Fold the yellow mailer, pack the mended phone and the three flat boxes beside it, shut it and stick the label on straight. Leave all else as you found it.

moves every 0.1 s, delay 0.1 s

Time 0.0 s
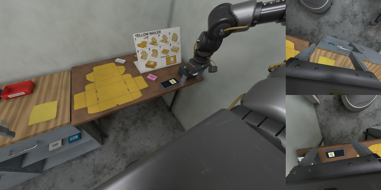C551 R564601360500600500412500452110e612508328 L368595274500600500412500452110e360498218 E472551

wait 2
R500500500500499501500
R499500500500497502500
R499500501501495504500
R498501501502493506500
R497502502502492508500e517513491
R496502502503490509500
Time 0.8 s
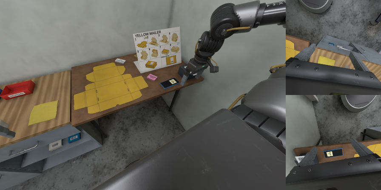C551 R564601360493600501417495445110e617512326 L368595274500600500412500452110e361498218 E472551

R495502502503488511500e520518488
R493504501504487512500e523524487
R492506501505486513500e521528488
R490508501505487513500e521533489
R489510500505487513500e520537490
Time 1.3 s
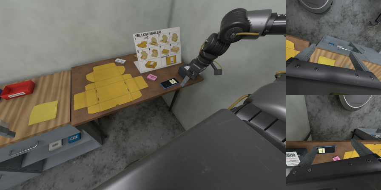C550 R561603361475597504430485430110e626523321 L368595274500600500412500452110e360498218 E472551

R486513499504488513500e517541493
R483516497504488513500e514545495
R480520495502489513500e510546498
R475522493501489513500e505549502
R470524491500489513500
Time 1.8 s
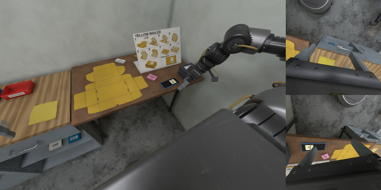C551 R552612359453588501451475416110e632544319 L368595274500600500412500452110e360498218 E472551

R462524489501487512500e494549509
R455523487501485512500e487550515
R447518486502482512500e480548521
R443515485502481512500e473541526
R439512483504479511500e466537530
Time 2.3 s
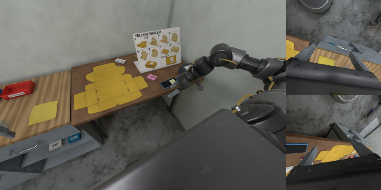C551 R534620354439578490476470408110e625566326 L368595274500600500412500452110e360498218 E472551

R435508480506476510500e459532534
R435504478508474509500e455523536
R436501476509473508500e450514538
R439498475510472506500e447505538
R443496474512472505500e443496538
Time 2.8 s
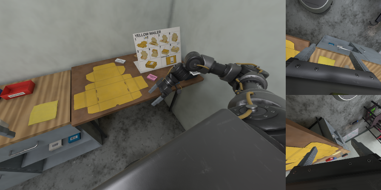C551 R504623344435571472519480404110e604576343 L368595274500600500412500452110e361498218 E472551

R448495474514471503500e441489536
R455496476515471501500e440480533
R462496479516471500500e439471530
R469497482517472498500e443464525
R476498487518473497500e445458520
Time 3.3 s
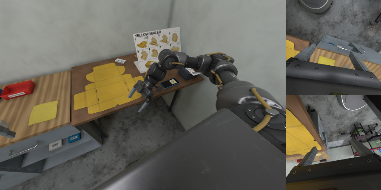C551 R482622333449577461562502422110e576566358 L368595274500600500412500452110e361498218 E472551

R483499492519474495500e446455515
R488499498520475494500e448453511
R493499503520477493500e453452505
R497497509520479493500e458449500
R501497514519482492500e462451496
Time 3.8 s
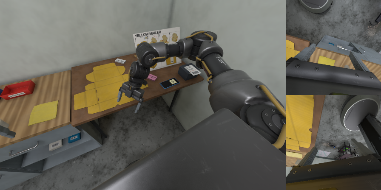C550 R475621331471591471589514456110e553544362 L368595274500600500412500452110e361498218 E472551

R504494518518484491500e464451492
R506494521518485491500e468455490
R508492523517487491500e472458488
R508491523516489491500e476461487
R508490523514491492500e478466486
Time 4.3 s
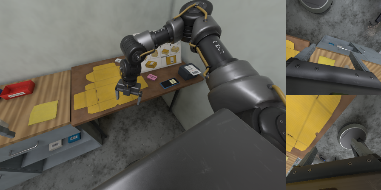C551 R477619340489599494598510484110e539524358 L368595274500600500412500452110e361498218 E472551

R508490521512492493500e483470487
R508489519510494494500e487474488
R507490516509495495500e489479489
R505492513507497496500e491485491
R503494509505498497500e494490494
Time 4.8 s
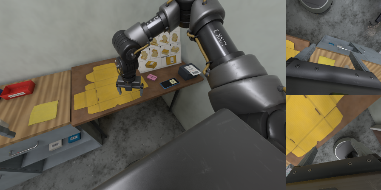C551 R481614350499599512600502496110e533512352 L368595274500600500412500452110e361498218 E472551

R502497506e496494496
R501499502e499498499
hold
hold
hold
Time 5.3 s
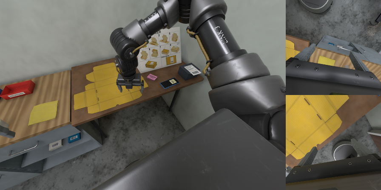C551 R481613351500599514600500497110e532511351 L368595274500600500412500452110e361498218 E472551

hold
L499499499
L497498497
L494497495501499501500
L490496492501498501500
L487495489502498501500e500497484
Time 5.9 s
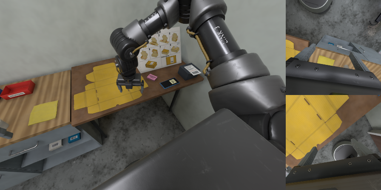C551 R481613351500599514600500497110e532511351 L366594272499600501413500451110e360498215 E472551

L484494486502497501500e500496479
L482493483502497501500e500497476
L481493480502497501500e499500472
L479493477503497501500e500501468
L479494475503496501500e500502465
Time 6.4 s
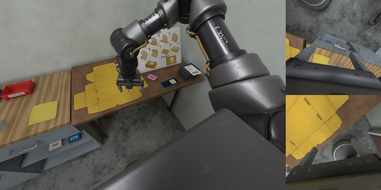C551 R481613351500599514600500497110e532511351 L357591264498600504415501447110e360497203 E472551

L479496473504496501500e500504463
L481498471504496500500e500507462
L483501470504497499500e499511459
L485503470504497498500e499515459
L488507471505498497500e499519459
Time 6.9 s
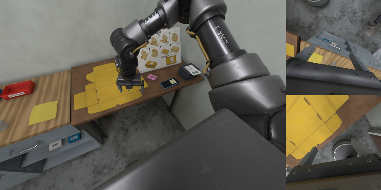C550 R481613351500599514600500497110e532511351 L349590251499599511418505443110e360502185 E472551

L491511472505499496500e500522460
L496515475506500496500e499528462
L500519479506501495500e498533465
L505522484507503494500
L509525489507505493500
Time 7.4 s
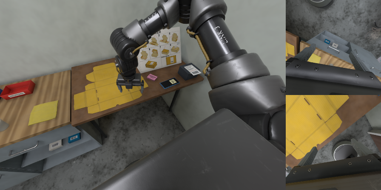C550 R481613351500599514600500497110e532511351 L347597240507597521419518444110e359515167 E472551

L513527495507507493500e495541478
L517529502507509493500e492547485
L522529509508511493500e491550493
L525528515508513493500e491546499
L528525521508515494500e489544505
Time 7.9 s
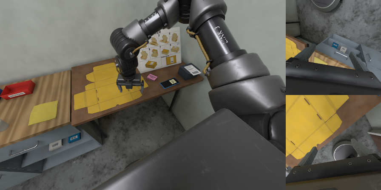C550 R481613351500599514600500497110e532511351 L355611241522592531414534460110e356536161 E472551

L531523526508517495500e488543514
L534519531509519496500
L535517532508521497500e487537526
L535512533508522498500e487531531
L535509534508523500500e486524538
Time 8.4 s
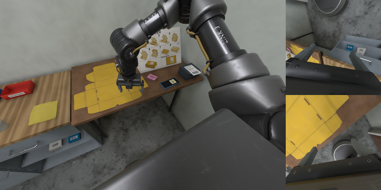C550 R481613351500599514600500497110e532511352 L371620255538586534410542494110e350555170 E472551

L534506533507524502500e488515540
L532503532506525504500e489510544
L529500529505524505500e490501545
L528499527505524506500e491496547
L525498524504524507500e493492548
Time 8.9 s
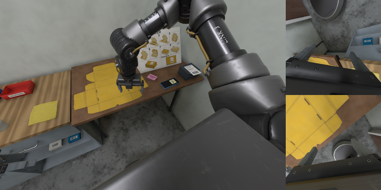C551 R481613351500599514600500497110e532511351 L385621270545586526413536533110e345558191 E472551

L521497521503523508500e495486547
L517497518502522509500e496480546
L511496515501520511500e499475543
L507495512500519512500e501473540
L502493509500518512500e503470535
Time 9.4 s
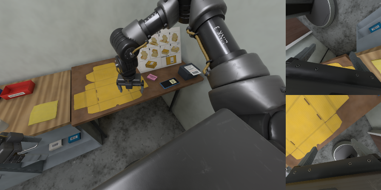C550 R481613351500599514600500497110e532511351 L392620278538592514425522563110e344549212 E472551

L498493507500517512500e506467531
L495491506499515513500e506466528
L492492504499513513500e509468526
L490491503499512513500e509468521
L488491502499511512500e510469518
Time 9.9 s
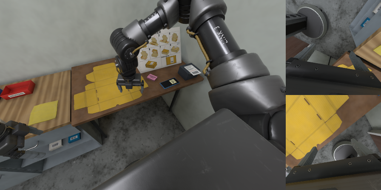C551 R481613351500599514600500497110e532511351 L390616280521598505439509579110e347534224 E472551

L487490501498509511500e510472516
L487490500498508510500e510474513
L488491500498506509500e509477510
L489492500499505508500e509480508
L491492500499504507500e507483506
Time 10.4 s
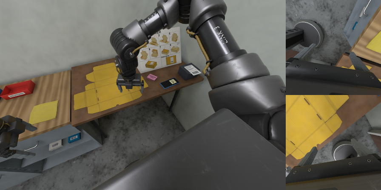C551 R481613351500599514600500497110e532511351 L384612281506600501449502586110e351522230 E472551

L492493500499503505500e506485504
L494495500499502504500
hold
L499499500500501501500
hold
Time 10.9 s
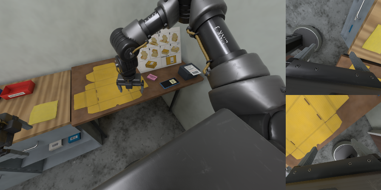C551 R481613351500599514600500497110e532511351 L381610281500600500452500588110e353518231 E472551

hold
hold
B507500500
B518500500
B531500500
B543500500
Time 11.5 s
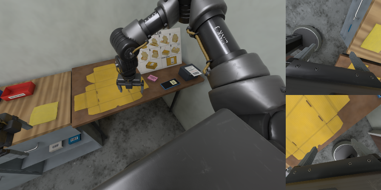C550 R481613351500599514600500497110e532511350 L381610281500600500452500588110e354518230 E472551

B554500500
B561500500
B565500500
B569500500
B568500500
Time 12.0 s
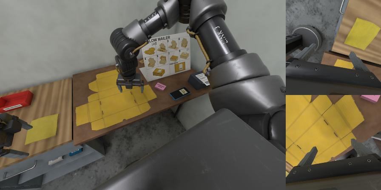C550 R481613351500599514600500497110e532511352 L381610281500600500452500588110e353518232 E472551

B564500500
B557500500
L501499498 B549500500
B537500500
B525500500
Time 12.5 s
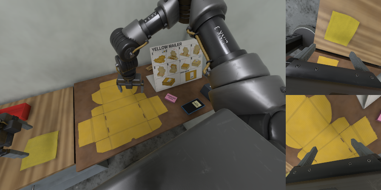C551 R481613351501599513600500497110e533511349 L382610280500600500452500588110e354518229 E472551

B512500501
B503500509
B499500525
L500499497 B499500544
R497499499 B500500558
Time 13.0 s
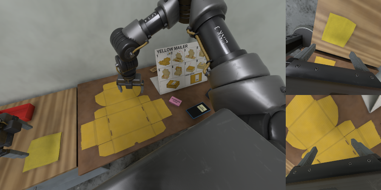C550 R481613351500599514600500497110e534511351 L381610281500600500452500588110e353518235 E472551

L497501499 B500500564
B500500562
R501500500500499500500 L501499499 B500500555
B500500539
B499500520
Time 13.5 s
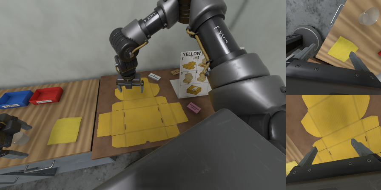C550 R481613351500599514600500498110e533511352 L381610280500600500452500588110e353518232 E472551

R502501501 L501500502
R503500501500501500500 L502500503
hold
hold
hold
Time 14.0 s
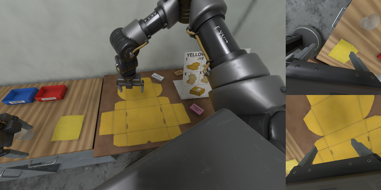C551 R481613351501599514600500497110e532511351 L381610281500600500452500588110e353518231 E472551

R512502517501505499500
R524505534503510499500
R534508547504513499500
R534508548504513499500e530517512
R534507548503513499500
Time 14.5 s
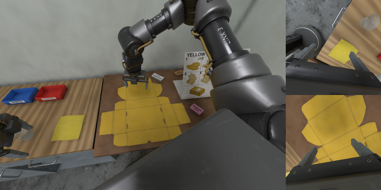C551 R491615365504598517599499483110e540515354 L381610281500600500452500588110e353518231 E472551

R533507547504514499500
R534507546504514498500
R534507547504514498500
R533506547504513499500
R533507546504513499500e517516505
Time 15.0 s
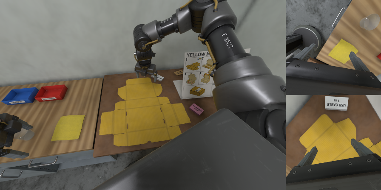C551 R507618388510597521592498461110e550521358 L381610281500600500452500588110e353518231 E472551

R533507546504513499500e513517505
R533507546504513498500e507518505
R533508547505513498500e503516504
R531513543505512498500
R522527531503509499500e499529506
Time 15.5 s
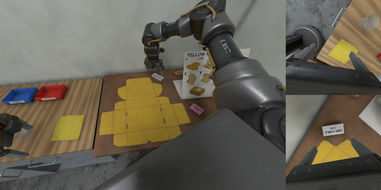C551 R523623411518595524581499441110e554529360 L381610281500600500452500588110e353518231 E472551

R512538517502505500500e498536507
R504532506e498528505
R501517502e499513502
Re500501500
hold
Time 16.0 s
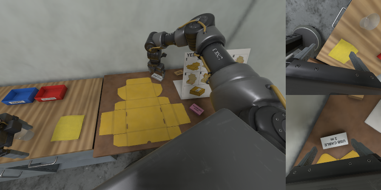C551 R525634414519595524579500439110e553539362 L381610281500600500452500588110e353518231 E472551

R499499499
hold
hold
hold
hold
R499499499
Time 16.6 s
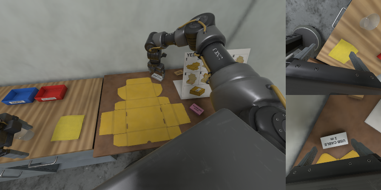C551 R525633414519595525579500439110e553539362 L381610281500600500452500588110e353518231 E472551

hold
hold
hold
R501511499
R502521498
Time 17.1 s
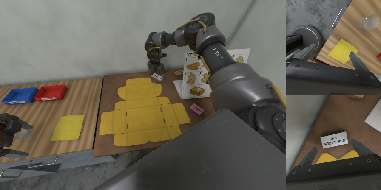C550 R525634413518595525579500439110e553539362 L381610281500600500452500588110e353518231 E472551

R502525498e500520502
R501519500e502517501
R500511500e500513501
hold
hold
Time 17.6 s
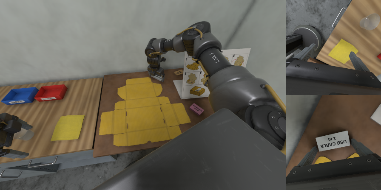C551 R525642413519595525579500439110e553546362 L381610281500600500452500588110e353518231 E472551

R501500499500500500480
hold
hold
hold
R500499500
R500494500500500500494
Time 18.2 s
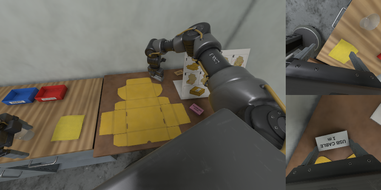C551 R525642413519595525579500439094e553546362 L381610281500600500452500588110e353518231 E472551

R500486500
R500470500
R500459500
R500467500
R500484499
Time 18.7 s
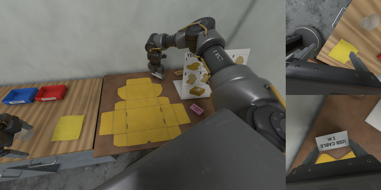C550 R525629413518595525579501439094e556539362 L381610281500600500452500588110e353518232 E472551

hold
hold
hold
hold
R479500489500498500500
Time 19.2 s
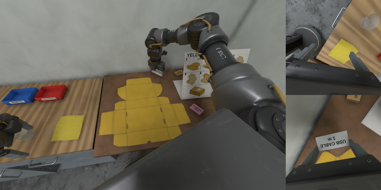C551 R525629413519595525579500439094e556538361 L381610281500600500452500588110e353518231 E472551

R459501478500496500500
R443501470500494499500
R442501469500494499500e461497497
R442500469500494500500
R443500469500495500500
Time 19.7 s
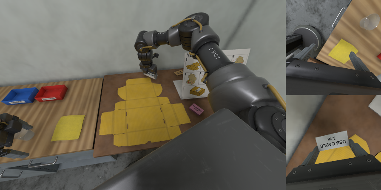C551 R506629402518595526584500445094e541538361 L381610281500600500452500588110e353518231 E472551

R444501470499495500500
R444502470499495500500e452497488
R443501470500494501500e451493485
R443500469500494500500e450495482
R444500469500494500500e452502481
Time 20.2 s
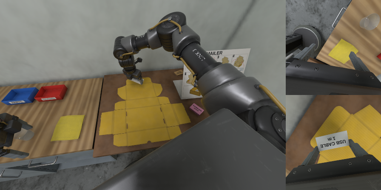C551 R476630387515595527589500453094e519536355 L381610281500600500452500588110e353518231 E472551

R444501469500495500500e452505478
R443501470500495501500
R443501470500495501500
R443500470500494500500
R445503470501494500500
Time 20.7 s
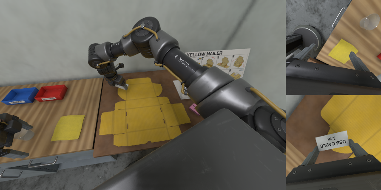C551 R450630372512595528592500461094e496540343 L381610281500600500452500588110e353518231 E472551

R455517476501495500500
R469531483
R484533492
R494524498500499501514
R500512500
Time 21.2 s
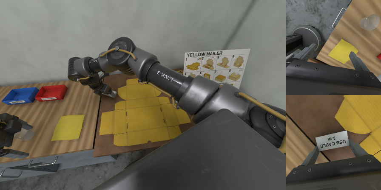C551 R436641365511595529594499465094e483550331 L381610281500600500452500588110e353518231 E472551

hold
hold
hold
hold
R501478501
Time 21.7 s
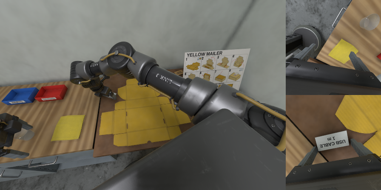C551 R436642365511595529594500466108e483551332 L381610281500600500452500588110e353518231 E472551

R504459502500501500495
R518454508500502500500e519460516
R535468513499504500488e531462524
R550483520499506500500e541470531
R555493522499507500494e546481532
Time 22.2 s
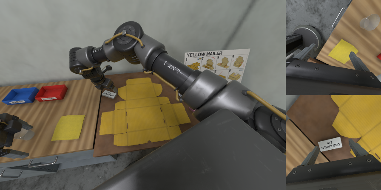C550 R447627369511595528592500462096e494536341 L381610281500600500452500588110e353518232 E472551

R557498523499507500500e548490531
R556498523499507500494e549492528
R556498522499507500500e548492524
R556498522499507500494
R556499522499507500500
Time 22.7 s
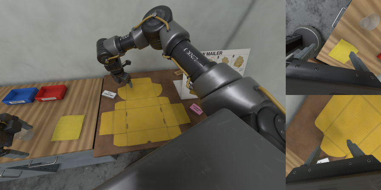C550 R473626380514596526588500452078e516531353 L381610281500600500452500588110e353518231 E472551

R556498523499507500493
R557499523499507500500
R556498523499507500496
R556499523500508499500
R555499524501509498500e538498505
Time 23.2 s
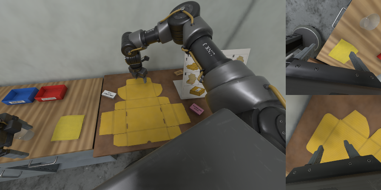C551 R499625391517596523581500442067e539531359 L381610281500600500452500588110e353518231 E472551

R555501525503511497500e531498503
R555501526504512495500
R556502527505513494500
R556503528506514493500
R556503528506514493500
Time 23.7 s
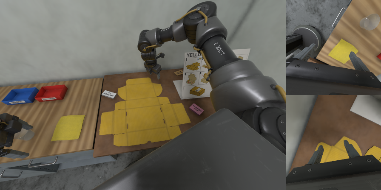C550 R525626403528593524568498427067e551532361 L381610281500600500452500588110e353518231 E472551

R556503528506514493500
R555503527506514493500
R555505527507513492500e505509501
R555507527508511490500e500513502
R555509528508508488500e499522503
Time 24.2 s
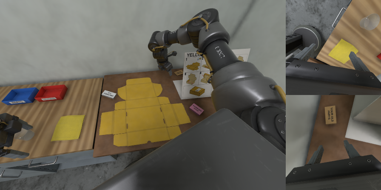C551 R551628416544586526551499414067e555537361 L381610281500600500452500588110e353518231 E472551

R554511529508507486500e497532503
R550512527507506486500e497537502
R534508518505503490500
R516504508503501495500
hold
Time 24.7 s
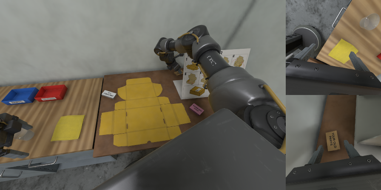C551 R570632426560574529544499410067e554549362 L381610281500600500452500588110e353518231 E472551

hold
hold
hold
hold
hold
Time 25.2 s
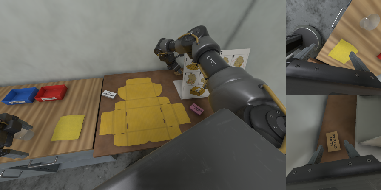C551 R570632426560574529544500410067e554549362 L381610281500600500452500588110e353518231 E472551

R504511504501500498500e497516500 Le500500500
R508521508502500495500e492530498
R509526507502500495500
R504520504
R501511501
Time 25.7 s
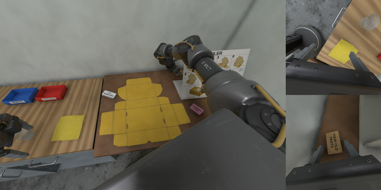C551 R572641428564571531544499410067e551559362 L381610281500600500452500588110e353518231 E472551

hold
R500500500
R500500500500500500475
R501501500
hold
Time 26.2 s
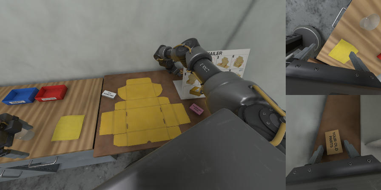C551 R572641429564571531544500410059e550560362 L381610281500600500452500588110e353518231 E472551

hold
hold
hold
R500499500500500500493
R500494500500500500504
R498487499500500501500
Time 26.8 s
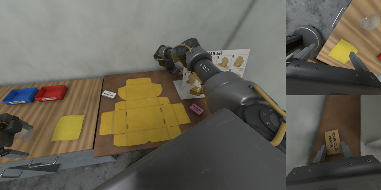C551 R572641429564571531544499410046e551560362 L381610281500600500452500588110e353518231 E472551

R488476494499500503500
R479469489498500505500
R480475490498500504500
hold
hold
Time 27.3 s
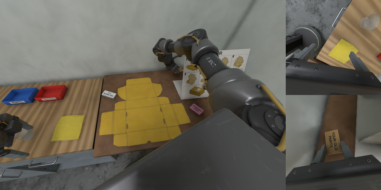C550 R566631426560574530544500410046e554551363 L381610281500600500452500588110e353519232 E472551

hold
hold
hold
R500499499
R490497493498498503500
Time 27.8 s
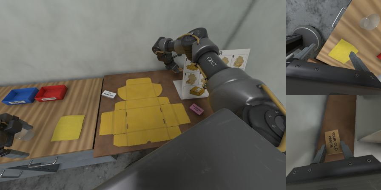C550 R566631426560574529544500410046e554551362 L381610281500600500452500588110e353518232 E472551

R472494484495494508500
R456490475493490512500e516473498
R449488469492488513500e514471497
R450489466493487512500e510472497
R452492464494486509500e506473496
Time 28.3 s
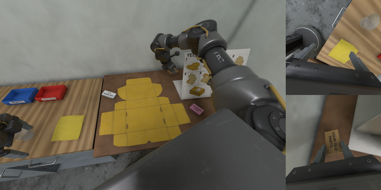C550 R551627416546584530555500416046e559540362 L381610281500600500452500588110e353518231 E472551

R454495462495484506500e500478497
R456497461496483503500e493484498
R456498460498482502500e485483498
R456498459498481501500e480481497
R457498459499481500500
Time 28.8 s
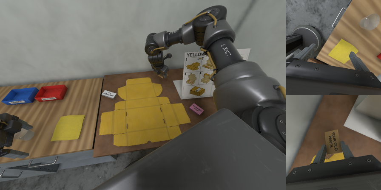C551 R530625398531589535575500434046e556531360 L381610281500600500452500588110e353518231 E472551

R457499459499482500500
R457499459499482501500e471490497
R458499459498482501500e465485494
R458498459498482500500e463485493
R458498459499482500500e464491493
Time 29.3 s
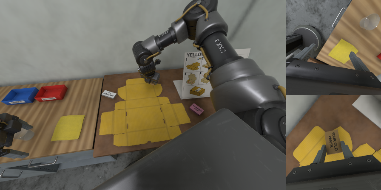C551 R510625379518589541591500459046e541525358 L381610281500600500452500588110e353518231 E472551

R458499459499482501500e464495492
R458499459499482501500
R466499467499485500500
R480499481
hold
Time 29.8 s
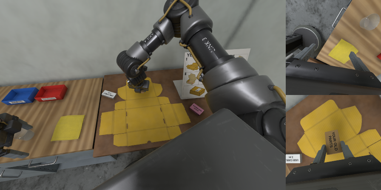C550 R491624361507590544599499486046e526523355 L381610281500600500452500588110e353518232 E472551

hold
hold
R501500500
hold
B498500496
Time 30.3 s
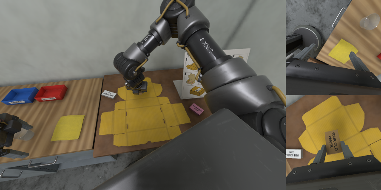C551 R491624361507590543599500486046e526523354 L381610281500600500452500588110e353518231 E472551

B494500485
B488500468
R503500499500500501500 L503499501 B481501451
R504499499 B476501439
B473502431
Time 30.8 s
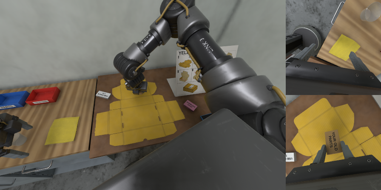C551 R492624361506590543599500486046e527523354 L382610281500600500452500588110e354518232 E472551

B472502428
B472502430
R499500500 L499500500 B474501437
B478501445
B484501459
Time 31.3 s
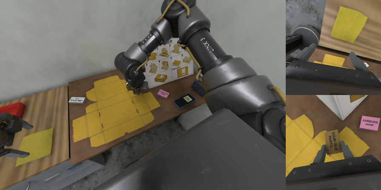C551 R492624361506590543599500486046e530523353 L382610281500600500452500588110e354518234 E472551

L499500500 B491500476
R498501501 L498501500
R496500500 L497502499
hold
L500500499
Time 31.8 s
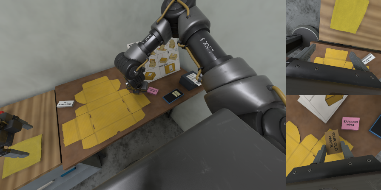C551 R492624361506590543599500486046e527523354 L382610281500600500452500588110e354518231 E472551

hold
hold
hold
hold
hold
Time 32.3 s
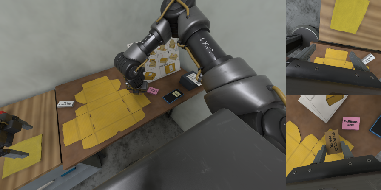C551 R491624361506590543599500486046e527523354 L382610281500600500452500588110e353518231 E472551

hold
hold
R500497500e500497500 L500497500e500497500
R500490500e500491500 L500491500e500491500
R500482500e500482500 L500482500e500482500
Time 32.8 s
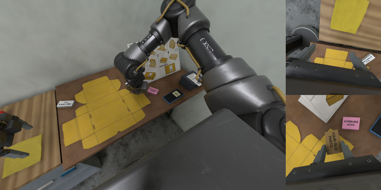C551 R491624361506590543599500486046e527522354 L381610281500600500452500588110e353518231 E472551

R500475500e501476500 L501475500e500476500
R501470499e501471499 L501469499e501472498
R500471499e501473499 L500471499e501474498
R500474500e501475499 L500474500e500476499
R500478500e500478500 L500479500e500479501
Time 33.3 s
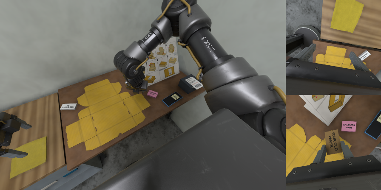C550 R491622361506590543599500486046e527520354 L381608281500600500452500588110e353516231 E472551

R500478501e500478500 L500479500e500478501
R500479500e500478500 L500478500e500478500
R500478500e500478500 L500477500e500478500
R501478500e500478500 L500478500e500478500
R500477500e500478500 L500478500e500478500
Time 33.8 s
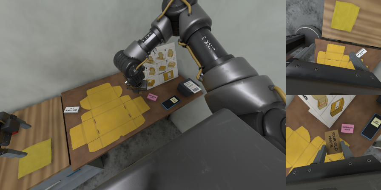C551 R491622361506590543599500486046e527520354 L381608281500600500452500588110e353516231 E472551

R500478500e500478500 L500479500e500478500
R500480500e499479500 L500480500e500479501
R501484500e498482501 L500484499e499481502
R500491500 L501490499
hold
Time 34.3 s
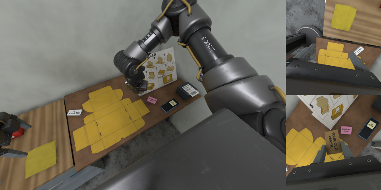C550 R491623361506590543599500486046e527522355 L381609281500600500452500588110e353517231 E472551

L500500500
R500499500
hold
hold
E505502
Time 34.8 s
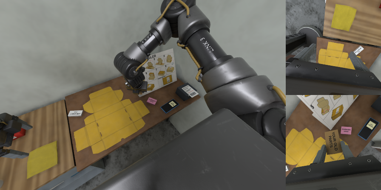C551 R491623361506590543599500486046e527523354 L381610281500600500452500588110e353518231 E472551

E526509
E553518
E574524
E574524
E553517
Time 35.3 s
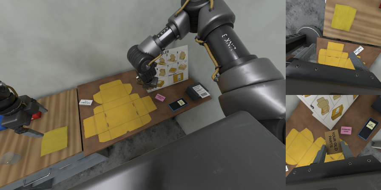C554 R518622361515590541594500466046e551521347 L394609304500600500471500596110e356517262 E483555

hold
hold
hold
hold
hold
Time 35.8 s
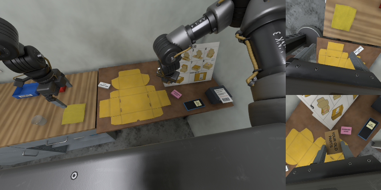C557 R535621357520590539588500453046e566521339 L405608319500600500484500599110e362516282 E491557

hold
R517510503502500499500 L514506497500500500486
R535522506504500498500 L527513494500499500473
R548530507505500497500 L538518492
R550531508505500498500 L540518493500499500460
R549530508505500497500 L540518492
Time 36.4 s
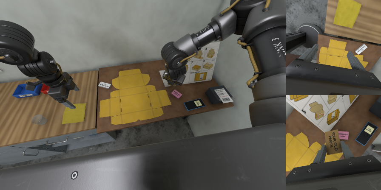C557 R550631360523587543588500453046e576529340 L416613316500600500483500599080e367518290 E491557

R548530507505500497500e534525497 L537518491500499500475e526506529
R546529507505500497500e539530494 L536518491e531507530
R547530507506500497500e547537490 L536519491500499500486e532509529
R547532509507501497500e550546485 L539519491e532512528
R545535511508501496500e547549482 L539518492500499500486e536513527
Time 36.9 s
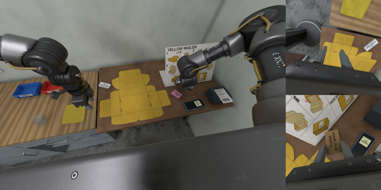C557 R572645364527582550588500453046e596545337 L434622313500600500482500598041e382523304 E491557

R540537513509502496500e541552479 L539518492
R534540514510502495500e533555477 L537518491500499499486
R527543512509502495500e524552478 L536518491500499499500
R521544510508501496500e514543481 L536518491500499500486
R512535506505501498500e505527490 L537518492500499500500
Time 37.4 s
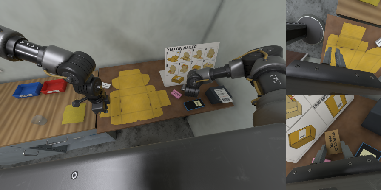C557 R587665370535572559586499450046e610569328 L451631309500600500480500598000e400530316 E491557

R504523503503500499514 L535517492
R498511501 L524511494
L510505497
hold
hold
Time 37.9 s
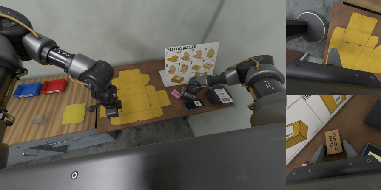C557 R588671370536570561586500450060e609573327 L461636307500600500480500598000e411535320 E491557

hold
hold
hold
hold
hold
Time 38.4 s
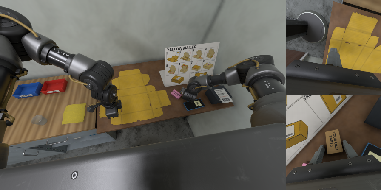C557 R588671370536570561586500450060e609573327 L461636307500600500480500598000e410535320 E491557

hold
R500492499
R500482499
R496466498498501502500
R491457497496503503506
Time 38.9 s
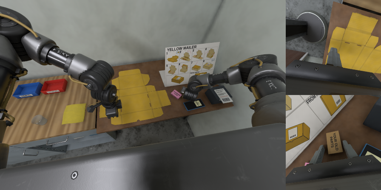C557 R588665370535571561586500450060e611570326 L461636307500600500480500598000e410535320 E491557

R480462493493507506500e488481512
R471476489490510508507e473478521
R464487487487512510500e464472525
R463491486486513510505e466470523
R462491485486513511500e467468519
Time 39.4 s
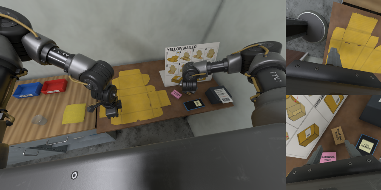C557 R575654365532584544578502437076e602559334 L461636307500600500480500598000e411535320 E491557

R461492485486513511506e471473515
R457493488487514511500e472480513
R452495492488515511505e468485512 L502501500
R447497498490516511500e465490511 L511508500
R442500502492516511505 L522516500
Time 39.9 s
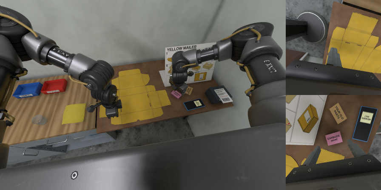C557 R552651361523596518559501419092e587550340 L463637307500600500480500598000e412536320 E491557

R439502504494517510500 L530522499
R439503505494517510505 L532522499
R438502506494517510500 L532522498
R438503507495516510500 L531522498
R438505507496514509500 L531522499
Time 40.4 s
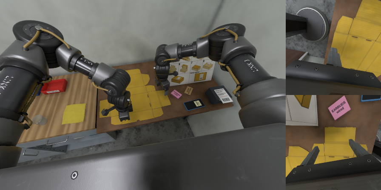C557 R526652363512599505537501407097e568554343 L476647306500600500480500598000e427546323 E491557

R439508507497512507500e454511500 L532523499e533520499
R440510507498509506500 L532522499e533518499
R441513508499506504503 L532522499
R441514508499504504500 L531523499
R443516508500504504500 L528525499e523529495
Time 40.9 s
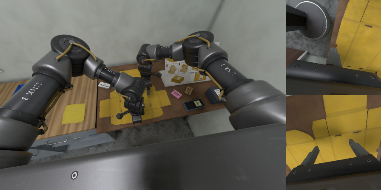C557 R498657366503600500524499403100e544561341 L491657306500600500480500598000e442556323 E491557

R453525506500503503500 L519529499e512536494
R466534505500503502500 L510533499
R481533503 L504530500
R492527502 L501524500e498524495
R500518501 L501516500e495523495
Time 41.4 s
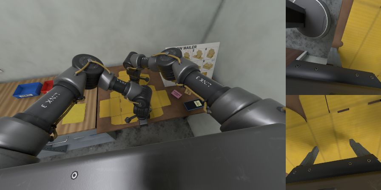C557 R483670368500600499520499402100e525572333 L497671306500600500480500598000e447570320 E491557

R502514500 L500513499e494519496
R501508500 Le497512497
L499505500
hold
hold
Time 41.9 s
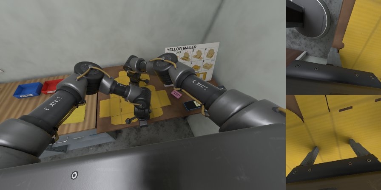C557 R483673369500600500520500402100e523574332 L496673306500600500480500598000e445575319 E491557

hold
Le506491502
Le513481503
Le519475503
L499504500e518476502
R500505500 L499503501e512485501
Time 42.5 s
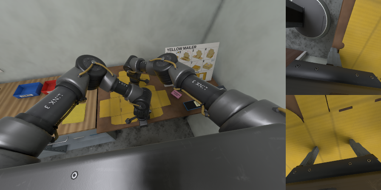C557 R483672369500600500520500402100e523574332 L496673307500600500480500598000e450566321 E491557

R500506500 L499501502e504496500
L498501506
L497500511
L497498511
L498495507
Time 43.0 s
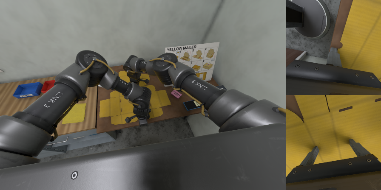C557 R483672369500600500520500402100e523574332 L496673309500600500480500598000e450565321 E491557

R500506499 L499490504
L499486505
L498480507
L497475511
L496473517
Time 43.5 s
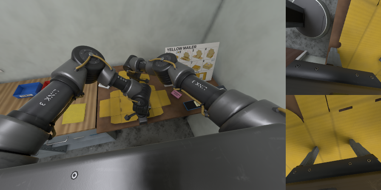C557 R483672369500600499520499402100e522574332 L496666310500600499480501598000e448559322 E491557

L495476524
L494482529e493479502
Re504502500 L493487532
L493493533503499500500
L494499529505500501500
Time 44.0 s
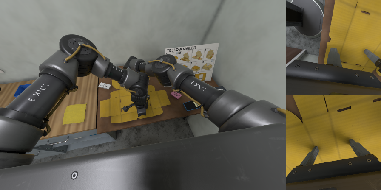C557 R483672369500600500520500402100e523574332 L493658323500600501479499598000e445552323 E491557

L495502528510500502500
L495506526515500503500e504509499
L495510524518500504500e503518499
L495513523519500504500e506527497
L496517521520500504500e508529496
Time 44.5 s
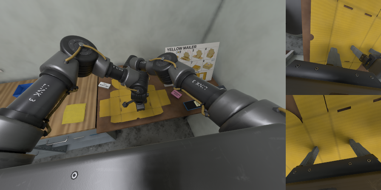C557 R483672369500600500520500402100e523574332 L491661333495597522480477595000e446556323 E491557

L497519518519500503500e509532494
L498515512514500502500e507525495
L499506505506500501500e501512498
L500495495495500499500e491502501
L501487485486500497500e482492504
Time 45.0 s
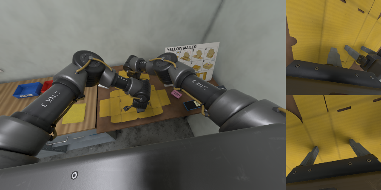C557 R483672369500600500520500402100e523574332 L490665337492592538481461590000e447565321 E491557

L501485477480500496500e478492504
L499486471478500496510e477491504
L495491465478500495508
L488493460480500495525
L477497458486500494500
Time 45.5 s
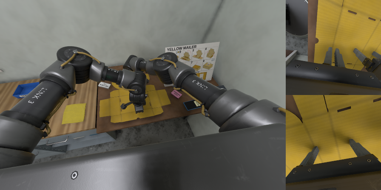C557 R483672369500600500520500402100e523574332 L487659321500600504480496598006e435562323 E491557

L466502457493500495533
L457506458498500495500
L453507461500500495531e445509491
L449506470501500495500e440506487
L445505477501500495516
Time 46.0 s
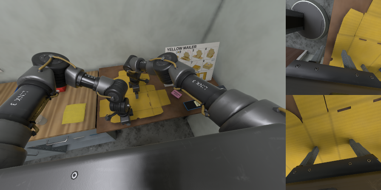C557 R483672369500600500520500402100e523574332 L467661304508600503480499598064e411566320 E491557

L441504482500500495500
L443503484500500495500
L461502489
L482502495
hold
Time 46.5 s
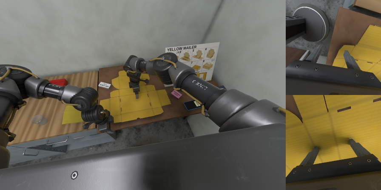C557 R484672369500600500520500402100e523574332 L449662298514599503480500598071e385569308 E491557

hold
L500500501
Le503492504
Le508482509
Le515475513
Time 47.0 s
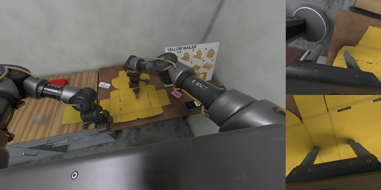C557 R484672369500600500520500402100e523574332 L449662298514599503479500598071e386566309 E491557

Le518471515
Le521472514
L500500501500500500460e523471515
L513500503500500501460e537479518
L530499507499500502460e551487520
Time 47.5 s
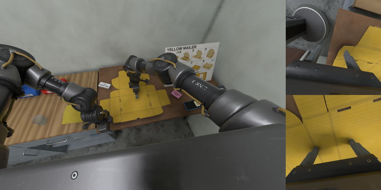C557 R483673369500600500520500402100e523574332 L450663298513599503479499598068e396554316 E491557

L545499509499500503460e563493521
L549498510499500504460e565496516
L549499510499500504461e564497511
L549499510499500504500
L549499510499500504500
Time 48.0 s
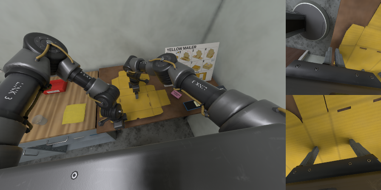C557 R483673369500600500520500402100e522575332 L471662302507600502479500598000e425552324 E491557

L549498509499500504500
L550499509499500504500
L549500509499500504500e552500495
L539512509e545509493
L525527507500500502500e531522493
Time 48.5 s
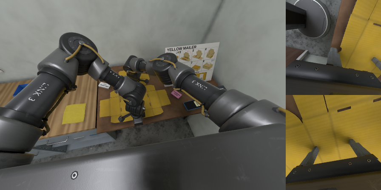C557 R483672369500600500520500402100e522574332 L494662306501600500479500598000e449552322 E491557

L511530507
L503519508
L498507509
L498502508
L498499507
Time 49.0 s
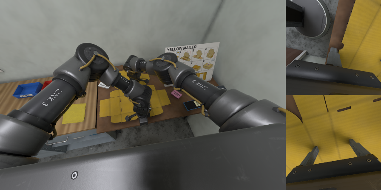C557 R483672369500600500520500402100e523574332 L496670310500600500479500598000e453559321 E491557

L499494507
L498486510
L497479515
L495476522
L494478527
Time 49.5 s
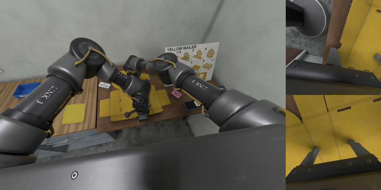C557 R483672369500600500520500402100e522574332 L495664314500600500479500598000e450553322 E491557

L494482531e492480503
L493487534
L493495535506500501500
L493502534513500503500e500506500
L493509531519500504500e503519499
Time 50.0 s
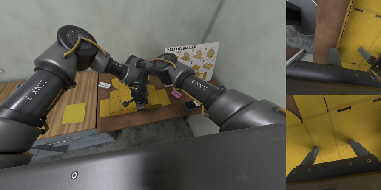C557 R483672369500600500520500402100e523574332 L493658328499600506479494598000e448547323 E491557

L494513528522500504500e501528499
L494519525522500504500e505535497
L495523523521500505500e509539495
L496520516515499504500e508532495
L498512508
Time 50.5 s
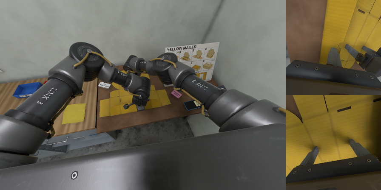C557 R483672369500600500520500402100e523574332 L490664338491592539481460590000e450561322 E491557

L499502498497500499500e491509500
L500494490487500497500e479502503
L500490480480500496500e473499504
L499489473478500495510e473495504
L495491466478500495508
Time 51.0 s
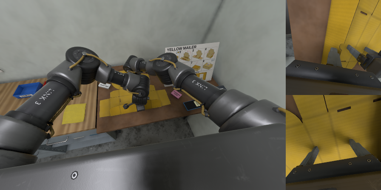C557 R483673369500600500520500402100e522574332 L491662332496598521480478596002e442562322 E491557

L489492461479500495523
L479496458484500495500
L468501456492500495533
L458505458498500494500
L453506460500500494535
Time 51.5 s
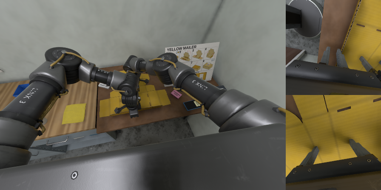C557 R483672369500600500520500402100e522574332 L478660311505600502479499598043e424564322 E491557

L449506468500500495500e441508488
L446505474500500496520e436505484
L444504481500500496500e430502478
L442504483500500495500e425502469
L456503488e442502473
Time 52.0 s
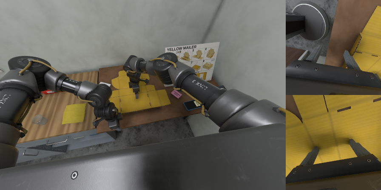C557 R483672369500600500520500402100e522574332 L455662300512599503479500598071e393566313 E491557

L477502494500500498500
hold
L501500502
hold
L497500505
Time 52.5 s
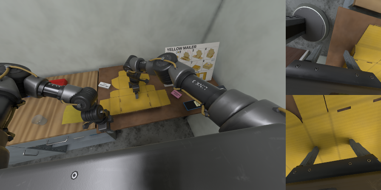C557 R483672369500600500520500402100e522574332 L449662299514599503479500598071e385567309 E491557

L492501517
L489501530
L493500539
L501500541
L512500539
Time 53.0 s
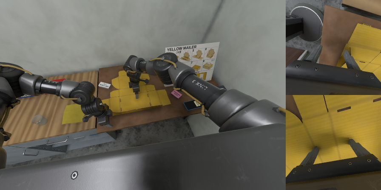C557 R483672369500600500520500402100e523574332 L447662311514599503479500598071e383564308 E491557

L522501534e525497515
L531501526e533497518
L534500519500500500487
L529500514
L522500511500500500461
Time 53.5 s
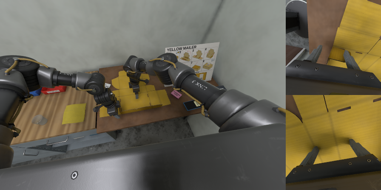C557 R483673369500600500520500402100e522574332 L459662323513599503479500598070e396564315 E491557

L516501509
L514501508500500500461
L510501505
L507500501500500500490
L504500497500500499492
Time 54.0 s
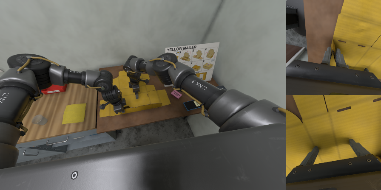C557 R483673369500600500520500402100e522574332 L464663325513599503479500598016e402565317 E491557

L503500495
L502500495
L501501497500500500497
hold
L500500499499500500519
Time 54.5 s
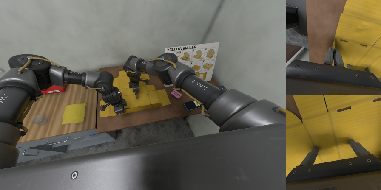C557 R483673369500600500520500402100e523574332 L465662324514599504479499598007e402565317 E491557

L500497501
R501506499500500500500 L499489503499501500500
L497470506
L492457507500505501495
L478461508500514502500e482463497
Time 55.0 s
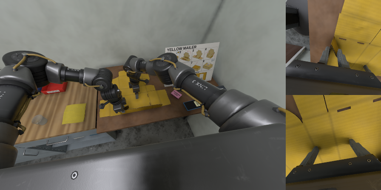C557 R483673369500600500520500402100e523574332 L464651325513599503482499598022e400558317 E491557

L464476510500523503491e477469493
L454490511500529503500
L452497512501530503496
L452500511501530504500
L453500512502530504496
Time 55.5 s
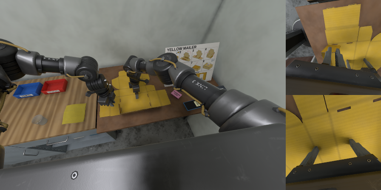C557 R483673369500600500520500402100e523574332 L445647329509600500523498597013e388548313 E491557

L453500512501531504500
L452500512501531504500e480486488
L452501512501531504500
L454502512502530504491
L456504514502530503500
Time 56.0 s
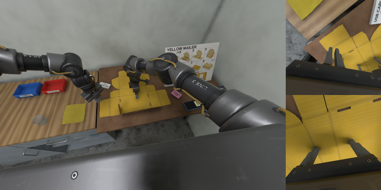C557 R483673369500600500520500402100e523574332 L423647335503600499567498574000e379543307 E491557

L461511515501530503500
L471526519501530502500e497518499
L481540522501530502500e507531506
L488550525500529501500e513543508
L492548523500526501500e517540509
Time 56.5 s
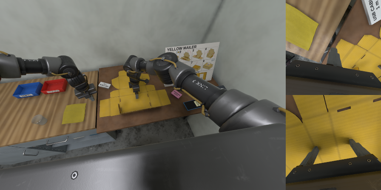C557 R483672369500600500520500402100e523574332 L410659343500600500594500535000e379552307 E491557

L496533515500517500500
hold
hold
hold
hold
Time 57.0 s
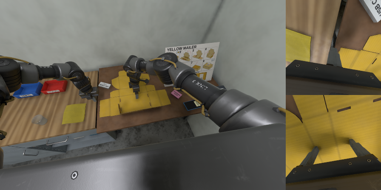C557 R483672369500600500520500402100e523574332 L409668347500600500598500521000e382559308 E491557

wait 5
L501501501
hold
hold
hold
L502508502
L504515503
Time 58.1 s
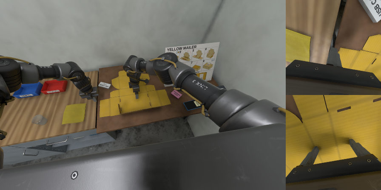C557 R483672369500600500520500402100e523574332 L409668347500600500598500521000e383559309 E491557

L505517503
L505513503
L508507503
L511503503
L510499502
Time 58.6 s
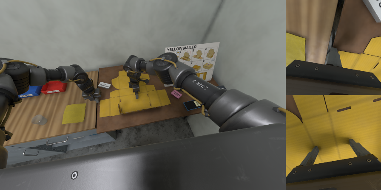C557 R483672369500600500520500402100e523574332 L412673348500600500598500521000e386563310 E491557

L505495501
L505486502
L507477502
L511469503
L515466504
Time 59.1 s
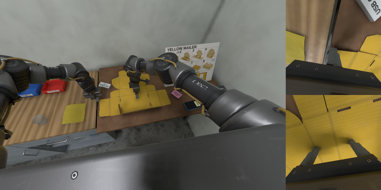C557 R484672369500600500520500402100e523574332 L414667348499600500598501521000e386558311 E491557

L520464505
L524464506
L526469506e511477508
L523476509
L511491521
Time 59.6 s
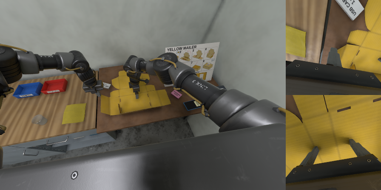C557 R483673369500600500520500402100e523574332 L423652350500600500598500521000e389548313 E491557

L499508533
L498528531
L504542519
L509550508
L509550504
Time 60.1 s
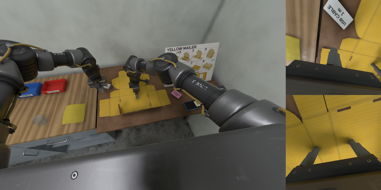C557 R483673369500600500520500402100e523574332 L425661361500600499598500521000e400559317 E491557

L507538503
L506523502
L508509502
L511503502
L510498503
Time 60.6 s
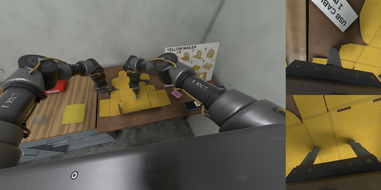C557 R483673369500600500520500402100e523574332 L429673362500600500598500521000e406567318 E491557

L506494502
L505483502
L509474503
L517469505
L524472506
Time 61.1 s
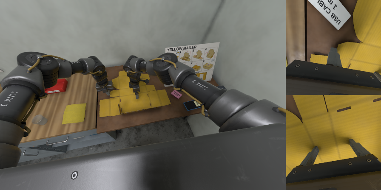C557 R484673369500600500520500402100e523574332 L432665363499600500598501521000e407561319 E491557

L532480508
L536489508500500498500
L539499509501500494500
L537508508502500490500
L529511507503500485500
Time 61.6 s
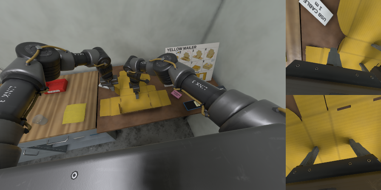C557 R483673369500600500520500402100e523574332 L445659366503600501598497521000e413560322 E491557

R500506501 L524510507504500481500
L521514505505500478500
L519518505505500478500
L517523505504500482500
L514526505502500488500
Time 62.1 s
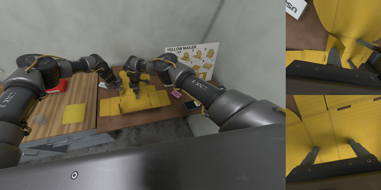C557 R483673369500600500520500402100e523574332 L456665368533594507592467520000e404570317 E491557

L509520503501500494500
hold
hold
hold
hold
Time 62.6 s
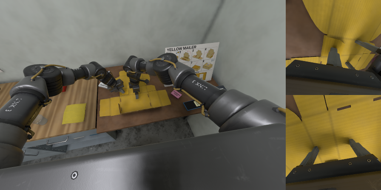C557 R483673369500600500520500402100e523575332 L459671369540591509589459519000e405574316 E491557

R500500501 L499482501e492483502
R502492501500500500491 L499463500501500501519
R511476499 L502456497504499505500
R521459497500500500483 L508466490508499510539
R529449496 L513480486510498514500
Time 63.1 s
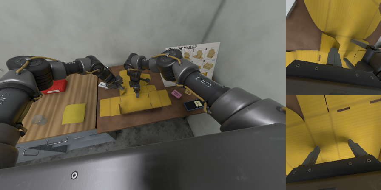C557 R487665368500600500520500402083e532568336 L460658366534593513591464518014e401563316 E491557

R532450494500500501494 L515491486512497516540
R534459485e555468514 L515498486512497516532
R535470474499500502496e555468511 L514499487512497516538
R534482461498500502500e554478506 L514499487512497515500
R534491454498500503496e553489502 L514498486512497515529
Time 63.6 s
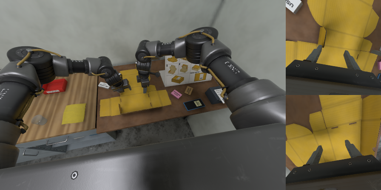C557 R502648359498600500520501402073e557554343 L467656360509594533597484518080e410559320 E491557

R533497450498500503500 L515498486512497515500
R533498450499500503496 L513500488511497515500
R532499450499500503500 L509513492508498510500
R532499450499500503497 L504527496
R532499451498500503500 L500537499
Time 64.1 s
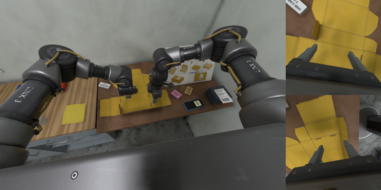C557 R516647337493600500520501402062e577555342 L471659356491588546598500520100e426563322 E491557

R531501451498500503506e537505491 L499538500e509525496
R532510454498500503500 L499531500e507520496
R532522459498500504508 L500522499500500500500
R525537473 L500511500
R517544486499500502500 L500505500
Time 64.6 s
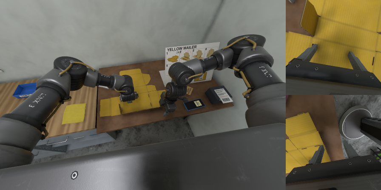C557 R532656317487599497520500402070e594563337 L471671356490588546598500521100e429571321 E491557

R507534496 L500505500
L500506500
hold
L500507500
hold
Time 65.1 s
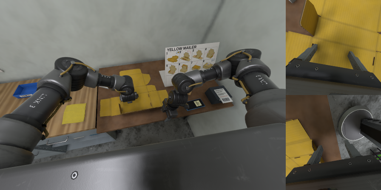C557 R533662316487599497520500402070e597570335 L471671356490588547598500521100e429572321 E491557

hold
L500507500499500500500
hold
R500501502
R501501503
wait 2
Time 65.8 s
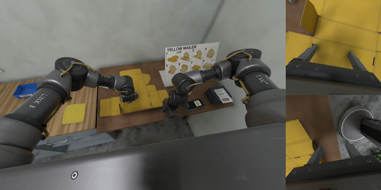C557 R533662317487599497520500402070e597570335 L471671356490588547598500521100e429572321 E491557

hold
R501501515
R502501529
R496501539500500501500
R486500537
R475500532e475494511
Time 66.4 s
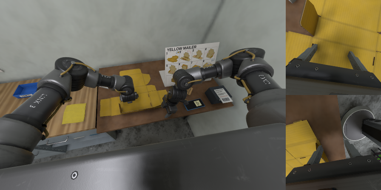C557 R533662327486599497520500402070e597569335 L471671356490588547598500521100e429572321 E491557

R467500524e466496513
R462501515
R461501506500500500487
R468501501
R474500501500500500465
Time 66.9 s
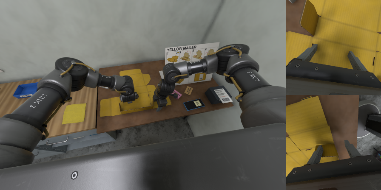C557 R517663334486599497520500402059e581569340 L471672356490588547598500521100e429572321 E491557

R481500503
R483501503500500500472
R487501501
R492500499500500500491
R496500497
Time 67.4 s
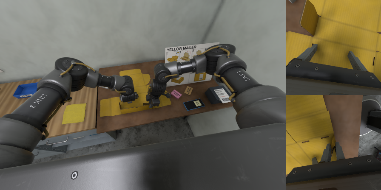C557 R510663334487599497520499402009e574570341 L471672356490588547598500521100e429572321 E491557

R498500497500500501497
R499500496
R499500495
hold
R500500497499499500520
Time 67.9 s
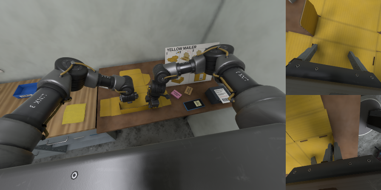C557 R509663333486599498519501402006e574570341 L471672356490588547598500520100e429572321 E491557

R499497500
R499491503
R500473505499497500500
R504458508500496500500e508467505
R516459515501488499495e515464503
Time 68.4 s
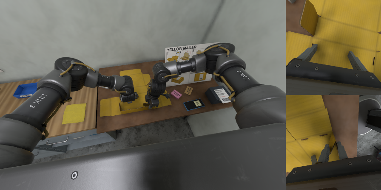C557 R509657334486599498521501402027e575564342 L471672356490588547598500520100e429572321 E491557

R528474523501479498491e521470500
R537489528501472497500e525480497
R539497530502470497495e524484496
R539500530503469497500
R539501530503469497497
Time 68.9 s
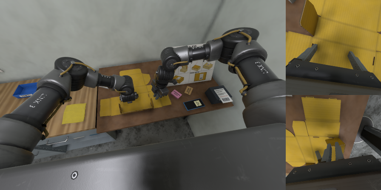C557 R523646344490599496554502416012e585553341 L471671356490588547598500520100e429571321 E491557

R539501530503469497500
R540501531503470497500
R540501531503470497500
R538501530503470497491
R536504530502469497500e508490498
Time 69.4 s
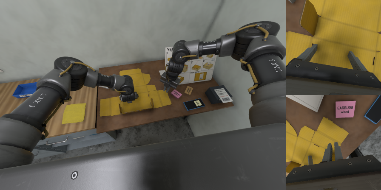C557 R541646358496600498588502452002e594548339 L471671356490588547598500520100e429571321 E491557

R532510530502470498500
R522524530502470498500
R511538529502470499500
R502550528501470500500
R498551526501472500500
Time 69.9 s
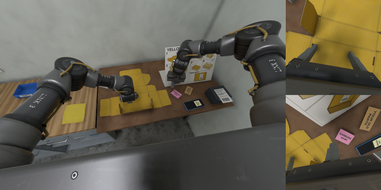C557 R552656371500600500600500499000e589554340 L471671356490588547598500520100e429571321 E491557

R498536517501481500500
R498517508
hold
R499501501500500500500
hold
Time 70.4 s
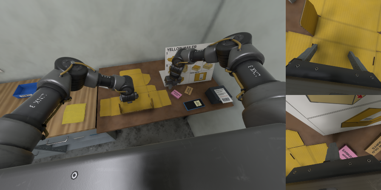C557 R551668377500600500598500520000e584560341 L471671356490588547598500520100e429571321 E491557

hold
hold
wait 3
R500502501
hold
hold
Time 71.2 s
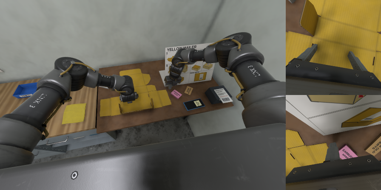C557 R551668377500600500598500520000e584560341 L471671356490588547598500520100e429571321 E491557

hold
R497507500504500501500
R494513499507500501500
R494516499506501501500
R494513500
R492508500
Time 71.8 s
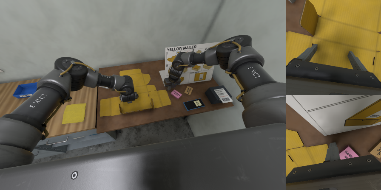C557 R549672376499600507598500520000e585563340 L471671356490588547598500520100e429571321 E491557

R489503499
R490499499
R496496500e502500499
R495487500e506496499
R493478499e507489500
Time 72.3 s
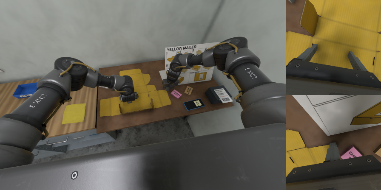C557 R547672376499600507598499519000e584563340 L471671356490588547598500520100e429571321 E491557

R489470499e503479502
R485466498e500477503
R480464497
R477466496
R474470496
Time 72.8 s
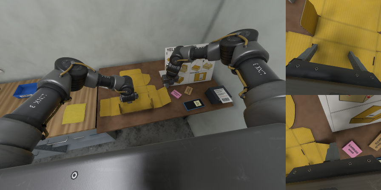C557 R542658375499600507598499519000e584553341 L471672356490588547598500520100e429572321 E491557

R475477499
R480491515496499500500
R487507530493500499500
R489527530493500499500
R489543518
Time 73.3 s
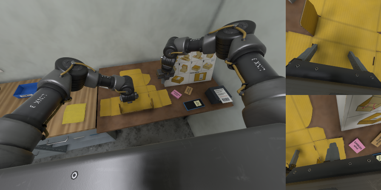C557 R533652380499600502598500520000e571554344 L471672356490588547598500520100e429572321 E491557

R490552505
R491551501
R493539500
R494523500
R492510500
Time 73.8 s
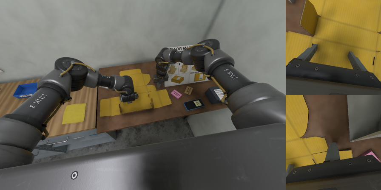C557 R529672382500600499598500520000e560569342 L471672356490588547598500520100e429572321 E491557

R489503499
R491499499
R494494500
R495484500
R490474499
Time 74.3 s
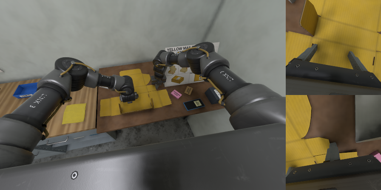C557 R526672382500600500598500520000e559568342 L471672356490588547598500520100e429572321 E491557

R483470497
R476473496
R468481494
R463490493
R461500493498499506500
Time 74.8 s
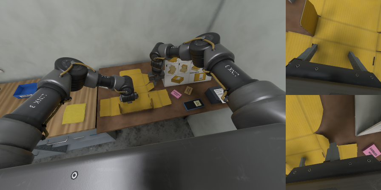C557 R517659380500600500598499519000e554560344 L471672356490588547598500520100e429572321 E491557

R466506495498500510500
R473508496497500515500
R476510496496500519500
R479514497496500522500
R480518498496500522500
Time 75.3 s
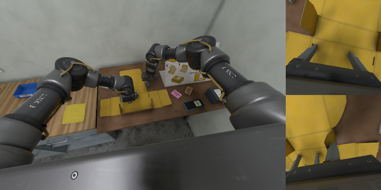C557 R503662377480598496596520519000e558566343 L471672356490588547598500520100e429572321 E491557

R483523498497500517500
R486526498497500512500
R491520499
hold
hold
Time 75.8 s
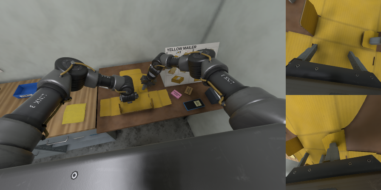C557 R497671376460591492590541518000e560576340 L471672356490588547598500520100e429572321 E491557

hold
R501480502
R504459502500501500519e520469509
R508449503498510496500
R513459501496520491538
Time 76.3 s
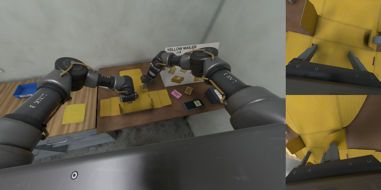C557 R498659376461592493591540515016e566567342 L471671356490588547598500520100e429572321 E491557

R514473502494528488500
R515483502493530486531
R515489502493532485500
R514490501493532486522
R512493500493533488500
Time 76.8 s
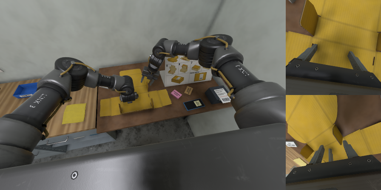C557 R504650376477597498594521472069e565560343 L471671356490588547598500520100e429572321 E491557

R509497501493534491512
R505501501494535494500
R502503501495535496511
R502504501496535497500e497502500
R502504501496535498510e497500501
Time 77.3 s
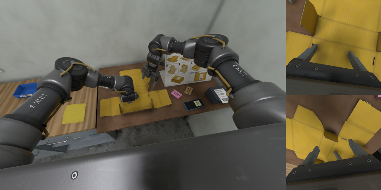C557 R507649376488599498565507424099e562562343 L471671356490588547598500520100e429572321 E491557

R502504501496536498500e497501501
R501508501496534498500e495505500
R501526500497524499500e494516498
R501541499498512499500e492523495
R501535495
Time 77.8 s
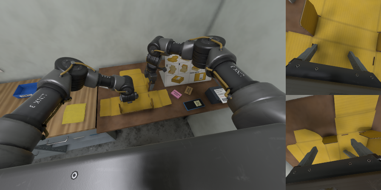C557 R508655376490599498521500402109e560566343 L471671356490588547598500520100e429572321 E491557

R501514492500501500500
R503494488
R504487484
R505485481497499500500
R505487478494499499500e509489502
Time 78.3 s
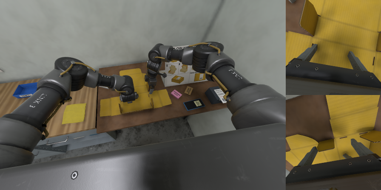C557 R509657371489599499519501402109e565567342 L471671356490588547598500520100e429571321 E491557

R505489476491499498500e503485502
R505491474489499498500e499483503
R506495472490499498500e500486503
R507499471491499498500
R507504471
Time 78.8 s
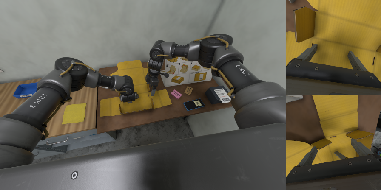C557 R511651361491599490520492402109e568559343 L472671356490588547598500520100e429572321 E491557

R507508473
R505512479499499500500
R504515486502500500500
R502515492504500501500
R501515496503500500486
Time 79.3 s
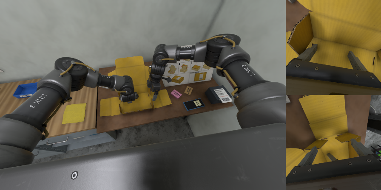C557 R513652352490599493520495402108e574562343 L471671357490588547598500520100e429572322 E491557

R501514500
R501514502497500499471
R500514503
R500513503497500499485
R500513503499499499500
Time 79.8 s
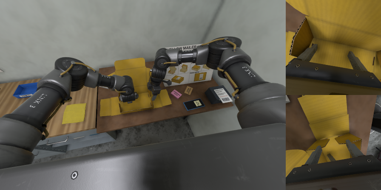C557 R513654352489599497520499402071e575563343 L471671357490588547598500520100e429572322 E491557

R500510504501500500500
hold
hold
hold
R501509501497499499500
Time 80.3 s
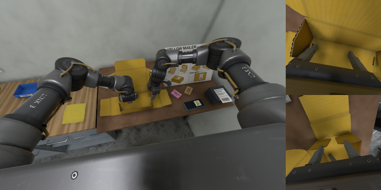C557 R512655353488599500519502402065e575564343 L471671357490588547598500520100e429572322 E491557

R501509501496499498491
R501510500495500498500
R501512500494500498482
R501511500493500499500
R501511500493500499492
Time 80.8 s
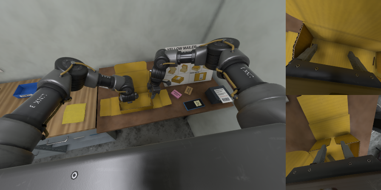C557 R513656352490599494520496402040e574564343 L471671357490588547598500520100e429572322 E491557

hold
hold
hold
R501508502499500499500
hold
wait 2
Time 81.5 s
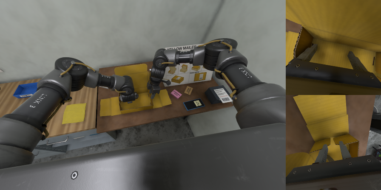C557 R513656352490599491520493402038e573565343 L471671357490588547598500520100e429572322 E491557

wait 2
R500508503502500500496 L500486498497500499492
R500508503504500500500 L499464494496500499460
R500507503 L494446489493500499500
L488444481490500498460e477455504
L480447478488499498460e469454502
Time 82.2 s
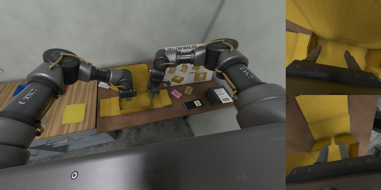C557 R512657352490599495520497402033e573565342 L470656352492591540598500520060e423560323 E491557

Re498502500 L473453478487499498460e463458497
L460470481486500498472e452471493
L448487486486500498477
L440500489487500497500
L438505491488500497494
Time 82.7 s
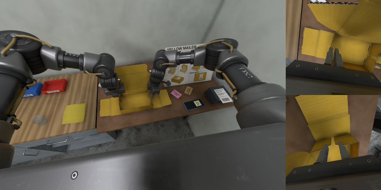C557 R513657352490599495520497402033e573564342 L451643343496598521598500520006e401548319 E491557

L440510492489500498500
L442518493490500498500
L447528494491500499500
L451537495492500499500e472518482
L454542495493500499500e479520485
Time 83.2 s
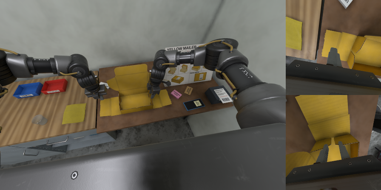C557 R513657352490599495520497402033e574564342 L425653339499600506598500520000e381553308 E491557

L458540497494500499500
L471528498496500499500
L487512500
hold
hold
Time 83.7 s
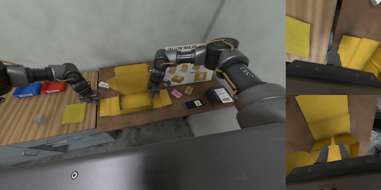C557 R513656352490599495520497402033e574564342 L413663338500600501598500520000e376558304 E491557

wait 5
L500501502
hold
hold
hold
L502516502499500500500
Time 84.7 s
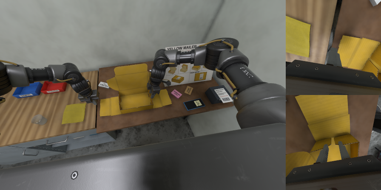C557 R513656352490599495520497402033e574564342 L413663338500600501598500520000e376558305 E491557

L504530502
L505532502
L505521502
L506509503
R501506502500500500500 L508503502
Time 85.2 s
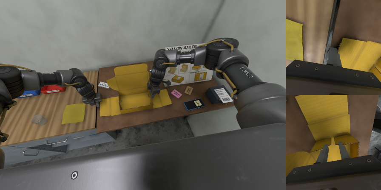C557 R513656352490599495520497402033e574564342 L415673338500600500598500520000e380565306 E491557

L508494504502499495500
L508485504504500490512
L510474505507500485500
L515467504508500482536
L522464505509499480500
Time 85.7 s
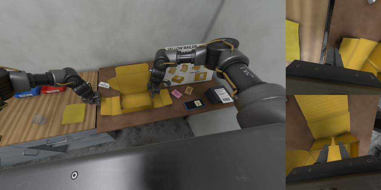C557 R513656352490599496520498402033e574564342 L419665340516599507597483520019e371562300 E491557

L527465506509498479540
L528474506509498479529e476499475
L526484505509498479500e481507477
L525495505509498480500e485517478
L527502506509497480500
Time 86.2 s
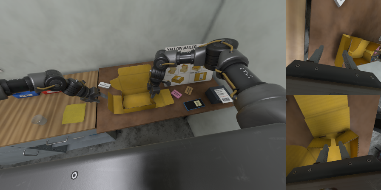C557 R513657352490599496520498402033e574565342 L431654342546586522585450518062e361564288 E491557

L530507506509497479500
L531510507508497479497
L528509507508496480500
L525506507507496484490
L521500506507494495500
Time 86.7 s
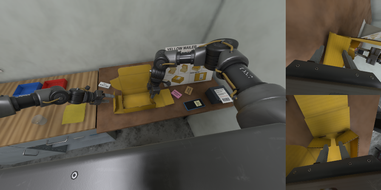C557 R513657352490599496520498402033e574564342 L444657345568564536564425514052e360579281 E491557

L521494505506493507500
L521491504504493517500
L521491504502494520500
L520494504503494520500
L519496504505494518503
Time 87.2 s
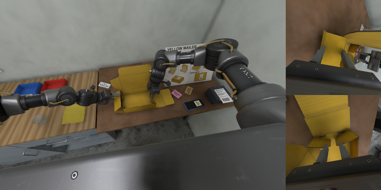C557 R512657352490599496520498402033e574565342 L453654347549574547577438516052e366578289 E491557

L517498503506494517500e529495530
L516499503505495515500
L512503502501498517500
L508507502498499518497
L504508502497500518500
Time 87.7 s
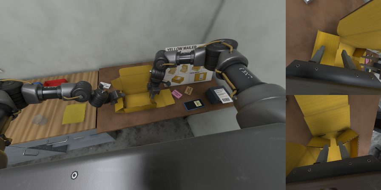C557 R513658352490599496520498402034e574565342 L459655348525581553590460518056e381575303 E491557

L501508502497500515496
L500507501497500513500
L499507501497500513494
L499509501497500515500
L498511500497500517491
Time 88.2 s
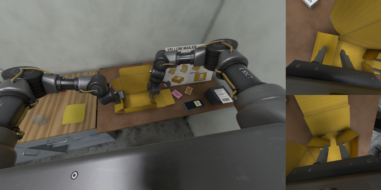C557 R513658352490599496520498402033e574565342 L459658348507587549596482520046e397572313 E491557

L497512500497500517500
L496513500497500514497
L495515501498499509500
L495518501
L496521501e501510498
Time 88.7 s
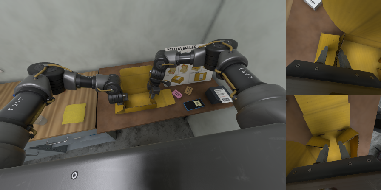C557 R513658352490599496520498402034e573565342 L458664348490588546598500520034e409575317 E491557

L497521501
L496516500500500500497
hold
L493513500498500499490
L491513499498500499475
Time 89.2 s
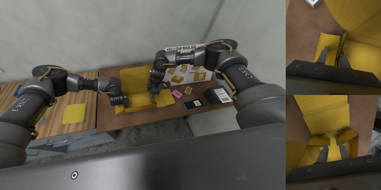C557 R512658353490599496519498402033e573565342 L458667349490588547598500520033e409576317 E491557

L490511499
L488509498498498499467
L487508498498498499500
R499504501 L487508498
L490508499
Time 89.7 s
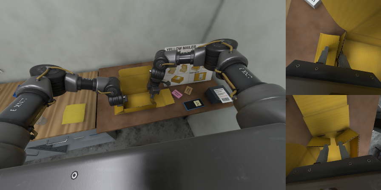C557 R512657353489599495519497402033e573565342 L456666348490588547598501518031e408575317 E491557

L493508500
R502505500
hold
hold
hold
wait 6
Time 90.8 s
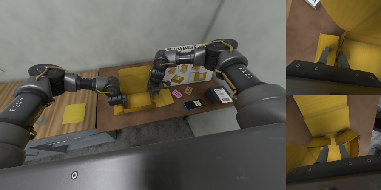C557 R512657353489599495519498402033e573565342 L456666348490588546598502518029e408575317 E491557

hold
hold
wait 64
L491508500
L488507499
L486507499
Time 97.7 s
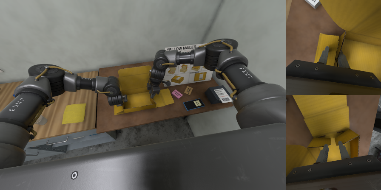C557 R512657353489599495519498402033e573565342 L455666347490588546598502518029e407575317 E491557

L485507499
L485507500
L485508500
L486508500
L487508500
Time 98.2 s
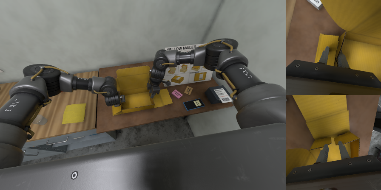C557 R512657353489599495519498402033e573565342 L452665346491588546598501518027e403574316 E491557

L489508501
hold
hold
hold
hold
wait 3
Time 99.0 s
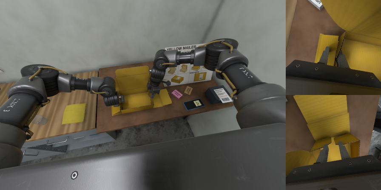C557 R512657353489599496519498402033e573565342 L451665346491588546598501518027e403574316 E491557

hold
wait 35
L494503501500497499528
L496497501500497499540
L496491501500497498540
L498485501501498498540
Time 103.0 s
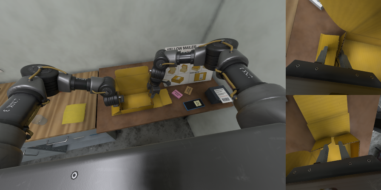C557 R513657352490599495519497402033e574564342 L451664346490589545598501519058e403573315 E491557

L495485500501499499532
L493487499500500500529
L489492499
L488495498
L489496498
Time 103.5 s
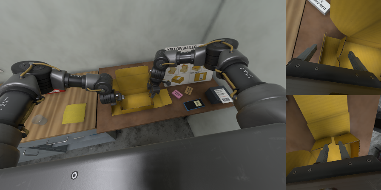C557 R513657352490599496519498402033e574564342 L448659345491588546598500520102e399569315 E491557

L492492499
L496482498498500500500e497481503
L501474497496500499466e504464508
L510477496495500499500e512468510
L517488496495500499460e518481509
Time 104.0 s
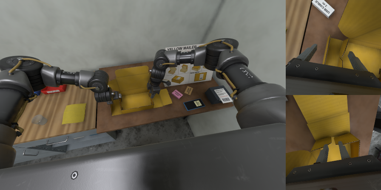C557 R513657352490599496520498402033e574564342 L446651344491590543598500520101e398559316 E491557

L521499498494499499460e522490509
L521503500495500499460e524488509
L521507502495500499500
L520509503
L513507503497500500500
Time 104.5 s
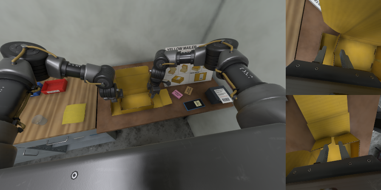C557 R512657352490599496519498402033e574565342 L455652343493593536598500520040e408557320 E491557

L506503502499500500500
hold
hold
hold
hold
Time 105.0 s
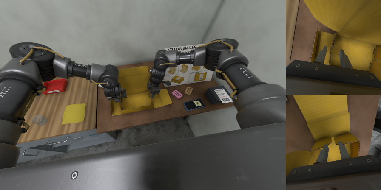C557 R513657352490599496519498402033e574565342 L457653344493593535598500520040e409557320 E491557

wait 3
L500500500
hold
hold
L500501500
hold
hold
R501506500502499500504 L498517499500500500494
R501506500505499500500 L497533498500500500490
R501506501507500501500 L497541498
R501506500507500501500 L499535501500499500496
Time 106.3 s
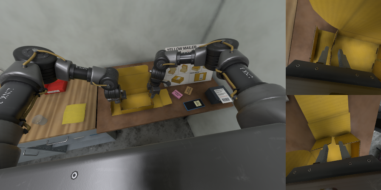C557 R512657353489599501520503402036e575565342 L456662343493593535598500520030e409565319 E491557

L500525501
L501517500500500500500
L501508500
hold
hold
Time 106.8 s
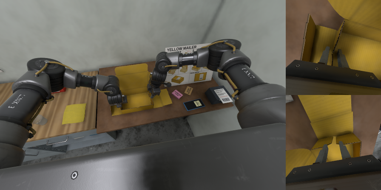C557 R512657353488599506519508402036e576565341 L456669343492593535598500521026e410570318 E491557

hold
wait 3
L500500500500500500474
hold
hold
hold
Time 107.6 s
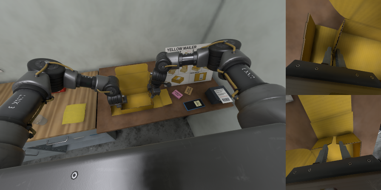C557 R512657353488599506519508402036e576565341 L456669343493593535598500521003e410570318 E491557

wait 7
L499501501
R501504498
R501501498
R501495498
R501488499
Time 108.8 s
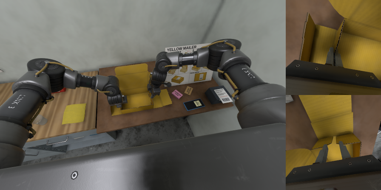C557 R513656353488599505520507402037e576564341 L456669343493593535598500520003e409570318 E491557

R505484501501493499494 L498501499
R512486504502481498500 L495501498
R519490506502471496490e508481501 L492501498
R522492507502466495500 L490501498
R523492509502465495493 L490501498
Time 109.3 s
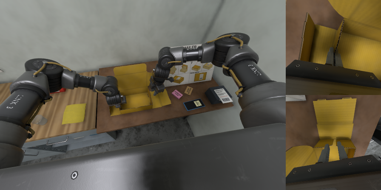C557 R519650355491600504554508416020e579557342 L453669342493593535598500521002e407570317 E491557

R523494509502465496500 L489501498e493498498
R524497509501465496493 L492501498e495497499
R524500510501466496500 L495501499
R525504512500466496496
R526506513499466496500
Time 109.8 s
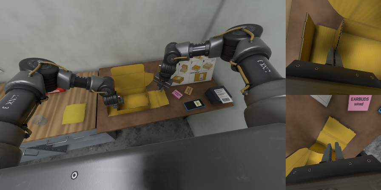C557 R531650360496600502591504458006e584552341 L451669342493593535598500521002e405569317 E491557

R527509514499465496494
R529515513499465497500
R531525511500465498500
R533536509500466499500e508512497
R527535506501473499500
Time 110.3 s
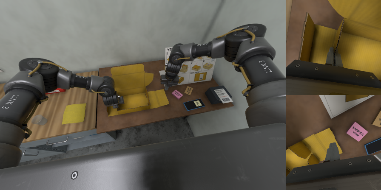C557 R544658365500600499600501507000e587554340 L451669342493593535598500520002e405569317 E491557

R516521504501485500500
hold
R500500500500499500500
hold
hold
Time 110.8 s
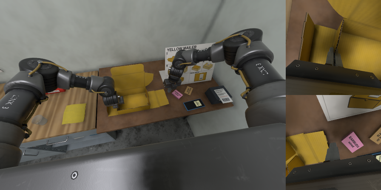C557 R547664366500600500598500521000e588556340 L451669342493593535598500521002e405569317 E491557

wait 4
R500499499
hold
hold
hold
R497515500
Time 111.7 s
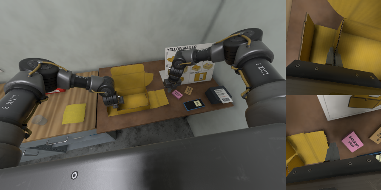C557 R547664365500600500598500521000e588556340 L451669342493593535598500521002e405569317 E491557

R495528500
R494530500
R495520500
R493509499
R491502498501500501500
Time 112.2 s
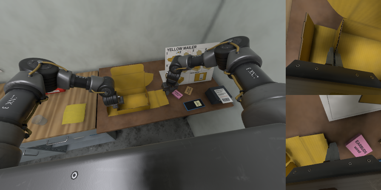C557 R545673365500600500598500521000e584563340 L451669342493593535598500521002e405569317 E491557

R492493499501500505500
R493484499500500510512
R490473499500500516500
R484466497500501521536
R477463495501501523500
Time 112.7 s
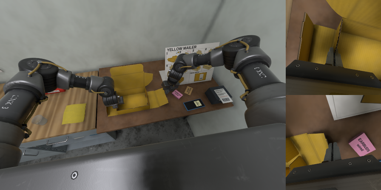C557 R542665365483599501597517520017e595559337 L450669342493593535598500520003e404569317 E491557

R472466494501501523540
R473474494500501522530
R475483495500502522500
R475494495500502523500e521517486
R475501495500503522500
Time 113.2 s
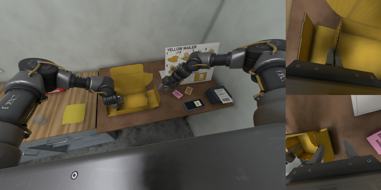C557 R529654362449586502585549518062e609561330 L451669342493593535598500520003e404569317 E491557

R483504496500502515500
hold
hold
hold
hold
hold
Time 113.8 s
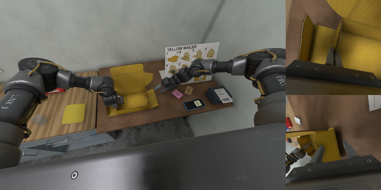C557 R525654361439579503578560516062e611565328 L451669342493593535598500520002e404569317 E491557

hold
R494503499500500505500
R488506498499501511503
R485509497499502514500
R484508497499502515500
R483506497500503514500
R482504497501504512487
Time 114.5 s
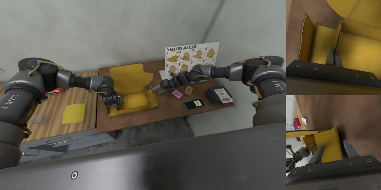C557 R520657360426567504567573514065e612575325 L451669342493593535598500520002e404569317 E491557

R480498497505506503500
R479492497509507493488
R477488496510507485500
R477489495510506482500
R478492495511506482500
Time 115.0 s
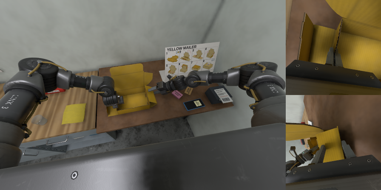C557 R509655359432571519573567515053e609575327 L451669342493593535598500521002e404569317 E491557

R480494495512506485500
R482497496512506487503e470495517
R484499496510505488500
R489503497508503485500
R494506499506501482496
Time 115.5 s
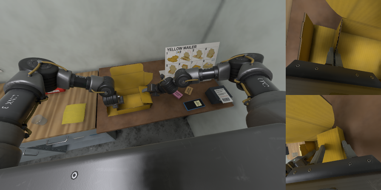C557 R502653357448578536586549518056e595572334 L451669342493593535598500521002e405569317 E491557

R498507500504500482500
R500507501503500485495
R501507501503500487500
R502508501503500487494
R502509501503500485500
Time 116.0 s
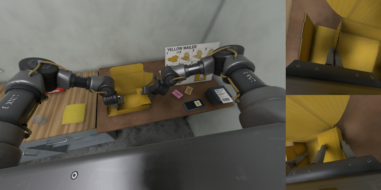C557 R501656356468585542595526520046e579569340 L451669342492593535598500521002e405569317 E491557

R502511501503500483491
R503512501503500483500
R504513501503500485497
R505517502
R505520502
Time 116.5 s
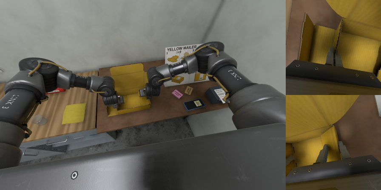C557 R502660357488588546598502521034e562569342 L451669342492593535598500521002e405569317 E491557

R505523502
R504522502e498510497
R503516501e498506498
R502507501500500499490e499503499
R503501501e503501500
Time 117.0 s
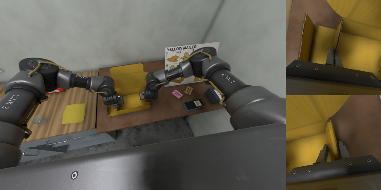C557 R503669357490588546598501521034e562574340 L451669342492593535598500521002e405569317 E491557

R505500501500500499476
R507498502
R506498502500500499490
R503498502501500499494
R503497502501501499495
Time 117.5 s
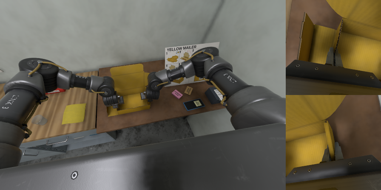C557 R505668357489588545598501521009e564573340 L451669342493593535598500521003e405569317 E491557

hold
hold
hold
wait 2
R500500501500500501508 L499501499500500501508
R500502501
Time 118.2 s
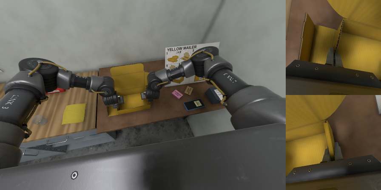C557 R505668357491588546598499521009e564573340 L451669342493593535598499521002e405569317 E491557

R500506500
R501508500 L500501500500500500527
R501511500
R501514500
R501513500500501500508
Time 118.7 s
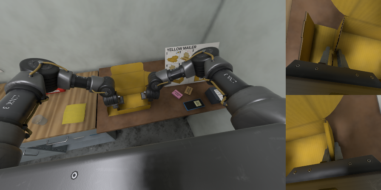C557 R505669358490589545598500521009e565574341 L451669342493593535598500521030e405569318 E491557

L500497501
L500478499
L499456497499500500497
L491446496498500500500
L478450495495500500500e476457496
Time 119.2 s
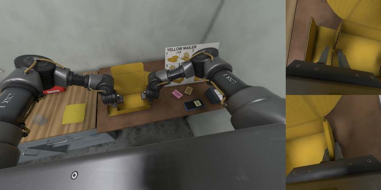C557 R505670358491589544598500521009e564574341 L451659341493593535598500521027e403560318 E491557

L460468495489500498497e455466485
L447485496483500497500e447477477
L442502496479500496497
L449513497479500496500
L467532498483500496497
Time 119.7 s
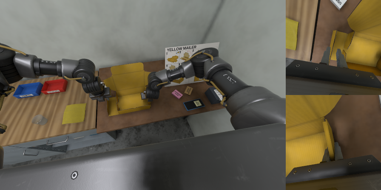C557 R506670358491589544598500521009e565574341 L429650338497599511598500521021e383552309 E491557

L486546500488500497500
L497539501493500499497
hold
L500503502500500500497
hold
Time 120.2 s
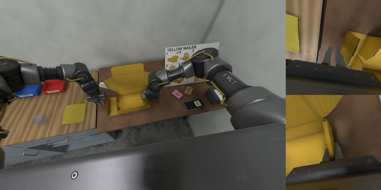C557 R505670358490589544598500521009e564574341 L425663338500600499598500521012e383560309 E491557

L500500501500500500497
hold
L501500501500500500497
hold
hold
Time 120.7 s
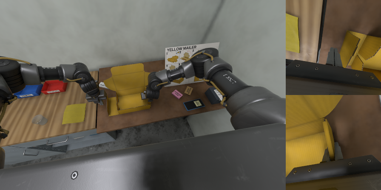C557 R505670358491590543598500521009e564574341 L425663337500600500598500521000e383560309 E491557

hold
R500508501503500500490 L505517502500499500500
L509531503500498500500
L510534503
L508522503
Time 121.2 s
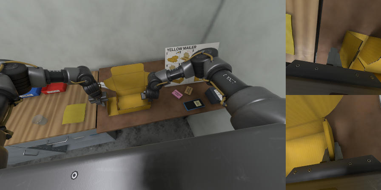C557 R505670358491590543598500521009e564574341 L427671338500600500597500522000e387566310 E491557

L509510503
L509503503
L508497503
L505492503501500501500
L505485503505500501500e498487502
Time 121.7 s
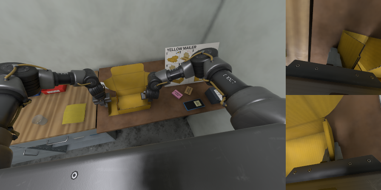C557 R505670358491590543598500521009e564574341 L431672339500600500597500522000e389568311 E491557

L508480504510500502500
L511478505515500503500
L515479506518500504500
L518479507520500504500
L521481508520500503500
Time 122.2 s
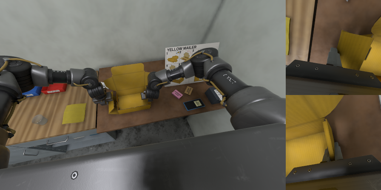C557 R506670358491590544598499520009e564574341 L435662341492596526597502523000e390562313 E491557

L524486508517500502500
L526491508513501501500
L527496508508501500500
L526500508503500500500
L518500506
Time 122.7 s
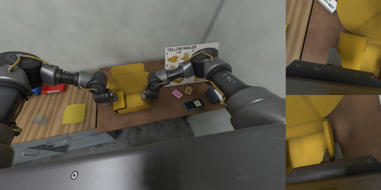C557 R506670358491590544598500520009e564574341 L445658343490591541598500522000e399562317 E491557

L506501502
L483502497499500497500
L465504493497501492500e445498475
L458504491495501485500e422497460
L466502493494501479510
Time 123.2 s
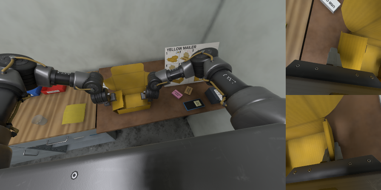C557 R505670358491590543598500521009e564574341 L437659341498592538597493522000e385562310 E491557

L480499496496502475500
L491497499499502473524
L498498501502502473500
L501498503503502472514
L502498503504502472500
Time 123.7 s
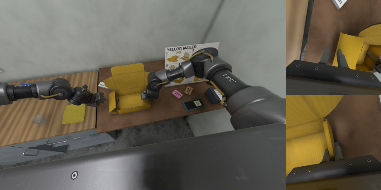C557 R505670358491590543598500521009e564574341 L432658340536586536587455520038e360567287 E491557

L502497503504502472513
L503496503505501473500
L503496503505501473514
L502496503504501473500
L501496502504502474500e499520485
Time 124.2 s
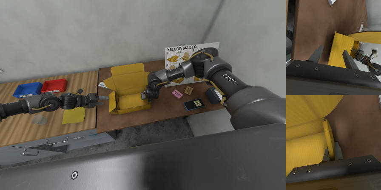C557 R506670358491590543598500521009e564574341 L433656341569560540560421514064e354576273 E491557

L500497501503501482500
hold
hold
L501501502
hold
hold
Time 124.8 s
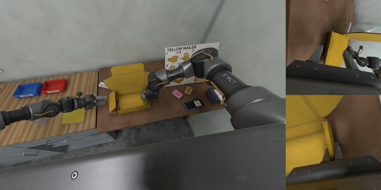C557 R505670358491590543598500521009e564574341 L433655341578547541547413511064e354580271 E491557

hold
L511506506499501504497
L521510510498501508493
L524510511497501510500
L517505508498499510497
L511500505499498510500
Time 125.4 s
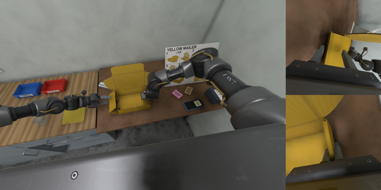C557 R505670358491590543598500521009e563574340 L440658344573556539556418513054e358580278 E491557

L509496504501496510500
L510495503502496511500
L511495503502495512500
L515494504501495515500
L518494505500495518500
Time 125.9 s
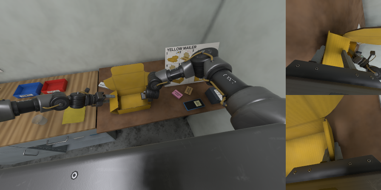C557 R506670358491590543598500521009e564574341 L444656345560566545568428515055e360577283 E491557

L521494506502495519500
L520495506504494518500e526492533
L519498505506494516500e528496531
L517499504505495514500
L512504503501498516500
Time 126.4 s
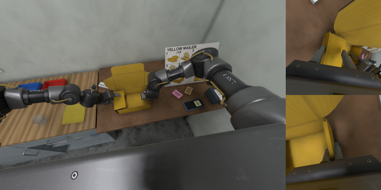C557 R505670358491590543598500521009e564574341 L453653347535577553584449519055e372573297 E491557

L507506503498499518497
L504508503496500517497
L502508502496499514500
L501508501497500512500
L500508501497500512493
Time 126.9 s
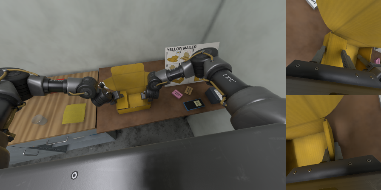C557 R505670358491590543598500521009e564574341 L455656347514585551594472521052e388569310 E491557

L500511501496500514500
L501513501495500516492
L499514501496499516500
L500515500496500513496
L498520500497500508500
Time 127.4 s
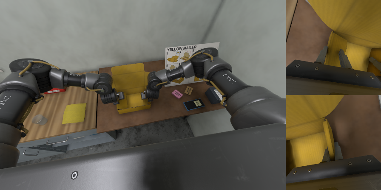C557 R506670358491590543598499520009e564574341 L454659347493588547597496522036e405569318 E491557

L498524501498500503497
L498526501e500514497
L499526501e499514496
L499520501e499510497
hold
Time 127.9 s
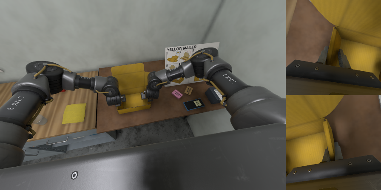C557 R506670358491590543598500521009e564574341 L453668347489588546598501522033e408574317 E491557

L498505500500499499491
L497502500
L496501500499500500490
L495500500499500501490
L495499500499500502490
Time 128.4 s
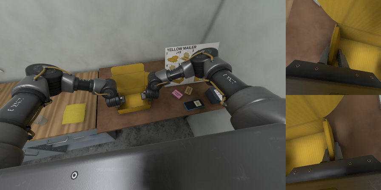C557 R506670358491590543598500521009e564574341 L452669347492588546598498522025e404574316 E491557

L495499500499499503490
L495499500499499503490
L496500500499500503490
L498501501499500502492
L499502501499500502494
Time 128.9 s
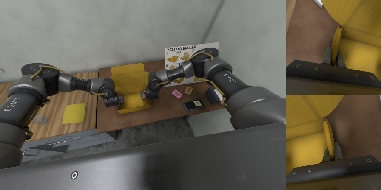C557 R506670358491590543598500521009e564574341 L451668346491588546598499521011e404573316 E491557

L500501501499499502495
L501500501499500501495
hold
hold
hold
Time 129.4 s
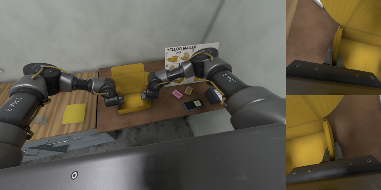C557 R506670358491590543598500521009e564574341 L451668346489588546598501521009e405573316 E491557

L501503501500499499508
L501505501
L501507501
L501510502
L501512501500500500508
L501515501
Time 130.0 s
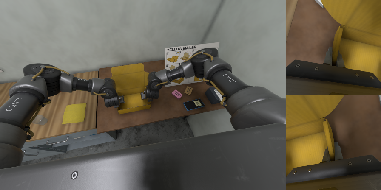C557 R505670358491590543598500521009e564574341 L450669347490588546598500522010e405574316 E491557

L501513501
hold
hold
hold
R500487500503500501520 L500488500502500500520
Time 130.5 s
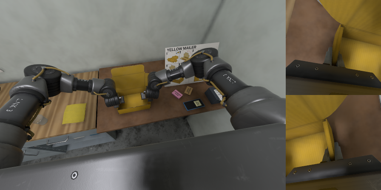C557 R506670358491590543598500521009e564574341 L451670347490589544598500521010e404575316 E491557

R500465498503500501521 L500465498502501500500e499475506
R500444496e500463508 L500443496e501458510
R504441490502502501528e499458508 L497438491502501501511e503445511
R519451488499509502500e508462505 L480452488500503501500e482453501
R537468489496518503536e518463503 L460471490499507501511e455467487
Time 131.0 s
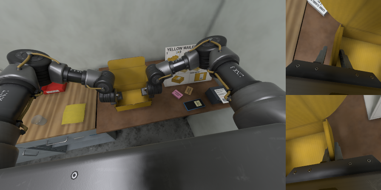C557 R508650355491589545598501518012e565560343 L449649343491588546598500519040e403557319 E491557

R553486492492525505500e532473500 L443490492497509500500
R565497494491529504517e547483496 L431499492497510501509
R499500500500500500500 L499501500500500500500
hold
R500498498
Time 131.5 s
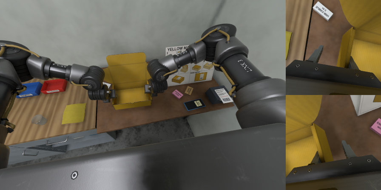C557 R511645352492590543600506506052e565554343 L445645342495589545599499514063e395553315 E491557

L500499499
hold
hold
R523502497496511502540 L479502498499504500540
R547502494493521504500 L459503497498508500540
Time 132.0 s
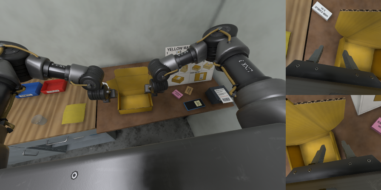C557 R513645352493590542600507503057e568554343 L443645342496589545599498513068e393553314 E491557

R564502491490529505500e554496492 L443504499497512501540
R564502490490530505500e558496489 L446504507497513500528
R564503490490530505500e558496484 L458503524497513500500
R564503491490530505500e560497480 L473502542497513500500
R564503492490529505500e560496476 L485500554497512501500e504494504
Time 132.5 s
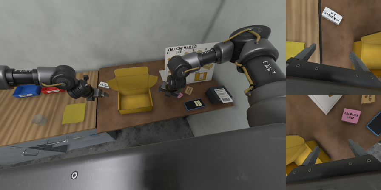C557 R543646348502596529589512455092e596553338 L422647350504591541600499493110e370553299 E491557

R565503492490529505500e560497471 L490500557498512501500e515494512
R564503492490529505500e559497467 L491499557498511501500e520496516
R563502490490530505500 L490501556498511501500
R561501490490529505500 L491509551498510501500
R560503491490529505500 L492520545498509501500
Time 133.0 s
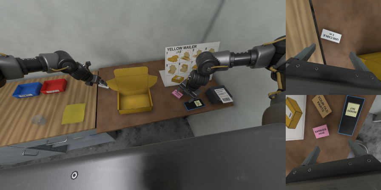C557 R572647344503599512557508418092e622551322 L417648375510593536597499475110e379553307 E491557

R559510492491528504500 L496537530
R552521493492525504500 L498547513
R534537494494516502500e512516485 L500538501500500500500
R515547497497508501500e498520500 L499518499501500500500
R503538498
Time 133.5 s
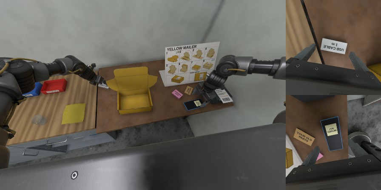C557 R592662341500600499526499403092e633557311 L415663383511593534595500470110e388564311 E491557

hold
hold
hold
hold
hold
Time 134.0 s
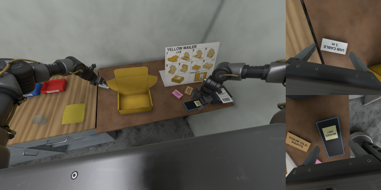C557 R593664341500600499526499403092e632559312 L415663383511593534595500470110e388564311 E491557

hold
R501510503
R502520505
R503524505
R502519502501500500500
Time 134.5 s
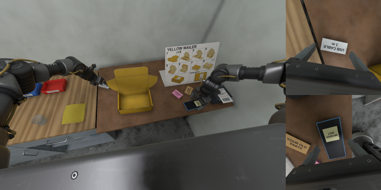C557 R593671342500600499526499403092e630562313 L415663383511593534596500470110e388564310 E491557

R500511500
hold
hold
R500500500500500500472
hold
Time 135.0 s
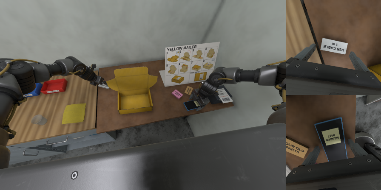C557 R593672342500600500526500403092e630563313 L415663383511593534596500470110e388564311 E491557

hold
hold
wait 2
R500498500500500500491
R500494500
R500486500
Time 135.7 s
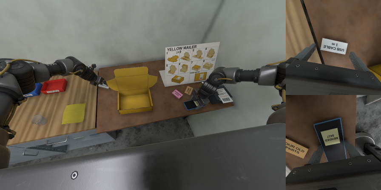C557 R593672342500600500526500404069e630563313 L415663383511593534596500470110e388564310 E491557

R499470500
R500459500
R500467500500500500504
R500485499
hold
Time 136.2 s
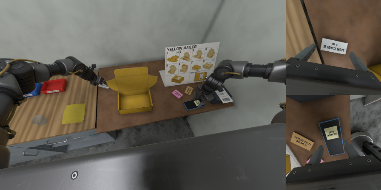C557 R593659343500600500526500403064e633557311 L415663383511593534596500470110e388564311 E491557

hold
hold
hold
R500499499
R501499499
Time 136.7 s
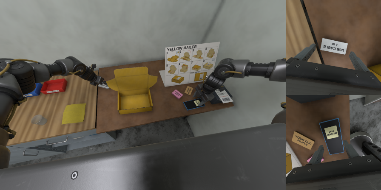C557 R593659342500600500526500403064e633557310 L415663383511593534596500470110e388564311 E491557

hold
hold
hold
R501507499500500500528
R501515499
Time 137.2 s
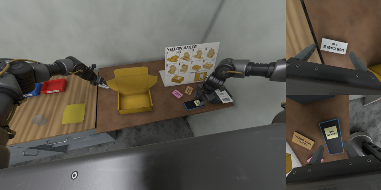C557 R593660342500600500526500403064e633557310 L415663383511593534596500470110e388564311 E491557

R501524499
R501528500
R500523500
R500516500
R500509500
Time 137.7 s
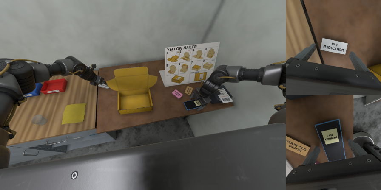C557 R594670342500600500526500404092e631563311 L415663383511593534596500470110e388564310 E491557

R500508500
R500505500
hold
hold
R500500499500501500464
hold
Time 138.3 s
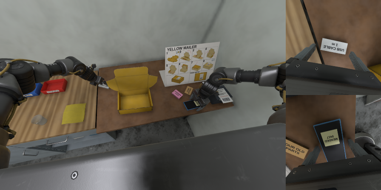C557 R594673342500600500526500403092e631564312 L415663383511593534596500470110e388564310 E491557

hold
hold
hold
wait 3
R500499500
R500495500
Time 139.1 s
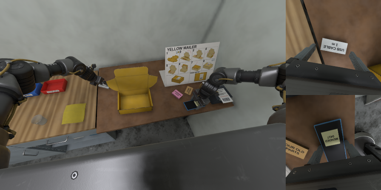C557 R594673342500600500525500403069e631564312 L415663383511593534596500470110e388564311 E491557

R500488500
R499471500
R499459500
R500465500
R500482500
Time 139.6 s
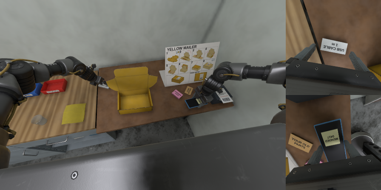C557 R594660342500600501525501403070e634558309 L415663383511593534596500470110e388564311 E491557

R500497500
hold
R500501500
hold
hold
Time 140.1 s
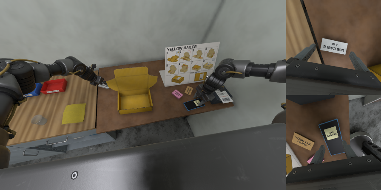C557 R594660342500600500525500403056e634558309 L415663383511593534596500470110e388564310 E491557

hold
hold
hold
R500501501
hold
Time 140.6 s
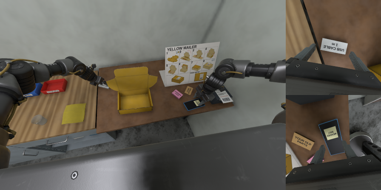C557 R594660342500600500525500403056e634558309 L415663383511593534596500470110e388564310 E491557

R500500500
hold
hold
R500505500500499500536
R500510500
R500516500
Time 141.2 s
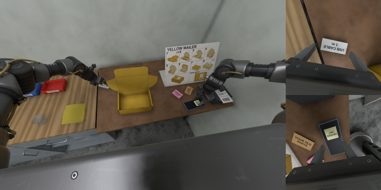C557 R594661342500600500526500403062e633559310 L415663383511593534596500470110e388564311 E491557

R500519500
R500521500
R500520499
R500513500
hold
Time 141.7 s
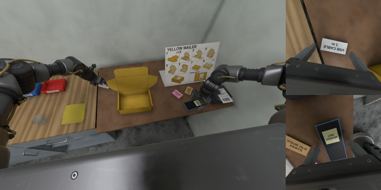C557 R594670342500600500526500403092e631564311 L415663383511593534596500470110e388564310 E491557

hold
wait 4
R499503500500499500500
R499506500500498500500
R498509499500496500500
R499508499500496500500
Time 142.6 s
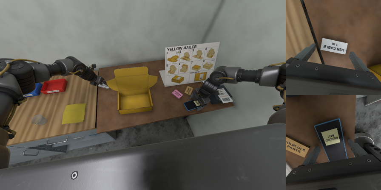C557 R594672342500600500529500404092e631565312 L415663383511593534596500470110e388564311 E491557

R499505500
hold
R500502500
R500502500500500500460
R500502500500500500460
R500502500500500500460
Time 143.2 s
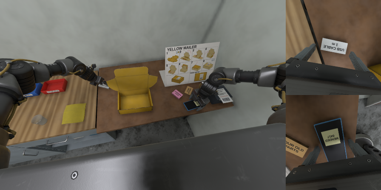C557 R594673342500600500531500405085e630565312 L415663383511593534596500470110e388564311 E491557

R500502500500500500460
R500502499500500500490
R500502499500500500490
R500502499500500500490
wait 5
R500500500
R500497500
R500494500
R499489500
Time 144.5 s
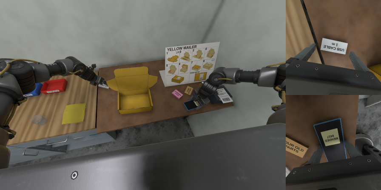C557 R593672342500600500531500405069e631565312 L415663383511593534596500470110e388564310 E491557

R499485499
R500482499
R500480500
R500479500
R500480500
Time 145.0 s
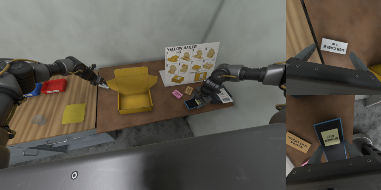C557 R593665342500600500531500405069e633561310 L415663383511593534596500470110e388564311 E491557

R500482500
R500489500
hold
hold
hold
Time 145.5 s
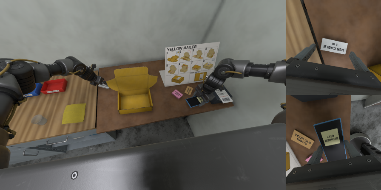C557 R593660342500600500531500405069e634559309 L415663383511593534596500470110e388564310 E491557

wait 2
R497491500e499494502
R495483500e500488502
R493474501
R490472500500501500500
R476474502500502500500
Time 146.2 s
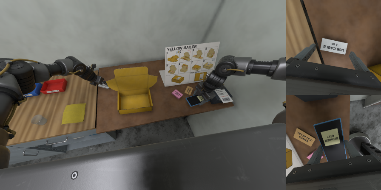C557 R592653342500600500531500405069e634554310 L415663383511593534595500470110e388564310 E491557

R461480503500503500500
R450488505500503500500
R446495506499503500500
R444499505499503500500
R445500505500503500500e457503533
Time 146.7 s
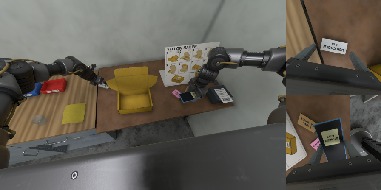C557 R572646344500600500526500403069e620553323 L415663383511593534596500470110e388564310 E491557

R446499505500503500500e455499531
R445499505500504501500e451493530
R444499505500504501500e448494528
R445499505501503500500e449495524
R446499504500503500500
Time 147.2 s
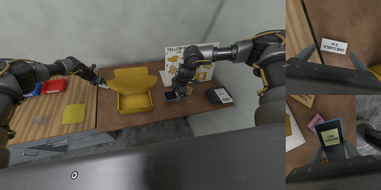C557 R547647347500600500520500402069e598552336 L415663383511593534596500470110e388565310 E491557

R445499503500503500500
R445500500500503500500
R445500497500502500500e449504511
R446501493500502501500e445495510
R446501490e445493507
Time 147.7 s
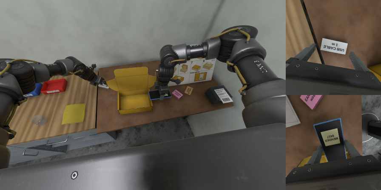C557 R518648346500600499516499401069e573554343 L415663383511593534596500470110e388565310 E491557

R446501488501501500500e446496503
R446500488e447502500
R446503488500501500500
R450509488
R460522491
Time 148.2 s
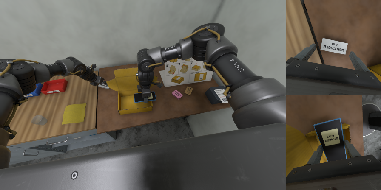C557 R496649342500600500514500401069e548554343 L415663383511593534596500470110e388565311 E491557

R474536494
R488542497
R496538499501501501500
R501530500
R501523500
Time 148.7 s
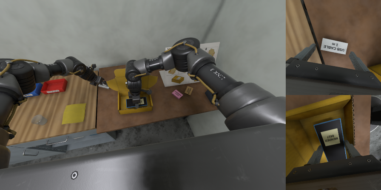C557 R486665339500600500513500401069e540567339 L415663383511593534596500470110e388564310 E491557

R500518500
R500516500500500500510
R501510500500500500508
R501504500
hold
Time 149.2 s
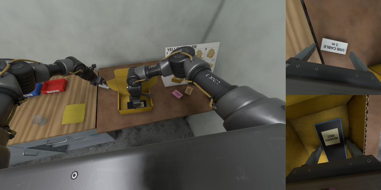C557 R487672340500600500513500401077e539572338 L415663383511593534596500470110e388565310 E491557

hold
hold
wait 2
R500478499
R501457499
R504440499
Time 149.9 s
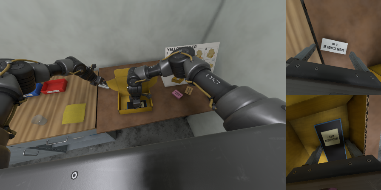C557 R487665339500600500513500401077e540567339 L415663383511593534596500470110e388565310 E491557

R511443499e514455510
R528457503e525457510
R544475507
R557489512
R559495515
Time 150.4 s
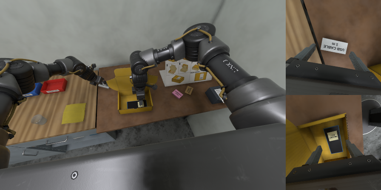C557 R498647341500600501513501401077e556551344 L415663383511593534595500470110e388564311 E491557

R560498516500499499500
R559499515500497499500e552492497 L500501500
R557499516502489499500 L501510499
R556498517504479499504 L502520498
R550500517506470499500 L503524498
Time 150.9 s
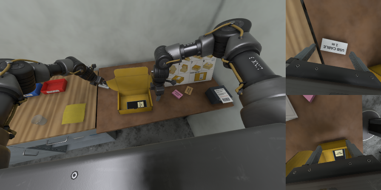C557 R525647348500600502522502402077e581549342 L416666383511593534596500470110e390567311 E491557

R545500515507465498507 L501518500500499501500
R540500515507462498500 L500510500
R538499514507461498500e536492487 L500504499500500500474
R537499514507461498500e539492484
R537500513508462498505e541494481
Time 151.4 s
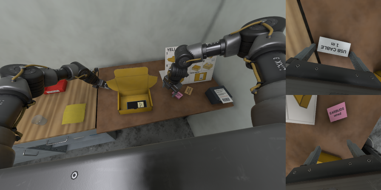C557 R545647356498599512571510431084e599545336 L416672383510593534596500471110e391571311 E491557

R537500514508462499500
R537501513508462499500e545507475
R538500513508461499500
R537500512508461498505
R537499513508461498500
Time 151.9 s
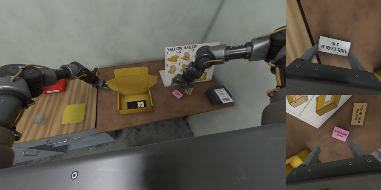C557 R562647362490597521598513486094e619546324 L416671382511593534596500471093e391570311 E491557

R536499513508461498503e534507472
R536499513507461498500e531507473 L499497500
R536500511507461498500e525505477 L500493500
R537500512508461499500e519499480 L500487500
R537501512508461499505e514501484 L500481500
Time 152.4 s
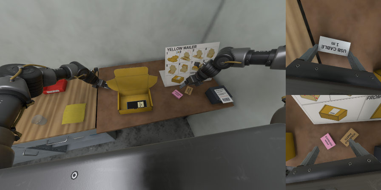C557 R579647368479595522587508548097e631548313 L416670383511593534596500471093e390569311 E491557

R536509511508463499500e510506491 L499472500
R532520509507466498500e503515497 L500467500
R522537506505477499500e496524504 L500475501
R511547503502488499500e490530509
R502537501
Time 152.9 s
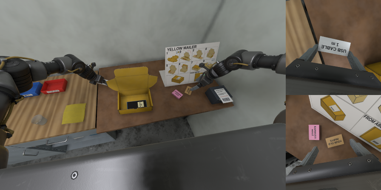C557 R594658372469593518552501585102e632555312 L416658383511593534596500471093e387561311 E491557

R499517500 L499500500
R499502500
hold
hold
hold
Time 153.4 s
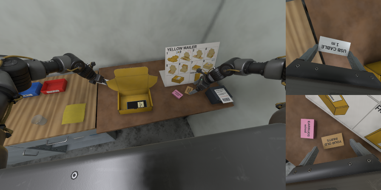C557 R594663372469593518552500586102e631558313 L416658383511593534596500471093e387561311 E491557

hold
hold
hold
hold
hold
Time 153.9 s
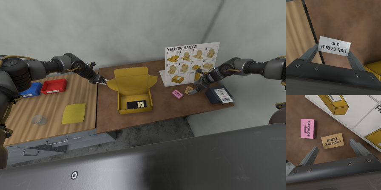C557 R594663372469593518552500586102e631558313 L416658383511593534596500471093e387561310 E491557

hold
hold
hold
L501491496501499500500
L501482494
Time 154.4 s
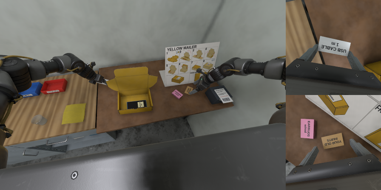C557 R594663372469593518552500586102e631558313 L416658382510593534596500471093e386561310 E491557

L501472491500498500500
L502471487499498500500
L505475472500495500500
R500502500 L508485456500493500500
R499510498 L508493444500491500500
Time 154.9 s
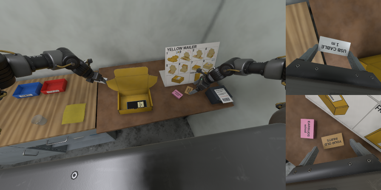C557 R594663372469593518552500586102e630558313 L418646370507593536598501478093e377553305 E491557

R498519497 L509498442499490500500e479496485
R498523497 L509501441499490500500e484497488
R500520499 L512502442499490500500e490500492
R501512500 L518502446500489500500e500500501
R500504500500500500466 L528501452500489500500
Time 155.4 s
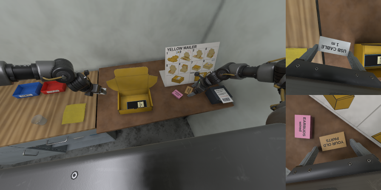C557 R593671372469593518552500586102e628563314 L423646346502593536600500493093e371552300 E491557

L541499467499489500500
L552499484499490500500
L559499499499492500500
L561501507500495500500
L559501512500497500500e565500527
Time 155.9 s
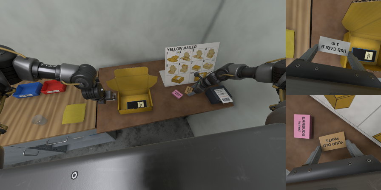C557 R593672372469593518552500586077e628563315 L446646338497593536600500507093e393553315 E491557

L558502514500497500500
L558501515
L559502514500498500500
R500498500 L558502515500498500500
R500494500 L556506514500498500500
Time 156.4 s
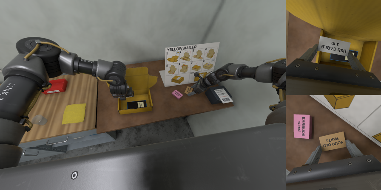C557 R593672372469593518552500586077e628563315 L473648345496594535599500511093e422555323 E491557

R500487500 L546518514501498500500
R500480500 L534533511
R499471500 L518542508
R499467500 L506540506
R499474500 L499534504
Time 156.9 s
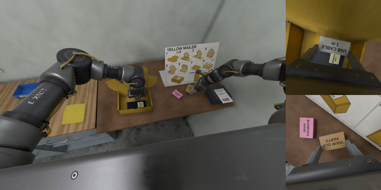C557 R593662372469593518552500586077e631558312 L487661350495593535599501513093e438566321 E491557

R500488499500500500500 L497526502
R500498499 L498520501
L499516501500500500510
L500511500
Le501501500
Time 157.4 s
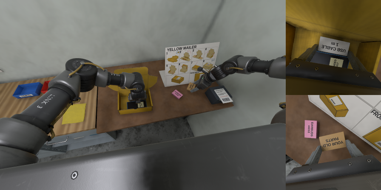C557 R593659372469593518552500586077e632556311 L487671351495593536599500513103e439573320 E491557

hold
hold
hold
hold
hold
R497491499500501500500 L500478498
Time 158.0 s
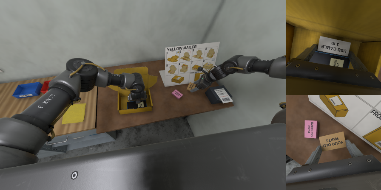C557 R593659372469593518552500586077e632556311 L487671351495593536599500513103e439572320 E491557

R494482498500502500500 L499457496
R491473497500503500500 L497441495
R488471495500504500500 L490444492e485459507
R474475491500508500500 L474458489e477458505
R459482487500513500500 L457475487e463465503
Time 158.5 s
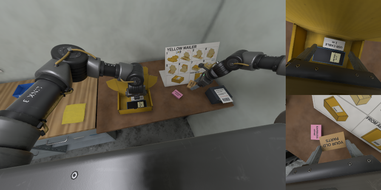C557 R588648370471593521557500582077e634551309 L484649348495593536599500513103e433556323 E491557

R447491483500516500500 L444490485e452476500
R444496482500517500500 L440497485
R442499481500517500500e479500524 L439498484
R445500481500518500500e471501529 L441499484
R445500481500518501500e464502533 L443498485e439501483
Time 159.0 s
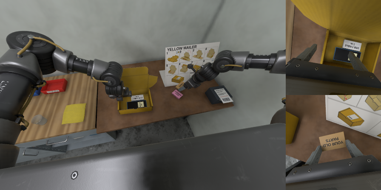C557 R563646362478593528577499564077e627551317 L458646341495593536599500513103e409549320 E491557

R445500480499518501500 L443497485500500498460
R444500480499518500500 L453487488504502489460
R444500481500518500500 L464477491507504481460
R444500481500518500500 L479478496507503483460
R444499482500517500500e421498534 L490488498504502491460
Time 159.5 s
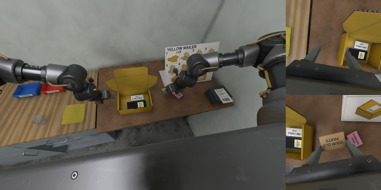C557 R538646352486593533592500539077e603553334 L438640336512590542598482510064e373551302 E491557

R444500487500514500500e416496529 L501497500501501497466
R445502494500511500500 L503500501500500500500
R443503499499509500500
R440501500500508500500
R439501500500507499500
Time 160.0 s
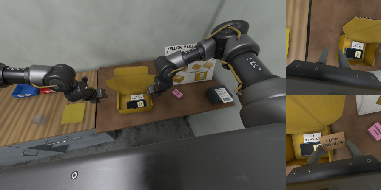C557 R508645349493593535598500520077e566551343 L437638336514589543598480509030e371550300 E491557

R440503501500506500500
R447513504500505500500 L501500500
R456524505501504501500
R472533505e470524492
R488535505
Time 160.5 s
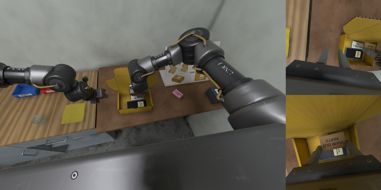C557 R488653350495593535599500514077e542559341 L437638336514589543598480509030e371550300 E491557

R498531504500500500500
R501527502
R501521502
R501517501501500500510
R501510500
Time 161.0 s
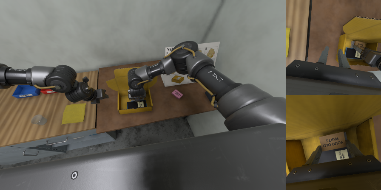C557 R487666352496593535599500513080e540568339 L437639336514589543598480509030e371551300 E491557

hold
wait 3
R500500500
hold
hold
R500478498
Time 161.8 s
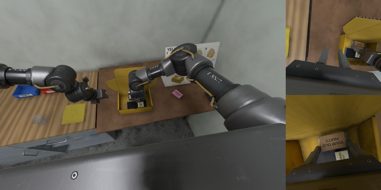C557 R487667352496593536599500513087e540569339 L437639336514589543598480509030e371551300 E491557

R502458496
R510445495
R523451494e518455509
R539466496e529458509
R551483497e541471508
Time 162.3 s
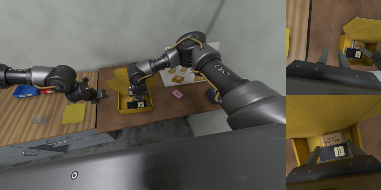C557 R492649350495593536599500514087e547552342 L438639336514589543598480509030e371551300 E491557

R559495497e552487506
R561498498499501500500e558494503
R561499499499503500500e560498500
R560498502500507500500e559501496
R559499507500516500500
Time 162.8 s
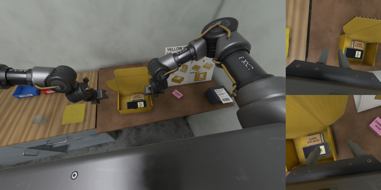C557 R519646349496593536599500511087e573549343 L437639336514589543598480509030e371551300 E491557

R558501512500526500504
R555501517499534500500
R553501519499537499505
R551501520500538499500
R551503519500539499500
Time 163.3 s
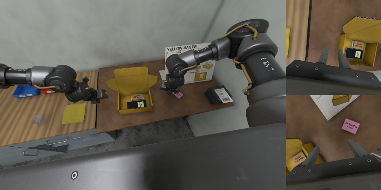C557 R545646356512594533594500466092e588549340 L437639336514589543598480509030e371551300 E491557

R548511517500537500500e515505494
R542522515500532500500e510511496
R528537510500521499500e502525498
R512545505500510499503e497533499
R503537500e494526500
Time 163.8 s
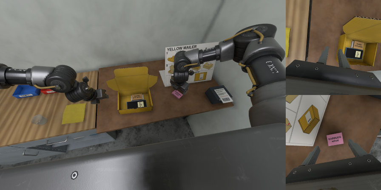C557 R563658363527594523566499425092e592557338 L437639336514589543598480509030e370551300 E491557

R500517500501500500500
hold
hold
hold
hold
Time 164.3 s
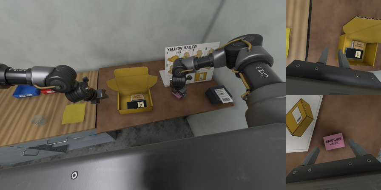C557 R564663363527593524566500425095e591560338 L437639336514589543598480509030e371551300 E491557

hold
R499511498500499500500
R498521496500498500500
R499525496
R499519499
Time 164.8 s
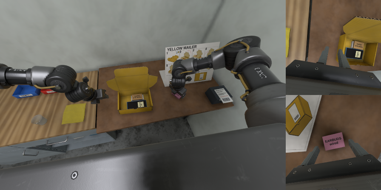C557 R563667362527593524567500426095e590564338 L437639336514589543598480509030e371551300 E491557

R500511500
hold
hold
R500500500500500500465
R500500500
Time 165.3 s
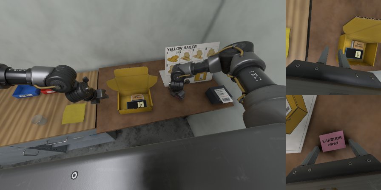C557 R563671362527593524567500426095e590566338 L437639336514589543598480509030e371551300 E491557

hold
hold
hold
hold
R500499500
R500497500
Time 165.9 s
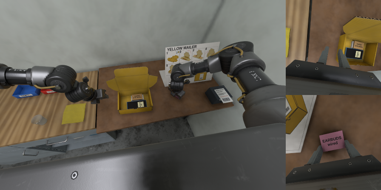C557 R563671362527593524567500426069e590566338 L437639336514589543598480509030e371551300 E491557

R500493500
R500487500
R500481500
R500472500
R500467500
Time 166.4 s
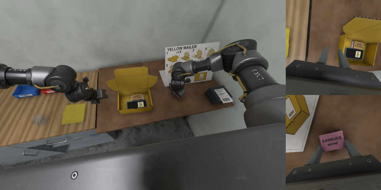C557 R563666362527593524567500426071e591561338 L437639336514589543598480509030e371551300 E491557

R500475499
hold
hold
hold
hold
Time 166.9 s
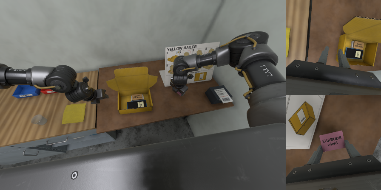C557 R563658362527593524567500426069e592557338 L437639336514589543598480509030e371551300 E491557

hold
R497492499500499500500
R495483498500497500500e499485502
R492473498500495500500
R488470496500492500500e495472503
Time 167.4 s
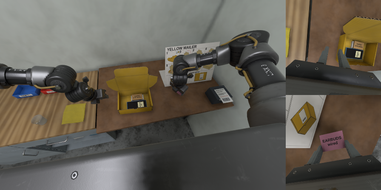C557 R562653361526593525570500428069e592553338 L437638336514589543598480509030e371551300 E491557

R475474491500484500500e485471505
R461483486500475500500e477480507
R450492482500468500500e472491508
R447497482500466500500
R445499481500466500500
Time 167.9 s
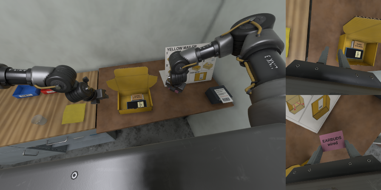C557 R547646356516593532589500455069e582545341 L437639336514589543598480509030e371551300 E491557

R445501481500467500500
R443500484500472500500
R442501489500478500500e458504504
R440501495500485501500e453502503
R440502498500490501500
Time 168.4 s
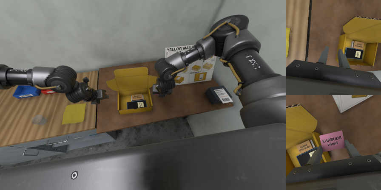C557 R520648349501593536600499499069e564549344 L437640336514589543598480509030e371552300 E491557

R441503500499493500500
R442501502500494500500
R445508502500494500500
R450516502501494501500
R467526503
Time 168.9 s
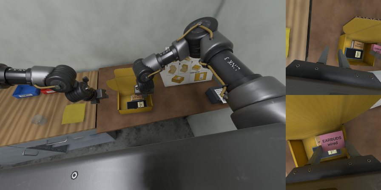C557 R493648349497594535599499511069e542552342 L437639336514589543598480509030e371551300 E491557

R484532504
R497531504
R501525504
R501520502
R500516501500500500510
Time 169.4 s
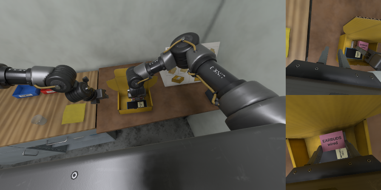C557 R487661351495593536599500513069e538562340 L437639336514589543598480509030e371551300 E491557

R500509500
hold
hold
R501500500
hold
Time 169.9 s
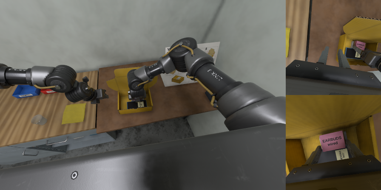C557 R487664351495593536599500513079e538564339 L437639336514589543598480509030e371551300 E491557

hold
hold
R502479497
R506458495500499500493
R513445496500494501500
R521450497499488501483 L500499500500501500500
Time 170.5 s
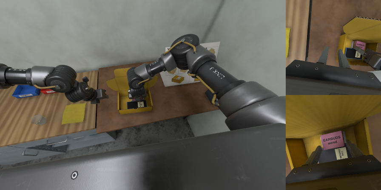C557 R488655350495593536599500514079e542555341 L437639336514589543598480509030e371551300 E491557

R528459499498483501500 L500494502500508501500
R531467500498481501491 L501488504500516502500
R533473501498480501500 L500484505500521503500
R532475501498479502490 L500484504500522503500
R532476500498479502500 L499484504500522503500e493485494
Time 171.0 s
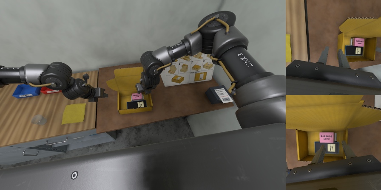C557 R501638349484594530591503541047e567543343 L437635337520590539598483489030e367548297 E491557

R532475501498479502493 L500484504500522503500
R530476501498479501500 L500484505500522503500
R528478503498479501496 L500485505500522503500
R521482505498479499500 L499485506500522504500
R515485507499479498500 L500486506499521504500
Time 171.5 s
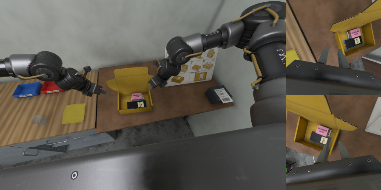C557 R515627350473594520572506569033e591537338 L437628340528591531589488455030e365542295 E491557

R510488510499479497500e512486494 L500487508499521504500
R508490511499480496500 L501489509499521505500
R506491513500480496500 L502489510499522505500
R503492513500480495497 L503490511499522506500
R502493514500480495500 L502492512499521506500
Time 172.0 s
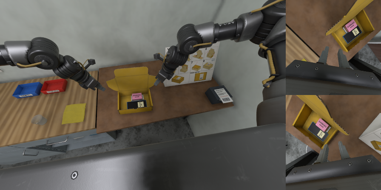C557 R519622355473596510546504589033e594531337 L438622343530594519568493427030e370536298 E491557

R501494514500480495500 L504493514500521507500
R500494514501480495500 L504494515499521508500
R500494515501479495500 L504494516499521508500e529484518
R500494515501479495500 L504494516499521508500e532483518
R501494515500480494500 L504495516499520508500
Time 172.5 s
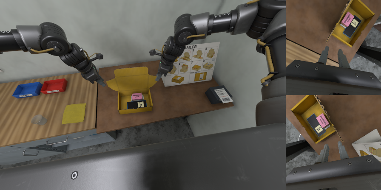C557 R520619362479598502514501599030e586527338 L439619350523597508540498409030e382529306 E491557

R501494514500480494500 L505495517499520508500
R501494513500481495500 L504495516499519508500
R500496510501487497500 L503496511500513505500
hold
L500500500
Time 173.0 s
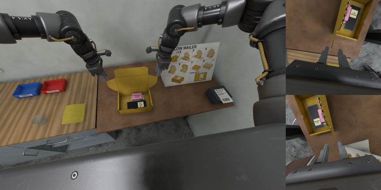C557 R520617368486599498487500599030e578524339 L441617357514599502514500401030e393525311 E491557

hold
hold
hold
hold
hold
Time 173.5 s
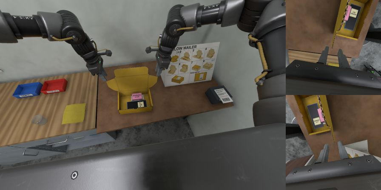C557 R520617368486599498487500599030e579524339 L441617357514599502514500401030e393525312 E491557

R500499499
R499508499499500500500 L500508500500501500500
R497523500 L502523501499501500500
R496533501498500499494 L504533502498501500494
R496531502 L504532502
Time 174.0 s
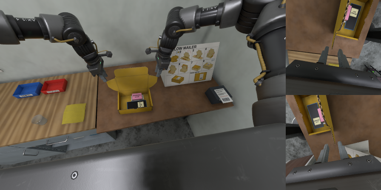C557 R519624368486599497487501599030e577529341 L442624358514599501513499401030e395530314 E491557

R497521501 L503521502
L501510499
hold
hold
R501500500500500500476 L500499500500500500476
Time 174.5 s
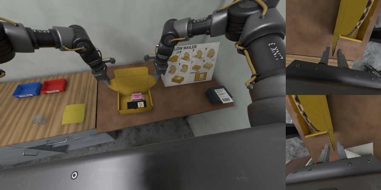C557 R518629368487599497487502599024e575532342 L442629358514599500513498401024e396533315 E491557

hold
L500500501
hold
R500500499
hold
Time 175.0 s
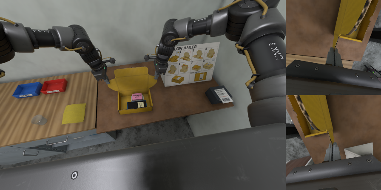C557 R518629368487599497487502599002e575532341 L442629358514599500513498401002e396533315 E491557

R500500497501504500500 L501500497501496501500
R501500493502511500500 L501500493502489501500
R501500489503517499500 L502500489503482502500
R500501487503520499500 L503500487503479502500
R500501487503521499500 L504501487503479502500
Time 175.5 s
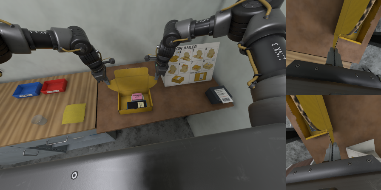C557 R519629365486599502502498600002e579533341 L443629355513599505528502404002e392534313 E491557

R499501487503521499500e499499500 L504501488503479502500
R499501487503521498500 L504501488503479503500
R498502487503521498500 L505502489502479503500
R498502488503521498500 L505502489502479502500
R497503488502521499500 L506502489502479502500
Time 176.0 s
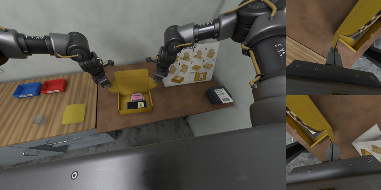C557 R518630360488599512535493593002e580533341 L445630350509599514558507419002e390536312 E491557

R496503488502521499500 L506503490502479501500
R496503488502521499500 L507503490502479501500
R496504488502521500500 L507504490502479501500e513500506
R495504489502521500500 L508504490502479501500e515500507
R494505489502521500500 L508505491502479500500e515502507
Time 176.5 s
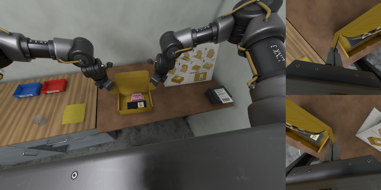C557 R516630354490598520565491576002e577535342 L448630345504598522582509443002e393537314 E491557

R494505490501520501500 L508505491502479500500e515502507
R494505490501520501500 L508505492502479499500
R493506490500520502500 L508505493501479499500
R493506491500521502500 L509506493500480498500
R493506491500521502500e478501502 L509506493501480498500
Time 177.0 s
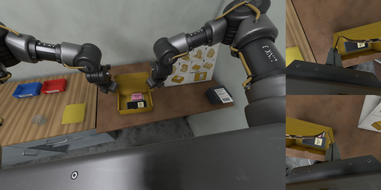C557 R513631350493596527586493550002e570536343 L452631342500596528596508474002e399538317 E491557

R493507491500520503500 L509507494501479497500
R492507492499520504500 L510507494501479496500e517501506
R492507492500519504500 L509507494501481496500e520496506
R493508492501518505500 L509508494502482495500e518494505
R495511490505514505500 L507511492505486497500
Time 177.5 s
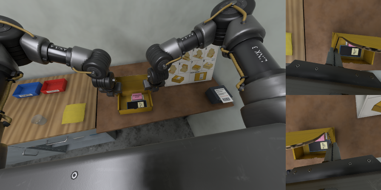C557 R510633347495594533598498519002e561538343 L456633340496594534600502507002e407538320 E491557

R498515488510507504500e467505499 L504515489511492499500
R501521485514502502500e450503496 L502520486515498501500e540512509
R502525484515500502500e437507492 L501525485515500502500e552513508
R502523487511500501500e447513491 L501523487510501501500e549510506
R501516492e470512494 L501516493504500500500
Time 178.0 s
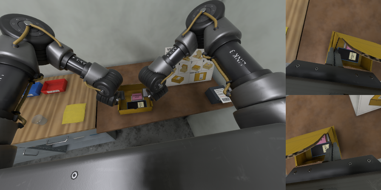C557 R509640342492584554599502510002e537541341 L458640335493583555599498516002e428542324 E491557

Re494505499
hold
hold
R500504500497500500500 L500504500497500500520
hold
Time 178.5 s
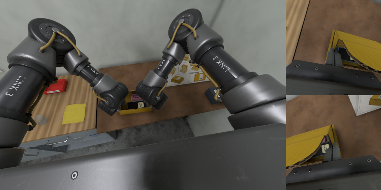C557 R509642341492581557599502511002e534543340 L458642334493581558599498516002e431543324 E491557

hold
L499502501
hold
hold
hold
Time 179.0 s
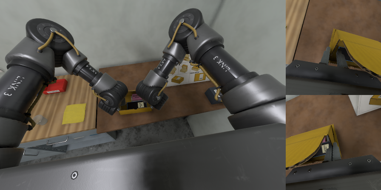C557 R509642340492582557599502511002e535543340 L458643333492583556599498516022e430543324 E491557

hold
L501498499
L502485491e520478498
L501471481499500499500e526461495
L491462477492498495500e480449492
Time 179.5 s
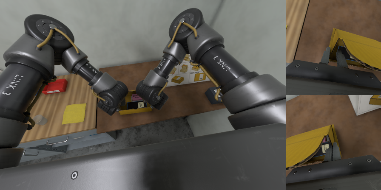C557 R509641340492582557599502511002e535542340 L459635329493583555599497516022e435536323 E491557

L480461478484494490503e420457486
L476460485481488485500
L481461489482483483507
L492463494487478484500
L503464498490474485505
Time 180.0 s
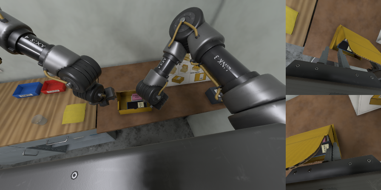C557 R510642340492582557599502510002e536542340 L452619322504594534591483537029e404518313 E491557

L509467502493472487500
L510470505494471488505
L511475508495471489500
L516480512495470489507e506485495
L525486518495471489500e515490501
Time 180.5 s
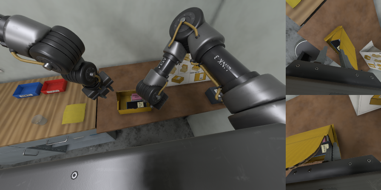C557 R509642340492582557599502511002e535542340 L456606325508596528560473576046e399508308 E491557

L534492523495471489507
L538496527496471490500
L540498528496471490506
L539498529496471490500
L538500528497471489503
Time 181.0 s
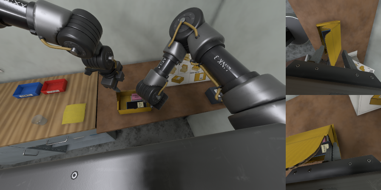C557 R509642340492582557599502511002e535543340 L474603338512596525508474596062e411509312 E491557

L532512524498476491500
L524526517498482493500e522523513
L514527507499490497500e515520510
L506518498e507511505
L501507495
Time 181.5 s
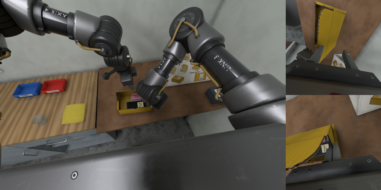C557 R509641340492582557599502511002e535542340 L483611342514596526485476596062e419517317 E491557

L500503497
L500501499
hold
hold
hold
R501503500497500499520
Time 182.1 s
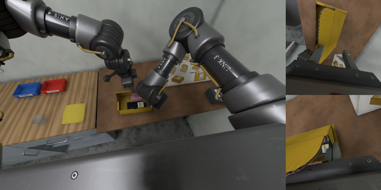C557 R509641340492582557599502511002e535542340 L483612342514595527485475596062e420517317 E491557

hold
hold
R501500500499501500500
hold
R500499499500500500500
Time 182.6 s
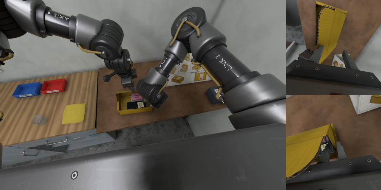C557 R509642340493583555599502510022e536542340 L483612342514595526486476596062e419517317 E491557

R500493494e489489496
R501479484e470469487
R505472479498499502497e484462491
R513478483492497506500e540475507 L500500499500500499500
R520489490487495511500e600495520 L500500499
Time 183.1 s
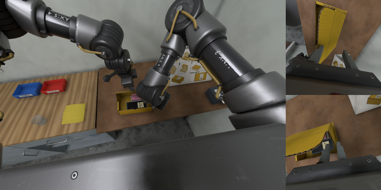C557 R512634334489585552599505512019e535532339 L483612342514595527485475596062e420517318 E491557

R524495497485494514496e636511517
R523497499486493515494
R518499499486493515500
R512502498487493516500
R506506499488494517500
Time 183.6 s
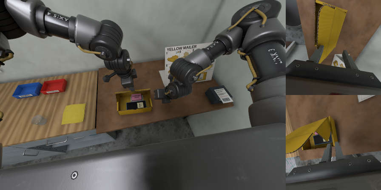C557 R520634332464589528593533518013e592542338 L483612342514595526485476596062e419517317 E491557

R503510500489494518497
R500513503489495518500
R499515504489495518500
R497516504489495518500
R497517503490495518500
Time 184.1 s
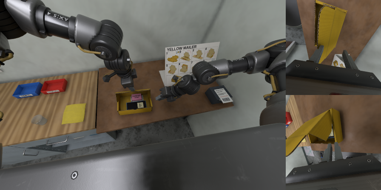C557 R520639333441580510580557517009e618558324 L483612341514595526486476596062e419517317 E491557

R497517503490496518500
R498517503490496518503
R498516504489496518503
R492515503490496517503
R480515500492497514503e485522506
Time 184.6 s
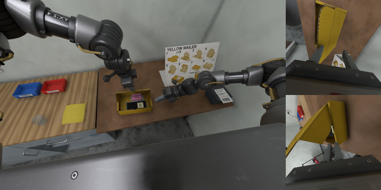C557 R518647335421561493560579510009e622570318 L483612342514595526485476596062e419517317 E491557

R471513497495497510503e479522510
R471509496497499505503e479516511
R479506498499500502503e486512506
R489506499500500500495
R497508499 L500503495
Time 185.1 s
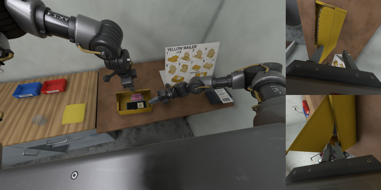C557 R508651334416553488552585507005e614577322 L483612342514595526485476596062e419517317 E491557

R500509499 L501510487
R500507499 L501518480
R500504500 L502524478
L501527482
R500503500 L501530488
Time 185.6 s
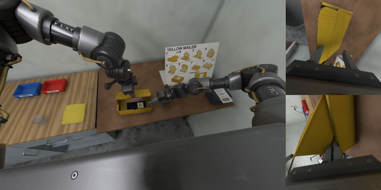C557 R507653334416553488552585507003e613578323 L484621334514595526485476596062e421523320 E491557

L500531494498500500500
L499530501496500500500
L498527507493500500500e497522504
L498525512490501499500e495521503
L498523515488501499500e494518502
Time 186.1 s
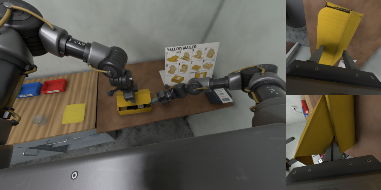C557 R507654334416553488552585507004e613578323 L484632334515597518486484598062e420533322 E491557

L497521516484502498500e496519502
L498517516481502498500
L498514515480502497500
L498510513483501498500
L499507508
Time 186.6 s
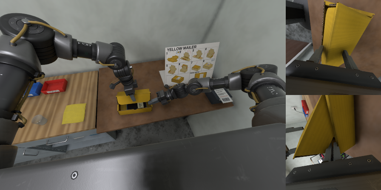C557 R507654334416553488552585507004e613579323 L483639340519598489488513598062e421541323 E491557

L499505505496500499500
hold
hold
hold
R500499499 L499500503497500500500
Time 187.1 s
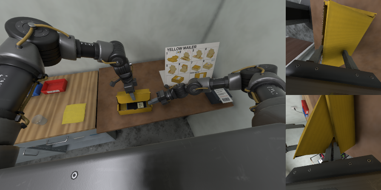C557 R507654334416553488552585507004e613579323 L483639341519597486488517598062e422542323 E491557

R502495499 L499498503493501499500
R510494500 L499498503
R520492503
R531484504 L500501501499500500500
R539476504500501500504 L500502500500500500500
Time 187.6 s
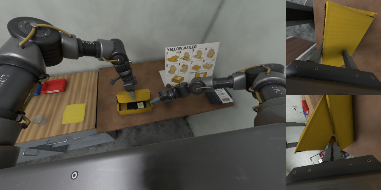C557 R514650334416553488553585507005e619575320 L483638341520596480489523597062e423542323 E491557

R545478501501508502500 L500507497506499501500
R548486495503515504507 L500512494513499502500
R551493491504519505500 L500516491517498502500
R550494491504520505503e542490447 L500517491518498502500
R551495492504520505500 L500517493518498502500
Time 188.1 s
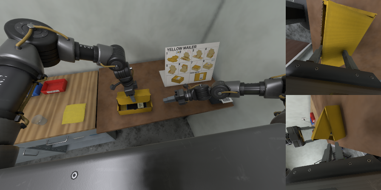C557 R538643332413548512548588499015e639569300 L483643338517598502487500599063e420543323 E491557

R550495493504521505504 L500517494518498502500e505508501
R552495492504521505500 L499518495517498502500e510509502
R552494492504521505504 L500518495516498502510
R553494491504521505500 L500513495
R552494492504520505503 L501506493502500501519
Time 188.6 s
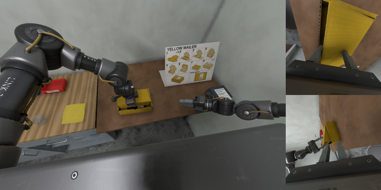C557 R560640329418541541540591490023e651562277 L483649335514596525485477596073e423547323 E491557

R553496492504520505500 L501502495496500499500
R554498494505521505500 L502501493493501499500
R556502496505521505500 L501503493489501498500
R556506498505521506500 L501505493486501498500
R557509500504521506500 L500507496484501498500
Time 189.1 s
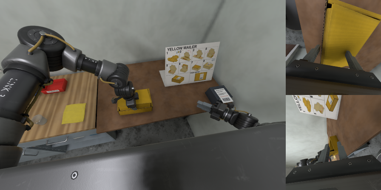C557 R586639326434531568529595485026e654560268 L484650332516598514486488598082e422548323 E491557

R557511502504521505500 L500508497485501498503
R557511503504521505500 L500508499487501498500
R556511502505521505500e495527498 L500508499490501498500
R555511501504521505500e495528493 L499506501
R554511501504520505500e496526486 L499505501497500500500
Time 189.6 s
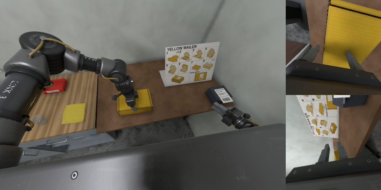C557 R613644326457522588516597484026e652570267 L484653331518598496488506599085e420551323 E491557

R550510501504518505500e497523481 L500500501
R546510501504517504500e498520475 L500495501
R543510500503517504500e497520475 L498489501500501500492
R544515500503517504500e494524476 L492487504502508499500
R543519499503516504500e491528479 L484488507504515499484
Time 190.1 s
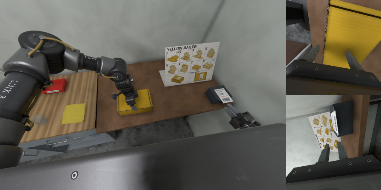C557 R635648327481514597506599487026e651579257 L483651332518598496490506599077e420549322 E491557

R530516499502511502500 L480490510506519499500
L480490511506520499493
L479489512506520498500
R499502500 L478490511506521498492e483482495
L479490510506521498500e484483495
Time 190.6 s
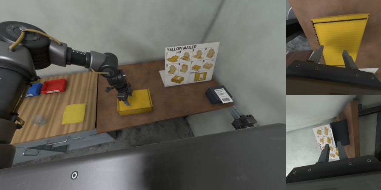C557 R643652327490512599503599488026e649585254 L474646337520598499522496597054e412542321 E491557

L479490510506520499493
L480489511506520499500
L479490511506520499492
L479490510506520499500
L479489510506520499493
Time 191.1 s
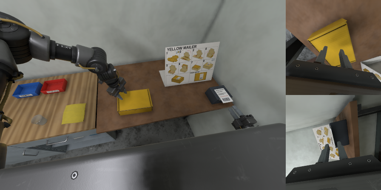C557 R643652326490512599503599488026e649585254 L463640342522598502555486582033e404535318 E491557

L479489510506521499500
L481490510506520498500
L487493507504513499500
hold
L499500500500501500500
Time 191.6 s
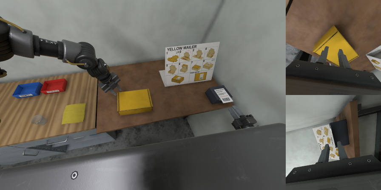C557 R643652327490512599503599488026e649585254 L457637345524597504571480567032e399532315 E491557

hold
L501500500
R499501510
R497503529500501500500e498505501
R497504540e496509502
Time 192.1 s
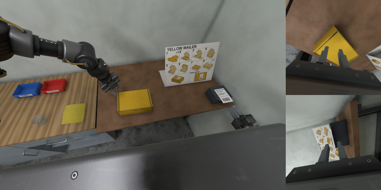C557 R642653331490512599503599488026e649585255 L457637345524597503571480567032e399532316 E491557

R497504534
R499502520
R499501508
hold
hold
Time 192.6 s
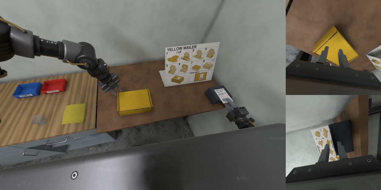C557 R641654340491512599502599488026e648588256 L457637345524597503571480567032e399532315 E491557

R500500500500500500474
R500500500
hold
hold
hold
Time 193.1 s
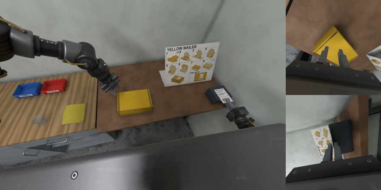C557 R641654340491511599502599489000e648588256 L457637345524597503571480567032e399532316 E491557

hold
hold
hold
hold
hold
R500499499
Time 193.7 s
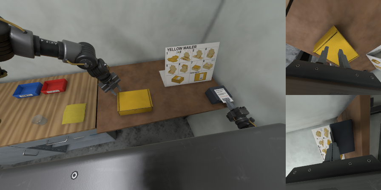C557 R642654340491511599502599489000e648588256 L457637345524597503571480567032e399532316 E491557

R500492497
R499480488
R496467475e514465492
R482467472e512468488
R461478483e506485485
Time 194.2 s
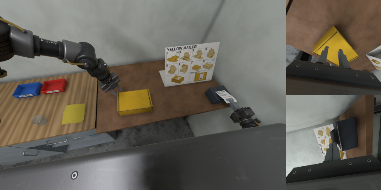C557 R639644333491513599502599487000e652577254 L457637345524597503571480567032e398532315 E491557

R445490496e499505486
R438495502
R437496502
R437496501
R437497501
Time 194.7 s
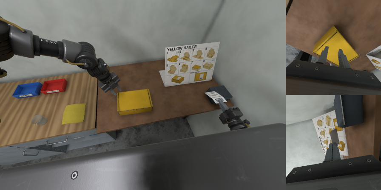C557 R612641332492513599502599488000e650583248 L457637345524597503571480567032e399532315 E491557

R437497501
R436497502
R436497502
R436497502
R436497501
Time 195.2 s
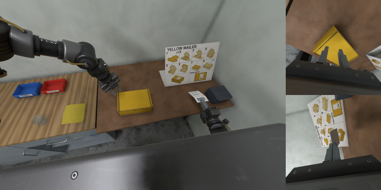C557 R583640333491512599502599488000e638604242 L457637345524597503571480567032e399532315 E491557

R436497501e457550495
R437499501
R437500502
R437501502500500501500
R437501501
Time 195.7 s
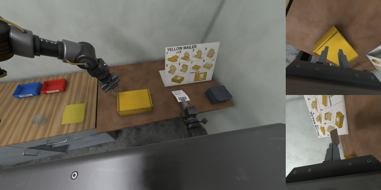C557 R554639333491512599502599488000e615626239 L457637345524597503571480567032e399532315 E491557

R437502501500501500500
R438502501e433530500
R438502501500501500500e434524502
R438502501e435519503
R438502501e434514501
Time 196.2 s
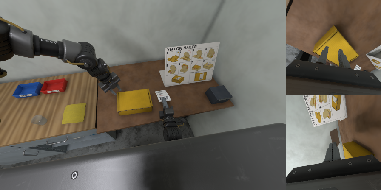C557 R524640334493512599502599488000e583640239 L457637345524597503571480567032e399532315 E491557

R438502501500501500500e435510502
R438502501
R438502501
R438502501
R450501501
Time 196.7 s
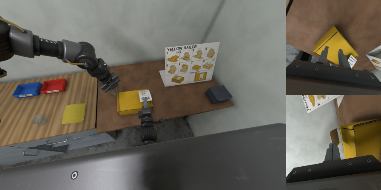C557 R495641334494512599502599488000e553642240 L457637345524597503571480567032e399532315 E491557

R471501500499500500500
hold
R500500500
hold
R500501500 L502501500500501501500
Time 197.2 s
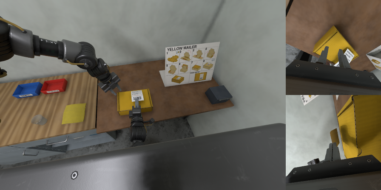C557 R488641334494512599502599488000e545641240 L457637345524597503571480567032e398532315 E491557

R498508499 L511504503500507503500
R497515499500499500500 L523506505501514506500
R499518499 L533508508501519508500e548506515
R501516499 L536508508502520508500e548510513
R501512498 L536509508502520508500e550512511
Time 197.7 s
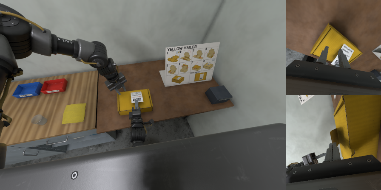C557 R487647334494512599502599488000e546642239 L467640348516599500585486550032e414534320 E491557

R500510497 L533509508502520508500
L533508508502520509500
L533510508501520508500e553515503
L530520507501517507500e543528502
L522531505501513505500e531540501
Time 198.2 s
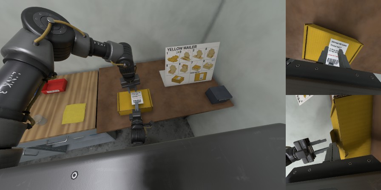C557 R487649333494512599502599488000e546642239 L482645352503600499598497521032e437541323 E491557

L512533503501507503500e520539500
L503526501e509529500
L500514500
R500500500500500500510 L500505500
R500500499
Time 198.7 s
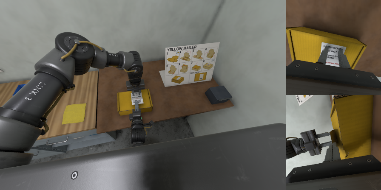C557 R487650334493513599502599488010e547642240 L486655353500600500599500514032e443552323 E491557

L500505500500500500500
hold
hold
hold
R500500499
R501498490
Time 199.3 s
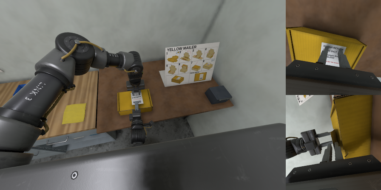C557 R487650333494512599502599488010e547642239 L486655353500600500599500514032e443552323 E491557

R501495479500500500510e504501487 L500503499
R502494472 L500496496
R505493474501499500500 L501489491
R521490487500493500500 L503489479
R538485501501485500540 L504495471
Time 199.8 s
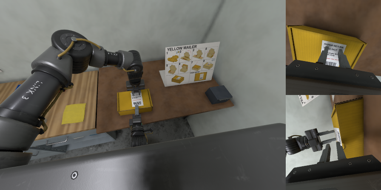C557 R490646323491512599502599488020e553641232 L487652349500600500599500514032e441549323 E491557

R552480509500480500500 L503508475
R555477510500478500500 L503515489
R553473509500478501500 L502514498
R545472507501480500500e602465542 L500505500
R530479504501486500500e570470532 L500495496
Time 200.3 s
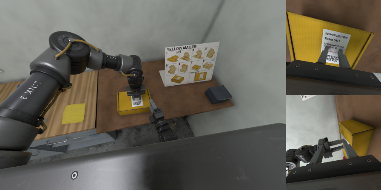C557 R515634327457512589506599489060e600635247 L487655343500600501599500514032e440551324 E491557

L501488491
L502488480
R499499499500500500500 L503495470
L502508475
L502515488
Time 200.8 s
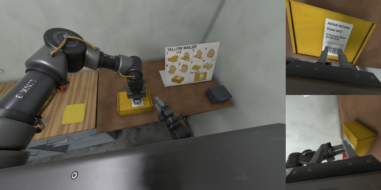C557 R517633327454512588507599489060e609631251 L489653334500600500599500514032e439550324 E491557

L501514498
L500505501
L500493500
L497482501500500499507
L484474502500500497500e474477501
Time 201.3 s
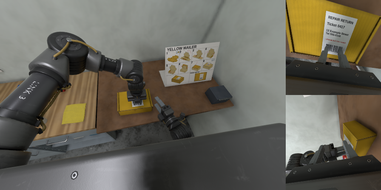C557 R517633327454512588506599489060e608631251 L488651334501600500599499514033e438550323 E491557

L469474503501500494514e451476500
L458476502501500491500e436479496
Re500501500 L455477502501500490507
L455477503501500490500
L458477503501500491507
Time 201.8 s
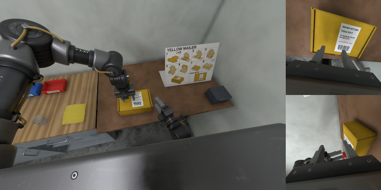C557 R517633327454513588507599489060e609631251 L471641335513599502598487514053e411541321 E491557

L459476503501500491500
L460479502501500492500
L472485501500500494500
L487493501500500497500
L499499500
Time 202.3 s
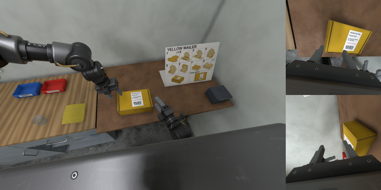C557 R517633327454512588507599489060e609631251 L456633336524597503596476514060e390537312 E491557

hold
hold
hold
hold
L498501500
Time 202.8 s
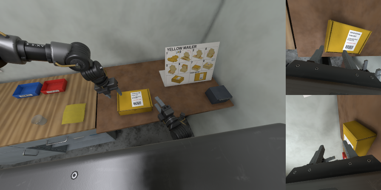C557 R517633327454512588507599489060e608631251 L456633336524597503596476514060e389537312 E491557

hold
hold
hold
hold
hold
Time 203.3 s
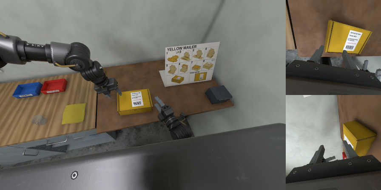C557 R517633327454512588506599489060e608631251 L456633336524597503596476514060e389537312 E491557

hold
hold
hold
hold
hold
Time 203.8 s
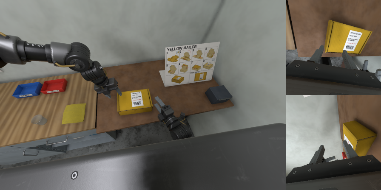C557 R517633327454512588506599489060e608631251 L456633336524597503596476514060e389537312 E491557

hold
hold
hold
hold
hold
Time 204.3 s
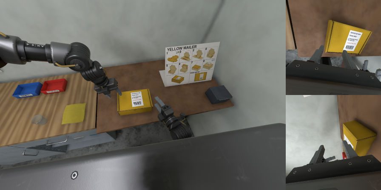C557 R517633327454512588507599489060e608631251 L456633336524597503596476514060e389537312 E491557

done
